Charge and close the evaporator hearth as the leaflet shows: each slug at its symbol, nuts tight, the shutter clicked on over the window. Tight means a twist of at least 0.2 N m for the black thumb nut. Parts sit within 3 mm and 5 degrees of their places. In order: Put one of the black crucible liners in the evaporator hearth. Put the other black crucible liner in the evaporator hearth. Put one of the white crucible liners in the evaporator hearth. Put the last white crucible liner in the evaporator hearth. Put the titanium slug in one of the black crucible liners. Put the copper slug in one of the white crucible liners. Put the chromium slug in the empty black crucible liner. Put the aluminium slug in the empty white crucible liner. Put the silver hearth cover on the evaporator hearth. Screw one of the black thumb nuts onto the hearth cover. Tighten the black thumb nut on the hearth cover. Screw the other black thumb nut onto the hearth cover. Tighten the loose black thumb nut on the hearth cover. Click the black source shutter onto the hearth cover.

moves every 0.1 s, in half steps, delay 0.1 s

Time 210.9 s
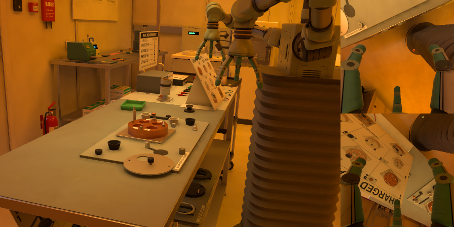C515 R557545711500600500488500401142t500418647i571541647m429541647e607505757 L564550550500600500512500599142t500582647i571459647m429459647e605466498

R502498499 L502498499
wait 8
R504496499t500501500i499500500m501500500
R506484498t500509500i492496500m508496500
R507468495t500512500i490494500m510494500
R512438492t500511500i491494500m509494500
R515414488t500508499i491495499m509495499
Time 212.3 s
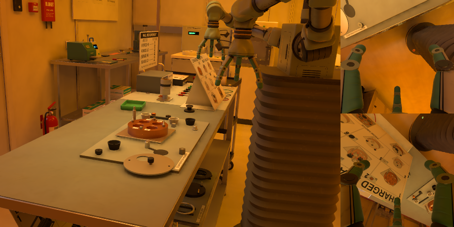C515 R557543711500600500488500401127t500428647i562536647m438536647e607504757 L564550550500600500512500599142t500582647i571459647m429459647e605466498

R519404487t500506500i491495500m509495500
R517410488t500505500i491495500m509495500
R514432491t500506500i490494500m510494500
R510452492t500507500i490494500m510494500
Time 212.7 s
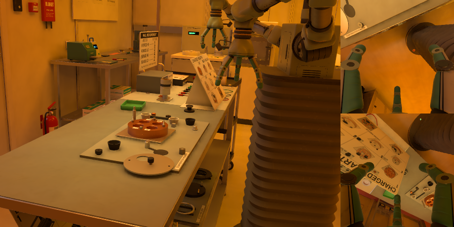C515 R560528709500600500488500401106t500436647i552530647m448530647e607496755 L564550550500600500512500599142t500582647i571459647m429459647e605466498

Rt500508500i490494500m510494500
R504486499t500508500i490494500m510494500
Rt500508500i490494500m510494500
Rt500508500i496497500m504497500
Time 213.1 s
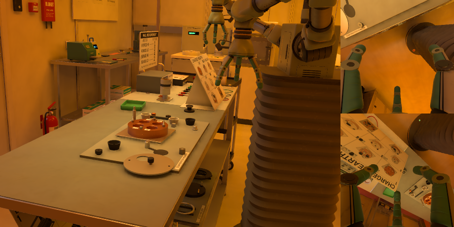C515 R560524708500600500488500401081t500446647i540523647m460523647e607492753 L564550550500600500512500599142t500582647i571459647m429459647e605466498

Rt500508500i496498500m504498500
Rt500511500
Rt500506499i489494498m511494498
Rt500502500i499499500m501499500
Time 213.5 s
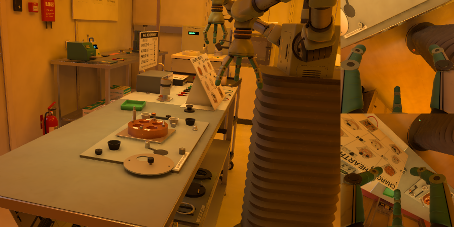C515 R560524708500600500488500401066t500457647i535520647m465520647e607492753 L564550550500600500512500599142t500582647i571459647m429459647e605466498

R504496499t500505499i494497499m506497499
Rt500503500i504502500m496502500
Ri503502500m497502500
hold
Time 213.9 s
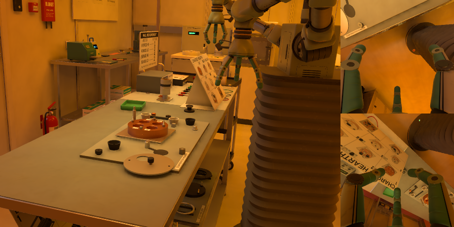C515 R560524708500600500488500401057t500461646i531518646m469518646e607492753 L564550550500600500512500599142t500582647i571459647m429459647e605466498

R504498501
hold
hold
B501502501
B502507503
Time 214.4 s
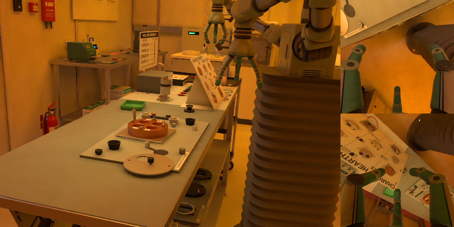C515 R561524708500600500488500401061t500461646i534520646m466520646e607492754 L564550550500600500512500599142t500582647i571459647m429459647e605466498

B505515506
B508523510
B512531514
B514539517
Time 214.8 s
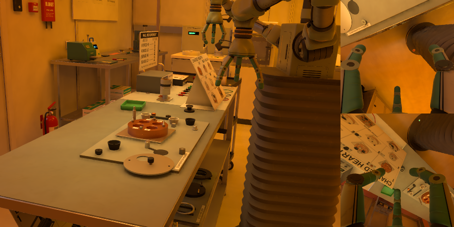C515 R556524701500600499490499401061t500461646i534520646m466520646e603492748 L562549543500600500510500600142t500582647i571459647m429459647e605466493

B516546520
B518553523
B520558525
B522563527
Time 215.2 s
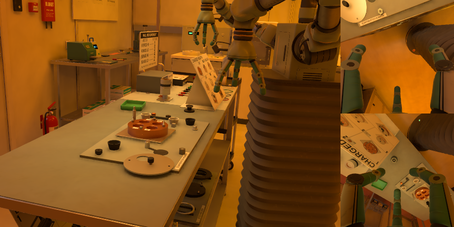C515 R543524677500600500496500400061t500461646i534520646m466520646e588491728 L558550519500600500504500600142t500582647i571459647m429459647e604467473

B522566529
B523569530
B524572531
B525573531
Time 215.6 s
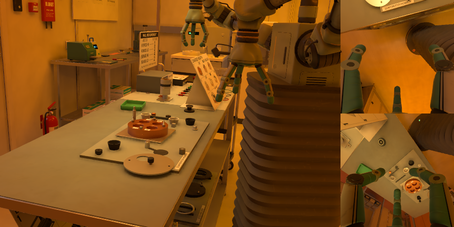C515 R527524642500600500504500400061t500461646i534520646m466520646e568492698 L554550486500600500496500600142t500582647i571459647m429459647e604466445

B525573532
B524571531
B523569530
B522566529
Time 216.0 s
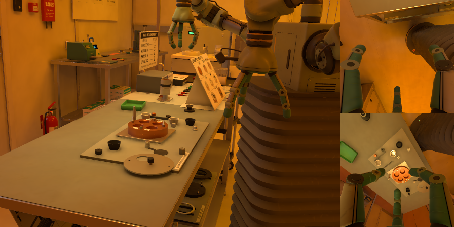C515 R512524603500600500512500401061t500461646i534520646m466520646e549492663 L554550450500600501487500599142t500582647i571459647m429459647e606466414

B521562527
B520558525
B518552522
L502496506 B516546520
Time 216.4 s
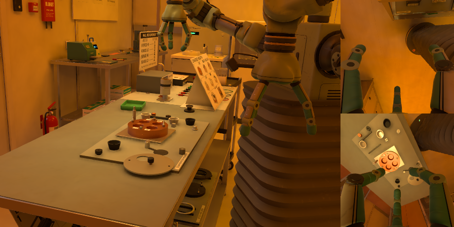C515 R504524569500600500520500402061t500461646i534520646m466520646e535492631 L556550420500600501480499598142t500582647i571459647m429459647e611466387

B513538517
B511531514
B508522510
R503498508 B505514506
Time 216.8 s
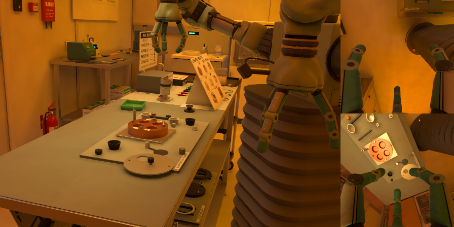C515 R499524548500600500524500403061t500461646i534520646m466520646e527492610 L558550401500600501476499597142t500582647i571459647m429459647e615466370

B502506503
hold
hold
hold
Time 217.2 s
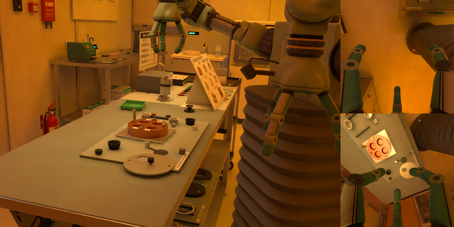C515 R498524545500600500525500403061t500461646i534520646m466520646e526492605 L559550399500600500475500597142t500582647i571459647m429459647e616466366

hold
hold
hold
hold
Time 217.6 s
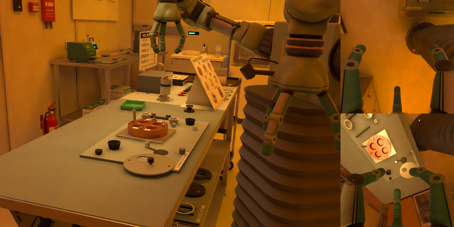C515 R498524545500600500525500403061t500461646i534520646m466520646e525491604 L559550399500600500475500597142t500582647i571459647m429459647e616466366

hold
hold
R496508499500502500500
R488522496500504500500
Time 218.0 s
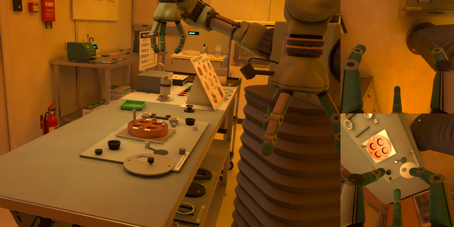C515 R498524545500600500525500403061t500461646i534520646m466520646e525491604 L559550399500600500475500597142t500582647i571459647m429459647e616466366

R471550489500508500500
R457574485500510500500
R445596481500514500500
R438608479500516500500
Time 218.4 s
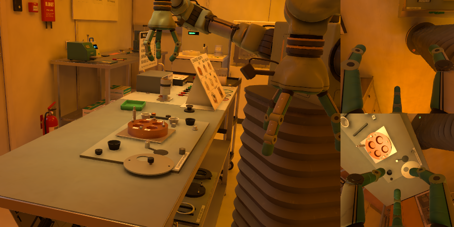C515 R493532544501600500521500402061t500461646i534520646m466520646e523495603 L559550399500600500475500597142t500582647i571459647m429459647e616466366

R435616476500516500500
R433616477499518503500
R435616476499518503500
R435616476499518503500
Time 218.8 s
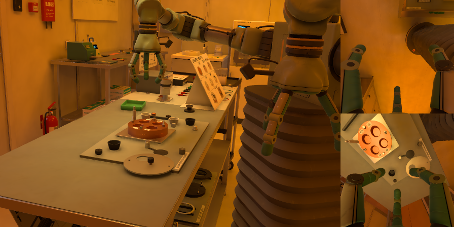C515 R482551540501600500511500401061t500461646i534520646m466520646e517506599 L559550399500600500475500597142t500582647i571459647m429459647e616466366

R435616476501516502500
R433616477501516502500
R435616478501518502500
R435616478499518503500
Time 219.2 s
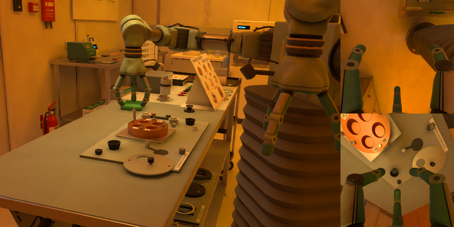C515 R471571536501600500502500400061t500461646i534520646m466520646e513517593 L559550399500600500475500597142t500582647i571459647m429459647e617466366

R440614479499518503500
R445610481499516503500
R457598485501514502500
R469582490500510500500
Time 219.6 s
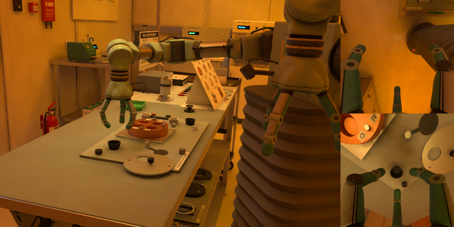C515 R460590532500600500492500400061t500461646i534520646m466520646e509528585 L559550399500600500475500597142t500582647i571459647m429459647e617466366

R483558495
R493538498499504503500
R500520500499502503500
hold
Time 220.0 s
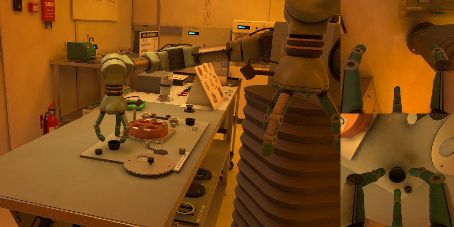C515 R457600531500600500488500401061t500461646i534520646m466520646e508535580 L559550399500600500475500597142t500582647i571459647m429459647e617466366

R503500501
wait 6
R503508501t500504500i496498500m504498500
R503516501
R503516501t500504500i496498500m504498500
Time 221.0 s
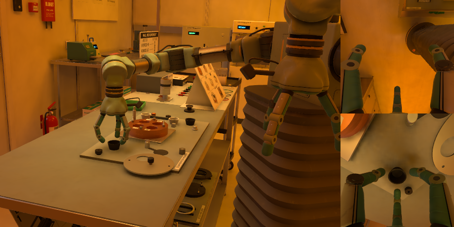C515 R457601531500600500488500401060t500462646i533519646m467519646e508536580 L559550399500600500475500597142t500582647i571459647m429459647e617466366

R503508501t500504500i496498500m504498500
Rt500504500i497498500m504498500
Rt500504500i497498500m504498500
Rt500504500i497498500m503498500
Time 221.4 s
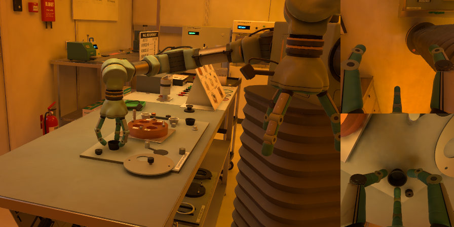C515 R457603531500600500488500401049t500468646i528517646m472517646e509537580 L559550399500600500475500597142t500582647i571459647m429459647e617466366

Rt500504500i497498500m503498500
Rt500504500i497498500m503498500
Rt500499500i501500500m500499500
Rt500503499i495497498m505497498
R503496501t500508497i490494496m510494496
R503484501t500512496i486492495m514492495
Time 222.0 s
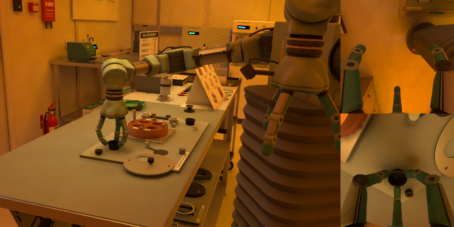C515 R457603531500600500488500401043t500471646i526515646m475515646e509537580 L559550399500600500475500597142t500582647i571459647m429459647e617466366

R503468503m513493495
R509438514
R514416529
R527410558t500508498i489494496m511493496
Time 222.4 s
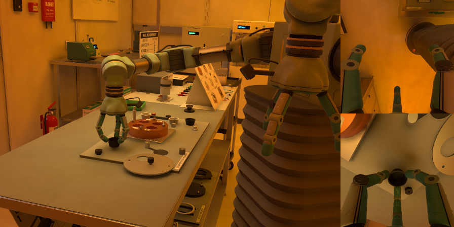C515 R457599532500600500488500401033t500475645i521512645m479512645e509535581 L559550399500600500475500597142t500582647i571459647m429459647e617466366

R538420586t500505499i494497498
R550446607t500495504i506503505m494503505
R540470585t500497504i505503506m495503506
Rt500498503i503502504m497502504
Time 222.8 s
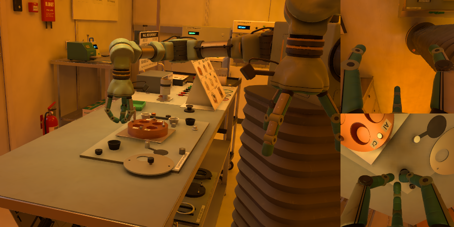C515 R462586543499600500488500401013t500483643i512507642m488507642e513528593 L559550399500600501475500597142t500582647i571459647m429459647e617466366

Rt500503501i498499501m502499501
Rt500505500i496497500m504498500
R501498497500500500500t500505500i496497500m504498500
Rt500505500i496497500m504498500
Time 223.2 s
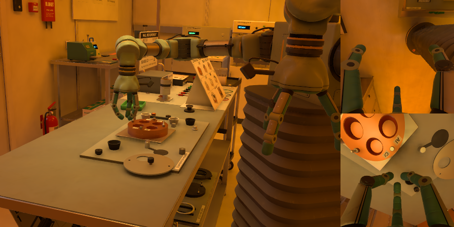C515 R465585549500600499488499401017t500483647i514508647m486508646e516527598 L559550399500600500475500597142t500582647i571459647m429459647e616466366

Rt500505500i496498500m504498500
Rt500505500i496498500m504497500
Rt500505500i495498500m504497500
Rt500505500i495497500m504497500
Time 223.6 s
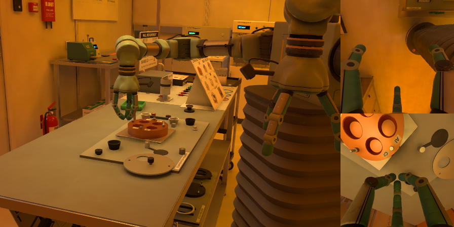C515 R465585549500600499488499401006t500489647i510505647m490506647e517527598 L559550399500600500475500597142t500582647i571459647m429459647e617466366

Rt500497500i503502500m497502500
R502490499t500487500i511506500m489507500
R502482499t500480500i519510500m482511500
R499470490500498500500t500478500i523513500m477513500
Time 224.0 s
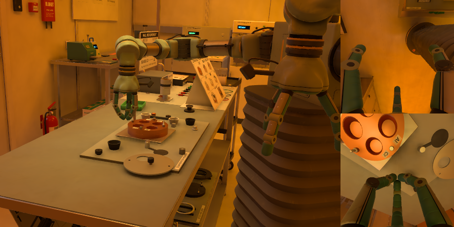C515 R465585549500600499488499401008t500487647i510506647m489506647e517527598 L559550399500600500475500597142t500582647i571459647m429459647e616466366

R492462477500496500500t500481500i518510500
R480464454500494500500
R473476435500494500500
R469498428502494499500m498501500
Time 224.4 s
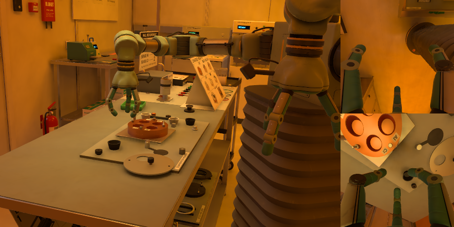C515 R464580546500600499490499401058t500463647i532518647m468518647e515524596 L559550399500600500475500597142t500582647i571459647m429459647e617466366

R472520431502494499500
R476546445501492502500
R484568459501492502500
R491578474501492502500
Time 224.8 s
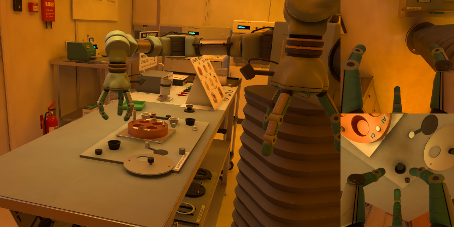C515 R459582535500600500493500400061t500461647i534519647m466519647e509525585 L559550399500600500475500597142t500582647i571459647m429459647e616466366

R495576485500494500500
R499566492500494500500
R501554497
R503538501
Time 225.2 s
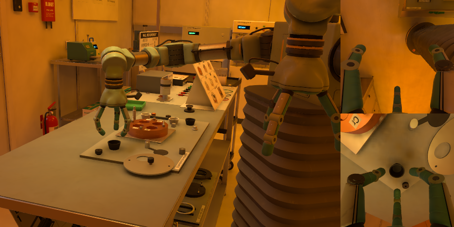C515 R457595531500600500497500400061t500461647i534519647m466519647e508532580 L559550399500600500475500597142t500582647i571459647m429459647e617466366

R503524501
hold
hold
hold
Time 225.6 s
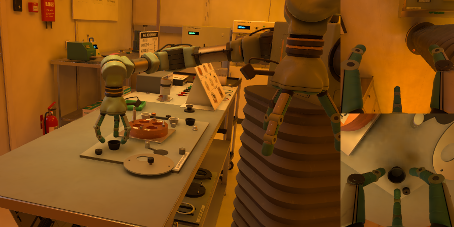C515 R457600531500600500498501400061t500461647i534519647m466519647e508535579 L559550399500600500475500597142t500582647i571459647m429459647e617466366

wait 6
R503508503t500506500i495497500m504498500
R504516505
R505518507t500506500i495497500m504498500
Rt500506500i495497500m504497500
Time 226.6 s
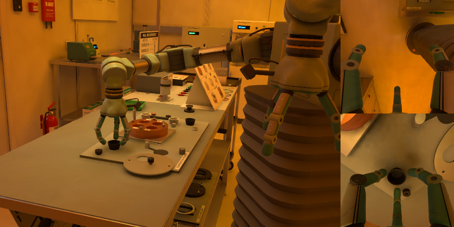C515 R457602531500600500498500400053t500466647i530517647m469518647e508536579 L559550399500600500475500597142t500582647i571459647m429459647e617466366

Rt500506500i495497500m504497500
Rt500506500i495497500m504497500
Rt500506500i495497500m505498500
Rt500502499i497499499m502499499
Rt500506498i492496497m507496498
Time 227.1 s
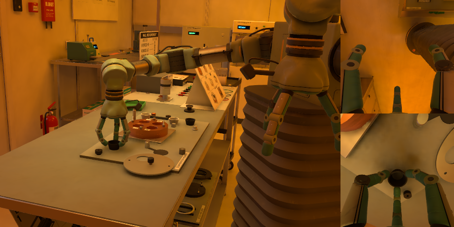C515 R457603532500600500498500400042t500472648i526515647m473515647e509537580 L559550399500600500475500597142t500582647i571459647m429459647e617466366

Rt500510496i487492494m512493495
Rt500512495i485491493m515492494
R502496499
R503484501
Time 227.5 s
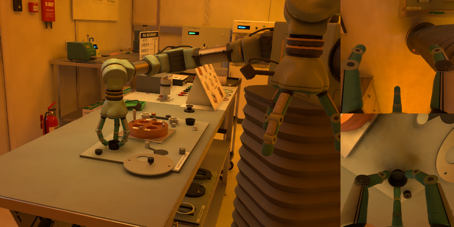C515 R457603532500600500498500400040t500474647i524514647m474515646e509537580 L559550399500600500475500597142t500582647i571459647m429459647e617466366

R503468503
R506438513
R514416527
R526408557
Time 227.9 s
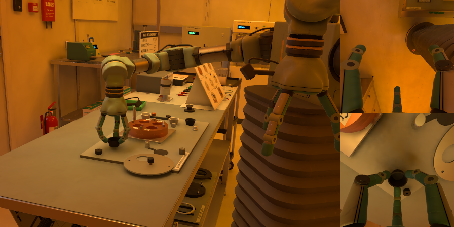C515 R457600532500600500498500400040t500474646i524514646m474515646e508535581 L559550399500600500475500597142t500582647i571459647m429459647e617466366

R540418584
R551444609
R557468620
R558490624
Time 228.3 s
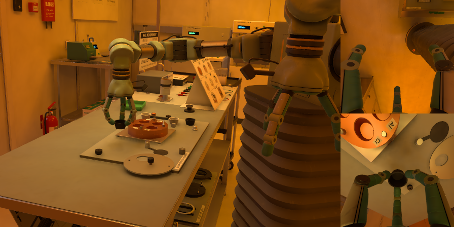C515 R462586543500600500498500400040t500474646i524514646m474515646e513527593 L559550399500600501475500597142t500582647i571459647m429459647e617466366

R557502620
R549514604
R539526582
R526542550
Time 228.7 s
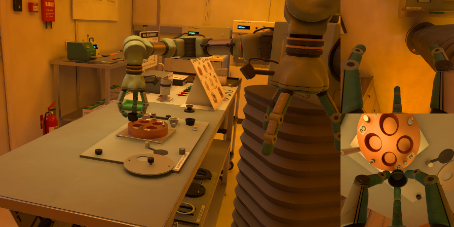C515 R471586563500600500498500400040t500474646i524514646m474515646e525526609 L559550399500600500475500597142t500582647i571459647m429459647e617466366

R513554525
R505550509
R503538501
R502520499
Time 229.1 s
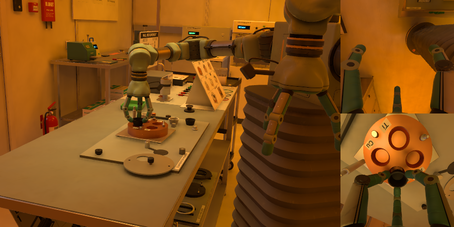C515 R474594569500600500498500400040t500474646i524514646m474515646e529529613 L559550399500600500475500597142t500582647i571459647m429459647e616466366

hold
hold
hold
hold
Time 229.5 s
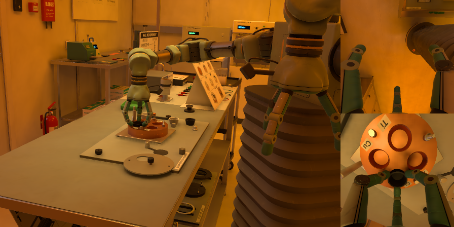C515 R474597569500600500498500400039t500474646i524514646m475514646e529530613 L559550399500600500475500597142t500582647i571459647m429459647e616466366

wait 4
Rt500506498i493496498m507496498
R501496497t500501500i499500500m501500500
Rt500499500i501501500m499501500
R502494499t500498500i502501500m498502500
R504490499t500497500i503502500m497502500
R504482501t500492500i506504500m493504500
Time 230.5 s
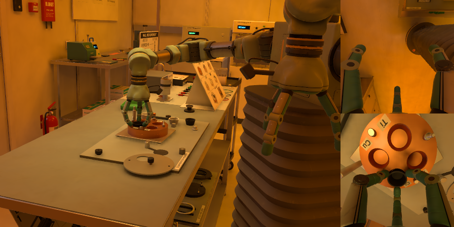C515 R474596569500600500498500400045t500470647i527514647m473516646e529530613 L559550399500600500475500597142t500582647i571459647m429459647e616466366

R508470506t500490499i507505500
R517462513t500493500
R542460534t500497500
R568466555
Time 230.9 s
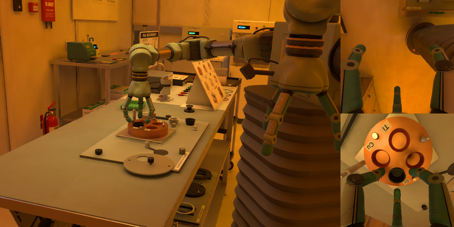C515 R476592570500600500498500400061t500461647i533519647m467519646e530528614 L559550399500600500475500597142t500582647i571459647m429459647e616466366

R591476574
R603484583
R609490587
R607494590
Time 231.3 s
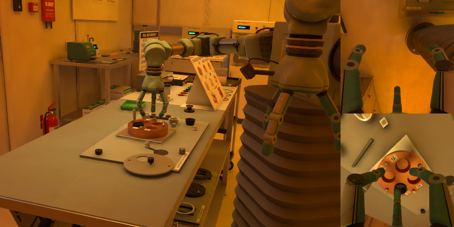C515 R490589582500600500498500400062t500461647i534520647m466519646e542524624 L559550399500600500475500597142t500582647i571459647m429459647e616466366

R609496589
R609498589
R609502587
R609508587
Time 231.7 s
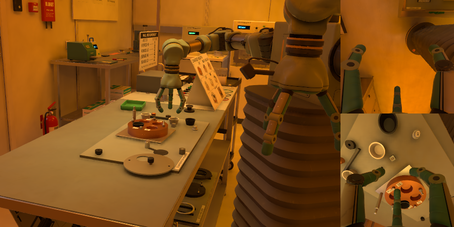C515 R507588596500600500498500400062t500461647i534520647m466519646e562518634 L559550399500600500475500597142t500582647i571459647m429459647e616466366

R603520583e618462522
R596532575
R573546557
R550552540
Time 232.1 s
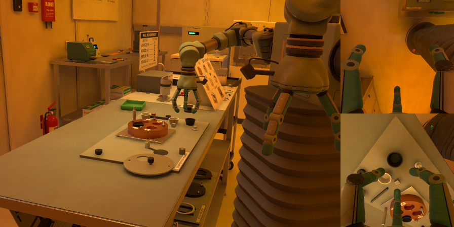C515 R524592610500600500498500400062t500461647i534520647m466519646e582511638 L559550399500600500475500597142t500582647i571459647m429459647e616466366

R526548521
R512536509
R504520501
hold
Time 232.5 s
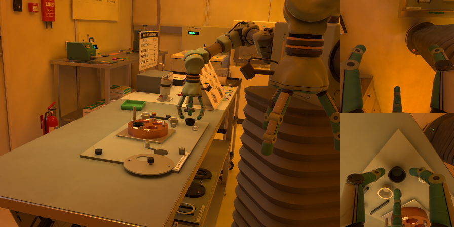C515 R528600613500600500498500400062t500461647i534520647m466519646e586510638 L559550399500600500475500597142t500582647i571459647m429459647e616467366

hold
hold
hold
hold
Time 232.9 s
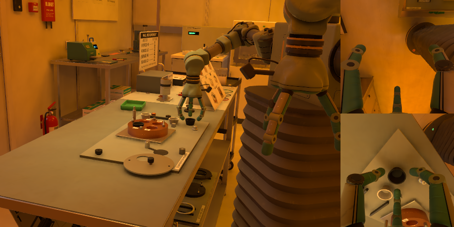C515 R528601613500600500498500400062t500461647i534520647m466519646e586510638 L559550399500600500475500597142t500582647i571459647m429459647e616467366

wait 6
R501496497
hold
hold
R502498499
hold
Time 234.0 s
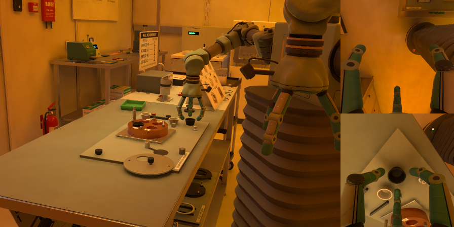C515 R528601613500600500498500400062t500461647i534520647m466519646e586510638 L559550399500600500475500597142t500582647i571459647m429459647e616467366

hold
R503508501t500505500i495497500m504498500
R503516503
R505516502t500505500m504498500
Rt500505500i495497500m504498500
Rt500505500i495497500m504498500
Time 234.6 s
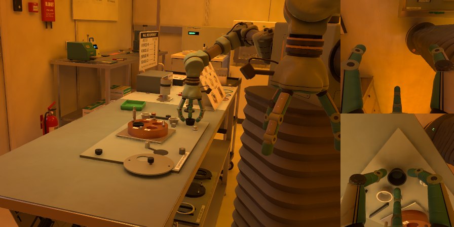C515 R528603613500600500498500400053t500466647i530517647m470517646e585511638 L559550399500600500475500597142t500582647i571459647m429459647e616467366

Rt500505500i495497500m504498500
Rt500505500i495497500m504498500
Rt500506500i495497500m504498500
Rt500502499i497498499m502499500
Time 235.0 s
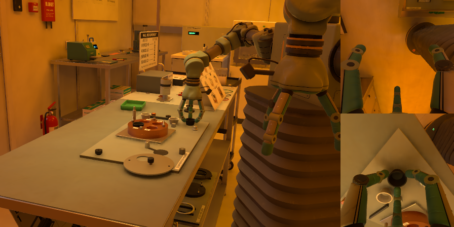C515 R528603614500600500498500400042t500471647i525514647m474515647e585511638 L559550399500600500475500597142t500582647i571459647m429459647e616467366

Rt500506497i492495496m507496497
Rt500510496i487492494m512492495
R502496499t500512496i486492494m514491494
R502486499500496500500
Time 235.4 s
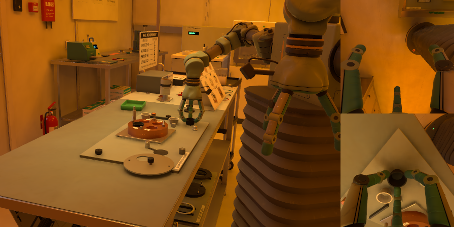C515 R528603614500600500498500400040t500472646i523513646m475515646e585511638 L559550399500600500475500597142t500582647i571459647m429459647e616467366

R499470498500492500500
R492444490500482500500
R482422479500470500500
R461414456500458500500
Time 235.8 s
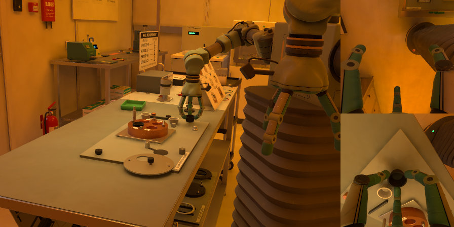C515 R527598613500600500504500400040t500473646i523514646m475515646e586510638 L559550399500600500475500597142t500582647i571459647m429459647e616467366

R442420436500450500500
R422442417500446500500
R413462408500446500500
R408482405500446500500
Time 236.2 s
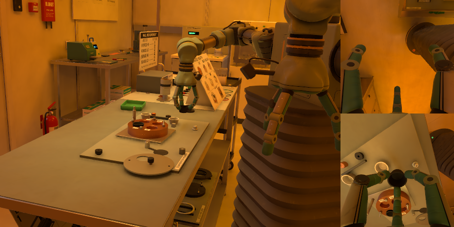C515 R518586603500600501531500405039t500473646i523514646m475515646e579511637 L559550399500600500475500597142t500582647i571459647m429459647e616466366

R407492403498448501500
R412500406498448501500e377550458
R418506410500450500500e383542450
R431516424501456502500
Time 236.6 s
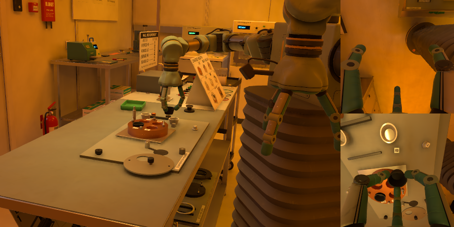C515 R502586588501600500558499418039t500473646i523514646m475515646e559520633 L559550399500600500475500597142t500582647i571459647m429459647e616466366

R445526441501464502500
R468542462501478502500
R485550482501488502500
R498548494
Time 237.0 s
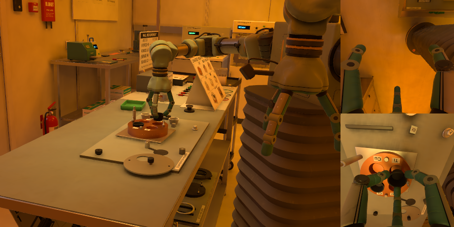C515 R493590578500600500573500431039t500473646i523514646m475515646e546525626 L559550399500600500475500597142t500582647i571459647m429459647e616466366

R502536499
R503520501t500510496m514493494
R502508499
hold
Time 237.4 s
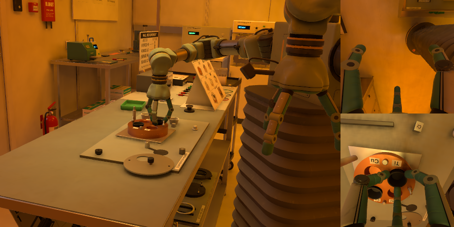C515 R493597578500600501573501432039t500473646i524513646m475515646e545527625 L559550399500600500475500597142t500582647i571459647m429459647e616466366

R501498497
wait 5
Rt500505498i492497497m506496498
R501496497t500501500i499500500m501500500
Rt500499500i501501500m499501500
R501494497t500497500i502501500m498501500
R502490499t500496500i503502500m497502500
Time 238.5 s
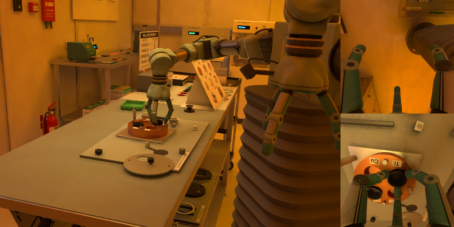C515 R493597578500600501573501432042t500471647i526514647m475516646e544527625 L559550399500600500475500597142t500582647i571459647m429459647e616466366

R503482501500498500500t500492500i507505500m493504500
R507468508500492500500t500493500i507505500
R514458521500482500500t500495500m495502500
R527458554500464500500
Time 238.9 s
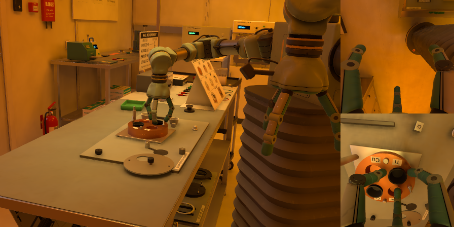C515 R493595578500600500574500433056t500464647i531518647m469519646e545526625 L559550399500600500475500597142t500582647i571459647m429459647e616466366

R543464587500448500500t500499500
R555478616500434500500
R563490626500426500500
R564510628500424500500
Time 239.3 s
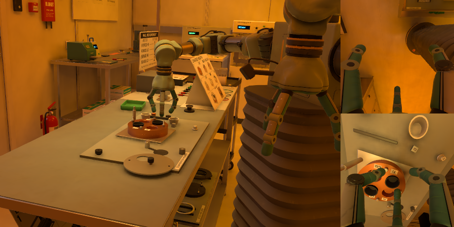C515 R498589589500600500588501453061t500461647i534519647m467519646e555521631 L559550399500600500475500597142t500582647i571459647m429459647e616466366

R559526619500426500500
R545546592500436500500
R532556563500446500500
R518552532500464500500
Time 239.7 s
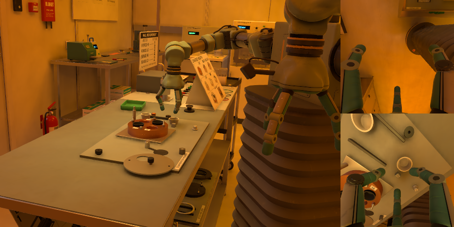C515 R508592609500600500600500493061t500461647i534519647m467519646e570515636 L559550399500600500475500597142t500582647i571459647m429459647e616466366

R509540514
R503522503m499500501
hold
hold
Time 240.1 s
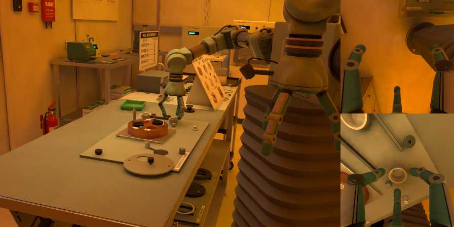C515 R510600613500600500600500509061t500461647i534519647m467519646e571515636 L559550399500600500475500597142t500582647i571459647m429459647e616466366

hold
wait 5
R503508501t500505500i495498500m505497500
R503516503
Rt500505500i496498500m505497500
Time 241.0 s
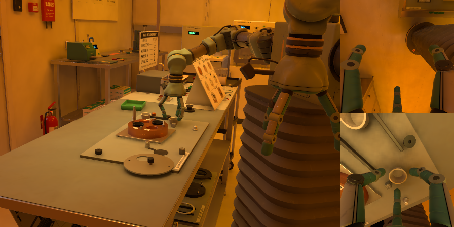C515 R510601613500600500600500508060t500462647i533519647m467519647e571515636 L559550399500600500475500597142t500582647i571459647m429459647e616466366

R503508501t500505500i496497500m505497500
Rt500505500i496497500m505497500
Rt500505500i496497500m505497500
Rt500505500i496498500m505497500
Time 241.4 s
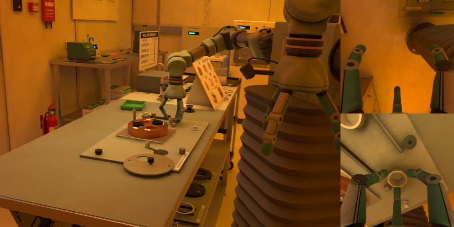C515 R510603614500600500600500508046t500469647i528516647m473515647e570515636 L559550399500600500475500597142t500582647i571459647m429459647e616466366

Rt500500499i496498500m501500499
Rt500502499i497499499m504498498
Rt500507498i492495497m510495496
Rt500511497i487493495m515492495
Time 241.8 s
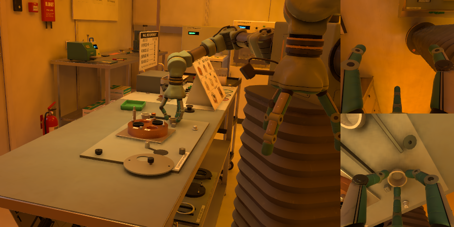C515 R510603614500600500600500508042t500471646i525514647m475514647e570515636 L559550399500600500475500597142t500582647i571459647m429459647e616466366

R502494499t500512496i486492494m515491494
R502482499
R501466496
R492438488500504500500
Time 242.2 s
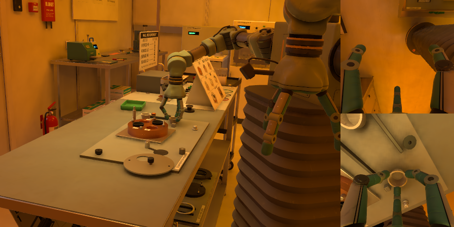C515 R510602614500600500600500508040t500472646i525514646m476514646e571515636 L559550399500600500475500597142t500582647i571459647m429459647e616466366

R481416475500510500500
R456410452500514500500
R435420429500516500500
R416446411500516500500
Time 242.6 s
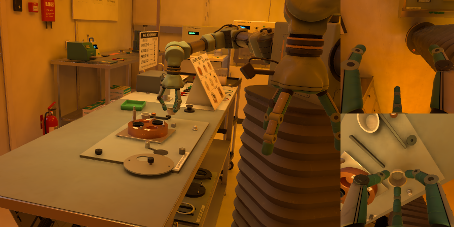C515 R505590610500600500600500503040t500472646i525514646m476514646e570514636 L559550399500600500475500597142t500582647i571459647m429459647e616466366

R406468401500516500500
R406490399500514500500e377544445
R409502403500514500500e383540439
R422512415500514500500e396530439
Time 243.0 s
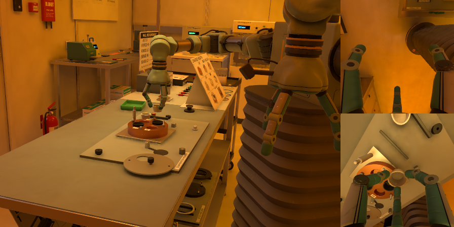C515 R490585594500600499600500494040t500472646i525514646m476514646e554521630 L559550399500600500475500597142t500582647i571459647m429459647e616466366

R438522431500512500500
R461540454
R481554477501504502500
R495552493
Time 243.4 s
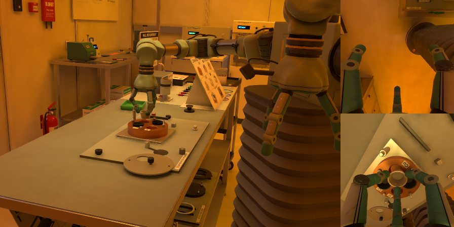C515 R480590583500600500599499488040t500472646i525514646m476514646e540526622 L559550399500600500475500597142t500582647i571459647m429459647e616466366

R502540499
R502520499
R502508499
hold
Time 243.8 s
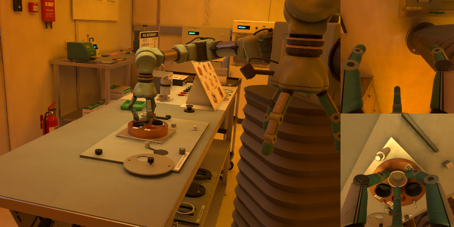C515 R479597583500600500599500488040t500472646i525514646m476514646e539529621 L559550399500600500475500597142t500582647i571459647m429459647e616466366

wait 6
Rt500506498i493496497m507496497
R502496499t500499500i499500500m501500500
Rt500498500i501501500m499501500
R502494499t500497500i502501500m498501500
R502490499t500497500i503502500m497502500
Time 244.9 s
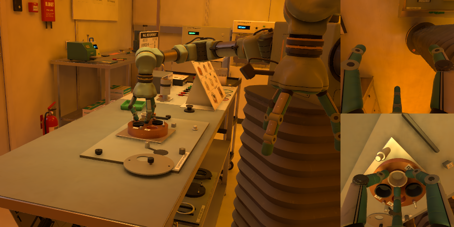C515 R479597583500600500599500488043t500470647i526515647m475514647e539529620 L559550399500600500475500597142t500582647i571459647m429459647e616466366

R502482499500498500500t500493500i507504500m492504500
R503466501500492500500t500493500i507504500m492504500
R505450507500482500500t500494500i505503500
R503430527500464500500
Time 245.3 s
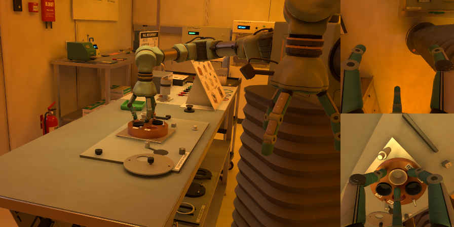C515 R479595583500600500599500489056t500464647i532518647m469518647e539529621 L559550399500600500475500597142t500582647i571459647m429459647e616466366

R501420552500448500500m499501500
R499426587500434500500
R498444611500426500500
R498470628500422500500
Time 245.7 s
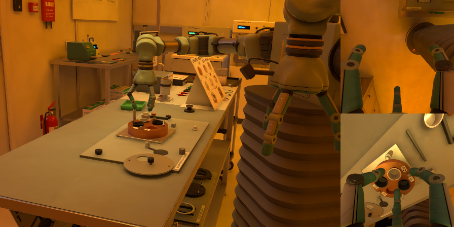C515 R479583590500600500599500514062t500461647i534519647m466519647e541523623 L559550399500600500475500597142t500582647i571459647m429459647e616466366

R498490634500422500500
R495512633500422500500
R497534626501422502500
R498560604503422501500
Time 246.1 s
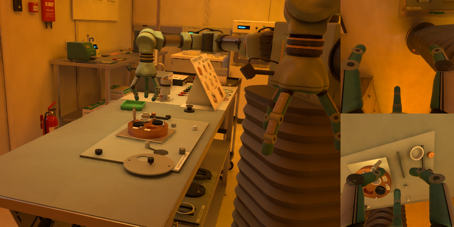C515 R478580611500600499584500554062t500461647i534519647m466519647e547520627 L559550399500600500475500597142t500582647i571459647m429459647e616466366

R500580580503428501500
R501584551503436501500
R501578527501450502500
R502558512501466502500
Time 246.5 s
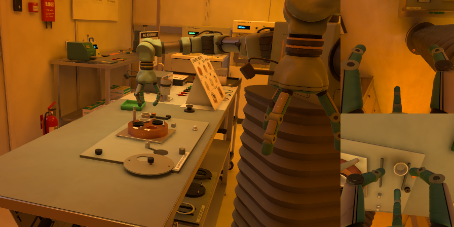C515 R478592626500600500555500584062t500461647i534519647m466519647e547523627 L559550399500600500475500597142t500582647i571459647m429459647e616466366

R503538503
R504518499
hold
hold
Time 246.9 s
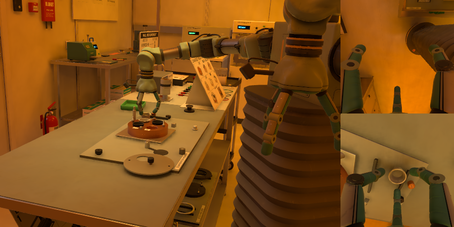C515 R478600628500600500542500591062t500461647i534519647m466519647e547525626 L559550399500600500475500597142t500582647i571459647m429459647e616466366

hold
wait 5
R503506501t500505500i495498500m504497500
R503514501
R503514501t500505500m504497500
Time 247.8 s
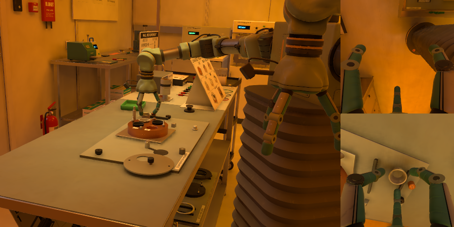C515 R478601628500600500542500591060t500462647i533519647m467519647e547525626 L559550399500600500475500597142t500582647i571459647m429459647e616466366

R502506499500500500500t500505500i496497500m505498500
Rt500505500i496497500m505498500
Rt500505500i496497500m505498500
Rt500505500i496498500m504497500
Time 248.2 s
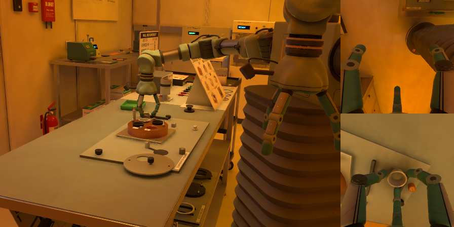C515 R478603628500600500542500591047t500469647i528516647m473516647e546526626 L559550399500600500475500597142t500582647i571459647m429459647e616466366

R502496499t500505500i496498500m501499500
Rt500502499i497499499m503498499
Rt500506498i492495497m509495497
Rt500510496i487492494m514492494
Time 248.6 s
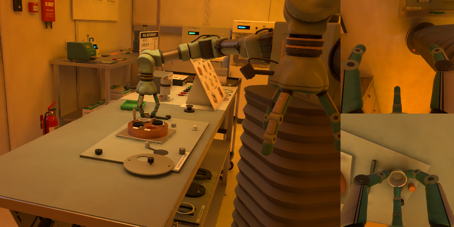C515 R478603628500600500542500591042t500472647i525515647m474515647e546526626 L559550399500600500475500597142t500582647i571459647m429459647e616466366

Rt500511496i486492494m515491494
R504484499
R502468495500502500500i487493495
R505440483500504500500m514492494
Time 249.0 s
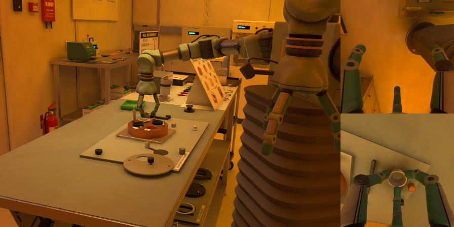C515 R478602628500600500542500591040t500472646i524514646m475514646e546526626 L559550399500600500475500597142t500582647i571459647m429459647e616466366

R507418466500506500500
R513414434500510500500
R518422405500510500500
R522444382500512500500
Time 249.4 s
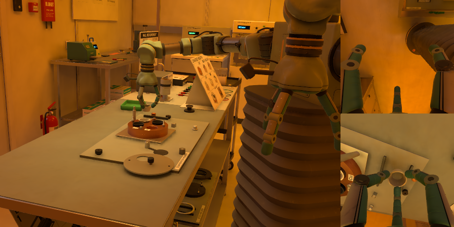C515 R479591622500600500546500589040t500472646i524514646m475514646e548523627 L559550399500600500475500597142t500582647i571459647m429459647e616466366

R524462369500512500500
R527480364500512500500
R526490362500510500500
R526496362499510498500
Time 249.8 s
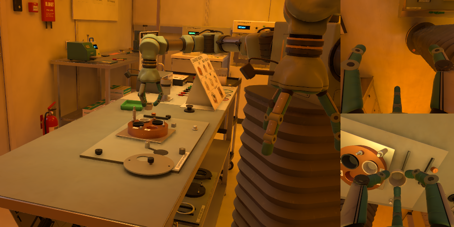C515 R482585601499600500551500586040t500472646i524514646m475514646e548522627 L559550399500600500475500597142t500582647i571459647m429459647e616466366

R526500362499510498500
R527502364497512499500e448510465
R525508371498510501500
R521514391498510501500
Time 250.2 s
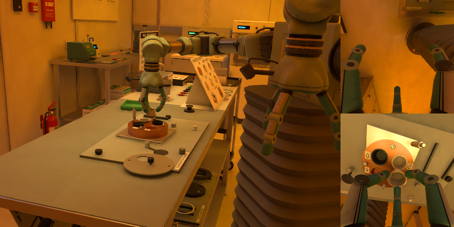C515 R486585578500600500557500583040t500472646i524514646m475514646e542524623 L559550399500600500475500597142t500582647i571459647m429459647e616466366

R517524414500508500500
R513540447
R508552474
R504550492
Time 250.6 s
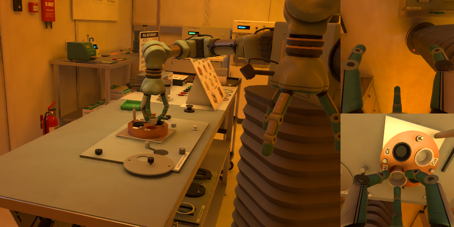C515 R488590565500600500560500580040t500472646i524514646m475514646e535526618 L559550399500600500475500597142t500582647i571459647m429459647e616466366

R503538501
R503520501
hold
hold
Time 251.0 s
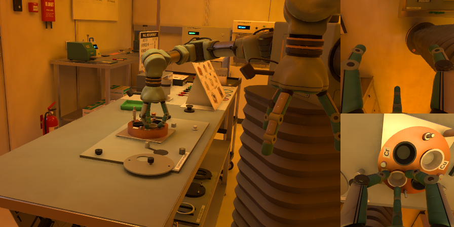C515 R488597564500600500560500580040t500473646i524514646m475514646e534529617 L559550399500600500475500597142t500582647i571459647m429459647e616466366

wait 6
Rt500505498i493497498m507496498
R502496499t500499500i499500500m501500500
Rt500498500i501501500m499501500
R502494499t500497500i502501500m498501500
R502490499t500497500i503502500m497502500
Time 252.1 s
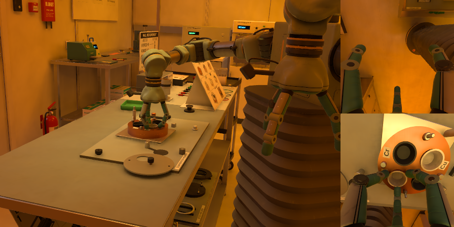C515 R488597564500600500560500580044t500470647i526515647m474516647e534529617 L559550399500600500475500597142t500582647i571459647m429459647e616466366

R502484499t500497500
R502482499m498501500
R502480499t500498500
R503476501m499500500
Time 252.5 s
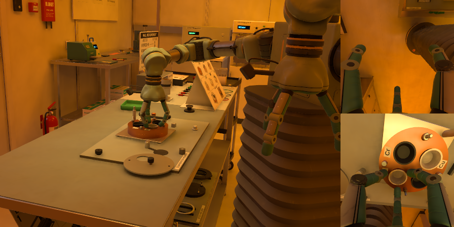C515 R488595564500600500560500580050t500467647i529516647m472517647e534529617 L559550399500600500475500597142t500582647i571459647m429459647e616466366

R503472501
R503476501
hold
hold
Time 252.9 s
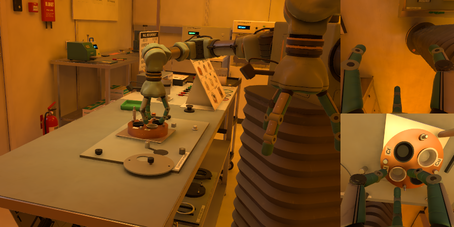C515 R488591564500600500560500580051t500466647i529516647m471517647e534527618 L559550399500600500475500597142t500582647i571459647m429459647e616466366

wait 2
R504486499t500508500i493496500m507495500
R508476493t500502499i498499499m502498499
R524466472500498500500t500505499i493496498m507496498
R541464448t500505500i496498500m505498500
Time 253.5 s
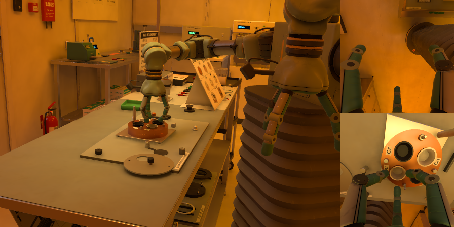C515 R488590564500600500560500580042t500471646i525514647m475514647e534527618 L559550399500600500475500597142t500582647i571459647m429459647e616466366

R562470421500496500500t500503501i497499501m503499501
R573478405500494500500t500503501i498499501m502499501
R580490396500494500500t500501500m502499500
R583498393500494500500t500506498i493496497m507495497
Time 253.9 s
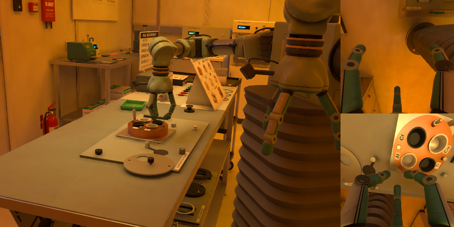C515 R496585554500600500559500581035t500474647i522513647m478513647e531526615 L559550399500600500475500597142t500582647i571459647m429459647e616466366

R581512393500494500500t500502499i498499499m502499499
R579528398t500505499i494496498m506496498
R569550412499494498500t500500501i500500501m500500501
R556568430t500504499i495497499m505497499
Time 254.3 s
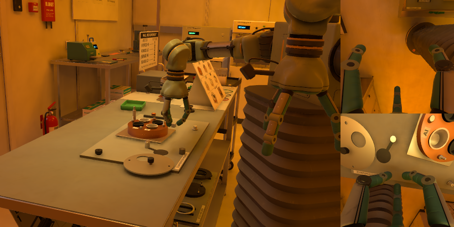C515 R509586536500600500556500583025t500478646i518510645m483510645e522530605 L559550399500600500475500597142t500582647i571459647m429459647e616466366

R539576455497496499500t500498501i503502502m496502502
R523574475498496501500
R512556492
R506538498
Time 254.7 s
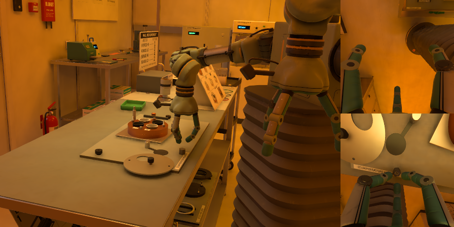C515 R516598526500600500554500584025t500478646i518510646m482510646e518540597 L559550399500600500475500597142t500582647i571459647m429459647e616466366

R503520501
hold
hold
hold
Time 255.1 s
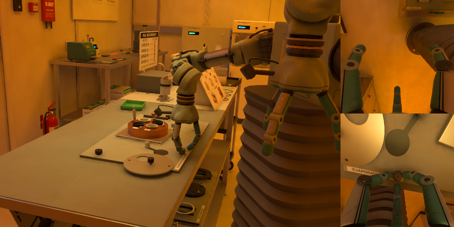C515 R517603526500600500553500585029t500477647i519511647m480511647e519543596 L559550399500600500475500597142t500582647i571459647m429459647e616466366

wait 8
R501498502
hold
hold
R503498503500498500500t500505500i495497500m505498500
R504498505
Rt500505500m505497500
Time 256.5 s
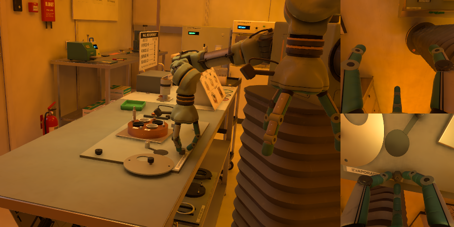C515 R517603526500600500553500585024t500480647i517510647m482510647e519543596 L559550399500600500475500597142t500582647i571459647m429459647e616466366

R502498506500498500500t500505500i495497500m505497500
Rt500505500i495497500m505497500
Rt500505500i495497500m505497500
R503498501t500502499i498499498m503498498
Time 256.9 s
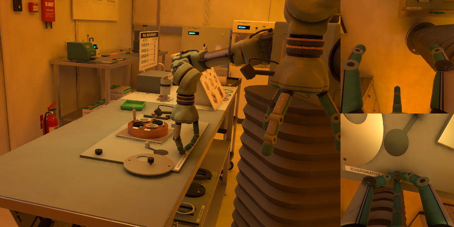C515 R517603527500600500552500586014t500485647i513507647m487508647e519542597 L559550399500600500475500597142t500582647i571459647m429459647e616466366

Rt500504497i494496496m507496496
Rt500505497i493496495m508496495
Rt500506498i493496497m507496497
Ri492496496m507496496
R500498500t500505498i491496496m508496496
R501488502t500506497i490495495m509495495
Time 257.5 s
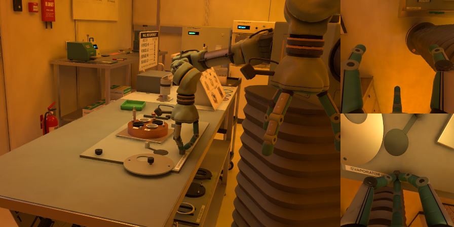C515 R517603527500600500552500586007t500489646i510505646m490505646e519542597 L559550399500600500475500597142t500582647i571459647m429459647e616466366

R501474504500502500500m510495495
R497444510500506500500
R493420522500510500500
R482408545500514500500
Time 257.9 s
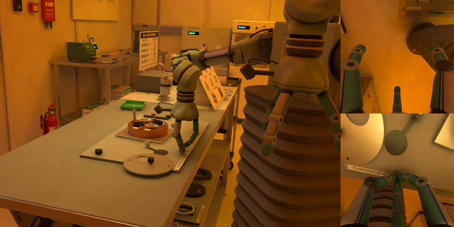C515 R517600527500600500553500585006t500489646i510505646m490505646e519540597 L559550399500600500475500597142t500582647i571459647m429459647e616466366

R469412570500516500500
R459430595500518500500
R452450610500518500500
R448470618500518500500
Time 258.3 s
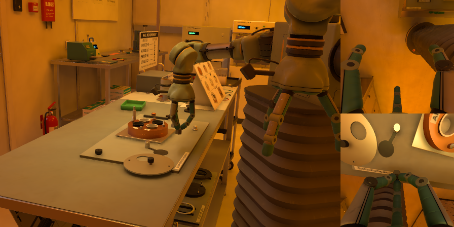C515 R512586536500600500560500580006t500489646i510505646m490505646e523531606 L559550399500600501475500597142t500582647i571459647m429459647e616466366

R445484621500518500500
R445494621500518500500
R445502621500518500500
R448510618500516500500
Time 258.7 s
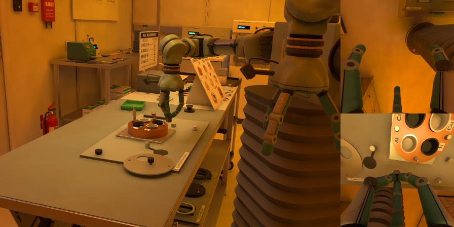C515 R503583556500600499568500574006t500489646i510505646m490505646e535525619 L559550399500600500475500597142t500582647i571459647m429459647e616466366

R453518608501516502500
R463530587501514502500
R475538562503512501500
R487538534
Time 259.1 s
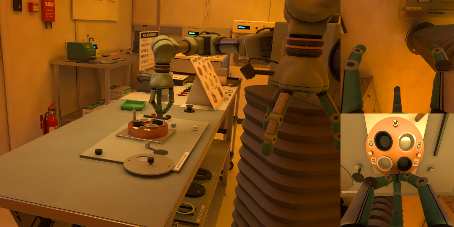C515 R495585574500600499574500567006t500489646i510505646m490505646e544524625 L559550399500600500475500597142t500582647i571459647m429459647e616466366

R495530515
R499516503
hold
hold
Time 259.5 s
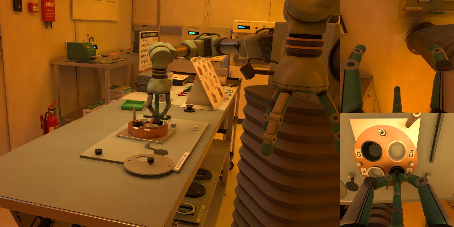C515 R493591578500600500576500565006t500489646i510505646m490505646e545525625 L559550399500600500475500597142t500582647i571459647m429459647e616466366

hold
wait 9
R506504500
R507510502
R510518503
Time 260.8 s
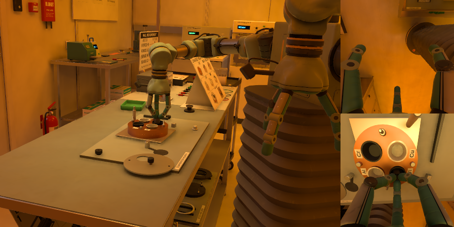C515 R493592578500600500576500565006t500489646i510505646m490505646e545525625 L559550399500600500475500597142t500582647i571459647m429459647e616466366

R508520504
R505520502
R503516501
hold
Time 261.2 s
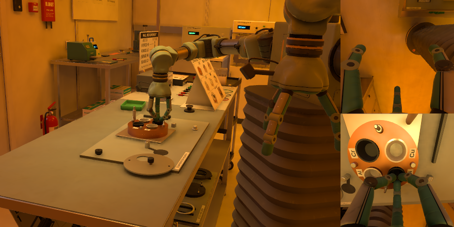C515 R494595579500600500576500565006t500489646i510505646m490505646e545526626 L559550399500600500475500597142t500582647i571459647m429459647e616466366

hold
hold
Ri490495494
R502498499t500502498i494497496m505497496
Rt500495500i503502499m497502499
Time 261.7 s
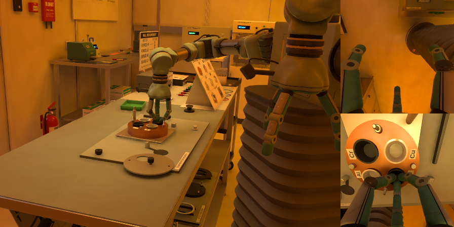C515 R494596579500600500576500565006t500489646i510505646m490505646e545526625 L559550399500600500475500597142t500582647i571459647m429459647e616466366

R502496499t500490501i509506501m491506501
R504490499t500489501i510507501m490507501
R504482501t500491501m490506502
R503472509500502500500t500492502i508505502m491505502
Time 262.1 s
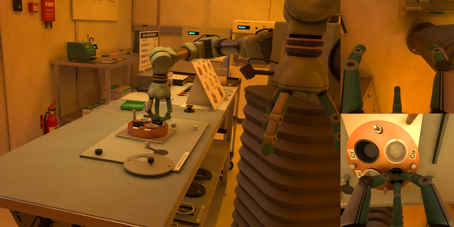C515 R494595579500600500576500565020t500481645i516509645m485509645e545526625 L559550399500600500475500597142t500582647i571459647m429459647e616466366

R500464523500506500500t500494502i506504502m494504502
R494460557500514500500t500500501i501501501m499501501
R490466592500522500500t500502500i499499500m501499500
R487474621500528500500
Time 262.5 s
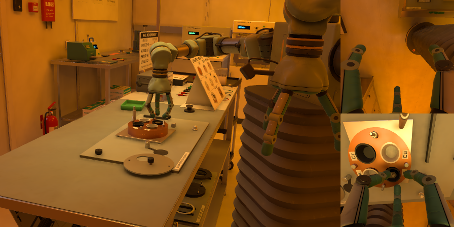C515 R493590584500600500579500562033t500475647i522513647m479513647e547524627 L559550399500600500475500597142t500582647i571459647m429459647e616466366

R487484638500530500500m502499499
R484490643500532500500i499500500
R485496645500532500500t500501500i499500500m501500500
R484502643501532502500
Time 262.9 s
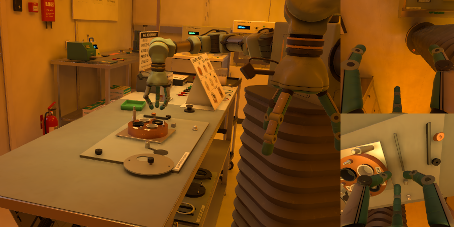C515 R491588606500600500588500547030t500477647i520512647m480511646e555521631 L559550399500600500475500597142t500582647i571459647m429459647e616466366

R486512643501530502500
R485528634501530502500
R488546623501530502500
R491560590503526501500
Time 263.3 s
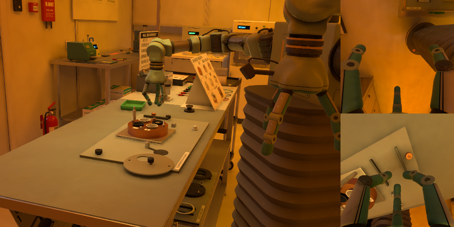C515 R488591629500600499595500531029t500478647i520511647m481511647e558520632 L559550399500600500475500597142t500582647i571459647m429459647e616466366

R495566559503522501500
R498556526
R501542510
R504522501
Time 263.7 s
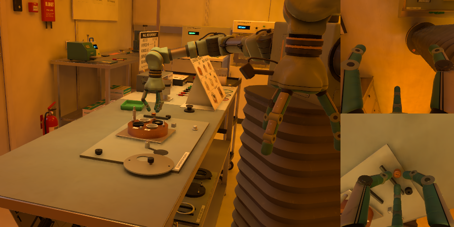C515 R487601639500600500598500520029t500478647i520511647m481511647e555524630 L559550400500600500475500597142t500582647i571459647m429459647e616466366

R504508499
hold
R502496499500500500500
hold
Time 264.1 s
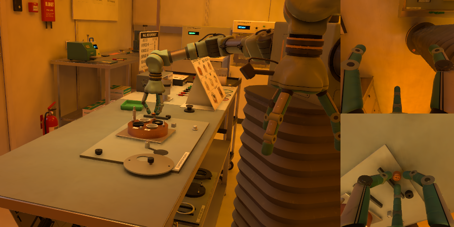C515 R487604639500600500598500519029t500478647i520511647m481511647e554524630 L559550399500600500475500597142t500582647i571459647m429459647e616466366

hold
hold
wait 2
Rt500506500i495497500m504497500
R504496499
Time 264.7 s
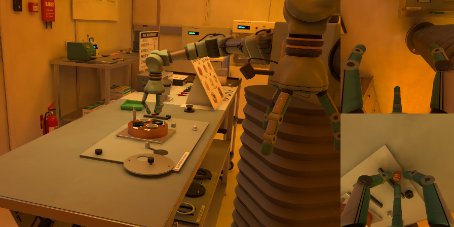C515 R487604639500600500598500519029t500478647i520511647m481511647e554525630 L559550399500600500475500597142t500582647i571459647m429459647e616466366

Rt500506500i495497500m505497500
Rt500506500i495497500m505497500
Rt500501500i495497500m505497500
Ri495497500m505497500
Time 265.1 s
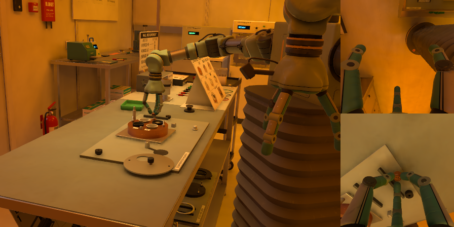C515 R487604639500600500598500519015t500485647i514508647m486508647e554524630 L559550399500600500475500597142t500582647i571459647m429459647e616466366

Rt500499499i499499499
Rt500507498i495497497m504498498
Rt500509497i491496495m507496495
Ri492496496
Rt500504498i493496496m506497496
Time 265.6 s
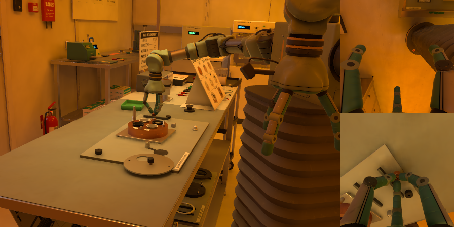C515 R487603639500600500598500519006t500489646i510506646m490505646e554524630 L559550399500600500475500597142t500582647i571459647m429459647e616466366

Rt500505498i492495496m508496496
Rt500506497i491495495m509496495
Ri490494494m510495494
Rt500507496
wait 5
R502490499
R501478497500502500500
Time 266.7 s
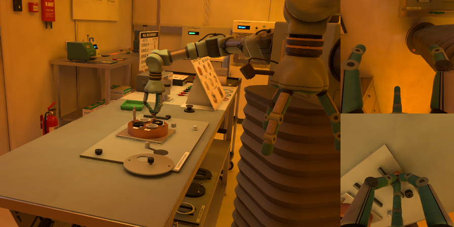C515 R487603639500600500598500519006t500490645i510506646m490505646e554524630 L559550399500600500475500597142t500582647i571459647m429459647e616466366

R500452489500506500500t500506497i491495495m508496495
R498424471500510500500t500504498i493496496m506497496
R497410442500514500500
R491414408500518500500
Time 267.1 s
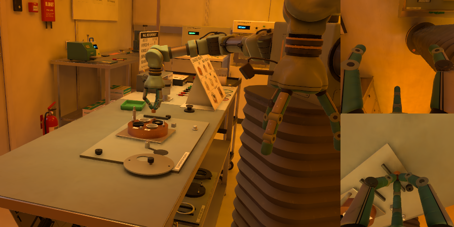C515 R486596637500600500599500516006t500489646i510506646m490505645e555523631 L559550400500600500475500597142t500582647i571459647m429459647e616466366

R489434383500520500500m507497497
R485456365500520500500
R484476357500520500500t500505498i492496496e457504481
R483490353500520500500t500504498i493496496
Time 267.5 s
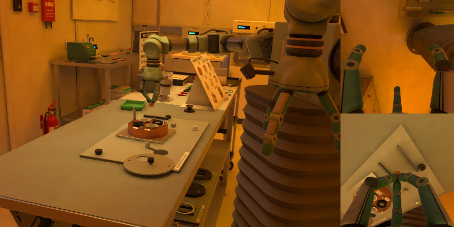C515 R484586618500600500600500505006t500489646i510506646m490505646e554521630 L559550399500600500475500597142t500582647i571459647m429459647e616466366

R483498355500520500500
R487504358500518500500
R488512373498518501500
R490520393498514501500
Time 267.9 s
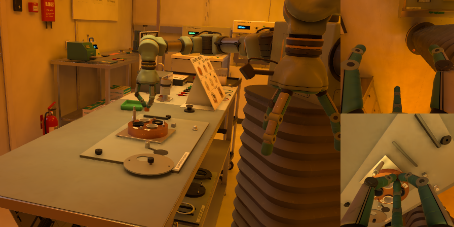C515 R481586595500600501600500494006t500489646i510506646m490505646e546523626 L559550399500600500475500597142t500582647i571459647m429459647e616466366

R493526426498512501500
R498528458
R500522483
R503512497
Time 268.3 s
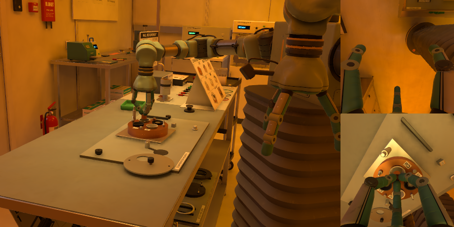C515 R479590583500600500599500488006t500489646i510506646m490505646e539527621 L559550399500600500475500597142t500582647i571459647m429459647e616466366

hold
hold
hold
hold
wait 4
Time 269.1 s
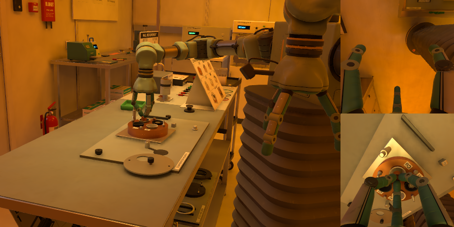C515 R479592583500600500599500488006t500489646i510506646m490505646e539527621 L559550399500600500475500597142t500582647i571459647m429459647e616466366

R504504501
R506510500
R507518502
R506520500
R504518501
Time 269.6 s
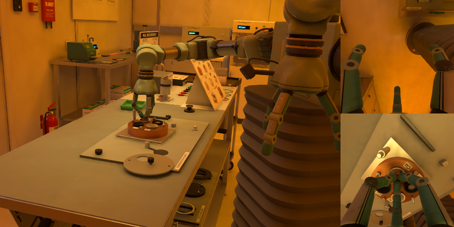C515 R480594583500600500599500488006t500489646i510506646m490505646e539528621 L559550399500600500475500597142t500582647i571459647m429459647e616466366

R502514499
hold
R502502499
hold
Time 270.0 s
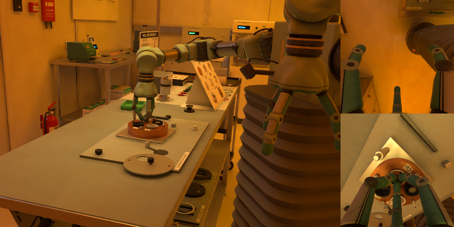C515 R480596583500600500599500488006t500489646i510506646m490505646e539529621 L559550399500600500475500597142t500582647i571459647m429459647e616466366

Rt500506497i491495495m508496495
Rt500507497i490495495m509496495
Ri490495494
Rt500506497i491496495m508496495
Rt500499499i498499498m501500498
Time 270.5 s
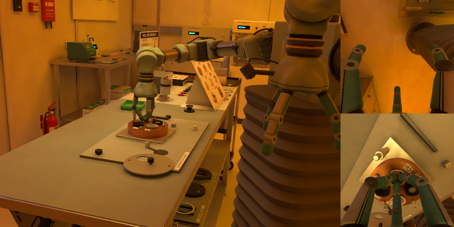C515 R480596583499600500599500488006t500489646i510505646m490505646e539529621 L559550399500600500475500597142t500582647i571459647m429459647e616466366

R502498499t500491500i506504500m494504500
Rt500489501i509506501m491506501
R502492499t500490501i510507502m490507502
R504488499t500491502i511507503m489507503
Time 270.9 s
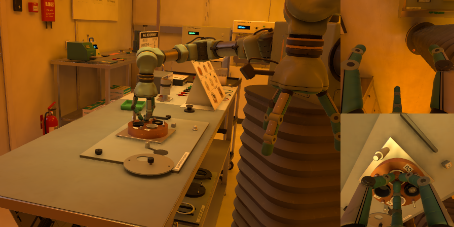C515 R480596583500600500599500488011t500485645i511506644m488506644e539529621 L559550399500600500475500597142t500582647i571459647m429459647e616466366

R507480502500502500500t500491502i510506502m490507503
R513466506500504500500t500493502i508505502m492506503
R535458522500512500500t500498501i504503501m498502501
R567458540500520500500t500502500i498499500m503498500
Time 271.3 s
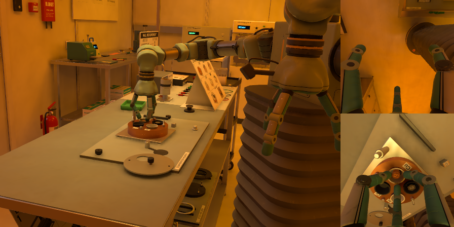C515 R480594583500600500599500487035t500475647i522513647m478513647e540528622 L559550399500600500475500597142t500582647i571459647m429459647e616466366

R598470557500526500500t500503500i496498500
R617486567500530500500
R619508569500532500500
R612536565499532498500i499499500
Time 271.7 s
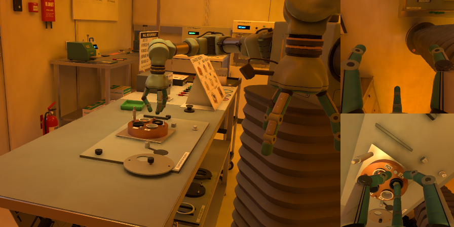C515 R493589591499600500597501475030t500477647i520512647m480512647e552522630 L559550399500600500475500597142t500582647i571459647m429459647e616466366

R589558549499530498500
R560572532499526498500
R533568516500520500500
R515554507
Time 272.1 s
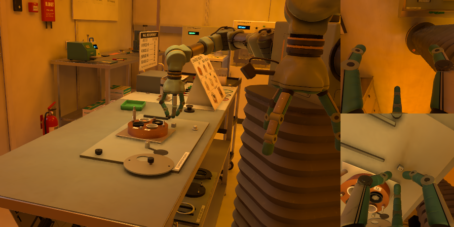C515 R509596600500600500591500458028t500478647i519511647m480511647e566517635 L559550399500600500475500597142t500582647i571459647m429459647e616466366

R507534502
hold
hold
hold
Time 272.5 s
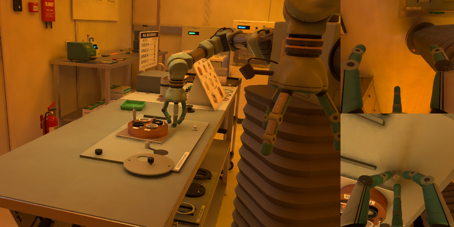C515 R510604601500600500589500454028t500478647i519511647m480511647e566517635 L559550399500600500475500597142t500582647i571459647m429459647e616466366

hold
hold
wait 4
Rt500506500i495497500m505497500
hold
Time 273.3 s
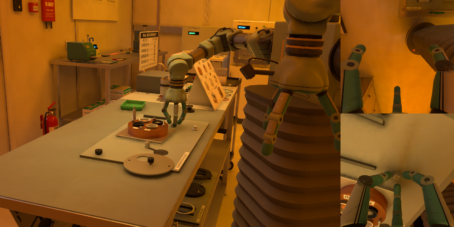C515 R510604601500600500589500454028t500478647i519511647m481511647e566517635 L559550399500600500475500597142t500582647i571459647m429459647e616466366

Rt500506500i495497500m505497500
Rt500506500i495497500m505497500
Rt500502500i495497500m505497500
Rt500500499i499500499m505497499
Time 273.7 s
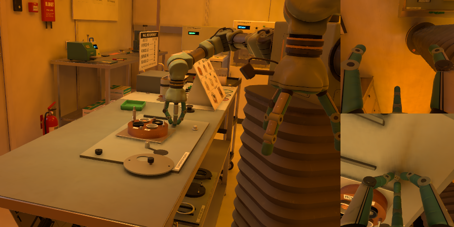C515 R510604601500600500589500454015t500484648i514508648m487508647e566517635 L559550399500600500475500597142t500582647i571459647m429459647e616466366

Rt500502499i497498499m502499499
Rt500507497i493496496m505497497
Rt500509497i490494496m507496496
Ri491494495
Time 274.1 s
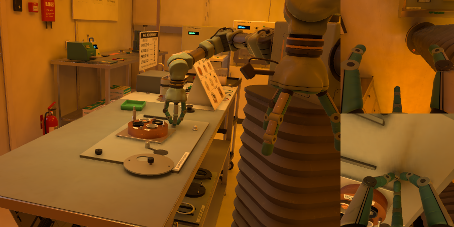C515 R510604601500600500589500454011t500486647i513507647m489506646e566517635 L559550399500600500475500597142t500582647i571459647m429459647e616466366

R502500499m506497497
R501502502t500504498i493496496m507497496
R501494502t500505498i492495496m508496496
R501484502t500506497i490494495m509496495
R495460498500498500500i490494494m510495495
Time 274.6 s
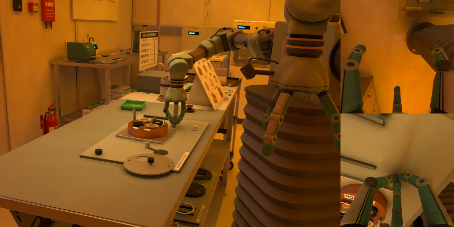C515 R511604601500600500589500454006t500490645i510506646m490505646e566517635 L559550399500600500475500597142t500582647i571459647m429459647e616466366

R488432489500496500500t500504498i493496496m506497497
R473414471500494500500
R451412451500492500500
R430428433500492500500
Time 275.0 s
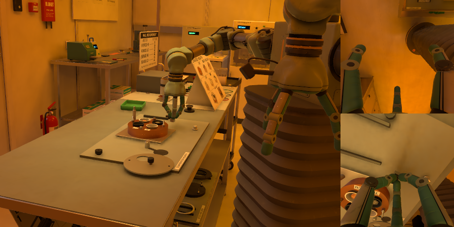C515 R508595600500600500590500455005t500490646i510506646m490504646e566516635 L559550399500600500475500597142t500582647i571459647m429459647e616466366

R415450420500490500500
R406472414500490500500e386542447
R403486409500490500500
R406496412500492500500
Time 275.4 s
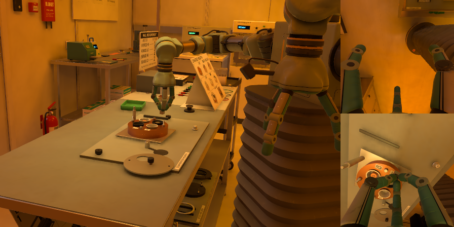C515 R496586588500600500592500460005t500490646i510506646m490504646e553523630 L559550399500600500475500597142t500582647i571459647m429459647e616466366

R411502415500492500500
R423512425501492502500
R438522439
R458528459501496502500
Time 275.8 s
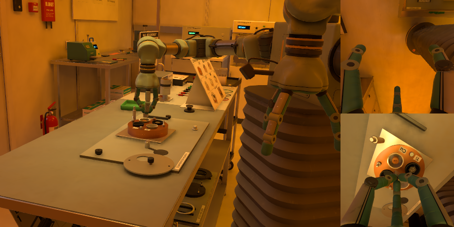C515 R480587574500600500594499465005t500490646i510506646m490504646e535527618 L559550399500600500475500597142t500582647i571459647m429459647e616466366

R478528478
R493520492
hold
hold
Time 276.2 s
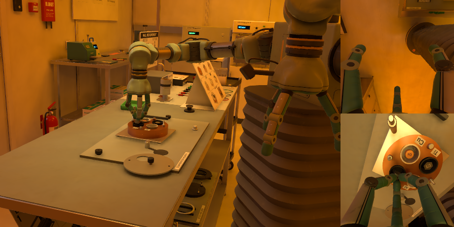C515 R474591569500600500594500466005t500490646i510506646m490504646e530530613 L559550399500600500475500597142t500582647i571459647m429459647e617466366

hold
R502498499
hold
hold
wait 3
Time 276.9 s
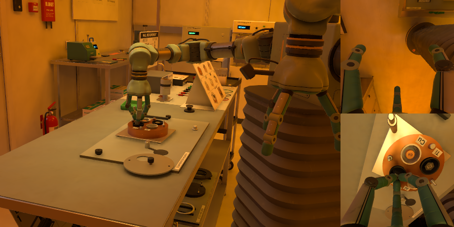C515 R474592569500600500594500466005t500490646i510506646m490504646e530531613 L559550399500600500475500597142t500582647i571459647m429459647e617466366

R508504499
R511510500
R513518500
R509518501
R506518500
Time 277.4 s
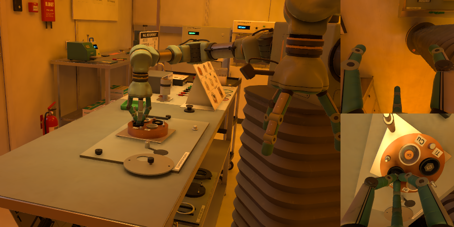C515 R476594569500600500594500466005t500490646i510506646m490504646e530531614 L559550399500600500475500597142t500582647i571459647m429459647e617466366

R503514501
R502508499
hold
Rt500506497i492496495m508497495
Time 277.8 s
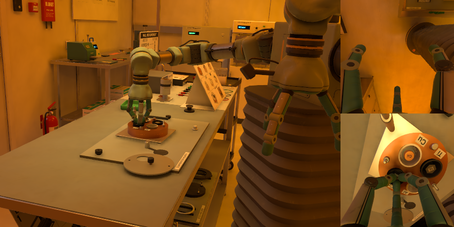C515 R476596569499600500594500466006t500489646i510505646m490504646e531532614 L559550399500600500475500597142t500582647i571459647m429459647e616466366

Rt500507497i491495495m509497495
Ri490495495m510496495
hold
Rt500506497i492496496m508497496
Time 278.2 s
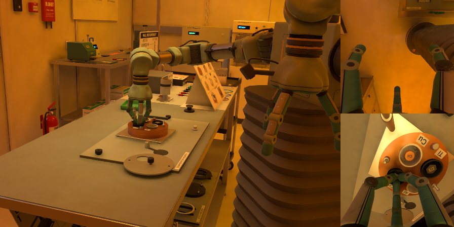C515 R476596569499600500594500466005t500489646i510505646m490504646e531533614 L559550399500600500475500597142t500582647i571459647m429459647e616466366

R504500501t500500498i498500498m502501498
Rt500494500i505504500m495505500
R504498501t500491501i507505501m492506501
R504494501t500491501i509506502m491507502
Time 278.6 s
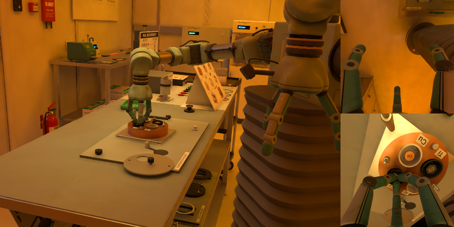C515 R476596569500600500594500466008t500486645i510505644m490504644e531533614 L559550399500600500475500597142t500582647i571459647m429459647e616466366

R504488499t500493501i510507503m490508503
R509476501t500492502i511508503m489509504
R517466505t500494502i510507503m490508504
R539460516t500498501i504503502m496503502
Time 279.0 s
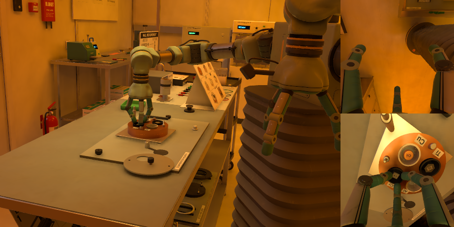C515 R476594569500600500594500466027t500478647i518511646m481511646e531532614 L559550399500600500475500597142t500582647i571459647m429459647e617466366

R571460533t500505498i493496498m506496498
R603470547t500503499i497498499m504497499
R625480556500498500500t500504499i496498498m505497498
R635488559t500498500i501500500m499500500
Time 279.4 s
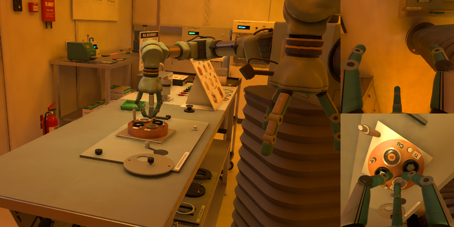C515 R487589574499600500594501466023t500480646i517510646m483510646e538528620 L559550399500600500475500597142t500582647i571459647m429459647e617466366

R637492558t500502500i497498499m503498499
R637498558t500505498i493496497m507495497
R637506558t500508497i490494496m510494495
R632518558t500498501i503502502m497502501
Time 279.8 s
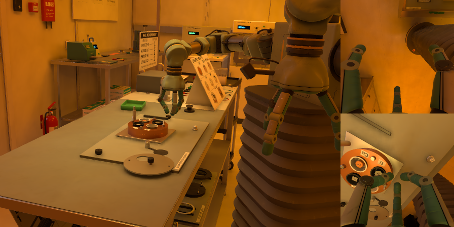C515 R509588584499600500594501467014t500484645i512507644m487507644e557521632 L559550399500600500475500597142t500582647i571459647m429459647e616466366

R625534556
R604550544
R576564531
R544564516
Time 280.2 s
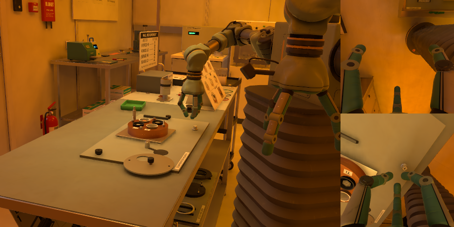C515 R529594592499600500594501467022t500481646i516510646m483510646e576510637 L559550399500600500475500597142t500582647i571459647m429459647e616466366

R520552510
R508532504
R503514501
hold
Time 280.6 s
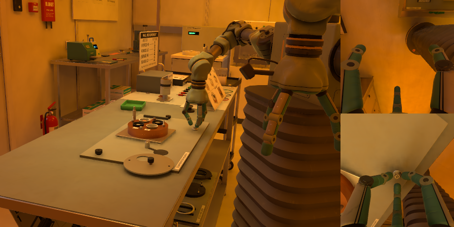C515 R532603594500600500594500467023t500480646i517510647m483510646e577510637 L559550399500600500475500597142t500582647i571459647m429459647e616466366

hold
R504498499
hold
hold
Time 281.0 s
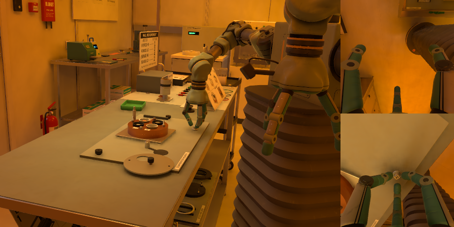C515 R533603594500600500594500467023t500480646i517510647m483510646e577510637 L559550399500600500475500597142t500582647i571459647m429459647e616466366

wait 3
R501496502t500504500i496497500m503498500
R501496504
Rt500505500i495497500
Rt500505500i495497500m503498500
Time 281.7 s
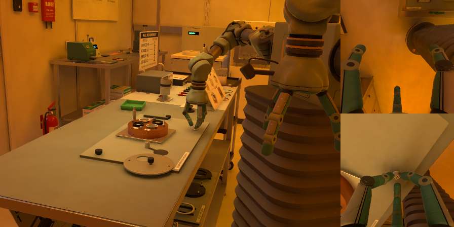C515 R533603594500600500594500467018t500483646i515508647m485509646e577510637 L559550399500600500475500597142t500582647i571459647m429459647e616466366

Ri495497500m503498501
Rt500505500i495497499m503498500
Rt500505500i495497499m504498500
Rt500505500i499500500m505497500
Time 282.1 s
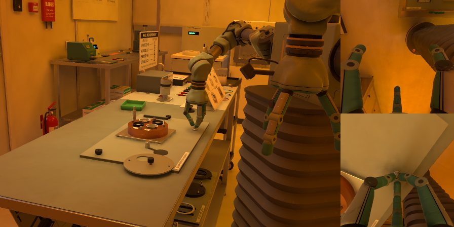C515 R533603595500600500594500467008t500488647i509505647m488507647e577510637 L559550399500600500475500597142t500582647i571459647m429459647e616466366

Rt500505500
Rt500505500m504497500
Rm505497500
Rt500502498i497498498m503498498
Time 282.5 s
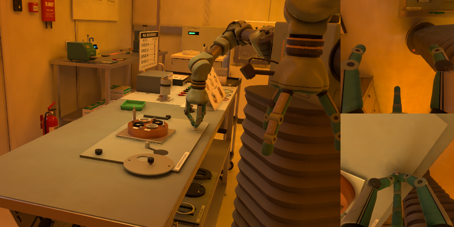C515 R532603594499600500594501467001t500493647i508506647m492505647e577510637 L559550399500600500475500597142t500582647i571459647m429459647e616466366

Rt500505496i493495496m507496495
R503500501t500508494i489493493m511493492
R503488501t500509495i489493493
R499468498500498500500
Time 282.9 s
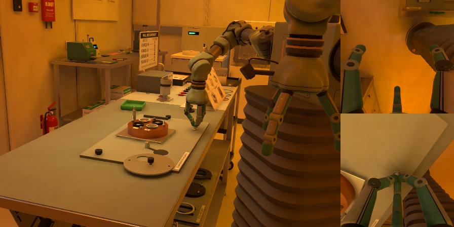C515 R532603594500600500594500467000t500493646i507505646m493504647e577510637 L559550399500600500475500597142t500582647i571459647m429459647e616466366

R490436491500496500500e511498500
R476410481
R449402463500494500500
R426412445500494500500
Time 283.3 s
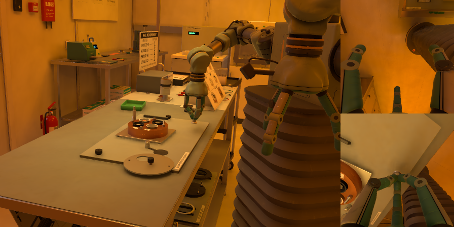C515 R530593593500600500595500469000t500493646i507505646m493504647e579509637 L559550399500600500475500597142t500582647i571459647m429459647e616466366

R402436431500492500500
R388460422500494500500
R382480418500494500500
R384494416500494500500e359564437
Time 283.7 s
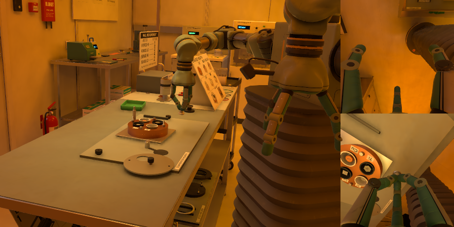C515 R514583582500600500596500472000t500493646i507505646m493504647e565516635 L559550399500600500475500597142t500582647i571459647m429459647e616466366

R386504417500494500500e369558429
R393514423500494500500e380546423
R412528435501494502500
R434540451
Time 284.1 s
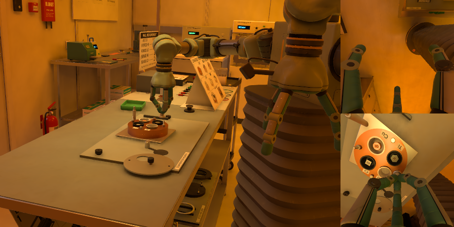C515 R495584569501600500597499476000t500493646i507505646m493504647e543526624 L559550399500600500475500597142t500582647i571459647m429459647e616466366

R462540471501496502500
R483532487
R497520497
hold
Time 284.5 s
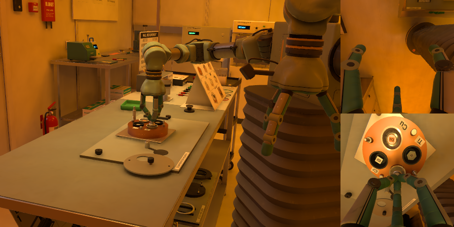C515 R488591564500600500597500478000t500493646i507505646m493504647e535531617 L559550399500600500475500597142t500582647i571459647m429459647e616466366

hold
hold
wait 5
R503502503
R504510505
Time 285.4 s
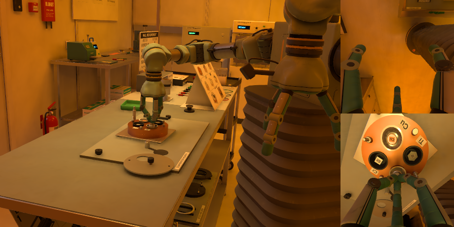C515 R488591564500600500598500478000t500493646i507505646m493504647e535532617 L559550399500600500475500597142t500582647i571459647m429459647e616466366

R504516505
R503520503
R503518501
R504514499
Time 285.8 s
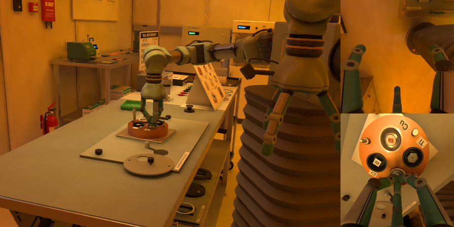C515 R488594565500600500597500478000t500493646i507505646m493504647e535533617 L559550399500600500475500597142t500582647i571459647m429459647e616466366

hold
hold
hold
R503500501
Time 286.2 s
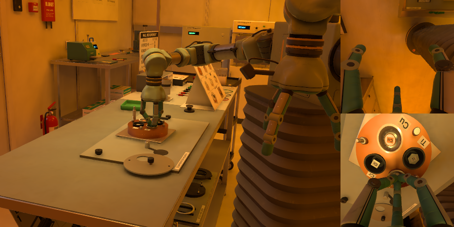C515 R488596565500600500597500478000t500493646i507505646m493504647e535534617 L559550399500600500475500597142t500582647i571459647m429459647e616466366

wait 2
R503498501t500506496i491494494m509495494
Rt500495499i501500498m498501498
R503496501t500485500i513507500m487507500
Rt500481501i517509501m483510501
R502488499t500484501
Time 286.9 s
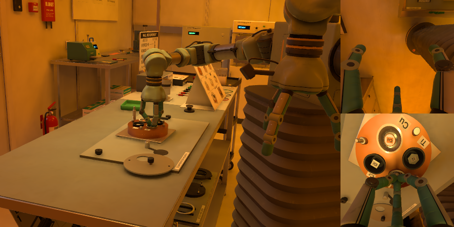C515 R489596565500600500598500478006t500488646i509506645m490505645e536534617 L559550399500600500475500597142t500582647i571459647m429459647e616466366

R502484499t500487502i512507502m489507502
R502476493t500490502i509506502m491506502
R502464482t500497500i502502500m496502500
R504462450t500501500m500500499
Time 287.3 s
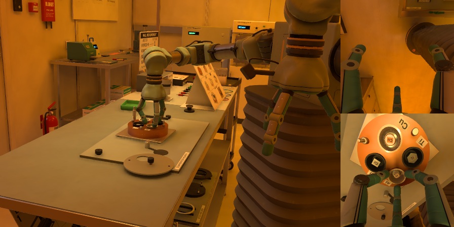C515 R489594565500600500597500478041t500471647i525514647m475514647e535533617 L559550399500600500475500597142t500582647i571459647m429459647e616466366

R505464418i498499500m502499500
R507474387
R506482373
R506490366
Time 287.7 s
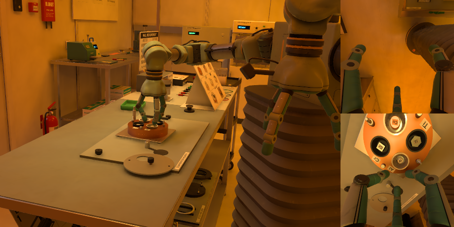C515 R489588554500600500598500478040t500472647i525514647m475514647e529533612 L559550399500600500475500597142t500582647i571459647m429459647e616466366

R508494364
R508496366
R510498365
R508504366
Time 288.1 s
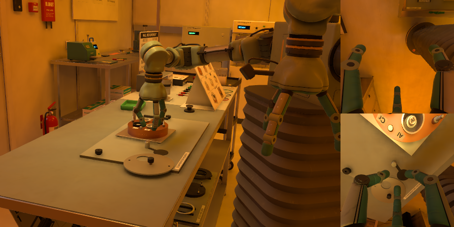C515 R489588532500600500598500478040t500472647i524514647m476514647e517536596 L559550399500600500475500597142t500582647i571459647m429459647e616466366

R509510368
R507522375
R507534387
R506548415
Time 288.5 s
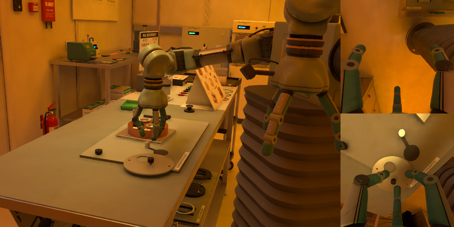C515 R490589510500600501597500478040t500472647i524514647m476514647e508539577 L559550399500600500475500597142t500582647i571459647m429459647e616466366

R504556446e495528449
R504548475e500520477
R502536493
R503520501
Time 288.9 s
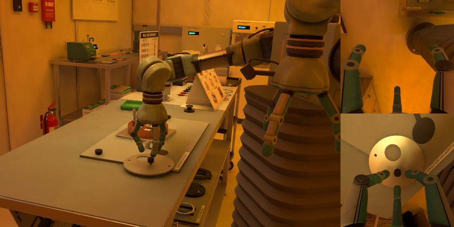C515 R491598498500600501597500478040t500472647i524514647m476514647e506543566 L559550399500600501475500597142t500582647i571459647m429459647e617466366

hold
hold
hold
hold
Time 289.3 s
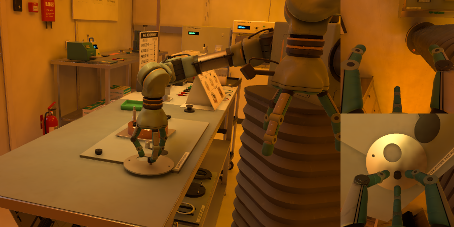C515 R491601498500600500597500478040t500472647i524514647m476514647e507545566 L559550399500600500475500597142t500582647i571459647m429459647e617466366

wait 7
R501498504
hold
hold
R502512506t500506500i495497500m505497500
R503524508
R503524508t500506500i495497500m505497500
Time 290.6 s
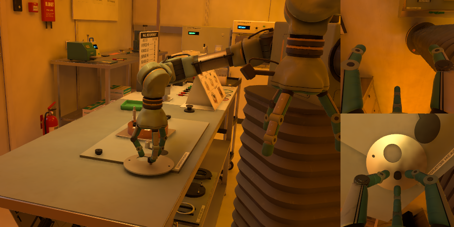C515 R491601498500600500598500478038t500473647i523514647m477514647e507545567 L559550399500600500475500597142t500582647i571459647m429459647e617466366

R501514504t500506500i495497500m505497500
Rt500506500i495497500m505497500
Rt500506500i495497500m505497500
Rt500506500i495497500m505497500
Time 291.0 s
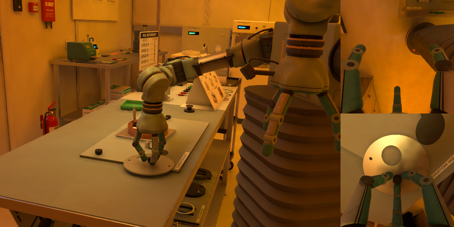C515 R491604499500600500597500478022t500482647i517510647m483510647e507547567 L559550399500600500475500597142t500582647i571459647m429459647e617466366

Rt500504500i495497500m505497500
Rt500506497i493496496m507496496
Rt500516491i481489487m519489487
Rt500525484i471483476m530483476
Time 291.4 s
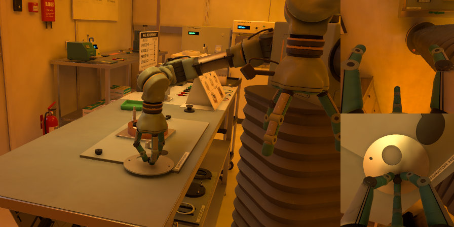C515 R491604499500600500597500478015t500485647i514508647m486508647e507547567 L559550399500600500475500597142t500582647i571459647m429459647e617466366

R503494503t500527482i468481473m533481473
R503482503i469482474
R503464503
R500432511501502502500t500526484m532481474
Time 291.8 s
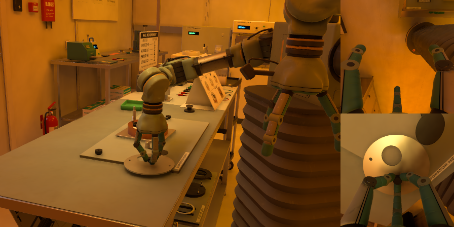C515 R491604499500600500598500478013t500486646i513508646m487508646e508547567 L559550399500600500475500597142t500582647i571459647m429459647e617466366

R499404522
R497386547503504501500
R496388573503504501500
R493408602503504501500
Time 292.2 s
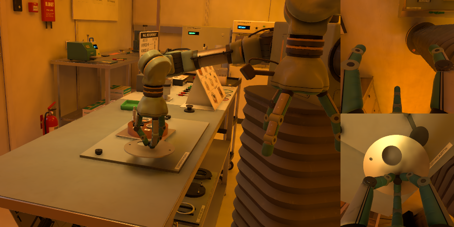C515 R490590503499600501597501477013t500486646i513508646m487508646e506539570 L559550399500600501475500597142t500582647i571459647m429459647e617466366

R492432622503504501500
R492458636504504501500
R490476641504504501500
R491488643505504502500
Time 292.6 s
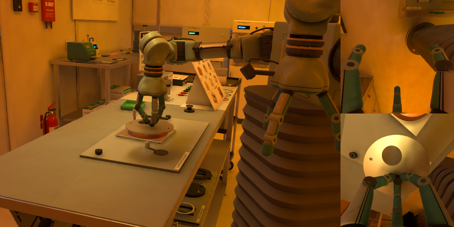C515 R489580522499600503597502474013t500486646i513508646m487508646e510529585 L559550399500600501475500597142t500582647i571459647m429459647e617466366

R490492641503504503500
R491494643503506501500
R490496641503506501500
R491500639504504501500
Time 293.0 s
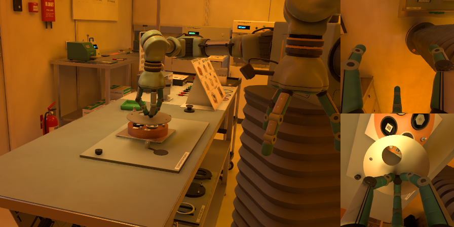C515 R487579546498600504596503472013t500486646i513508646m487508646e520526603 L559550399500600500475500597142t500582647i571459647m429459647e617466366

R492506630505504502500
R494514610
R495520584
R499524551503502501500
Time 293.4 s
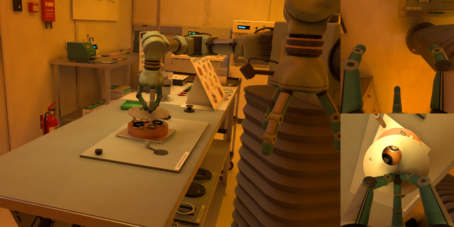C515 R485581566497600506595505470013t500486646i513508646m487508646e532524616 L559550399500600500475500597142t500582647i571459647m429459647e617466366

R500522523
R502512506
hold
hold
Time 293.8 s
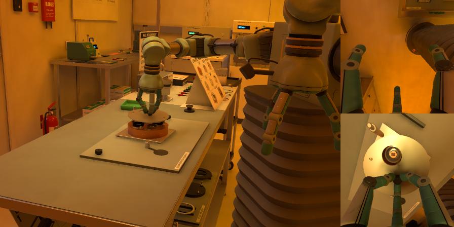C515 R485586571497600507595505469013t500486646i513508646m487508646e535525619 L559550399500600500475500597142t500582647i571459647m429459647e616466366

hold
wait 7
R503494497
hold
hold
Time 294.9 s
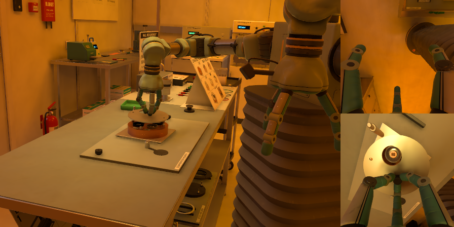C515 R485586571497600507595505469013t500486646i513508646m487508646e535525619 L559550399500600500475500597142t500582647i571459647m429459647e616466366

R503492497
hold
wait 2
R503496501497500499500
R501500504492500496500
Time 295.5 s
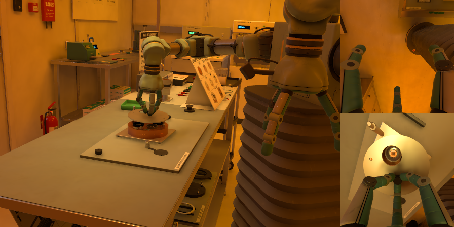C515 R485586571497600507595505469013t500486646i513508646m487508646e535525618 L559550399500600500475500597142t500582647i571459647m429459647e616466366

R500504506490500497500
R501506504492500496500
R503508501
R504508499
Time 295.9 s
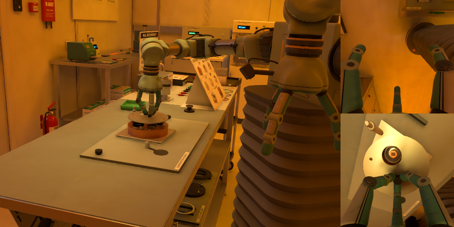C515 R485587571499600502595502469013t500486646i513508646m487508646e536526619 L559550399500600500475500597142t500582647i571459647m429459647e616466366

R502508499
R502508499
R502508499
R504508499
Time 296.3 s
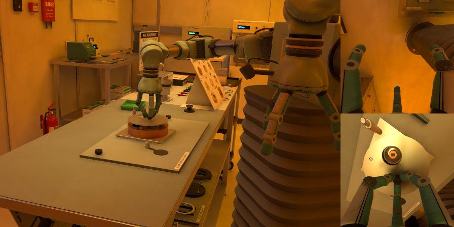C515 R485590571499600502595501469013t500486646i513508646m487508646e536527619 L559550399500600500475500597142t500582647i571459647m429459647e616466366

R504508499
R504506499
hold
hold
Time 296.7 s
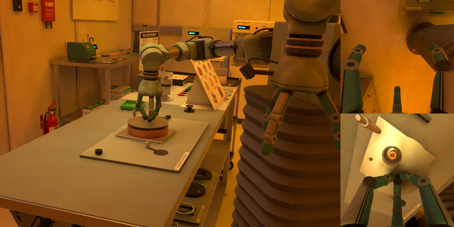C515 R485592571499600502595501469013t500486646i513508646m487508646e536528619 L559550399500600500475500597142t500582647i571459647m429459647e616466366

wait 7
R502500499t500516491i479488486m521487486
Rt500503499i496498499m504498499
R502498499t500499500i501500500m499500500
Rt500498500i502501500m498501500
R503494501t500497499i502502499m497502499
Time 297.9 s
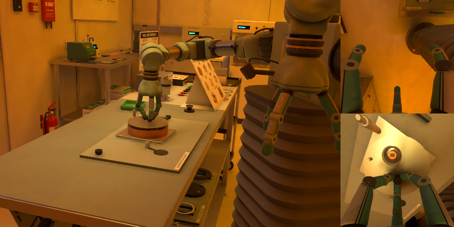C515 R485592571499600502595501469016t500485647i514508647m486508647e536528619 L559550399500600500475500597142t500582647i571459647m429459647e616466366

R502484499t500494499i505503499m495503499
R498468494500498500500t500489500i509505500m491505500
R492452484500494500500t500492500i507504500m493504500
R472448457500490500500m496502501
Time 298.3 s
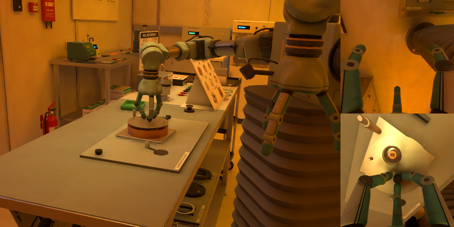C515 R485590571499600502595501469028t500478646i519511646m481511646e536527619 L559550399500600500475500597142t500582647i571459647m429459647e616466366

R452452428500486500500t500499500i501501500
R433464400500482500500
R424476387500480500500
R421486382498478501500
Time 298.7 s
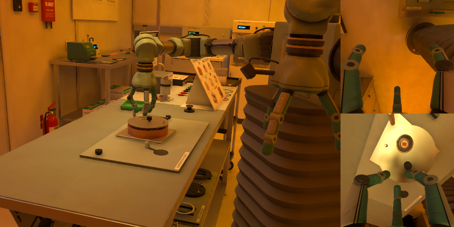C515 R478583562499600502597501476037t500473646i523514646m477514647e527526611 L559550399500600500475500597142t500582647i571459647m429459647e616466366

R421492382498480501500
R422498381498480501500
R422502381500480500500
R423516383500478500500
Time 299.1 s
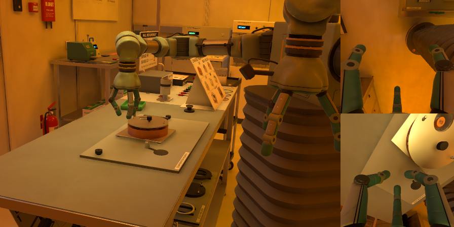C515 R464581542500600501599500487037t500473646i523514646m477513647e513525593 L559550399500600500475500597142t500582647i571459647m429459647e616466366

R424530387498478501500
R433556400498480501500
R446578419499480503500
R465588449499484503500
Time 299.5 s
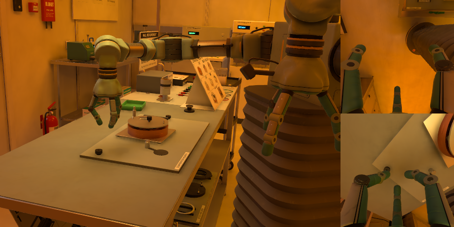C515 R452586523501600501600499499037t500473646i523514646m477513647e504526571 L559550399500600500475500597142t500582647i571459647m429459647e617466366

R482584472499486503500
R495566491
R499546498
R503524501499498503500
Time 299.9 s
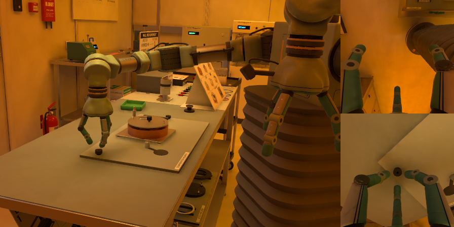C515 R447600516500600500600500508037t500473646i523514646m477513647e503534559 L559550399500600500475500597142t500582647i571459647m429459647e617466366

hold
hold
R501496504500500500500
hold
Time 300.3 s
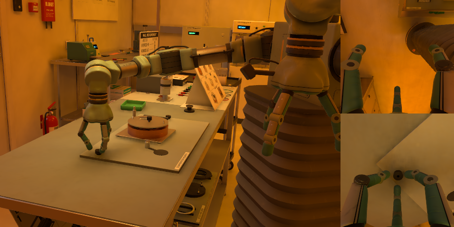C515 R447603516500600500600500509037t500473646i523514646m477513647e503536559 L559550399500600500475500597142t500582647i571459647m429459647e617466366

R503496501
hold
hold
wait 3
R501498504
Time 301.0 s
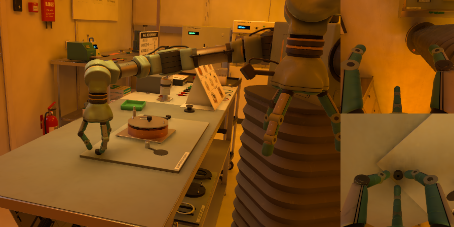C515 R447603516500600500600500509037t500473646i523514646m477513647e503536559 L559550399500600500475500597142t500582647i571459647m429459647e617466366

R502498506
hold
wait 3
R504510505t500504501i497498501m505497500
R505522507
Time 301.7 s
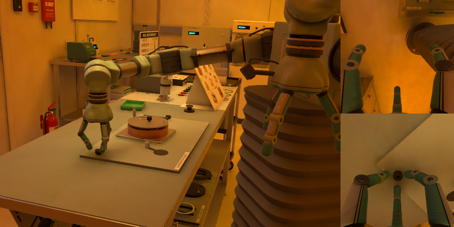C515 R446603516500600500600500509037t500473646i523514646m477513647e503536559 L559550399500600500475500597142t500582647i571459647m429459647e617466366

R505522507t500505500i496497500m505497499
Rt500506500i495497500m505497500
R503502503t500506500i495497500m505497500
Rt500505500i495497500
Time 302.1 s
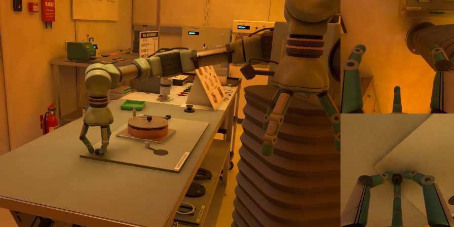C515 R447606517500600500600500509026t500479647i519511647m482510647e503537559 L559550399500600500475500597142t500582647i571459647m429459647e617466366

Rt500501500i495497500m500500499
Rt500502499i499499499m502498499
Rt500506497i495497497m507496497
Rt500510496i491495495m512493495
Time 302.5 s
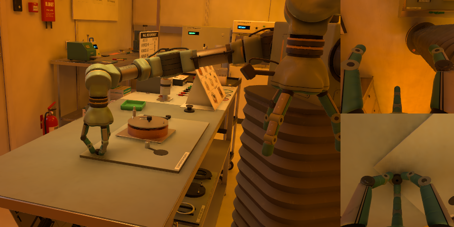C515 R447606517500600500600500509021t500481647i516509647m483509647e503537559 L559550399500600500475500597142t500582647i571459647m429459647e617466366

R503498501
R503496501t500508497
R503486501500494500500m510493495
R503468503500486500500
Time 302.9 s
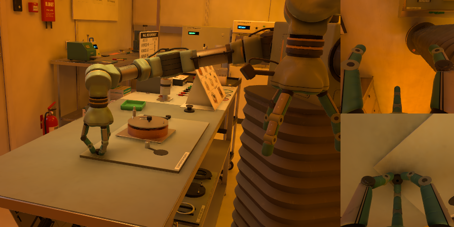C515 R447606517500600500600500509019t500483647i515509647m485509647e503538559 L559550399500600500475500597142t500582647i571459647m429459647e617466366

R505438507500464500500
R507412514500440500500e495452521
R513392531500416500500
R521388554500404500500
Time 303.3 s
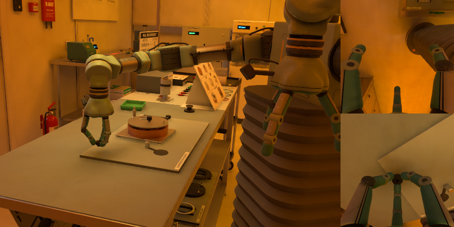C515 R447597518500600500595500530019t500483647i515509647m485509647e503533561 L559550399500600500475500597142t500582647i571459647m429459647e617466366

R528400579500398500500i490496495
R535418600499396498500t500509496i489495495m512492494
R540444615499396498500t500510495i488494494m513491493
R545466624499396498500t500511495i487494493
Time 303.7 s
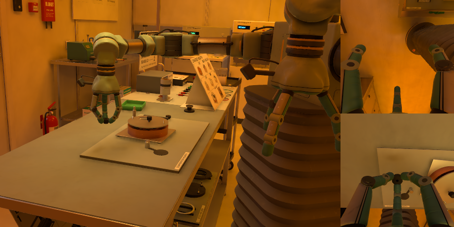C515 R451581531499600500564500577019t500483647i515509646m485509647e505522575 L559550399500600501475500597142t500582647i571459647m429459647e617466366

R547484628499396498500i487494494
R547492630499396498500
R547496630500396500500i488494494
R547500630500396500500
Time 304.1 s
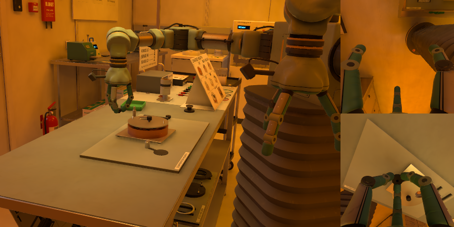C515 R458578551500600500510500599018t500483646i515509646m485509647e513516593 L559550399500600500475500597142t500582647i571459647m429459647e617466366

R545504624500398500500
R541510617500404500500
R534516598500416500500
R528524575502432499500
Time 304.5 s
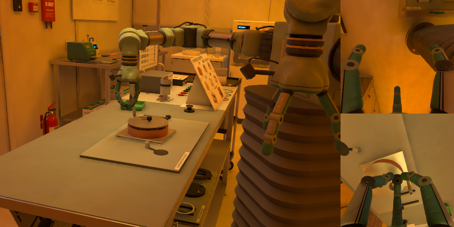C515 R465580572500600499455500590018t500483647i515509646m485509647e524515608 L559550399500600500475500597142t500582647i571459647m429459647e617466366

R518526545502456499500
R509524520
R504516505t500507497i491497496m510493495
hold
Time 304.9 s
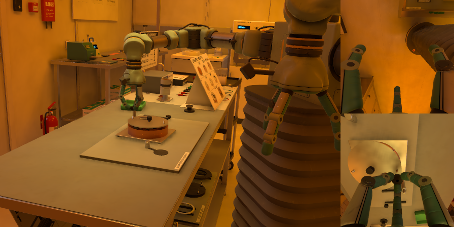C515 R468584579500600500435500576018t500483647i515509646m485509647e529516614 L559550399500600500475500597142t500582647i571459647m429459647e616466366

R504500499500500500500
Rm511492494
hold
hold
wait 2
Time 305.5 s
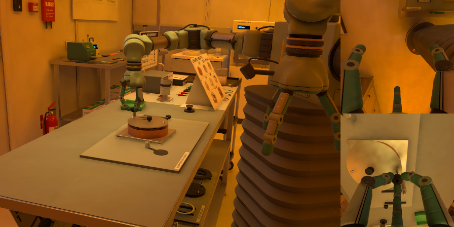C515 R468585579500600500435500576019t500483647i514509646m484509647e529516614 L559550399500600500475500597142t500582647i571459647m429459647e616466366

hold
hold
hold
R501496497
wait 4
R502500499
R502504499
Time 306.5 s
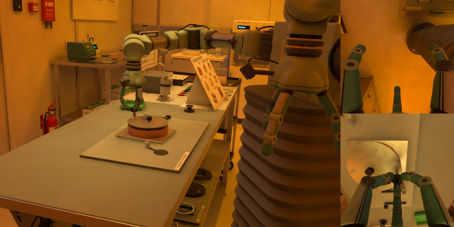C515 R468585579500600500435500576019t500483647i514509646m484509647e529516614 L559550399500600500475500597142t500582647i571459647m429459647e616466366

R504508499i492496496m512493494
R504510499
R504512501
R503512501
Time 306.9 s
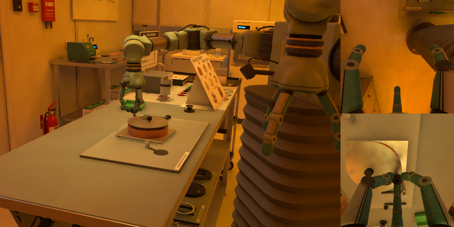C515 R468586579500600500435500576019t500483647i515509646m484509647e529517614 L559550399500600500475500597142t500582647i571459647m429459647e616466366

R503512501
R502510499
R502510499
R502510499
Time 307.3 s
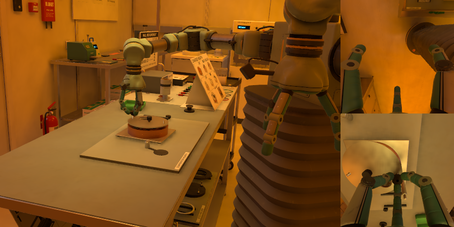C515 R468589579500600500435500576019t500483647i515509646m485509647e529518613 L559550399500600500475500597142t500582647i571459647m429459647e616466366

R502510499
R502510499
R502508499
hold
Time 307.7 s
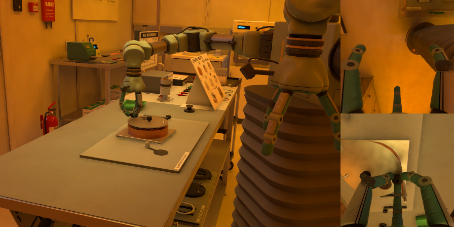C515 R468591579500600500435500576019t500483647i515509646m485509647e529519613 L559550399500600500475500597142t500582647i571459647m429459647e616466366

hold
R502498499500502500500t499508497i491496496m513492493
R502498499500514500500t499508497m513491493
R502498499500536500500t499508497i490495496
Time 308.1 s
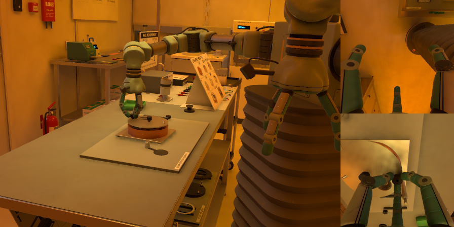C515 R468592579500600500435500576019t500483647i515509646m485509647e528519613 L559550399500600500475500597142t500582647i571459647m429459647e616466366

R502498499500572500500t499509496i489495495m514491492
R502498499500608500500t499510495i488495494
R502498499500632500500t499510496m515490492
R502498499501642502500t499510496m514490492
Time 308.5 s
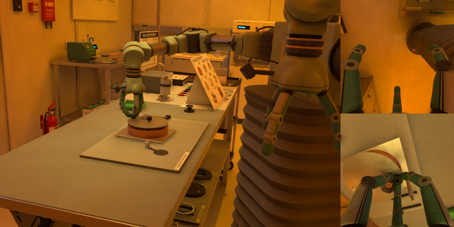C515 R468592579501600500471500596018t500483647i515509646m485510647e529520613 L559550399500600500475500597142t500582647i571459647m429459647e616466366

R502498499501644502500t499509496
R502498499501644502500
R502498499500644500500
R504498499500646500500
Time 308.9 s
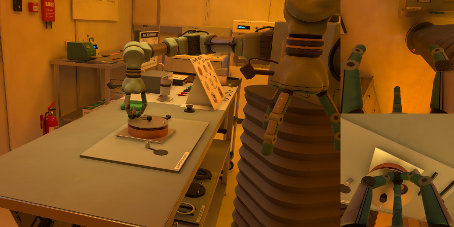C515 R468592579500600500549500587018t500484647i515509646m485510647e529522614 L559550399500600500475500597142t500582647i571459647m429459647e616466366

R504498499500646500500
R504498499500646500500
R504498499500644500500
R503498497500644500500
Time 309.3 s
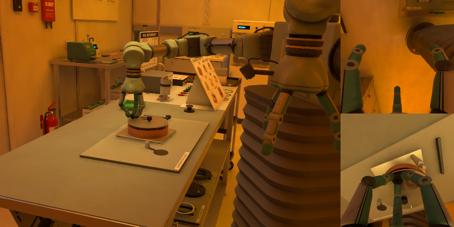C515 R468592579500600500597500523018t500483647i516508647m486510647e529524614 L559550399500600500475500597142t500582647i571459647m429459647e616466366

R503498497500644500500
R503498497500646500500
R503498497500646500500
R503498497500646500500t499510496i486497494m513489492
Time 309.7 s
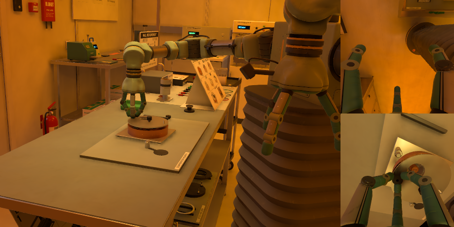C515 R468592579500600500583500445018t500483647i516508646m486509647e530527614 L559550399500600500475500597142t500582647i571459647m429459647e616466366

R501498497500644500500
R501498497500644500500
R501498497500644500500
R501498497500646500500
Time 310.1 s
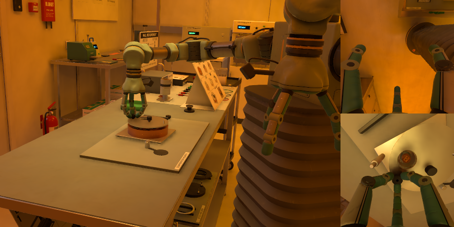C515 R468592580500600500517500401018t500483647i515508646m485509647e530530613 L559550399500600500475500597142t500582647i571459647m429459647e616466366

R501498497500646500500
R501498497500646500500
R501498497500644500500
R501498497500636500500
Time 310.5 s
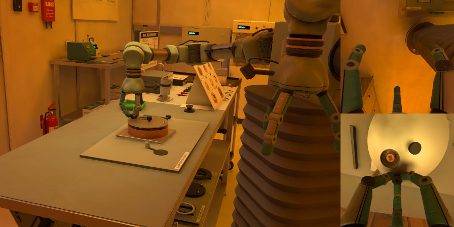C515 R468592579500600500439500421018t500483647i515508646m485509647e530533613 L559550399500600500475500597142t500582647i571459647m429459647e616466366

R501498497500600500500
hold
hold
hold
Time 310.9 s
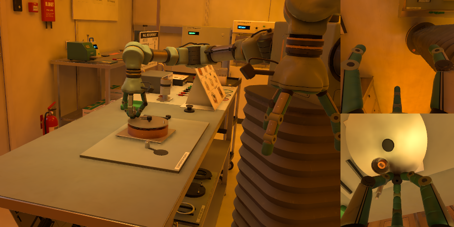C515 R468592579501600500407501463018t500483647i515508646m485508647e530535612 L559550399500600500475500597142t500582647i571459647m429459647e616466366

hold
R501498497500496500500t500508496i491498496m510493494
R501498497500490500500t500503499i497499499m504497499
R501498497501472502500t500499500i501500500m499500500
R502498499501448502500t500498500i502501500m499501500
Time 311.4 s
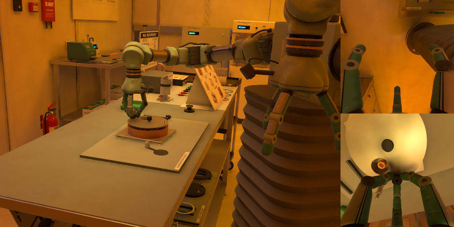C515 R468592579501600500408501462019t500482647i515508646m484508647e530535612 L559550399500600500475500597142t500582647i571459647m429459647e616466366

R502500499500416500500t500497500i503502500m498502500
R501500502500388500500t500497500i504503500m497503500
R501498502500368500500t500495499i504503500m497504499
R503496501500360500500t500497499i503502500m498502499
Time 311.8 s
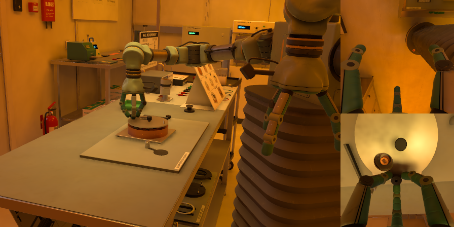C515 R468592579500600500429501429026t500478648i517510646m481510647e530534612 L559550399500600500475500597142t500582647i571459647m429459647e616466366

R504496501500358500500
R504496499500360500500
R502496499500360500500t500501500
R502498499500358500500
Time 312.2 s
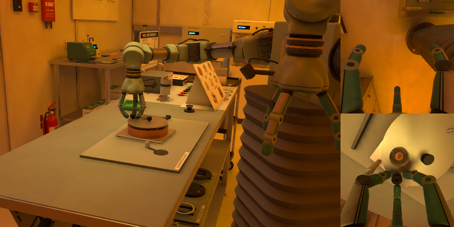C515 R468592579500600500501500400032t500475647i520512646m479512646e530531613 L559550399500600500475500597142t500582647i571459647m429459647e616466366

R502498499500358500500
R502498499500358500500
R502496499500358500500
R503496501500358500500
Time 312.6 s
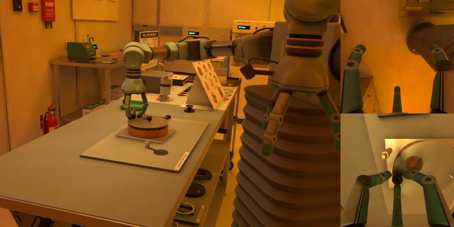C515 R468592579500600500572500431031t500476647i520512646m479512646e530528613 L559550399500600500475500597142t500582647i571459647m429459647e616466366

R503496501500358500500
R503496501500360500500
R502496499500360500500
R502498499500360500500
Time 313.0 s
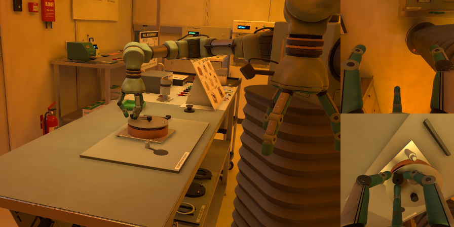C515 R468592579500600500600500504031t500476647i520512646m479512646e529526614 L559550399500600500475500597142t500582647i571459647m429459647e616466366

R502498499500358500500
R504498499500358500500
R504496501500358500500
R504496501500358500500
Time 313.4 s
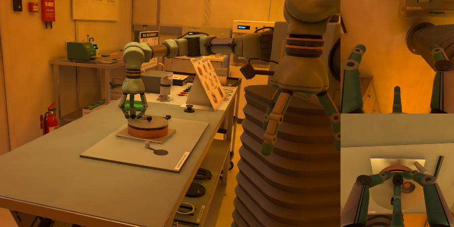C515 R468592579500600500567500574031t500476647i520512646m479512646e529524613 L559550399500600500475500597142t500582647i571459647m429459647e616466366

R503496501500358500500
R502498499500358500500
R502498499500358500500
R502496499500358500500
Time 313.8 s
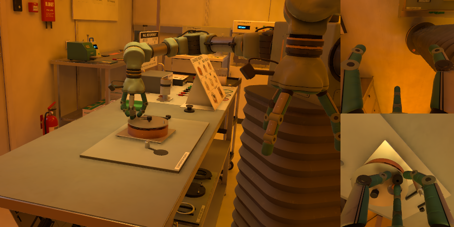C515 R468592579500600500494500600031t500476647i520512646m479512646e529522614 L559550399500600500475500597142t500582647i571459647m429459647e616466366

R502496499500360500500
R502496499500358500500
R502498499500358500500
R503498501500366500500
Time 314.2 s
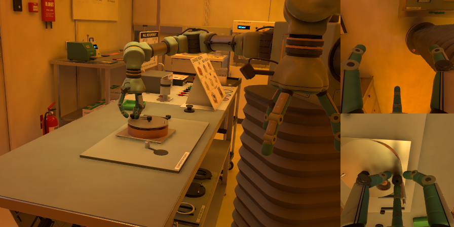C515 R468592579500600500424500565031t500476647i520512646m479512646e529520613 L559550399500600500475500597142t500582647i571459647m429459647e616466366

R502498499499404498500
R502496499500446500500
hold
hold
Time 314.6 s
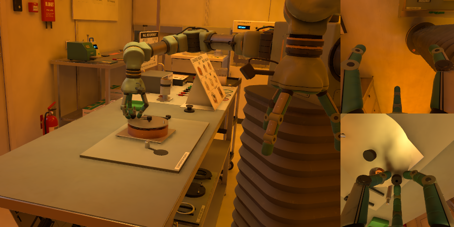C515 R468592579500600500400500510031t500476647i520512646m479512646e528519613 L559550399500600500475500597142t500582647i571459647m429459647e616466366

hold
hold
R503496501500502500500t500505500i496498500m504498500
hold
R503496503500504500500t500505500i496498500
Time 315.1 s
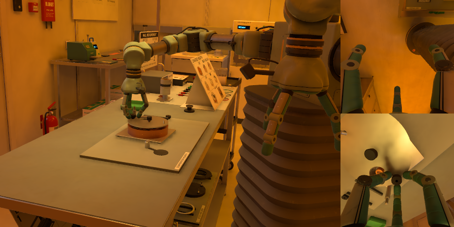C515 R468592579500600500400500508027t500479647i519511646m481511646e528519613 L559550399500600500475500597142t500582647i571459647m429459647e616466366

R503496501500506500500t500505500i496497500m504498500
R503496501500514500500t500500499i496497500m504498500
R502496499500528500500t500499500i496497500m500499500e494496496
R502498499500564500500t500505498i497498498m503498498
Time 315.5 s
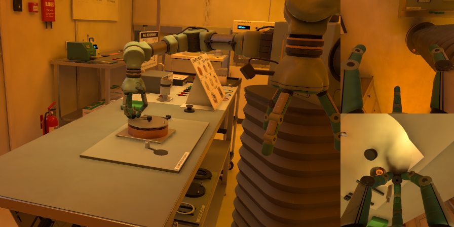C515 R468592579500600500401500513022t500481647i516509647m484510647e529519613 L559550399500600500475500597142t500582647i571459647m429459647e616466366

R504498499500600500500t500509497i493497496m507495496
R504498501500626500500t500510496i492497495m508494495
R503496501500636500500m508494496
R503496501500638500500i490495495m509493495
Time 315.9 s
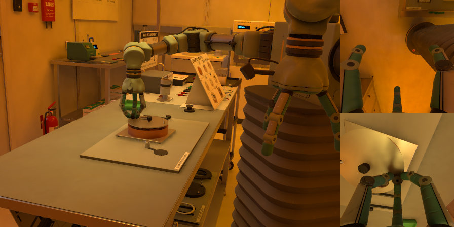C515 R468592579500600500421500562019t500483646i515508646m484510646e529519613 L559550399500600500475500597142t500582647i571459647m429459647e616466366

R502496499500640500500t500509496i489495494m510492495
R502496499500640500500t500510496i487494494m511492494
R502496499500640500500
R503496501501640502500
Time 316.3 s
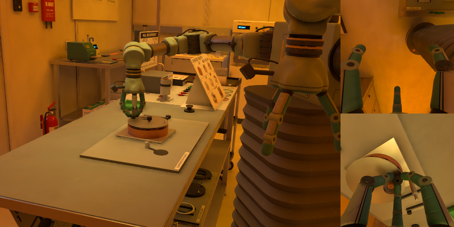C515 R468592579500600499488501599019t500483646i515508646m485510646e529521614 L559550399500600500475500597142t500582647i571459647m429459647e616466366

R503496501500640500500
R502496499500640500500
R502496499500640500500
R504496499502640499500
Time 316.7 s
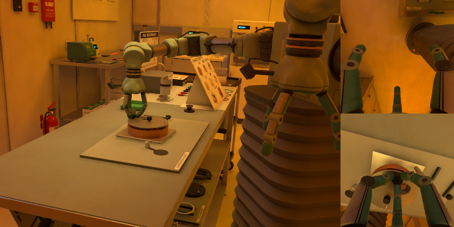C515 R468592579500600499562501578019t500483647i515508646m485510646e529523614 L559550399500600500475500597142t500582647i571459647m429459647e617466366

R504496499502640499500
R504496499500640500500
R504496499500640500500
R504496499500640500500
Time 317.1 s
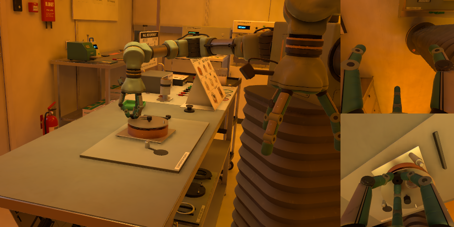C515 R468592579500600500599500511019t500483647i515508646m485510646e530525614 L559550399500600500475500597142t500582647i571459647m429459647e617466366

R504496499500640500500m510491494
R504496499500640500500
R504496499500640500500e496510495
R501496497500640500500
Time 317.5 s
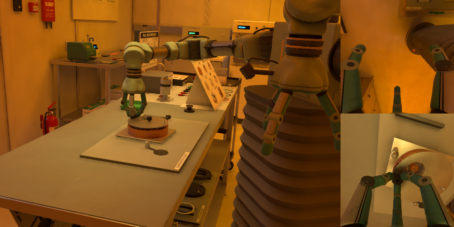C515 R468592580500600500578500437019t500483647i515508646m484509646e530528614 L559550399500600500475500597142t500582647i571459647m429459647e617466366

R501496497500640500500
R501496497500640500500
R502498499500640500500
R502498499500640500500
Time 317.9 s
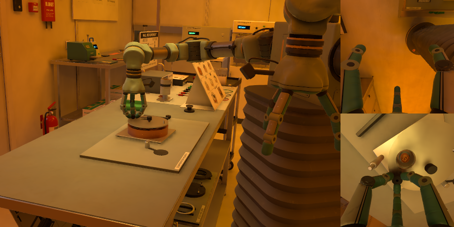C515 R468592579500600500510500401019t500483647i515508646m484509646e530530614 L559550399500600500475500597142t500582647i571459647m429459647e616466366

R502498499500640500500
R502496499500640500500
R502496499500640500500m511493495
R502498499500640500500
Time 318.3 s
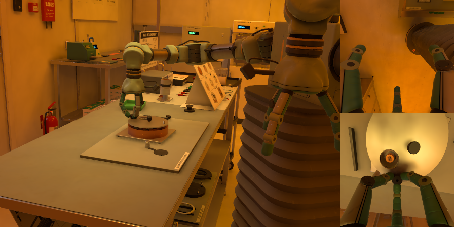C515 R468592579500600500436500423019t500483647i515508646m484509646e530532613 L559550399500600500475500597142t500582647i571459647m429459647e616466366

R502498499500632500500
R502498499500596500500
hold
R502496499500520500500
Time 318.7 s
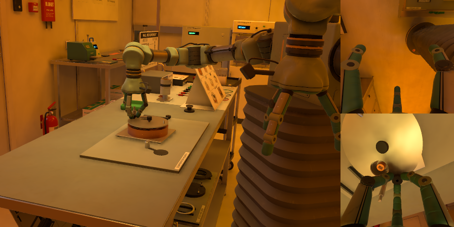C515 R468592579501600500402501480019t500483647i515508646m484509646e530536612 L559550399500600500475500597142t500582647i571459647m429459647e616466366

hold
hold
hold
R502498499501496502500t500505498i494497497m506496497
R502498499501490502500t500501500i499500500m501500500
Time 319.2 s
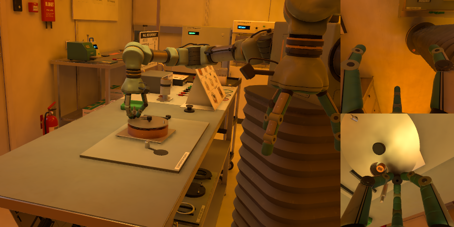C515 R468592579501600500401501484019t500483647i515508646m484509646e530536612 L559550399500600500475500597142t500582647i571459647m429459647e616466366

R502498499500470500500t500499500i501501500m499501500
R502498499500448500500t500497500i502501500m498501500
R502498499500414500500t500496500i503502500m497502500
R502496499500386500500t500495500i505502500m496503500
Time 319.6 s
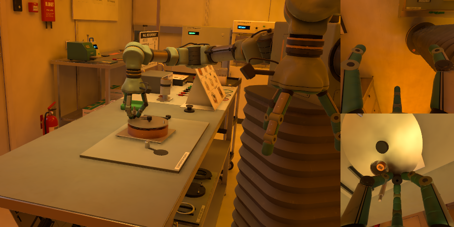C515 R468592579500600500404500471023t500481647i516510647m482510647e530535612 L559550399500600500475500597142t500582647i571459647m429459647e616466366

R503496501500364500500i504502500m497502500
R503496501500356500500m499501500
R503498501500354500500
R502498499500354500500
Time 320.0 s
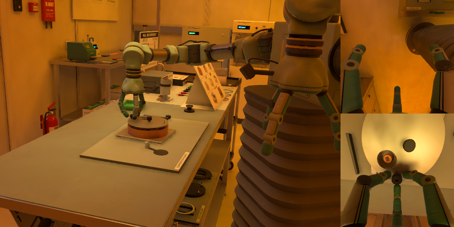C515 R468592579500600500444500417032t500476647i520512647m479512647e530533613 L559550399500600500475500597142t500582647i571459647m429459647e616466366

R502496499500354500500
R502496499500354500500
R502496499500354500500
R504498499500354500500
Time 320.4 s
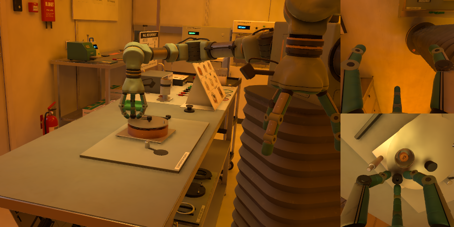C515 R468592579500600500523500403032t500476647i521512647m479512647e530530613 L559550399500600500475500597142t500582647i571459647m429459647e616466366

R504498501500354500500
R503496501500354500500
R503496501500354500500
R502496499500354500500
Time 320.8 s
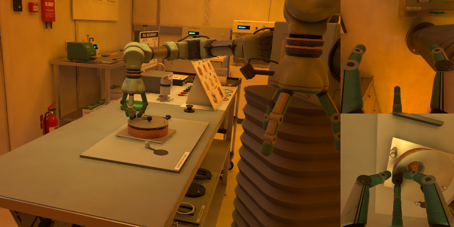C515 R468592579500600500587500451032t500476647i521512647m479512647e530527614 L559550399500600500475500597142t500582647i571459647m429459647e616466366

R502498499500354500500
R502498499500354500500
R503496501498354501500
R503496501498354501500
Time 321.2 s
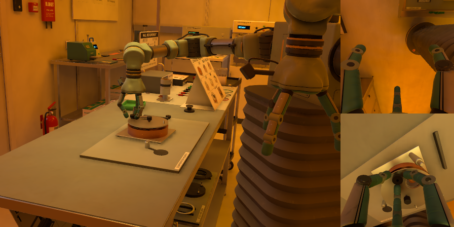C515 R468592579500600500595500531032t500476647i521512647m479512647e529525614 L559550399500600500475500597142t500582647i571459647m429459647e616466366

R503496501500354500500
R502498499500354500500
R502498499500354500500
R504498499500354500500
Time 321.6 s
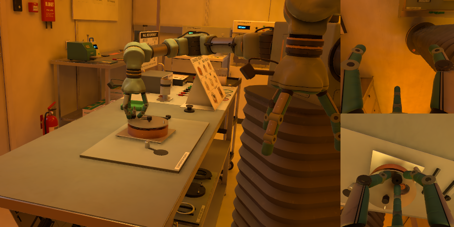C515 R468592579500600500542500591032t500476647i521512647m479512647e529523614 L559550399500600500475500597142t500582647i571459647m429459647e616466366

R504496499500354500500
R502496499500352500500
R502496499500354500500
R502496499500354500500
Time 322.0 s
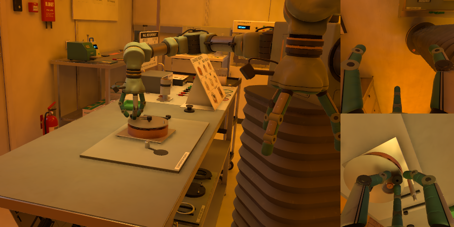C515 R468592579500600500462500592032t500476647i521512647m479512647e529521614 L559550399500600500475500597142t500582647i571459647m429459647e616466366

R502496499500354500500
R502496499500360500500
R502498499500398500500e494486496
hold
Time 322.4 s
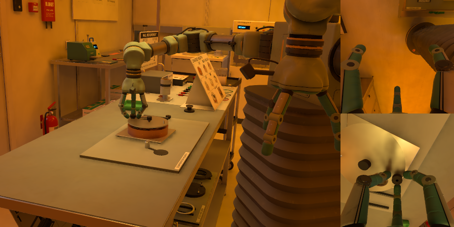C515 R468592579500600500406500535032t500476647i521512647m479512647e529519613 L559550399500600500475500597142t500582647i571459647m429459647e616466366

hold
hold
hold
Rt500505500i496498500m504498500
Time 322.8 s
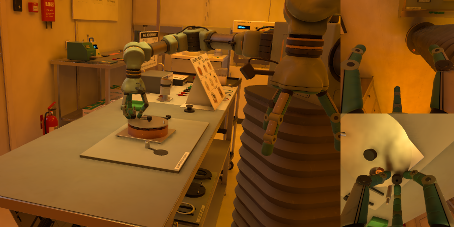C515 R468592579500600500401500511032t500476647i521512647m479512647e528518613 L559550399500600500475500597142t500582647i571459647m429459647e616466366

R504496501500502500500t500506500m504497500
Rt500506500i496498500m504497500
R504496501500506500500t500506500i496497500m505497500
R502496499500514500500t500506499i496497500m505497500
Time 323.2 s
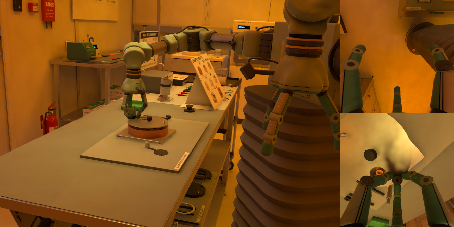C515 R468592579500600500401500512022t500481647i517510647m483510647e528518613 L559550399500600500475500597142t500582647i571459647m429459647e616466366

R502496499500530500500t500503499i498499499m502499499
R502498499500564500500t500506497i494497496m506496496
R502498499500598500500t500509495i489495494m510493494
R502498499500624500500t500511494i487493493m513491492
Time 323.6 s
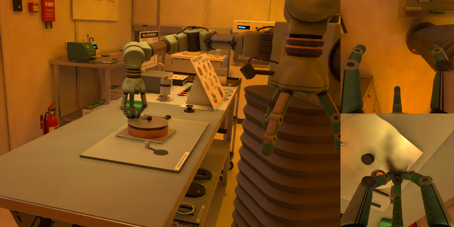C515 R468592579500600500405500532020t500483647i516509646m485510647e528518613 L559550399500600500475500597142t500582647i571459647m429459647e616466366

R502496499500634500500i487494494m512492493
R502496499500638500500
R503496501500640500500t500510496
R503496501500640500500
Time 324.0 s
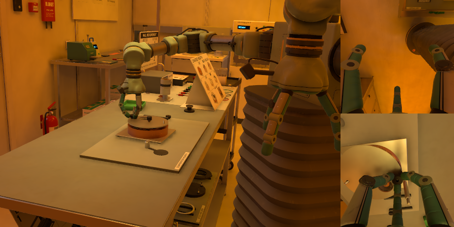C515 R468592579501600500453500588018t500484646i516508646m485509646e529520613 L559550399500600500475500597142t500582647i571459647m429459647e616466366

R503496501501640502500
R503496501501638502500
R504496499500640500500
R504496499500640500500
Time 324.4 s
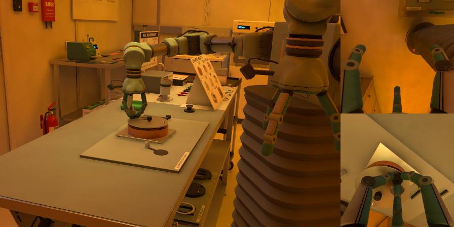C515 R468592579500600500529500596018t500483647i516508646m485509646e529522614 L559550399500600500475500597142t500582647i571459647m429459647e617466366

R504496499500640500500i487496494m511491494
R504496499500638500500
R504496499500638500500
R504496499500638500500
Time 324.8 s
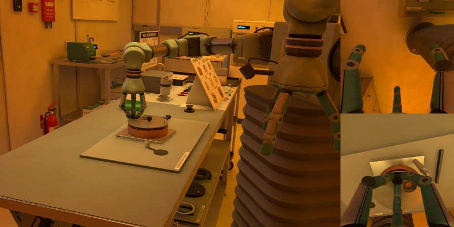C515 R468592579500600500588500547018t500483647i515509646m485509646e530524614 L559550399500600500475500597142t500582647i571459647m429459647e617466366

R504496499500640500500
R504496499500640500500
R504496499500640500500
R503496497500638500500
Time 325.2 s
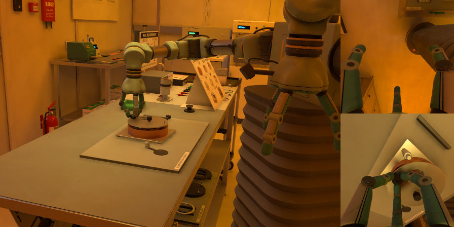C515 R468592580500600500596500471018t500483647i515509646m484509646e530526614 L559550399500600500475500597142t500582647i571459647m429459647e617466366

R503496497500638500500e496506495
R503496497500638500500
R503496497500640500500
R501496497500640500500
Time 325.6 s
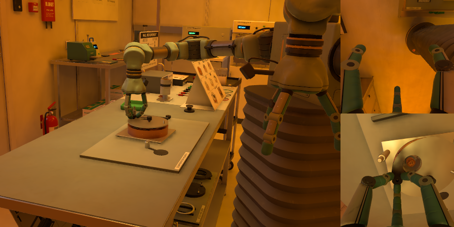C515 R468592580500600500547500412019t500483647i515509646m484509646e530528614 L559550399500600500475500597142t500582647i571459647m429459647e616466366

R501496497500640500500
R501496497500638500500
R501496497500638500500
R501498497500638500500
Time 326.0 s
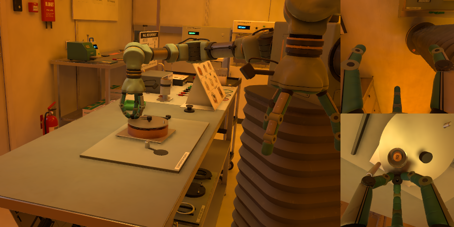C515 R468592579500600500471500404018t500483647i515509646m484509646e530530613 L559550399500600500475500597142t500582647i571459647m429459647e616466366

R502498499500640500500
R502496499500640500500
R502496499500632500500
R502496499500596500500
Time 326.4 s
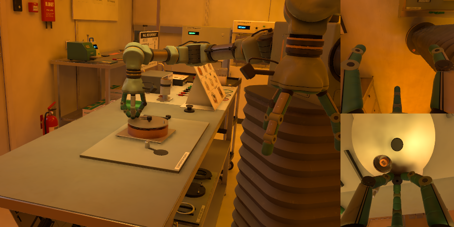C515 R468592579501600500412501453018t500483647i515509646m484509646e530533613 L559550399500600500475500597142t500582647i571459647m429459647e616466366

hold
hold
R502496499501504502500
hold
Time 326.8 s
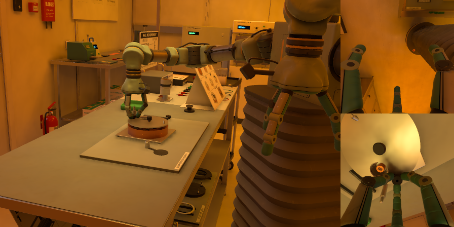C515 R468592579501600500401501483018t500483647i515509646m484509646e530535612 L559550399500600500475500597142t500582647i571459647m429459647e616466366

hold
hold
R502496499500496500500t500505498i494498498m507496497
R502496499500490500500t500501500i499500500m501500500
R502496499500472500500t500498500i501501500m499501500
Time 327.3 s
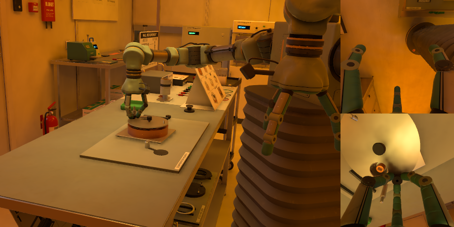C515 R468592579500600500401500483019t500483647i515509646m484509647e531535613 L559550399500600500475500597142t500582647i571459647m429459647e616466366

R502498499500448500500t500497500i502501500m498501500
R503498501500414500500t500497499i503502499m497502499
R503498501500384500500t500495499i505502500m496503499
R503498501500366500500i503502500m497502500
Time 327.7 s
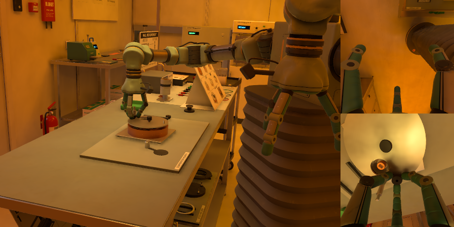C515 R468592579500600500408500460024t500480647i517510646m482510647e530534613 L559550399500600500475500597142t500582647i571459647m429459647e616466366

R502498499500356500500i502501501
R502496499500354500500
R502496499500354500500i501500500
R502496499500354500500
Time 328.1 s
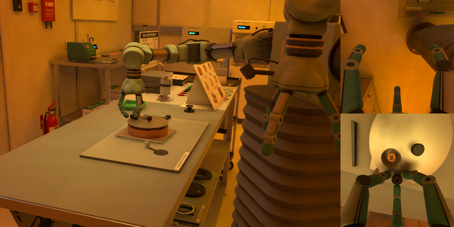C515 R468592579500600500463500407032t500476646i520512647m479512647e530531613 L559550399500600500475500597142t500582647i571459647m429459647e616466366

R502498499500354500500
R502498499500354500500
R503496501500354500500m501500500
R504496501500354500500
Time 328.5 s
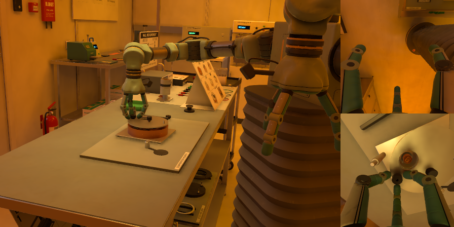C515 R468592579500600500543500410032t500476646i521512646m479512647e530529613 L559550399500600500475500597142t500582647i571459647m429459647e616466366

R504496501500354500500
R504498499500354500500
R502498499500354500500
R502496499500352500500
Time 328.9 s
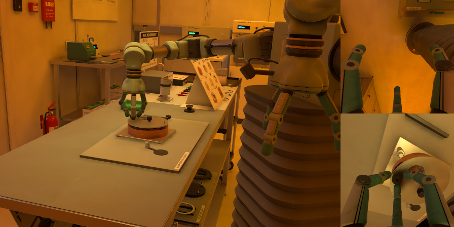C515 R468592579500600500596500471032t500476646i521512646m479512647e530526614 L559550399500600500475500597142t500582647i571459647m429459647e616466366

R503496501500352500500
R502496499500352500500
R503498501500354500500
R502496499498354501500
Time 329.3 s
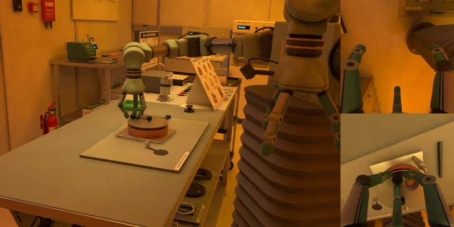C515 R468592579500600500586500551032t500476646i521512646m480512647e529524614 L559550399500600500475500597142t500582647i571459647m429459647e616466366

R502498499500354500500
R502496499500354500500
R502498499500354500500
R502496499500354500500
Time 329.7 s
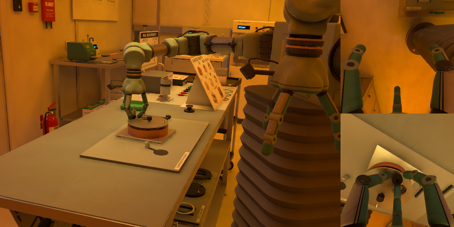C515 R468592579500600500521500598032t500476646i521512646m480512647e529522614 L559550399500600500475500597142t500582647i571459647m429459647e616466366

R503498501500354500500
R502496499500354500500
R502498499500354500500
R502498499500354500500
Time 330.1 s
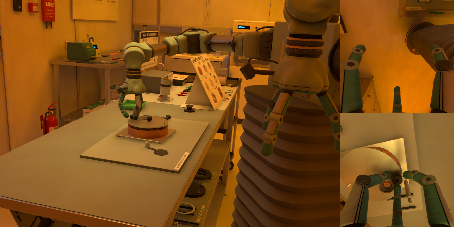C515 R468592579500600500442500582032t500476646i521512646m480512647e529520613 L559550399500600500475500597142t500582647i571459647m429459647e616466366

R502496499500360500500
R503496501500398500500
hold
hold
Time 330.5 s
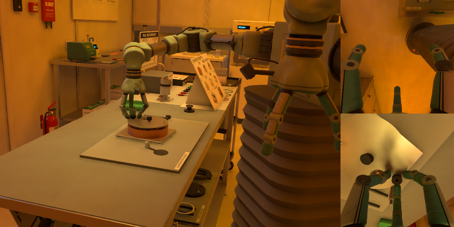C515 R468592579500600500402500518032t500476646i521512646m480512647e529518613 L559550399500600500475500597142t500582647i571459647m429459647e616466366

R504498499500496500500
hold
hold
Rt500505500i496498500m504497500
R502496499500502500500
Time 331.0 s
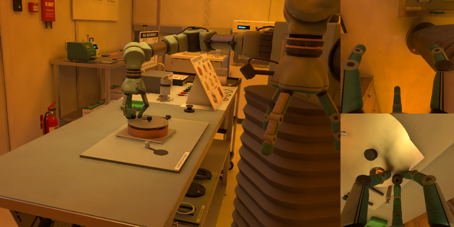C515 R468592579500600500400500509032t500476646i521512646m480512647e529518613 L559550399500600500475500597142t500582647i571459647m429459647e616466366

R502496499500504500500i496498500m505497500
R502496499500506500500t500505500i496498500m505498500
R502496499500514500500i496498500m501500499
R502496499500528500500t500499500i496497500m500500499
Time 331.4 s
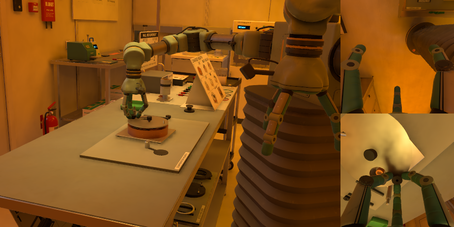C515 R468592579500600500401500511022t500481647i517510646m483510647e528518613 L559550399500600500475500597142t500582647i571459647m429459647e616466366

R502498499500564500500t500502499i497498499m505497498
R502498499500598500500t500506497i493496496m510493496
R504498499500624500500t500508496i492497495m511493495
R504498499500634500500t500508497m510493495e494504496
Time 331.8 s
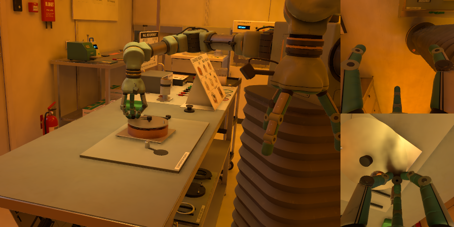C515 R468592579500600500408500539020t500482647i515508647m484510647e528519613 L559550399500600500475500597142t500582647i571459647m429459647e616466366

R504496499500638500500i491497496m510492495
R502496499500640500500t500508497i490496495m511491494
R502496499501640502500t500509496i488495494m512490493
R502496499501640502500m513490493
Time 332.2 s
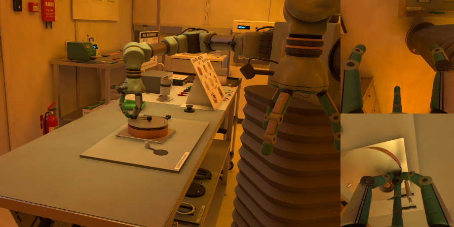C515 R468592579501600500460500592019t500483646i515509646m485510647e529520613 L559550399500600500475500597142t500582647i571459647m429459647e616466366

R502496499501638502500
R502496499500638500500
R502496499500638500500
R502496499500640500500
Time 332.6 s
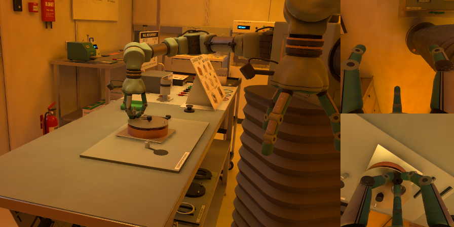C515 R468592579500600500537500593019t500483646i515508646m485509647e529522614 L559550399500600500475500597142t500582647i571459647m429459647e616466366

R502496499500640500500
R504496499500640500500
R504498499500638500500
R504496499500638500500
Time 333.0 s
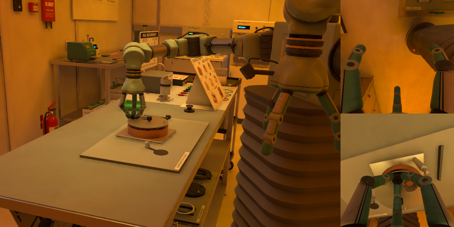C515 R468592579500600500592500540019t500483646i515508646m485509647e529524614 L559550399500600500475500597142t500582647i571459647m429459647e616466366

R504498499500638500500
R502496499500640500500i487496494m511491494
R502498499502640499500
R502496499502640499500
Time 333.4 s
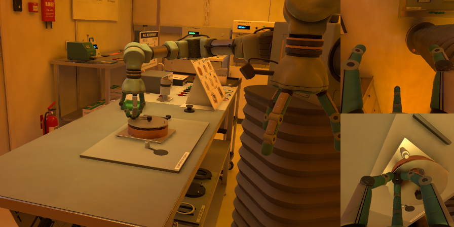C515 R468593579500600499593500463019t500483646i515508646m485509647e530527614 L559550399500600500475500597142t500582647i571459647m429459647e616466366

R503498497502638499500
R503498497500638500500
R503498497500638500500
R504498499500640500500
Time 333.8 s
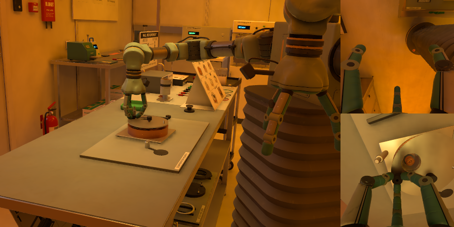C515 R468593579500600500540500408019t500483646i515508646m485509647e530529613 L559550399500600500475500597142t500582647i571459647m429459647e616466366

R502496499500640500500
R502498499500640500500
R501498497500638500500
R501498497500638500500
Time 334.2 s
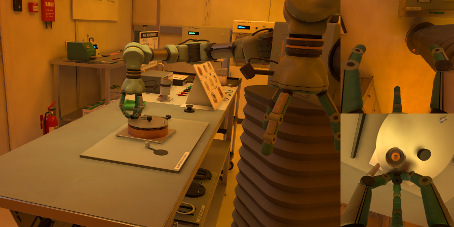C515 R468593579500600500463500407019t500483646i515508646m484508647e530532613 L559550399500600500475500597142t500582647i571459647m429459647e616466366

R502498499500638500500
R502498499500632500500
R502496499500596500500
hold
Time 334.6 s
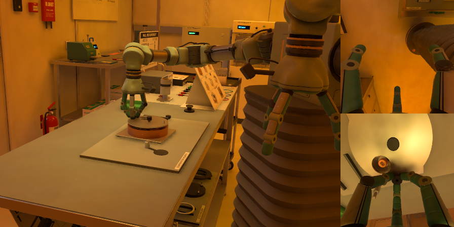C515 R468593579500600500409500459019t500482646i515508646m484508647e530535612 L559550399500600500475500597142t500582647i571459647m429459647e616466366

hold
R504498499500504500500
hold
hold
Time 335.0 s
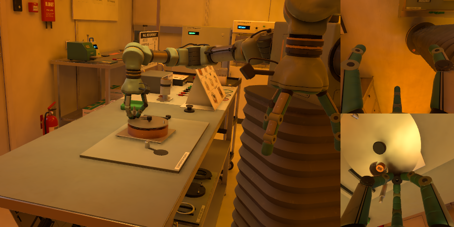C515 R468593579500600500402500481019t500482646i515509646m484508647e530536612 L559550399500600500475500597142t500582647i571459647m429459647e616466366

hold
R502496499500496500500t500505498i494498497m507496497
R502496499500490500500t500499500i500499500m501500500
R502498499500472500500t500498500i501501500m499501500
R502498499500450500500t500497500i502501500m498501500
R504498499500416500500t500497500i503502500m497502500
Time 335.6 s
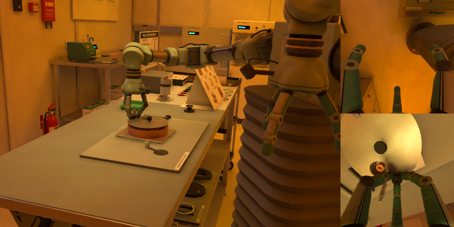C515 R468593579501600500403501476022t500481647i516509646m483509647e530536612 L559550399500600500475500597142t500582647i571459647m429459647e616466366

R502496499500390500500t500497500i504502500m497502500
R502496499500370500500m497502500
R502496499500364500500t500498500
R503496501498362501500m499501499
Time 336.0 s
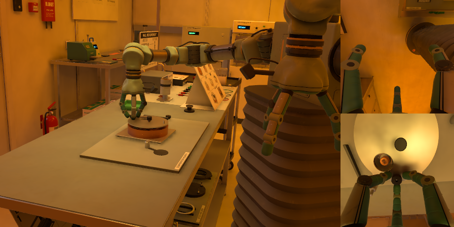C515 R468593579501600500429501430029t500477647i519511646m480511647e530534613 L559550399500600500475500597142t500582647i571459647m429459647e616466366

R503496501498362501500i501500500
R503498501500362500500
R502498499500360500500
R504498499500360500500
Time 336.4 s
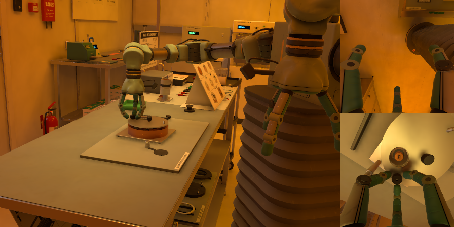C515 R468593579500600500499500400031t500476647i520511646m479512646e530531613 L559550399500600500475500597142t500582647i571459647m429459647e616466366

R502496499500360500500
R502496499500362500500
R502496499500362500500
R502498499498362501500
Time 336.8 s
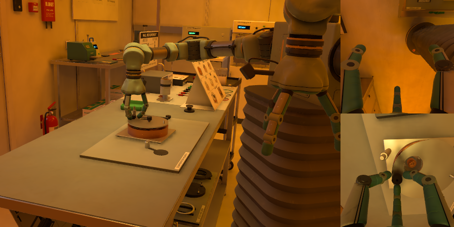C515 R468593579500600500570500429032t500476647i520511646m479512646e530528613 L559550399500600500475500597142t500582647i571459647m429459647e616466366

R503498501498362501500
R503498501500360500500
R504496501500360500500
R504496499500360500500
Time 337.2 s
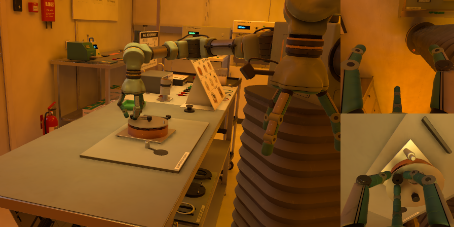C515 R468593579500600500600500499032t500476647i520511646m479512646e530526614 L559550399500600500475500597142t500582647i571459647m429459647e616466366

R504496499498362501500
R502496499498362501500e497482499
R503496501500362500500
R502496499501360502500
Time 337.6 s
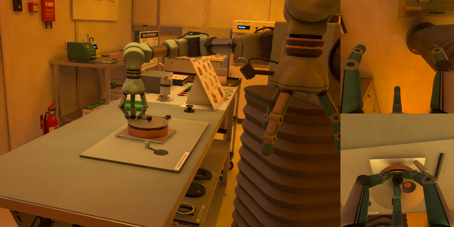C515 R468593579500600500571500570032t500476647i520511646m479512646e529524614 L559550399500600500475500597142t500582647i571459647m429459647e616466366

R502498499500362500500
R502498499500362500500
R503498501500362500500
R502496499500360500500
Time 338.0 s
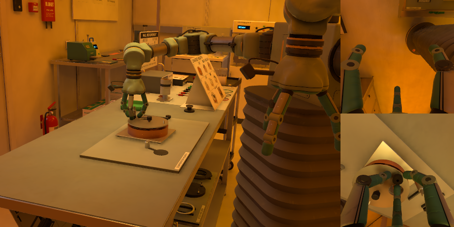C515 R468593579500600500501500600032t500476647i520511646m479512646e529521613 L559550399500600500475500597142t500582647i571459647m429459647e617466366

R502496499500360500500
R502496499500360500500
R502498499500368500500
R502498499500404500500
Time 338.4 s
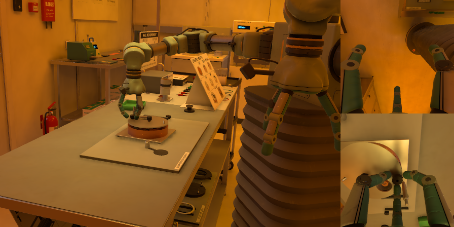C515 R468593579500600500430500571032t500476647i520511646m479512646e529520613 L559550399500600500475500597142t500582647i571459647m429459647e617466366

hold
hold
hold
hold
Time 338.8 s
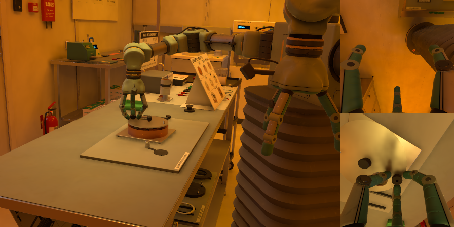C515 R468593579500600500407500536032t500476647i520511646m479512646e528519613 L559550399500600500475500597142t500582647i571459647m429459647e617466366

R503496501t500504500i497499500m503499500
R503494501500502500500t500505500i496498500m504498500
Rt500505500
R503496501500506500500t500505500i496498500m504498500
R502496499500514500500t500505500i496498500m504498500
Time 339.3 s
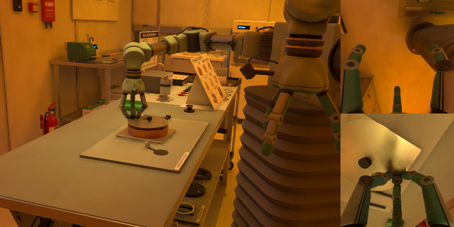C515 R468592579500600500407500537024t500481647i517510646m482510646e528519613 L559550399500600500475500597142t500582647i571459647m429459647e617466366

R502496499500530500500t500501500i496498500m504498500
R502498499500562500500t500505498i495497498m505497498
R502498499500596500500t500514493i484491491m516490491
R502498499500622500500t500521488i475486483m524485483
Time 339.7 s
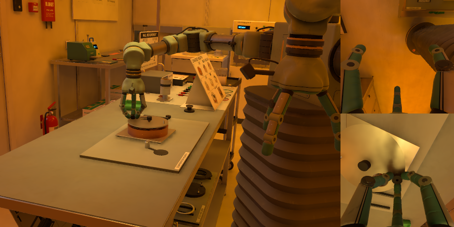C515 R468592579501600500413500550021t500482647i516509647m484510647e528519613 L559550399500600500475500597142t500582647i571459647m429459647e617466366

R502498499501632502500t500517491i480489487m519487487
R502496499501634502500t500517491i480488487m519486487
R504496499501634502500t500519489i478487485m521484485
R502496499500636500500t500521487i475485482m524483482
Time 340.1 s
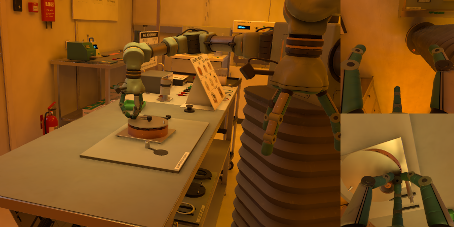C515 R468593579500600500466500594017t500484646i514509646m486510646e529521613 L559550399500600500475500597142t500582647i571459647m429459647e617466366

R504496499500636500500t500522487i474484481m525482481
R502496499500636500500e499506498
R504496499501636502500
R504496499501636502500
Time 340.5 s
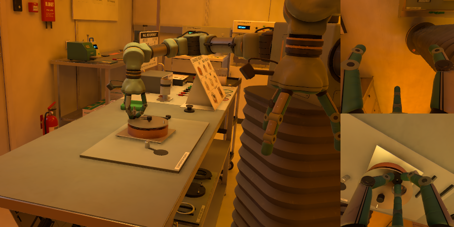C515 R468593579500600500541500591017t500484646i514509646m486510646e529523614 L559550399500600500475500597142t500582647i571459647m429459647e617466366

R504496499500636500500
R504496499500636500500
R502496499500636500500
R504496499500636500500m524481482
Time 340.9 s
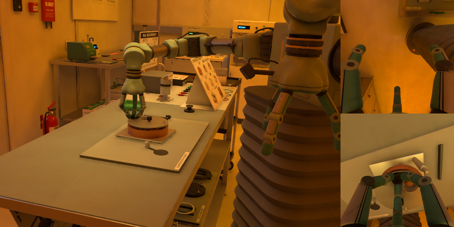C515 R468593579500600500593500537017t500484646i514509646m486510646e529524614 L559550399500600500475500597142t500582647i571459647m429459647e617467366

R502496499500636500500
R502496499500634500500
R501496497500634500500
R501496497500636500500
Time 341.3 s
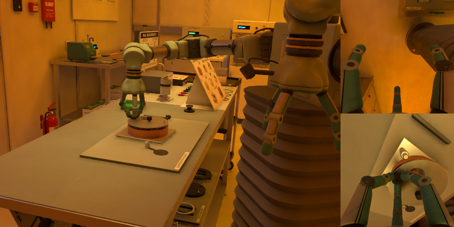C515 R468593579500600500593500463017t500484646i514509646m486510646e530526614 L559550399500600500475500597142t500582647i571459647m429459647e617467366

R501496497500632500500
R502496499500610500500m522480482
R502496499500582500500
R504496499500562500500i472488481m520478483
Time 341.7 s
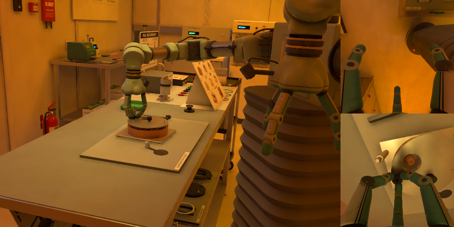C515 R468593579500600500544500410017t500483646i516506646m488511645e530529613 L559550399500600500475500597142t500582647i571459647m429459647e617467366

R504496501500550500500
R506496500500540500500i469490481m519478483
R506496500500528500500
R506496498500522500500i468491480m520484484
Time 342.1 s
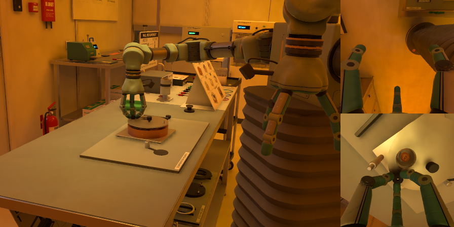C515 R468593579500600500514500401017t500484646i518505646m487506645e530530613 L559550399500600500475500597142t500582647i571459647m429459647e617467366

R506496498500518500500
R504496499500500500500
hold
hold
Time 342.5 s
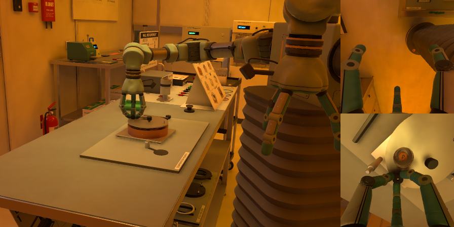C515 R468593580500600500505500400017t500484646i518505646m487506645e530530613 L559550399500600500475500597142t500582647i571459647m429459647e617467366

Rt501522488i467492480
hold
hold
R504496499500508500500
R504496499500518500500
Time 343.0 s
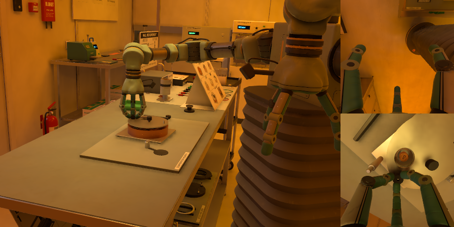C515 R468593580500600500508500400016t500484646i518506646m487506645e530530613 L559550399500600500475500597142t500582647i571459647m429459647e617467366

R504496499500528500500t501521488i467491479m521485484
R504496499500534500500
R505496496500528500500
R504496499500494500500t501521488i465493478
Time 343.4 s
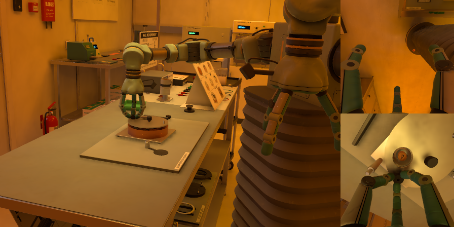C515 R468593580500600500496500400016t500485646i518506646m487507645e530531613 L559550399500600500475500597142t500582647i571459647m429459647e617467366

Rt501521488
Rt502521488m520484485
Rt502520488
Rt502520488
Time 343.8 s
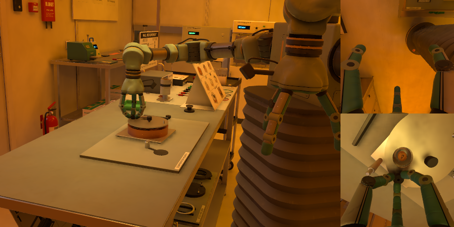C515 R468593580500600500499500400016t500485646i518507646m487507645e530531613 L559550399500600500475500597142t500582647i571459647m429459647e617467366

Rt501514493i476492487m514490491
Rt500503499i494499498m504497498
R504494499t500499500i501501500m499500500
Rt500498500i501502500m498501500
R504492499t500497500i502502500m497501500
R502488499t500495500i503503500m496502500
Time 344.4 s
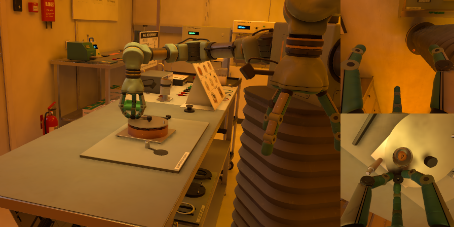C515 R468592580500600500499500400022t500482646i520508647m485508646e530530613 L559550399500600500475500597142t500582647i571459647m429459647e617467366

R502478499t500491500i504505500m493504501
R502464499500498500500t500493500
R506450504500492500500i501503500m495503501
R518442521500478500500
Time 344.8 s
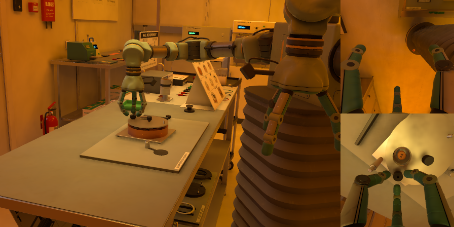C515 R468589580500600500499500400035t500474646i524512647m479512646e530529613 L559550399500600500475500597142t500582647i571459647m429459647e617467366

R533442546500460500500
R552452575500442500500i500501500m499501500
R567464595500430500500
R575478607500426500500
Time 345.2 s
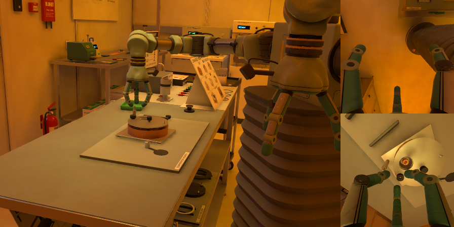C515 R473580587500600500522500402037t500473646i524513647m477513647e534524618 L559550399500600500475500597142t500582647i571459647m429459647e617467366

R579488612500424500500
R577494613500424500500
R577498613500422500500
R577506611500424500500
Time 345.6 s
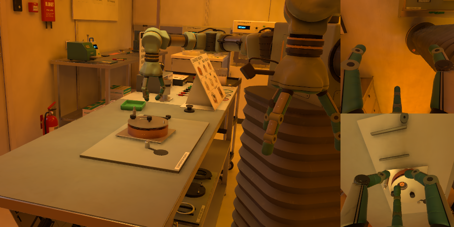C515 R485579606500600500561500420038t500473646i524514647m476513647e550520628 L559550399500600500475500597142t500582647i571459647m429459647e617467366

R576516609500424500500
R572534604500424500500
R566554593500424500500
R554576576500426500500
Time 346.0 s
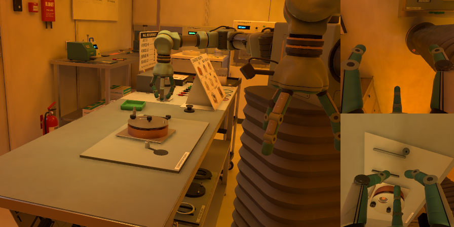C515 R497582623500600499588500453038t500473646i524514647m476513647e565517635 L559550399500600500475500597142t500582647i571459647m429459647e616467366

R540588554500430500500
R524586532500440500500
R514574516503454501500
R508554506501472502500
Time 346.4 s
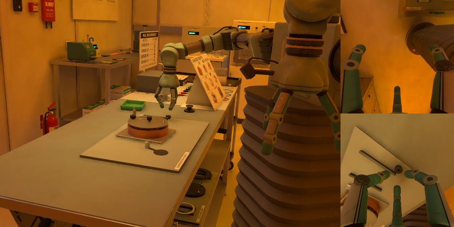C515 R503597632500600499599499490038t500473646i524514647m476513647e571516636 L559550399500600500475500597142t500582647i571459647m429459647e616467366

R504534501
R504516499
hold
hold
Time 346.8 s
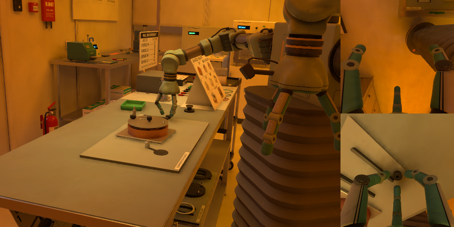C515 R504603633500600499600500499038t500473646i524514647m476513647e569517636 L559550399500600500475500597142t500582647i571459647m429459647e616466366

hold
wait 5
R501508497t500504500i495497500m504498500
R501520497
R501522497t500504500m504498500
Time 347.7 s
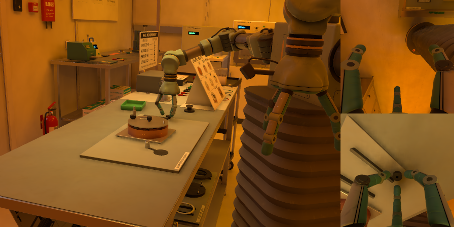C515 R504604633500600499600500498034t500475646i522512647m478513647e569517636 L559550399500600500475500597142t500582647i571459647m429459647e616467366

Rt500504500i495497500m504498500
Rt500504500i495497500m504498500
Rt500504500i495497500m504498500
Rt500504500i500500499m504498500
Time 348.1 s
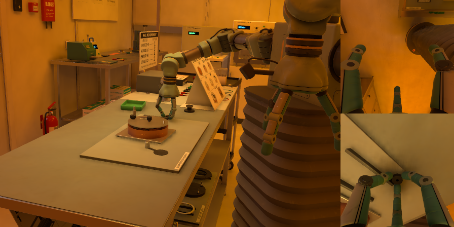C515 R504606633500600499600500498023t500480646i516509647m482510647e568518636 L559550399500600500475500597142t500582647i571459647m429459647e616467366

Rt500502500m502499500
Rt500503498i494497497m505497497
Rt500506497i489494496m509495495
Rt500505498i491495497m507495496
R502494499t500506497i491495496m508495496
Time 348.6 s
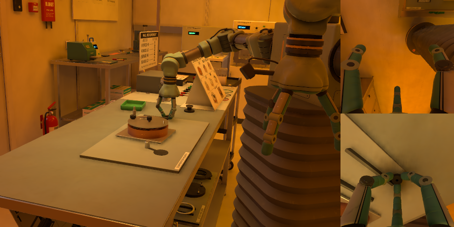C515 R504606633500600499600500498020t500482646i515509646m484509646e568518636 L559550399500600500475500597142t500582647i571459647m429459647e616467366

R502484499502494499500i492495496
R502468499502484499500
R502442495500458500500
R502418487500432500500
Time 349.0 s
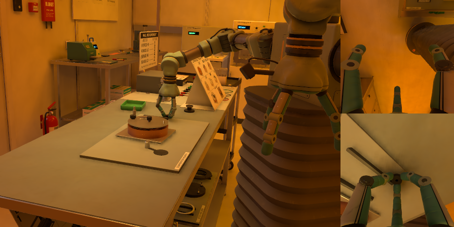C515 R504605633500600500600500501019t500482646i514508646m484509646e568518636 L559550399500600500475500597142t500582647i571459647m429459647e616467366

R501402472500408500500
R499398456500396500500e512492504
R499406437500390500500t500508497i490493495m509494495e503498501
R498418420500388500500i489493494m510494494
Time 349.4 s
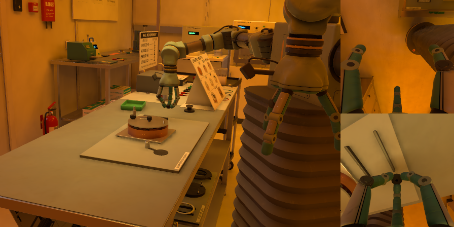C515 R503591630500600500590500544019t500482646i514508646m484509646e572515636 L559550399500600500475500597142t500582647i571459647m429459647e616467366

R496438404500388500500t500509496i489492494m511493494
R495456394499388498500
R497474387499388498500m510494495
R496484385499388498500
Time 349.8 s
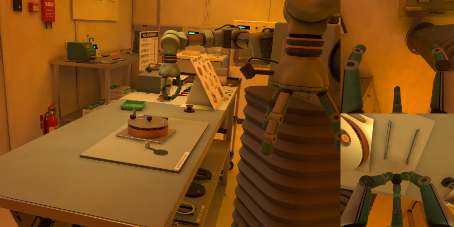C515 R502580616500600500546500589019t500482646i514508646m485508646e570516636 L559550399500600500475500597142t500582647i571459647m429459647e616467366

R495492383500390500500
R495496383498390501500
R497500382498390501500
R495500383498388501500
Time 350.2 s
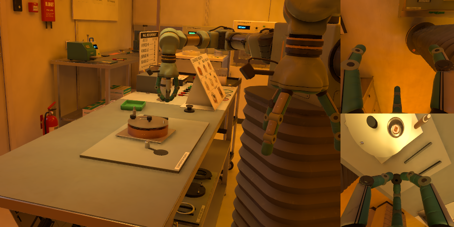C515 R501578597500600500485500599019t500482646i514508646m485508646e561518633 L559550399500600500475500597142t500582647i571459647m429459647e616467366

R496504385500390500500e419518463
R496508391500396500500
R497516408500408500500
R498522427500424500500
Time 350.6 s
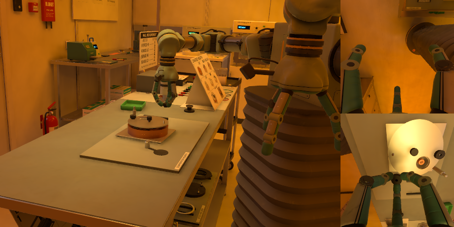C515 R500579578500600500430500571018t500482646i514508646m485508646e549521628 L559550399500600500475500597142t500582647i571459647m429459647e616466366

R499526456498450501500t500507498i493494496m505495498
R503524478
R504516494498490501500t500507497
Rm507496497
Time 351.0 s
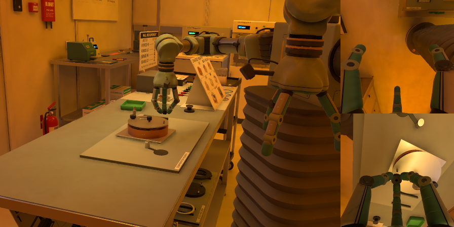C515 R499584568500600500410500543019t500481647i514508646m484508646e543524624 L559550399500600500475500597142t500582647i571459647m429459647e617466366

hold
hold
hold
hold
hold
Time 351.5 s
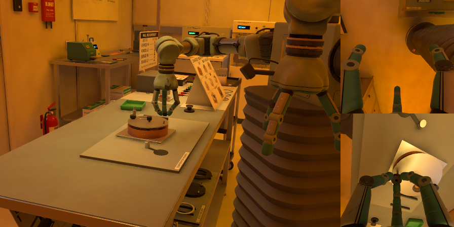C515 R500585568500600500409500542019t500481646i514508646m484508646e543524624 L559550399500600500475500597142t500582647i571459647m429459647e617466366

hold
R502498499
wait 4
R500502500
R498506501502500499500
R499510503
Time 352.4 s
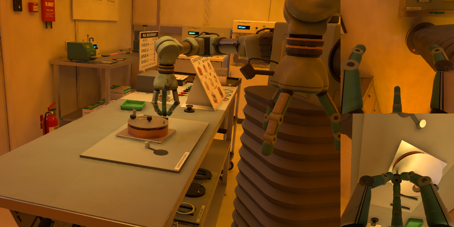C515 R499585568500600500409500542019t500481646i514508646m484508646e543524624 L559550399500600500475500597142t500582647i571459647m429459647e616466366

R499512503
R501512502
R502512499t499508497i494494497m507495497
R502512499
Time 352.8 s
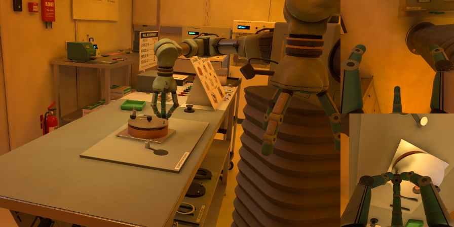C515 R499587568500600500409500542019t500481646i514508646m484508646e542525624 L559550399500600500475500597142t500582647i571459647m429459647e616466366

R502512499
R502510499
R502510499
R503510501
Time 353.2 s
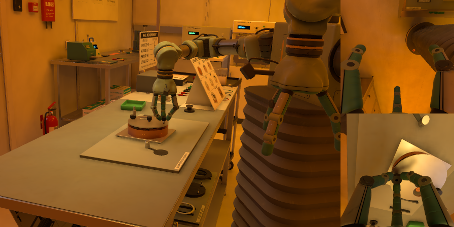C515 R499590568500600500409500542019t500481646i515508647m484508646e542526623 L559550399500600500475500597142t500582647i571459647m429459647e617466366

R503510501
R503508501
hold
hold
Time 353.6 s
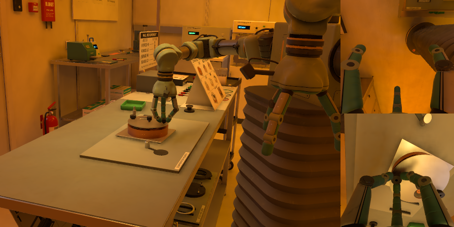C515 R499592568500600500409500542019t500481646i515507646m484508647e542526623 L559550399500600500475500597142t500582647i571459647m429459647e617466366

R504500499500516500500t499509496i493493496m507494496
R504500499500536500500t499510495i491492494m508493495
R504500499500572500500t499511495i490492494m509492495
R504498499500604500500t499510495
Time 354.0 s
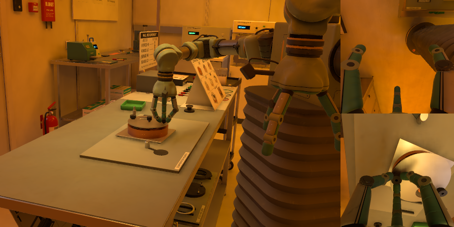C515 R499592568500600500414500552019t500482646i514507646m484508646e542527623 L559550399500600500475500597142t500582647i571459647m429459647e616466366

R504498499500628500500t499509496
R504498499500640500500t499509496
R504498499500642500500
R503498497500642500500
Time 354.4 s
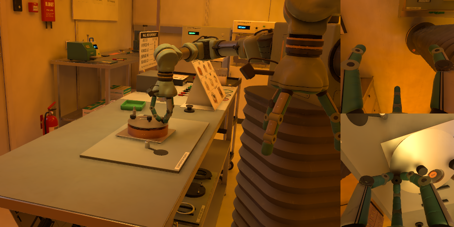C515 R499592569501600500467500595019t500482646i514507646m484508646e542528623 L559550399500600500475500597142t500582647i571459647m429459647e616466366

R503498497501642502500t499510496
R503498497501642502500
R503498497501642502500
R501500497500640500500
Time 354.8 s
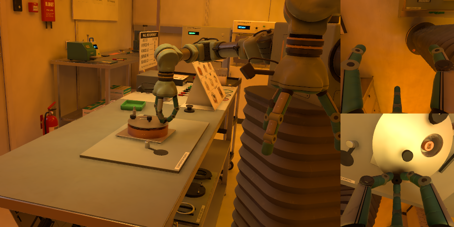C515 R499592569500600500545500589019t500482646i515508646m484508646e543530624 L559550399500600500475500597142t500582647i571459647m429459647e616466366

R501500497500640500500
R501498497500642500500
R501498497500642500500
R501500497501642502500
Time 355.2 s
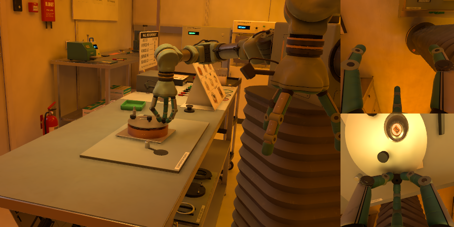C515 R499592569500600500595500530019t500482646i515508646m484508646e543532623 L559550399500600500475500597142t500582647i571459647m429459647e616466366

R499500498501642502500
R499500498501642502500
R499500498500642500500e499516496
R500500500500642500500
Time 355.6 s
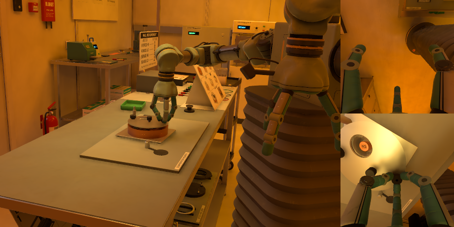C515 R500592568500600500588500453019t500482646i515507646m484508646e544535623 L559550399500600500475500597142t500582647i571459647m429459647e616466366

R500498500500642500500t499509496
R500500500500642500500
R500500500501640502500
R500500500501640502500
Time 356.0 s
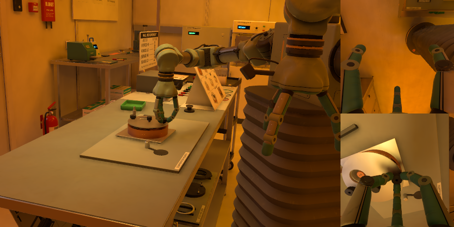C515 R499592568500600500528500404019t500482646i515507646m485508646e544537622 L559550399500600500475500597142t500582647i571459647m429459647e616466366

R501500502501640502500
R501500502500642500500
R503500501500642500500t499509496i490494495m509491495
R503500501500634500500
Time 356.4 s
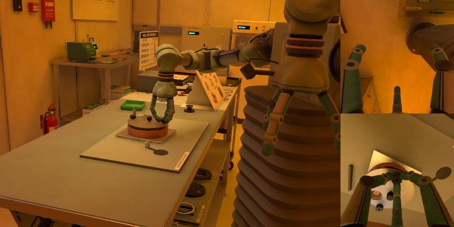C515 R499592568500600500451500413019t500482646i515507646m485508646e544541622 L559550399500600500475500597142t500582647i571459647m429459647e616466366

R503500501500598500500
hold
R503500501500520500500
hold
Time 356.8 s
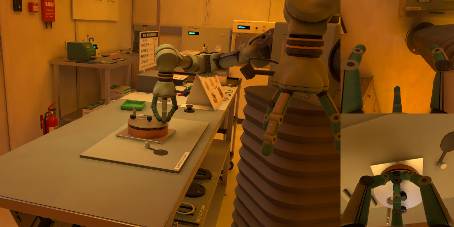C515 R499592568500600500414500449019t500482646i515507646m484508646e544545620 L559550399500600500475500597142t500582647i571459647m429459647e616466366

Rt499510495
hold
R504500501500498500500t500505498i495497498m505496498
R504500501500494500500t500500501i500499500m501500500
R503500501500480500500t500498500i501501500m499501500
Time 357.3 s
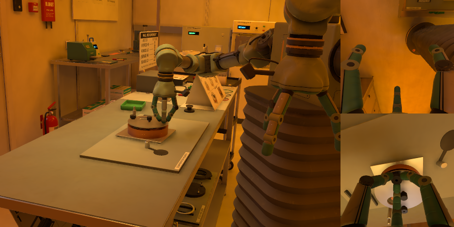C515 R499592568500600500413500450019t500481646i515508646m484508647e545545620 L559550399500600500475500597142t500582647i571459647m429459647e616466366

R503500501500460500500t500497500i503501500m498501500
R503498501500430500500t500496500i503502500m497501500
R503498501500398500500i503501500m497501500
R502496499500372500500t500499500
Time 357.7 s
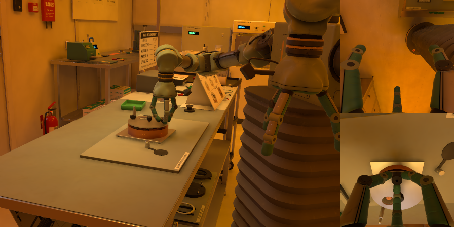C515 R499592568500600500428500430026t500477647i518510647m482510647e545544621 L559550399500600500475500597142t500582647i571459647m429459647e616466366

R502496499500360500500i502502500m498502500
R502496499500356500500t500499500i502502500
R502498499500354500500t500499500
R503498501500354500500
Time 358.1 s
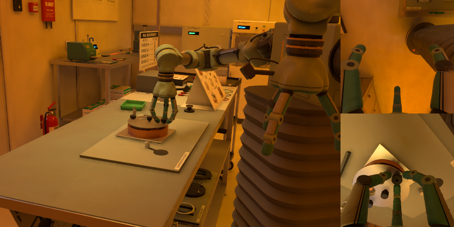C515 R499592568500600500498500400030t500477647i520511647m480511647e544539622 L559550399500600500475500597142t500582647i571459647m429459647e616466366

R503498501500354500500
R503496501500354500500
R502498499500354500500
R502496499500354500500
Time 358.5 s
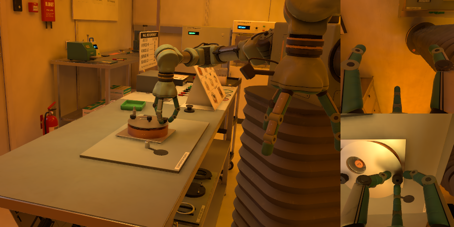C515 R499592568500600500572500431031t500476647i521512647m479512647e544536623 L559550399500600500475500597142t500582647i571459647m429459647e616466366

R502498499500356500500
R503496501500356500500
R503498501500354500500
R503498501500354500500
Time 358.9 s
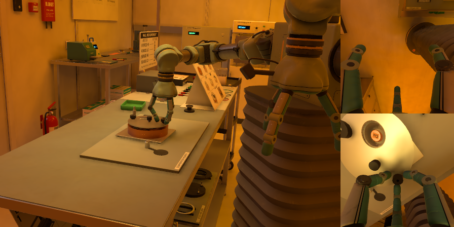C515 R499592568500600500600500505031t500476647i521512647m479512647e543533623 L559550399500600500475500597142t500582647i571459647m429459647e616466366

R502498499500354500500
R502496499500354500500
R502496499500354500500
R503498501500354500500
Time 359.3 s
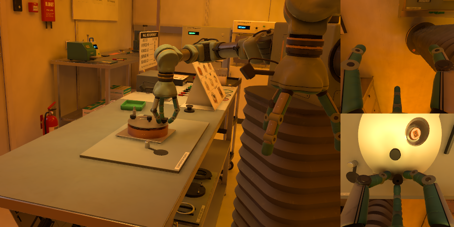C515 R499592568500600500564500577031t500476647i521512647m479512647e543530623 L559550399500600500475500597142t500582647i571459647m429459647e616466366

R503498501500354500500
R503498501500354500500
R502496499500354500500
R502496499500356500500
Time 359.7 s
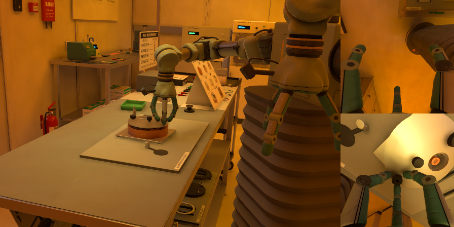C515 R499592568500600500487500599031t500476647i521512647m479512647e543529624 L559550399500600500475500597142t500582647i571459647m429459647e616466366

R504498499500354500500
R502498499500354500500
R502498499500354500500
R502498499500354500500
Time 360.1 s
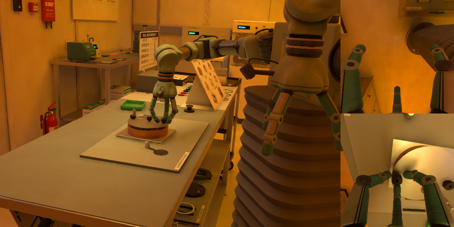C515 R499592568500600500418500558031t500476647i521512647m479512647e542527624 L559550399500600500475500597142t500582647i571459647m429459647e616466366

R503498501500354500500
R502498499500378500500
R502496499500424500500
R502498499500466500500
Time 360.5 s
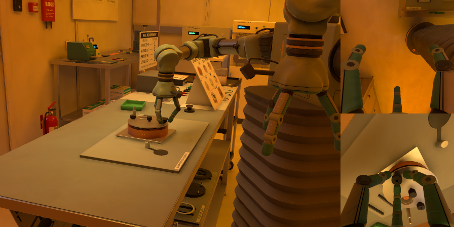C515 R499592568500600500401500485031t500476647i521512647m479512647e542526624 L559550399500600500475500597142t500582647i571459647m429459647e616466366

hold
hold
hold
R504494501t500504500i496498500m504498500
R504492501500502500500t500505500m505497500
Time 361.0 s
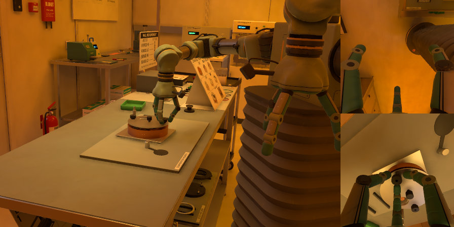C515 R499592568500600500403500476031t500476647i521512647m479512647e542525624 L559550399500600500475500597142t500582647i571459647m429459647e616466366

R504492501500504500500t500505500i496498500m505497500
R503494501500506500500t500505500i495498500m505497500
R503496501500514500500t500503500i496498500m501500499
R502498499500528500500t500500499i495497500
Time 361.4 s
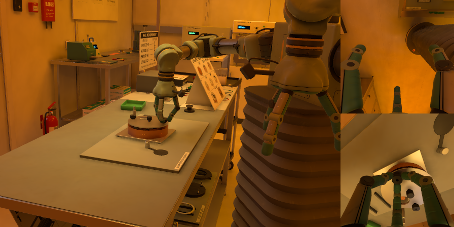C515 R499592568500600500402500478021t500481647i516509647m484509648e542525624 L559550399500600500475500597142t500582647i571459647m429459647e616466366

R502498499500564500500t500504498i496497498m506496497
R502498499500600500500t500508496i491496495m511493495
R503498501500626500500
R503498501500638500500i491498495
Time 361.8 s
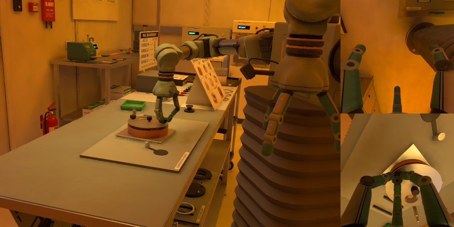C515 R499592568500600500401500516019t500482646i516507647m485510647e542526624 L559550399500600500475500597142t500582647i571459647m429459647e617466366

R503498501500640500500t500508497i489497495m511492495
R503498501500642500500i488497494m511491494
R503498501500642500500t500509496i486496493m512490493
R503498501500642500500
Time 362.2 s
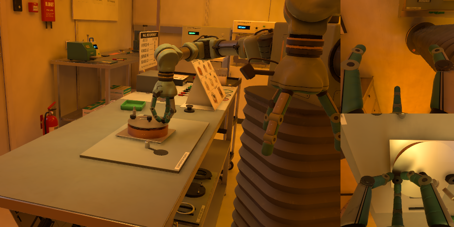C515 R499592568500600500442500581018t500483646i516507646m485509647e543527624 L559550399500600500475500597142t500582647i571459647m429459647e617466366

R503498501500642500500
R504498501500642500500i486497494
R504498501500642500500
R504498499500642500500
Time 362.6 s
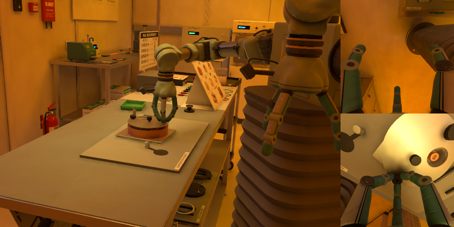C515 R499592568500600500518500598018t500483646i515507646m485509647e543529624 L559550399500600500475500597142t500582647i571459647m429459647e617466366

R504498499500642500500
R504498499500642500500e497506497
R504498499500640500500
R504498499500640500500
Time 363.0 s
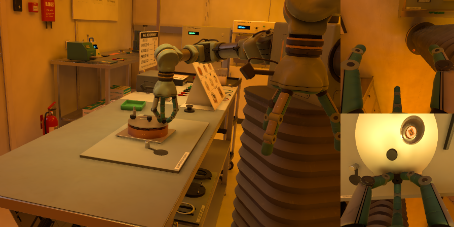C515 R499592568500600499583500556018t500483646i515508646m485509647e543531624 L559550399500600500475500597142t500582647i571459647m429459647e617466366

R504498499500640500500i485498493m512489493
R504498499500642500500
R504498499500642500500
R504498499500642500500
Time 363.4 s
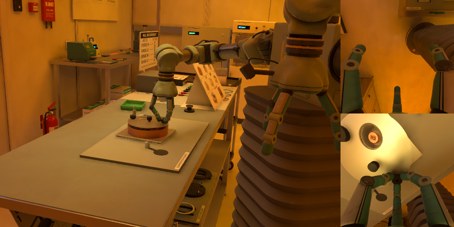C515 R499592569500600500598500480018t500483646i515508646m485508647e544532624 L559550399500600500475500597142t500582647i571459647m429459647e617467366

R502498499500642500500
R501498497500642500500
R501498497500642500500
R501498497500642500500
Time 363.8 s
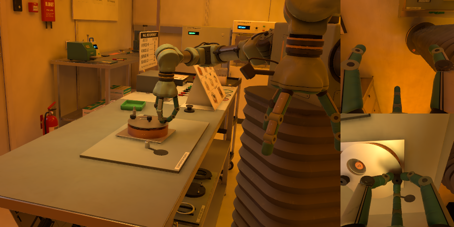C515 R499592569499600500554500416018t500483646i514508646m484508647e544535623 L559550399500600500475500597142t500582647i571459647m429459647e617467366

R502498499500640500500
R502498499500640500500
R502498499500642500500
R500498500500642500500
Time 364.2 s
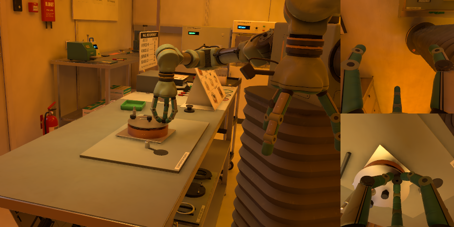C515 R500592568500600500477500403018t500483646i514508646m484508647e544538623 L559550399500600500475500597142t500582647i571459647m429459647e616467366

R500498500500642500500
R500498500500634500500
R501498502500598500500
Ri487497494m513491493
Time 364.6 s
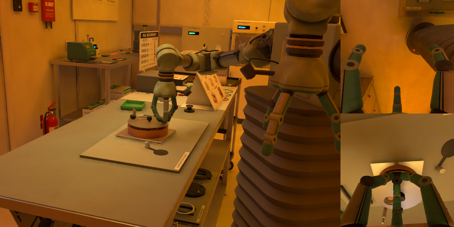C515 R499592568500600501415500447018t500483646i514508646m484508647e544543621 L559550399500600500475500597142t500582647i571459647m429459647e616467366

R503498501
hold
hold
Rt500508497i489498495m511492494
Rt500506498i491499497m509493496
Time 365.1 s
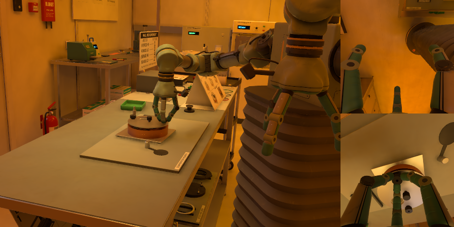C515 R500592568500600501408500460018t500483646i514508646m484508647e545545621 L559550399500600500475500597142t500582647i571459647m429459647e617467366

Rt500505498i493499497m507495496
R501498502500498500500t500502499i497500499m503498499
R501498502500490500500t500499500i501500500m499500500
R501498502500472500500t500498500i502501500m498501500
R503498501500448500500t500497500i502502500m497501500
R502498499498416501500t500496500i503502500m497502500
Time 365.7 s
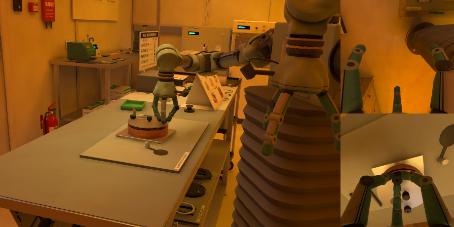C515 R499592568500600501411500455022t500481647i516509646m483509647e545544621 L559550399500600500475500597142t500582647i571459647m429459647e617467366

R502498499500390500500
R502498499500372500500m498502500
R502496499500364500500t500499500i502501500
R503496501500362500500t500499500
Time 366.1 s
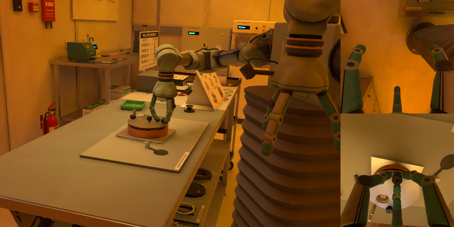C515 R499592568500600501446500416029t500477647i519511646m480511647e544541622 L559550399500600500475500597142t500582647i571459647m429459647e617467366

R503498501500362500500
R503498501500362500500
R502498499500362500500
R502496499500362500500
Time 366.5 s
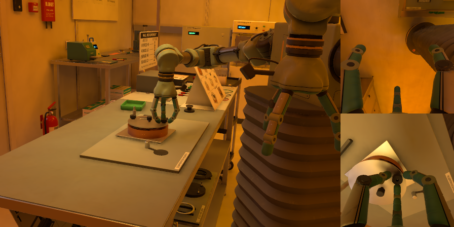C515 R499592568500600500521500402031t500476647i520512646m479512647e544537623 L559550399500600500475500597142t500582647i571459647m429459647e617467366

R502496499500362500500
R503498501500362500500
R504498501500362500500
R503498501500362500500
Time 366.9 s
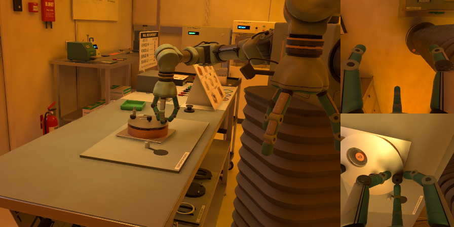C515 R499592568500600500584500446031t500476647i520512646m479512647e544534623 L559550399500600500475500597142t500582647i571459647m429459647e617467366

R502496499500360500500
R502498499500360500500
R502498499500360500500
R502498499500362500500
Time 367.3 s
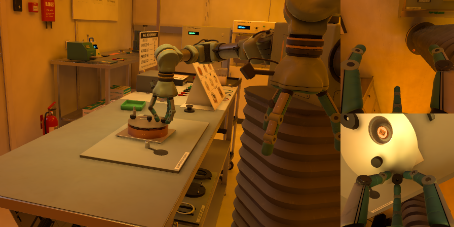C515 R499592568500600500598500521031t500476647i520512646m479512647e543531623 L559550399500600500475500597142t500582647i571459647m429459647e617467366

R503496501500362500500
R503496501500362500500
R503496501500362500500
R502498499500362500500
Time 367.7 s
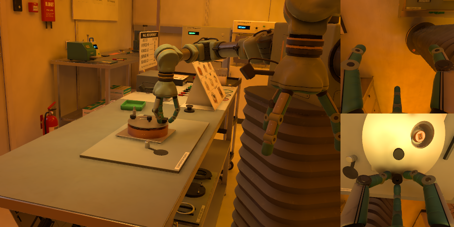C515 R499592568500600500555500584031t500476647i520512646m479512647e543530624 L559550399500600500475500597142t500582647i571459647m429459647e617467366

R502498499500362500500
R502498499500362500500
R503498501500362500500
R502496499500360500500
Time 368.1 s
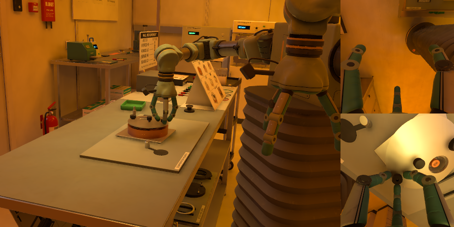C515 R499592568500600500480500598031t500476647i520512646m479512647e543528624 L559550399500600500475500597142t500582647i571459647m429459647e617467366

R502498499500360500500
R502498499500360500500m500500499
R502498499500362500500
R503498501500362500500
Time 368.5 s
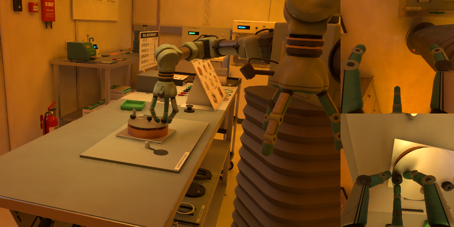C515 R499592568500600500416500555031t500476647i520512646m479512647e542526624 L559550399500600500475500597142t500582647i571459647m429459647e617467366

R502496499500370500500
R502496499500404500500
hold
hold
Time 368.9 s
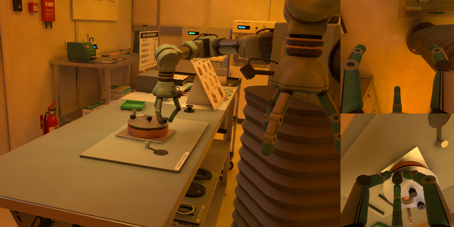C515 R499592568500600500401500485031t500476647i520512646m479512646e542525624 L559550399500600500475500597142t500582647i571459647m429459647e617467366

hold
hold
Rt500504500i497498500m503498500
R503498501500502500500t500505500i496498500m504498500
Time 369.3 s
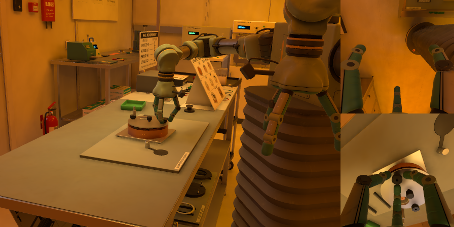C515 R499592568500600500403500477031t500476647i520512646m479512646e542525624 L559550399500600500475500597142t500582647i571459647m429459647e617467366

R503498501500504500500t500505500i496498500
R503498501500506500500t500505500i496497500m504498500
R502498499500514500500t500505500i496497500m504498500
R502498499500528500500t500500499i500500499m504498500
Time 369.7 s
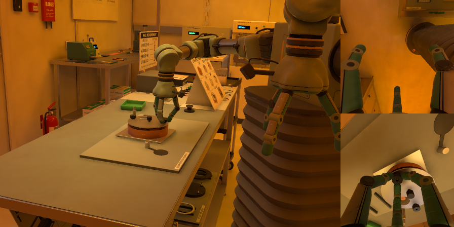C515 R499592568500600500402500479022t500482647i517510647m483510646e542525624 L559550399500600500475500597142t500582647i571459647m429459647e617467366

R502498499500564500500t500503499i496498498m502498499
R502498499500600500500t500507497i492496496m506495496
R502498499500626500500t500509497i490495496m507494496
R502498499500636500500m507494496
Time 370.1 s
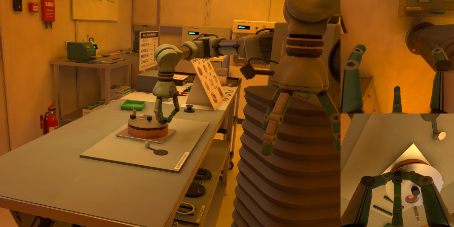C515 R499592568500600500401500516019t500483647i516509646m485510646e542526624 L559550399500600500475500597142t500582647i571459647m429459647e617467366

R503498501500640500500t500508496i491494495m508493495
R503498501500640500500t500509496i490494495m510492495
R503498501500642500500t500510495i489493494m511491494
R504498499500640500500m510492494
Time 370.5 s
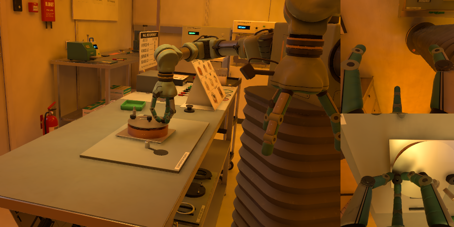C515 R499592568501600500442500581019t500483647i515509646m485510646e543527624 L559550399500600500475500597142t500582647i571459647m429459647e617467366

R504498499500642500500
R504498499500640500500m510491494
R502498499500640500500
R502498499500640500500
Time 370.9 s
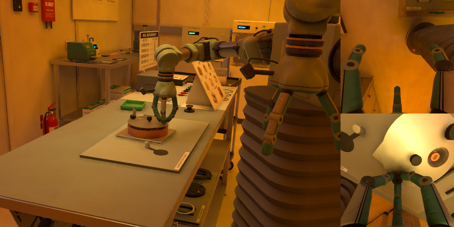C515 R499592568500600499517501598018t500483646i515509646m486510646e543529624 L559550399500600500475500597142t500582647i571459647m429459647e617467366

R502498499502642499500
R502498499502642499500e497504499
R502498499502642499500
R502498499500640500500
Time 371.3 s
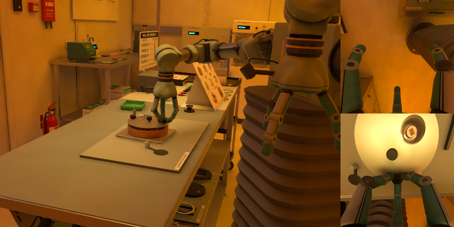C515 R499592568501600500582500557018t500483646i515509646m486510646e543531624 L559550399500600500475500597142t500582647i571459647m429459647e617467366

R502498499501640502500
R502498499501640502500m509490494
R502498499500642500500
R502498499500642500500
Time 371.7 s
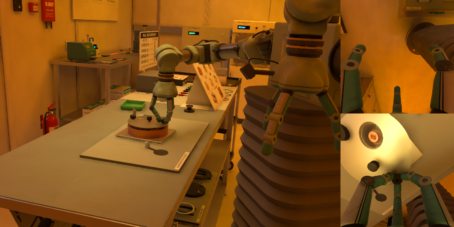C515 R499592568500600500598500481018t500483646i515509646m485509646e544532623 L559550399500600500475500597142t500582647i571459647m429459647e616466366

R502498499500642500500
R502498499500640500500
R503498501500640500500
R503498501500640500500
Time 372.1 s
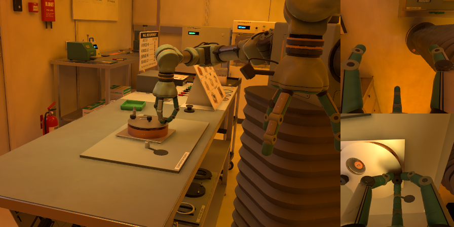C515 R499592568500600500555500417018t500483646i515509646m485509646e544535623 L559550399500600500475500597142t500582647i571459647m429459647e616467366

R503498501500640500500
R503498501500642500500
R503498501500642500500
R503498501500642500500
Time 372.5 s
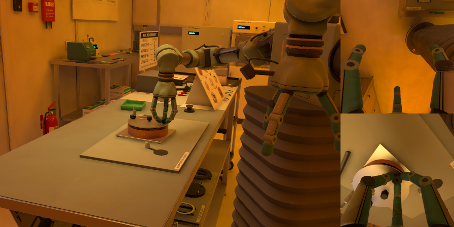C515 R499592568500600500479500402018t500483646i515509646m485509646e544538623 L559550399500600500475500597142t500582647i571459647m429459647e617466366

R503498501500640500500
R503498501500632500500
R503498501500596500500i490492495m509490494
R503498501500554500500
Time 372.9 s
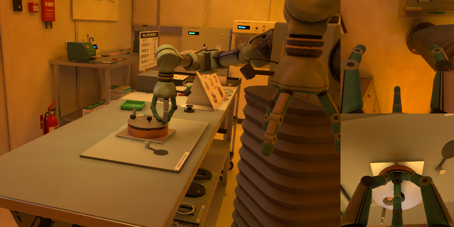C515 R499592568500600500417500445018t500483646i515509646m485509646e545542622 L559550399500600500475500597142t500582647i571459647m429459647e617466366

Rt500509496i492494496m507491495
Rt500510495i491493495m508490494
Rt500509496i492494496m507491495
Rt500510495i491493495m509490494
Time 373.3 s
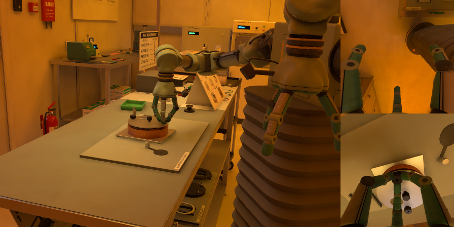C515 R499592568500600500409500458019t500483646i515509646m485509646e545544621 L559550399500600500475500597142t500582647i571459647m429459647e617467366

R504498501500498500500t500505498i495496498m504495498
R504498501500494500500t500500501i499500500m500500501
R504498501500482500500t500498500i501501500m499501500
R503498501500462500500t500497500i503501500m498501500
R502498499500432500500t500496499i504501499m497501499
R500498500500402500500t500496500i504501500m497501500
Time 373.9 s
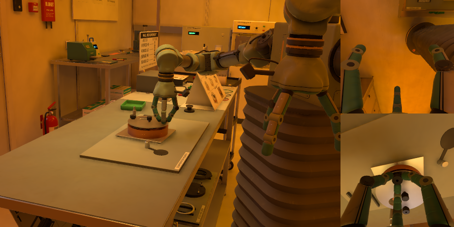C515 R500592568500600500413500451023t500481647i516511647m483510647e545543621 L559550399500600500475500597142t500582647i571459647m429459647e617467366

R502498499500380500500m498501500
R502498499500368500500t500498500m498501500
R502498499500364500500
R503496501500362500500
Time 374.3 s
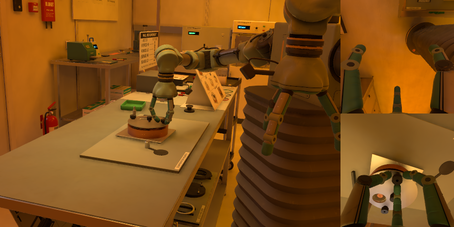C515 R499593568500600500457500410030t500477647i520511646m481511646e544540622 L559550399500600500475500597142t500582647i571459647m429459647e616466366

R503496501498362501500
R503496501498362501500
R502498499498362501500
R502498499500362500500
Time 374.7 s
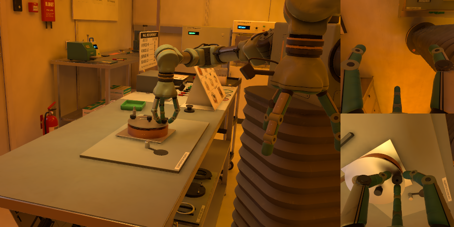C515 R499592568500600500532500405031t500476646i520511646m480512646e544536623 L559550399500600500475500597142t500582647i571459647m429459647e616466366

R502498499500362500500
R503498501500362500500
R503496501500362500500
R503498501500362500500
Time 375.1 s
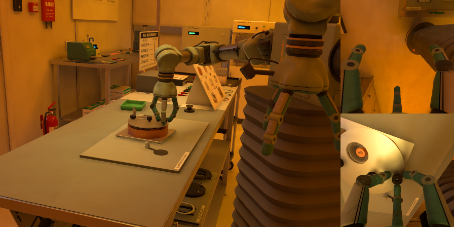C515 R499592568500600500590500456031t500476646i520511646m480512646e544533623 L559550399500600500475500597142t500582647i571459647m429459647e616466366

R502498499500362500500
R502498499498362501500
R502496499498362501500
R503496501498362501500
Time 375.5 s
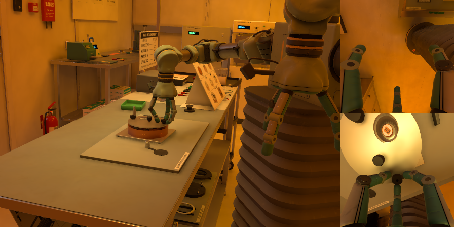C515 R499593568501600500595499532031t500476646i520511646m480512646e543531623 L559550399500600500475500597142t500582647i571459647m429459647e617466366

R503496501501362502500
R503498501500362500500
R502498499500362500500
R502498499500362500500
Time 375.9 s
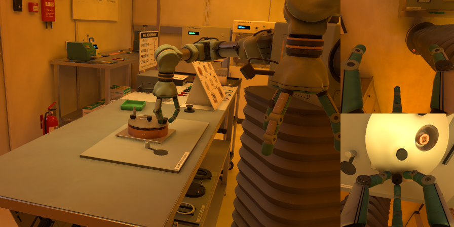C515 R499592569500600500545500589031t500476646i520511646m480512646e543529624 L559550399500600500475500597142t500582647i571459647m429459647e617466366

R502498499500362500500
R502496499500362500500
R502496499500362500500
R502498499500362500500
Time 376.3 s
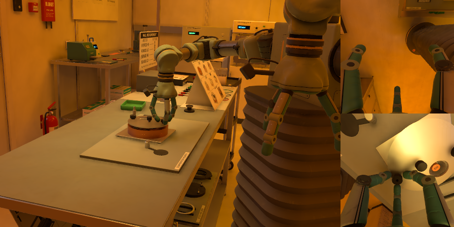C515 R499592568500600500469500595031t500476646i520511646m480512646e543528624 L559550399500600500475500597142t500582647i571459647m429459647e617466366

R502498499500362500500
R503498501500362500500
R503498501500362500500
R503498501500362500500
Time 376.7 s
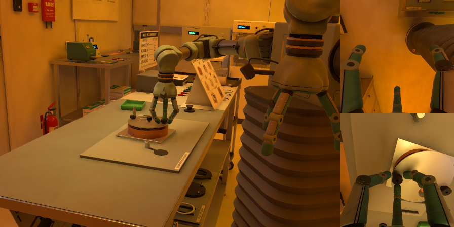C515 R499592568500600501411500546031t500476646i520511646m480512646e542526624 L559550399500600500475500597142t500582647i571459647m429459647e617466366

R502496499500384500500
R504496499500426500500
hold
hold
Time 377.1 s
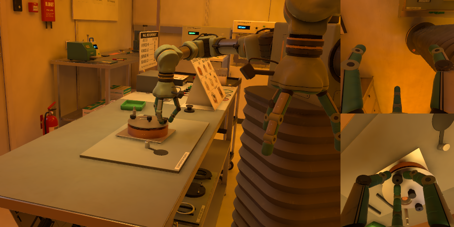C515 R499592569500600500402500481031t500476646i520511646m480512646e542525624 L559550399500600500475500597142t500582647i571459647m429459647e617466366

hold
hold
R500498500t500505500i496498500m504498500
R500498500500502500500
R500498500500504500500t500505500i496498500
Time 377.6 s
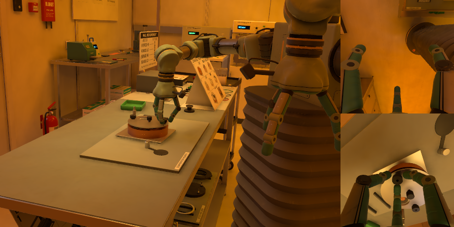C515 R499592568500600500403500477029t500477646i520511647m480512646e542525624 L559550399500600500475500597142t500582647i571459647m429459647e617466366

R502498499500506500500t500505500i496498500m504498500
R502498499500514500500t500499500i496498500m504498500
R502498499500528500500t500501500i499500500m500499500
R502498499500564500500t500505498i495497498m504497498
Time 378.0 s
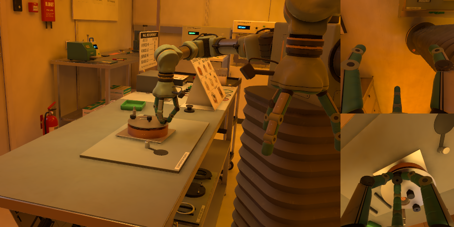C515 R499592568500600500402500480021t500481647i516509647m484510647e542525624 L559550399500600500475500597142t500582647i571459647m429459647e616466366

R502498499500600500500t500510496i491495495m508494495
R502496499500626500500t500510496i489494494m510494495
R502498499500636500500t500507497i492496496m508495496
R500496500500640500500t500508496i491495495m509494495
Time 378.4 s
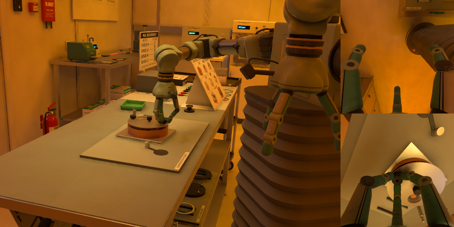C515 R499593568501600500403500525019t500482647i515508646m485509646e542526623 L559550399500600500475500597142t500582647i571459647m429459647e616467366

R503496501501640502500t500509496i489495495m510493495
R503496501501640502500t500510496i488494494m511493494
R503496501501640502500
R502496499500640500500
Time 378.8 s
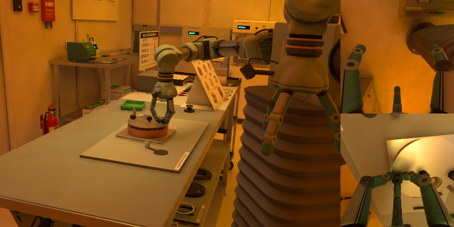C515 R499593568500600500450500586019t500482646i515508646m485509646e542528624 L559550399500600500475500597142t500582647i571459647m429459647e617466366

R502496499500642500500
R502496499500642500500
R503498501500640500500
R503498501500640500500
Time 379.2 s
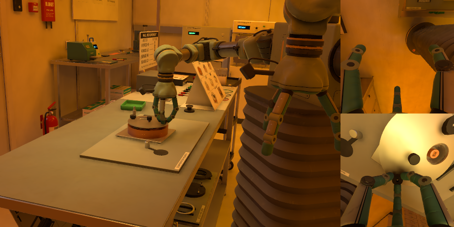C515 R499593568500600500527500596019t500483647i515508646m485509646e543530623 L559550399500600500475500597142t500582647i571459647m429459647e617466366

R503496501500640500500e499506498
R502496499500640500500
R502496499500640500500
R502498499500640500500
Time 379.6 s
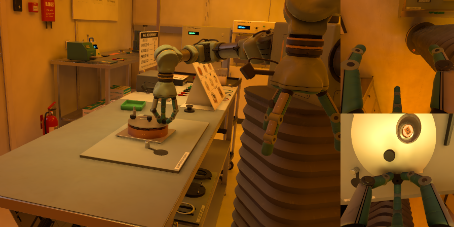C515 R499593568500600499587500549019t500483647i515508646m485509646e543531624 L559550399500600500475500597142t500582647i571459647m429459647e617466366

R502496499500642500500
R504498499502642499500m510492494
R504496499502640499500
R502496499500640500500
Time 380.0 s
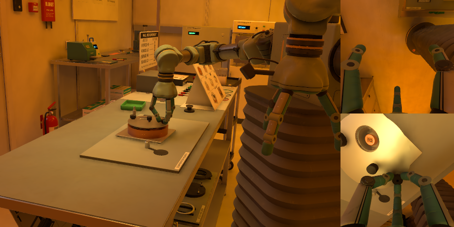C515 R499593569500600500596500472019t500483647i515508646m485510646e544533623 L559550399500600500475500597142t500582647i571459647m429459647e616466366

R502496499500640500500
R502498499500640500500
R502498499500640500500
R502498499500640500500
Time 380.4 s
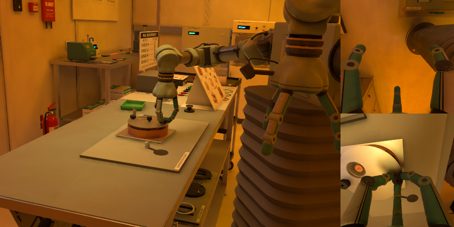C515 R499593569500600500548500412019t500483647i515508646m485509646e544536623 L559550399500600500475500597142t500582647i571459647m429459647e616466366

R502496499500642500500
R502496499500642500500i487495493
R502498499500640500500
R502498499500640500500
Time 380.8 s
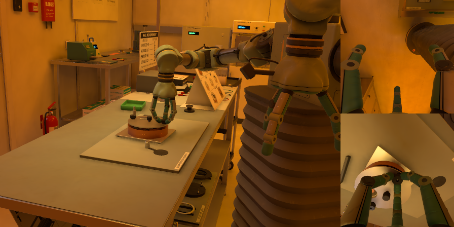C515 R499593569500600500471500404019t500483647i515508646m485509646e544540622 L559550399500600500475500597142t500582647i571459647m429459647e616466366

R502498499500632500500
R502496499500596500500
R500496500500554500500
Rt500508496i490495495m508494496
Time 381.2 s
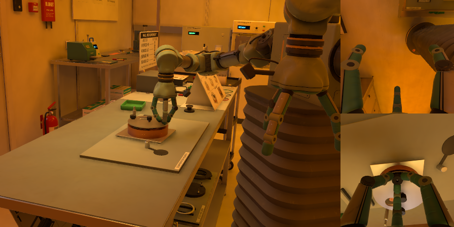C515 R499593568500600500414500449019t500483647i515509646m485509646e545544621 L559550399500600500475500597142t500582647i571459647m429459647e616466366

Rt500507497i492496496m506495497
Rt500508496i490496495m507495496
Rt500509496i489495495m509494496
R502498499501498502500t500505498i494498498m505497498
R502498499501494502500t500500501i500499500m501500500
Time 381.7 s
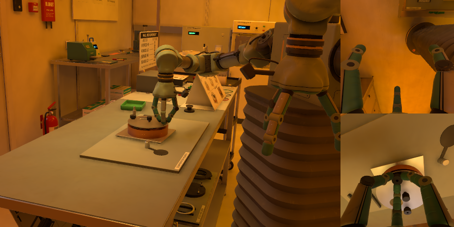C515 R499593568501600500410500457019t500482647i515508646m484508646e545545621 L559550399500600500475500597142t500582647i571459647m429459647e616466366

R502498499501482502500t500498500i501501500m499501500
R502498499500462500500t500497500i502502500m497501500
R502498499500432500500t500497499i503502499m497502499
R503498501500402500500t500497500i503502500m497502500
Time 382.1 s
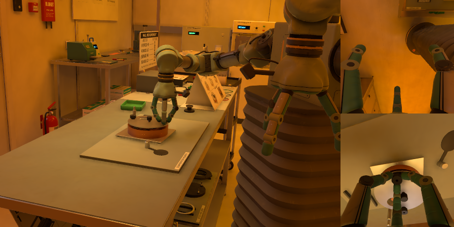C515 R499593568500600500416500446024t500479647i517510646m482509646e545544621 L559550399500600500475500597142t500582647i571459647m429459647e616466366

R503496501500378500500t500497500i503502500
R503496501500368500500
R503496501500364500500i502501500m499501500
R504498499500362500500
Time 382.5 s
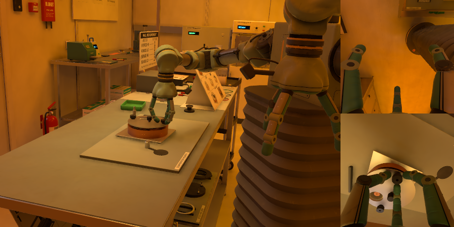C515 R499593568500600500467500406030t500476647i520512646m480511646e544540622 L559550399500600500475500597142t500582647i571459647m429459647e616466366

R503498501500362500500m499501500
R502498499500362500500
R503498501500362500500
R502498499500362500500
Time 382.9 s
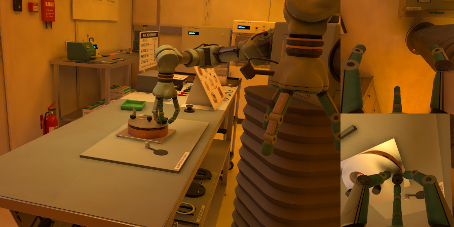C515 R499593568500600500543500410032t500476647i521512646m479512646e544536623 L559550399500600500475500597142t500582647i571459647m429459647e616466366

R503496501500362500500
R502496499500362500500
R503496501500362500500
R502498499500362500500
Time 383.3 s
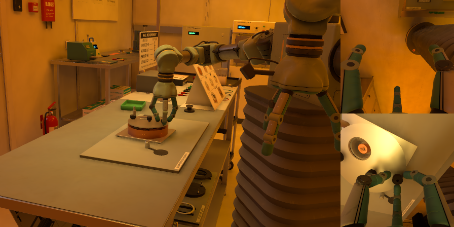C515 R499593568500600500594500466032t500476647i521512646m479512646e544534623 L559550399500600500475500597142t500582647i571459647m429459647e616466366

R502498499498362501500
R502498499498362501500
R504498501500362500500
R503498501500362500500
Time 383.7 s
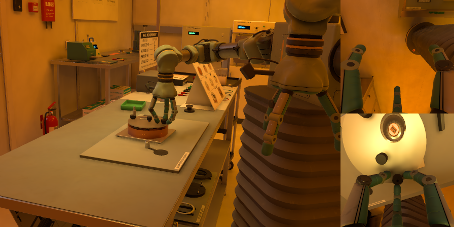C515 R499593568500600500591500542032t500476647i521512646m479512646e543531623 L559550399500600500475500597142t500582647i571459647m429459647e616466366

R503496501500362500500
R502496499500364500500
R502496499500362500500
R502498499500362500500
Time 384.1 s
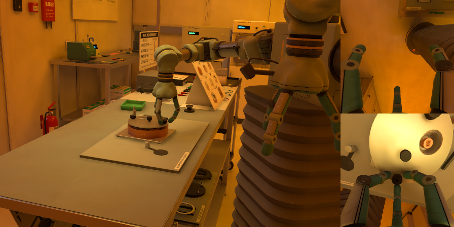C515 R499593568500600500535500594032t500476647i521512646m479512646e543529624 L559550399500600500475500597142t500582647i571459647m429459647e616466366

R502498499500362500500
R503498501498362501500
R503498501498362501500
R503498501500362500500
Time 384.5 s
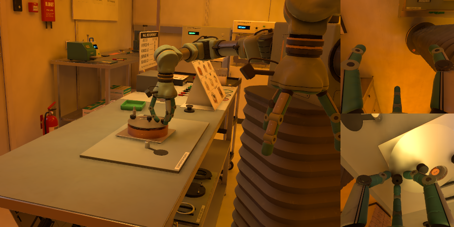C515 R499593568500600500459500591032t500476647i521512646m479512646e542528623 L559550399500600500475500597142t500582647i571459647m429459647e616466366

R502496499500386500500
R502496499500428500500
hold
R502498499500490500500
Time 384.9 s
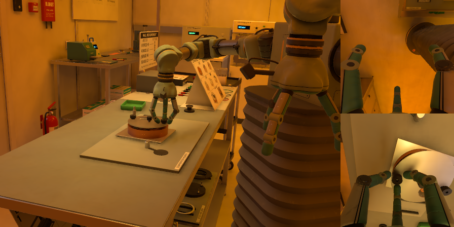C515 R499593568500600500415500553032t500476647i521512646m479512646e542527624 L559550399500600500475500597142t500582647i571459647m429459647e616466366

hold
hold
R502496499500502500500t500505499i497498500m503498500
Rt500506499i496498500m504498500
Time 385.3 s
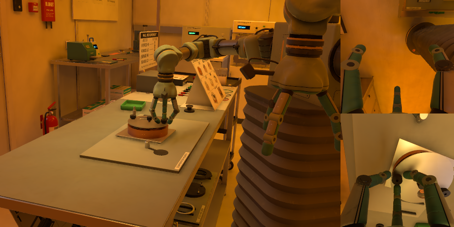C515 R499593568500600500414500551032t500476647i521512646m479512646e542527624 L559550399500600500475500597142t500582647i571459647m429459647e616466366

R502496499500504500500
R502496499500506500500t500504500i496498500m504498500
R502496499500514500500t500502500i496498500m504498500
R502496499500528500500t500499500i496498500m504498500
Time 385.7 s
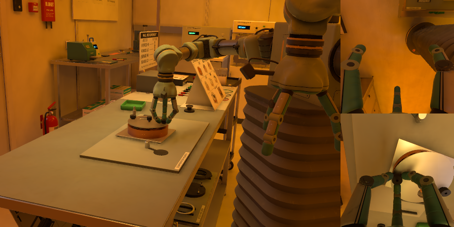C515 R499592568501600500415500553022t500481647i517510646m483510646e542527623 L559550399500600500475500597142t500582647i571459647m429459647e616466366

R502498499500562500500t500504498i495497497m505497497
R502498499500596500500t500514494i485491491m516491491
R503498501500620500500t500521489i476487483m524485483
R504498501501630502500t500515492i480490488m519487487
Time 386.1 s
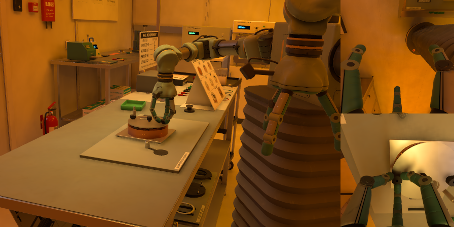C515 R499593568501600500439501580018t500483646i515507646m485510646e542527623 L559550399500600500475500597142t500582647i571459647m429459647e616466366

R503496501501632502500t500515492i479490488m520486487
R504496501500634500500t500517491i477489486m522485485
R502496499500634500500t500519489i474488483m525483482
R504496499500634500500t500521489i472488482m526482481
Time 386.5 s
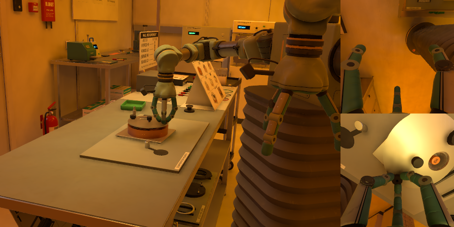C515 R499593568500600500509500600017t500484645i515507645m486510646e543529624 L559550399500600500475500597142t500582647i571459647m429459647e617466366

R504496499500634500500
R504496499500634500500t500520489
R504496499500634500500
R504496499500634500500
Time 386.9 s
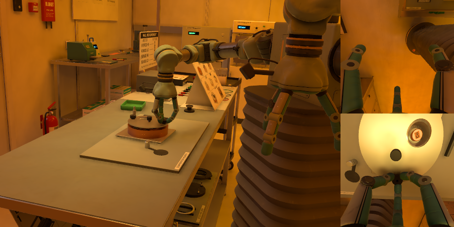C515 R499593569500600499575500566017t500484645i515507645m486510646e543531624 L559550399500600500475500597142t500582647i571459647m429459647e617466366

R504496499500632500500e496510495
R503496497500632500500
R503496497500632500500i472490482m525481481
R503496497500634500500
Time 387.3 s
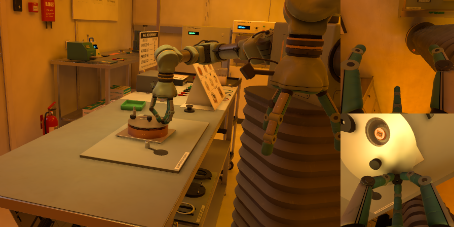C515 R499593569500600500600500497017t500484645i515507645m486510646e544532624 L559550399500600500475500597142t500582647i571459647m429459647e617467366

R503496497500634500500
R501496497500630500500
R501496497500608500500
R501496497500582500500
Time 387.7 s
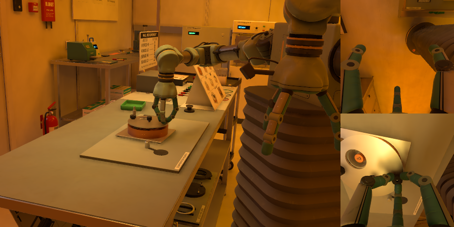C515 R499593569500600500572500430017t500484645i515507645m487511646e544535623 L559550399500600500475500597142t500582647i571459647m429459647e617467366

R501496497500562500500t500520488i471491481m523479481
R502496499500552500500t500521488m521478482
R502496499500550500500
R502496499500548500500
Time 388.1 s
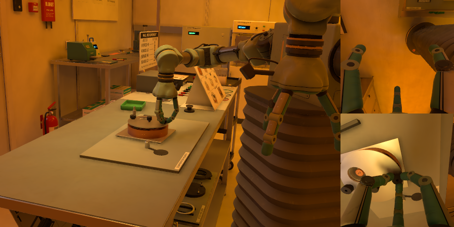C515 R499593568500600500542500409017t500484646i515508646m489512645e544536623 L559550399500600500475500597142t500582647i571459647m429459647e617467366

R502496499500540500500m519477482
R502496499500530500500
R502496499500522500500
R502498499500496500500i470491481m518476482
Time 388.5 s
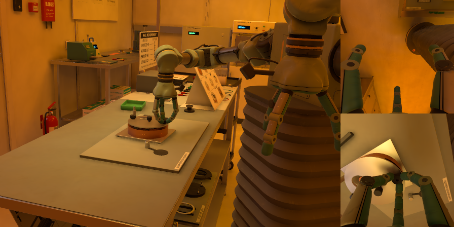C515 R499593568500600500522500402017t500483646i515508646m489512645e544537623 L559550399500600500475500597142t500582647i571459647m429459647e617467366

hold
Rm517475482
hold
hold
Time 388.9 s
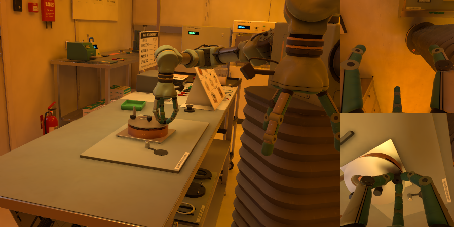C515 R499593568500600500525500403017t500483646i514509646m489511645e544537622 L559550399500600500475500597142t500582647i571459647m429459647e617467366

R503496501500512500500
R503496501500524500500i472489482m517475483
R503496501500532500500
R503498501500534500500
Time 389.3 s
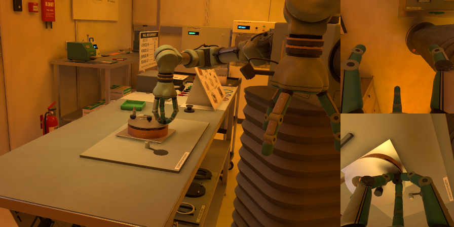C515 R499593568500600500519500402017t500483646i514509646m489511645e544538622 L559550399500600500475500597142t500582647i571459647m429459647e617467366

R503498501500494500500t501522487m516474482
hold
hold
hold
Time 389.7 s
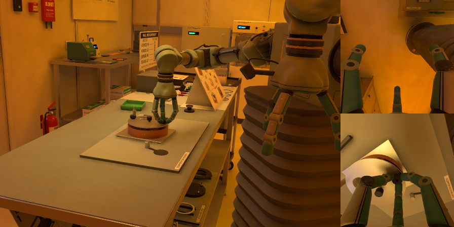C515 R499593568500600501519500402017t500483646i514509645m488511645e544538622 L559550399500600500475500597142t500582647i571459647m429459647e617467366

hold
R503496501t501516492i480491489m513481489
Rt500505498i494497498m504494498
R503494501t500499500i501500500m499500500
Rt500498500i501501500m498501500
R502490499t500497499i502502499m497501499
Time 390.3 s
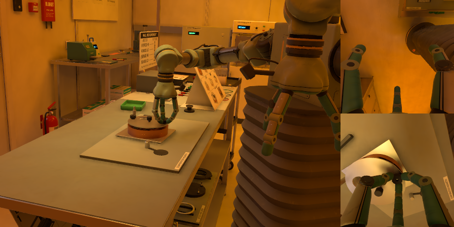C515 R499593568500600501520500402020t500481646i515510646m487512646e544537622 L559550399500600500475500597142t500582647i571459647m429459647e617467366

R502482499t500496499i503503499m496501499
R499468492t500495500i505503500m493501500
R493458481500496500500t500496501i505502501m494500501
R480458448500492500500
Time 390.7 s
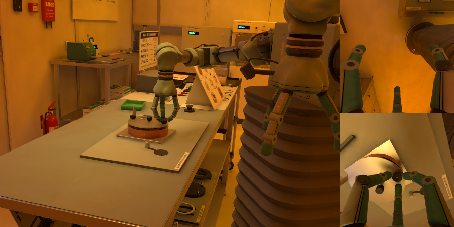C515 R499590568500600500519500402030t500477646i519513646m481513646e543537622 L559550399500600500475500597142t500582647i571459647m429459647e617467366

R466466414500486500500i502500501
R454480387500484500500
R450498374500482500500t500499500
R452524379498482501500e415520402
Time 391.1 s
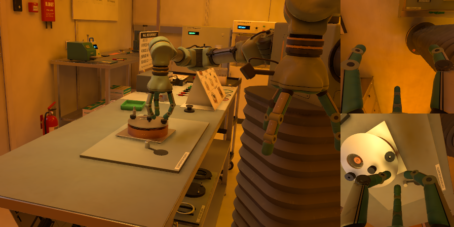C515 R493585555501600500526500404034t500475646i522513647m479513646e533538614 L559550399500600500475500597142t500582647i571459647m429459647e616467366

R459550396499482503500m499500500
R472568427499484503500
R486574458499486503500
R496562482
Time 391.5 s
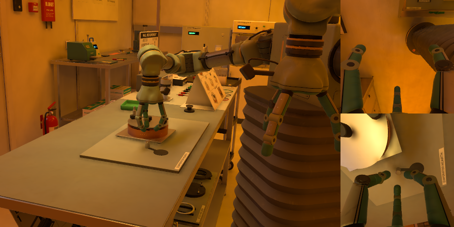C515 R486593538500600500536500407035t500474646i522513647m478513646e521543600 L559550399500600500475500597142t500582647i571459647m429459647e617467366

R501544496
R500524500
hold
hold
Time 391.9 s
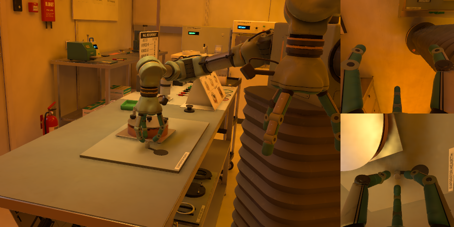C515 R486601537500600500538500408035t500474646i522513647m478513646e521548597 L559550399500600500475500597142t500582647i571459647m429459647e617467366

hold
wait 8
R503498503
hold
hold
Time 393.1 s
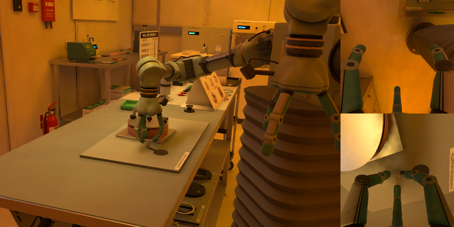C515 R486601537500600500538500408035t500474646i522513647m478513646e522548597 L559550399500600500475500597142t500582647i571459647m429459647e617467366

hold
R503512501t500503500i496497499m503498500
R503526501t500504500m504498500
R502526499t500504500i496497500
R502516499t500504500i496498500m504498500
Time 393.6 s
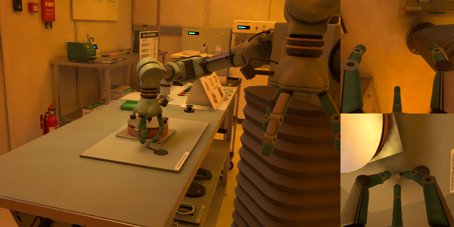C515 R486603537500600500538500408030t500477646i519511646m480512646e522549598 L559550399500600500475500597142t500582647i571459647m429459647e617467366

Rt500504500i496498500m504498500
Rt500504500i496497500m504498500
Rt500504500i496497500m504498500
Rt500504500i496498500m504497500
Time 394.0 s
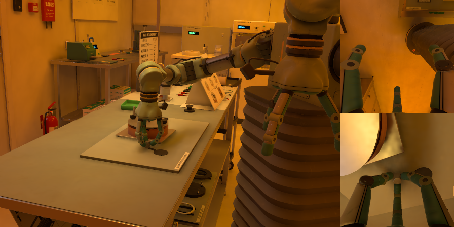C515 R486605537500600500538500408020t500482646i515509646m484509646e522550597 L559550399500600500475500597142t500582647i571459647m429459647e617467366

Rt500504500i495498500m504497500
Rt500501500i499500500m500499500
Rt500508496i488493493m512493493
R503496501t500518490i477486483m523487484
R501486502t500524485i470482475m530483476
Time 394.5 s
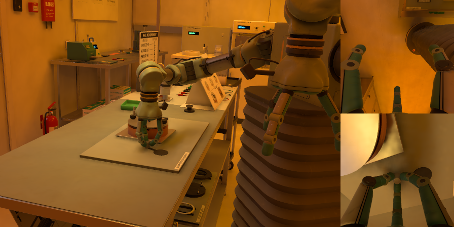C515 R486605537500600500538500408014t500485647i513507647m487508647e522550597 L559550399500600500475500597142t500582647i571459647m429459647e617467366

R501470502i471484477
R500440506499502498500m528484478
R500412511497502497500
R495388523496504495500t500522487m528483478
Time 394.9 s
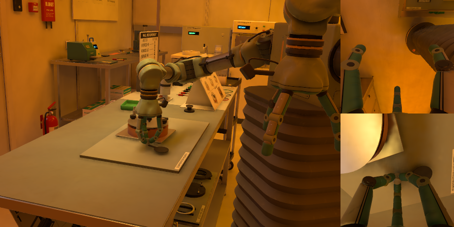C515 R486601537500600500538500408011t500487645i512506646m488508646e522548598 L559550399500600500475500597142t500582647i571459647m429459647e617467366

R489380540495504493500
R481386562495504493500
R474400583495504493500
R468424602494504494500
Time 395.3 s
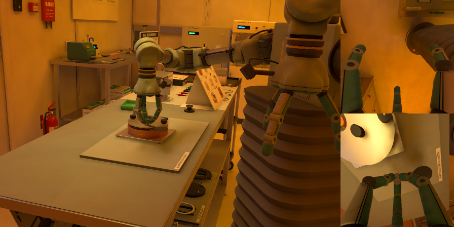C515 R484583542503600497536496407011t500487645i512506646m488508646e521537602 L559550399500600500475500597142t500582647i571459647m429459647e617467366

R464446616494506494500
R461468626495506493500
R460484628496506495500
R459494631496504495500
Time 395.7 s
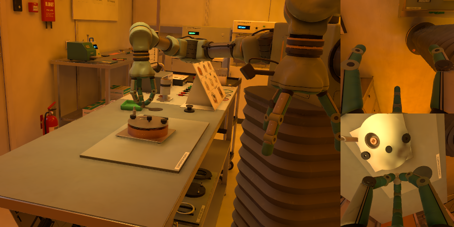C515 R478573560507600494533492406011t500487645i512506646m488508646e526529610 L559550399500600500475500597142t500582647i571459647m429459647e617467366

R461500630496504495500
R461504626496504495500
R464510616496504495500
R470518597499504496500
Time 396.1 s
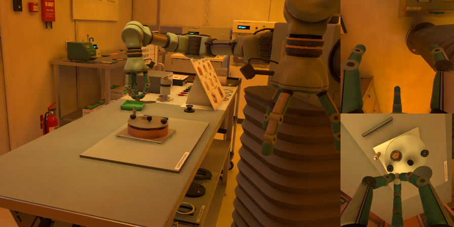C515 R471573581510599491530488405011t500487645i512506646m488508646e530525614 L559550399500600500475500597142t500582647i571459647m429459647e617467366

R479524573
R488526544499502498500
R496524520i470485477
R500516506
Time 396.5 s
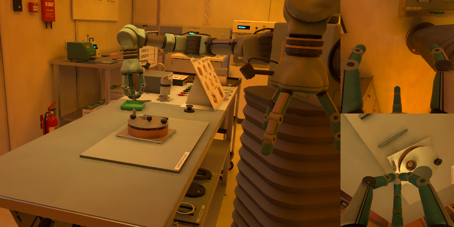C515 R467577595512599489528486405011t500487645i512506646m488508646e529525614 L559550399500600500475500597142t500582647i571459647m429459647e617467366

hold
hold
hold
hold
hold
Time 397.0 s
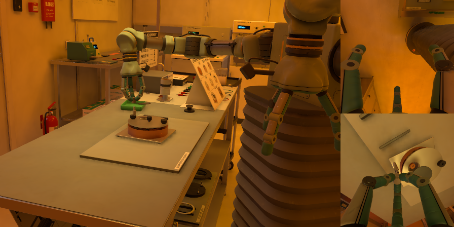C515 R467579596512599489528486405011t500487645i512506646m488508646e529526613 L559550399500600500475500597142t500582647i571459647m429459647e617467366

hold
hold
R504496499
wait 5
R503496497
hold
hold
hold
hold
R504502499500502500500i470486478
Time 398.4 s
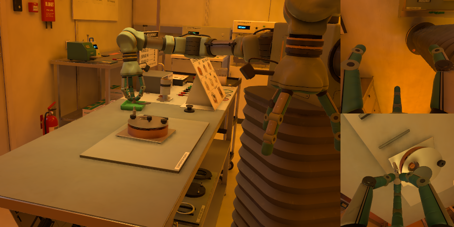C515 R467579596512599489528486405011t500487645i512506646m488508646e529526614 L559550399500600500475500597142t500582647i571459647m429459647e617467366

R504506499500506500500
R505510496499508498500
R503510497
R503510497
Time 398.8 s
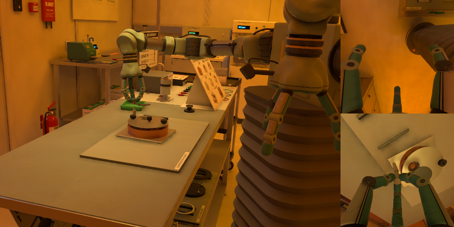C515 R467580595512599488525486404011t500487645i511507646m488508646e530526614 L559550399500600500475500597142t500582647i571459647m429459647e617467366

R504510499
R504508499
R504506499
R504502499
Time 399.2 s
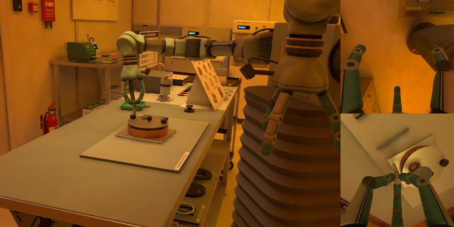C515 R467582595513598488524485404011t500487645i511507646m488508646e529528613 L559550399500600500475500597142t500582647i571459647m429459647e617467366

R505500496
R507500495
R507500495501500502500
R505498496501500504500
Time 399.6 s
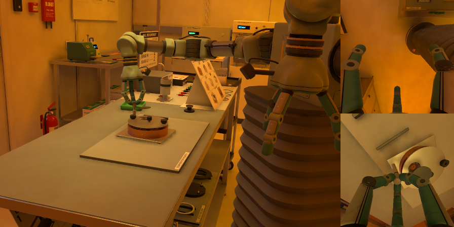C515 R467583595513598488525485404011t500487645i511507646m488507646e530528614 L559550399500600500475500597142t500582647i571459647m429459647e617467366

R507498495505500507500
R506500494510500511500
R506504494513500514500
R506506494517500517500
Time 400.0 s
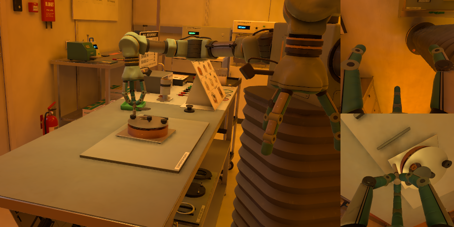C515 R468583595508599492525490404011t500487645i511507646m488507646e531528615 L559550399500600500475500597142t500582647i571459647m429459647e617467366

R507506495513500514500
R505508496
hold
hold
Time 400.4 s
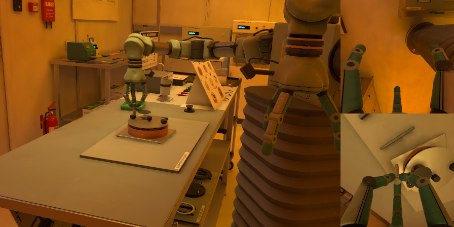C515 R468585594501600499525499403011t500487645i511507646m488507646e534529617 L559550399500600500475500597142t500582647i571459647m429459647e617467366

hold
hold
R503504497
R503512497
R503516497
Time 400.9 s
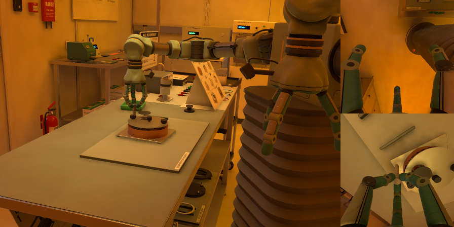C515 R468586594501600499525499403011t500487645i511507646m488507646e534530617 L559550399500600500475500597142t500582647i571459647m429459647e617467366

R504518499
hold
hold
R501516497
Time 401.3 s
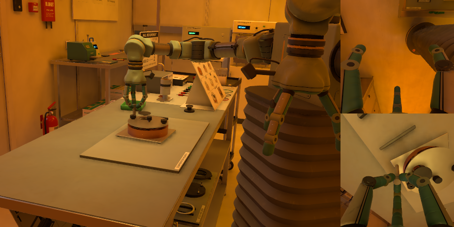C515 R468586594500600499525499403011t500487645i511506646m488507645e535530617 L559550399500600500475500597142t500582647i571459647m429459647e616467366

Ri471484477
R503510497
R504504499
R502498499
R502492499
hold
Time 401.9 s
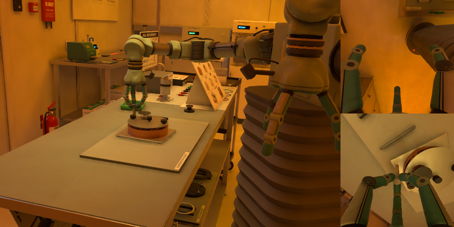C515 R468586594501600499525499403011t500486645i511506645m488507645e534530617 L559550399500600500475500597142t500582647i571459647m429459647e616467366

R503492497
hold
hold
hold
Rt500512494i484491491m516491491
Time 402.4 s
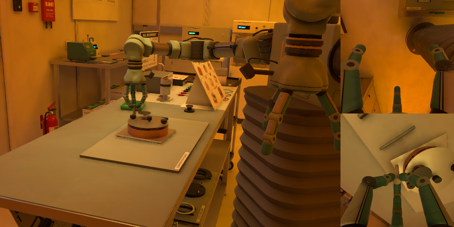C515 R468586594501600499525499403011t500486645i511506646m488507645e534530617 L559550400500600500475500597142t500582647i571459647m429459647e617467366

R503492497t500499500i499500500m501500500
Rt500499500i501501500m499501500
R502490499t500498499i502501499m498501499
R502486499t500498499i502502499m497502499
R502480499t500493500i508505500m493504500
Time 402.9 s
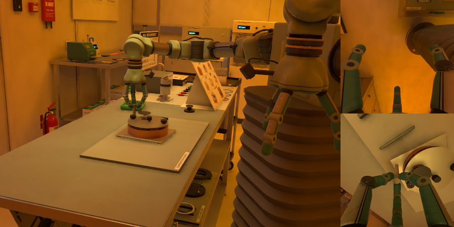C515 R468585594501600499526498403016t500483646i514507646m486508646e534529617 L559550399500600500475500597142t500582647i571459647m429459647e617467366

R504466499t500486501i513508501m489507501
R504446501t500489501i511507501
R508414499
R515390495m497502500
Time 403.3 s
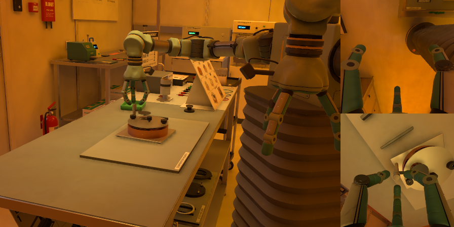C515 R468581594501600499526499403039t500471647i524513647m477514646e534528618 L559550399500600500475500597142t500582647i571459647m429459647e617467366

R538376487
R562380476
R589402469503500501500
R603428462
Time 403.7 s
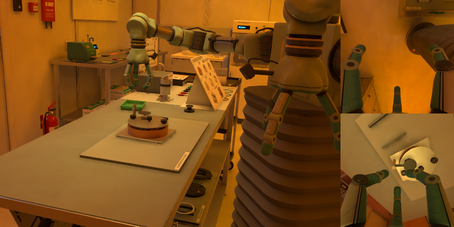C515 R472563593501600499525499403045t500470647i527515647m474515646e536520619 L559550399500600500475500597142t500582647i571459647m429459647e617467366

R602456464
R590474467
R568488476
R547496482
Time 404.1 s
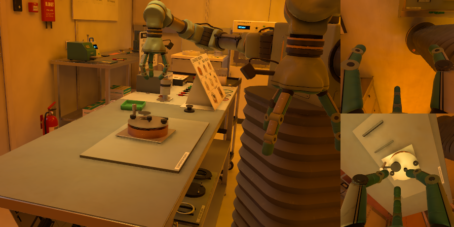C515 R488553587500600500526500403045t500470647i527515647m474515646e543517625 L559550399500600500475500597142t500582647i571459647m429459647e617467366

R526498491
hold
R508498497500500500500
R504498499
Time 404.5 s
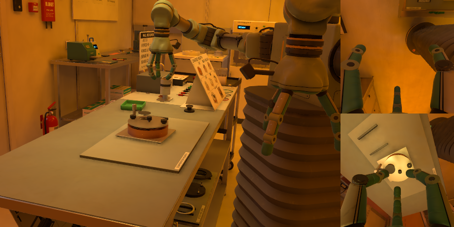C515 R494553585500600500525500403045t500470647i527515647m474515646e546517626 L559550399500600500475500597142t500582647i571459647m429459647e616467366

hold
hold
hold
hold
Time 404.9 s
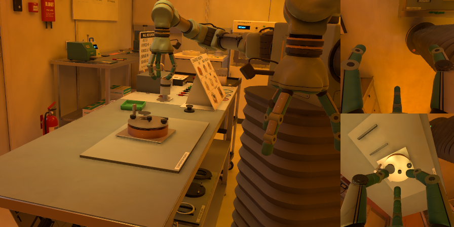C515 R494553584500600500525500403045t500470647i527515647m474515646e546517626 L559550399500600500475500597142t500582647i571459647m429459647e617467366

hold
hold
hold
hold
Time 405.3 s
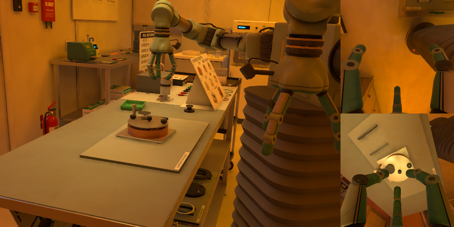C515 R494553584500600500525500403045t500470647i527515647m474515646e546517626 L559550399500600500475500597142t500582647i571459647m429459647e617467366

hold
hold
hold
hold
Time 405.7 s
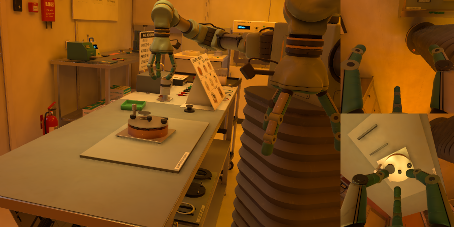C515 R494553584500600500525500403045t500470647i527515647m474515646e546517626 L559550399500600500475500597142t500582647i571459647m429459647e617467366

done
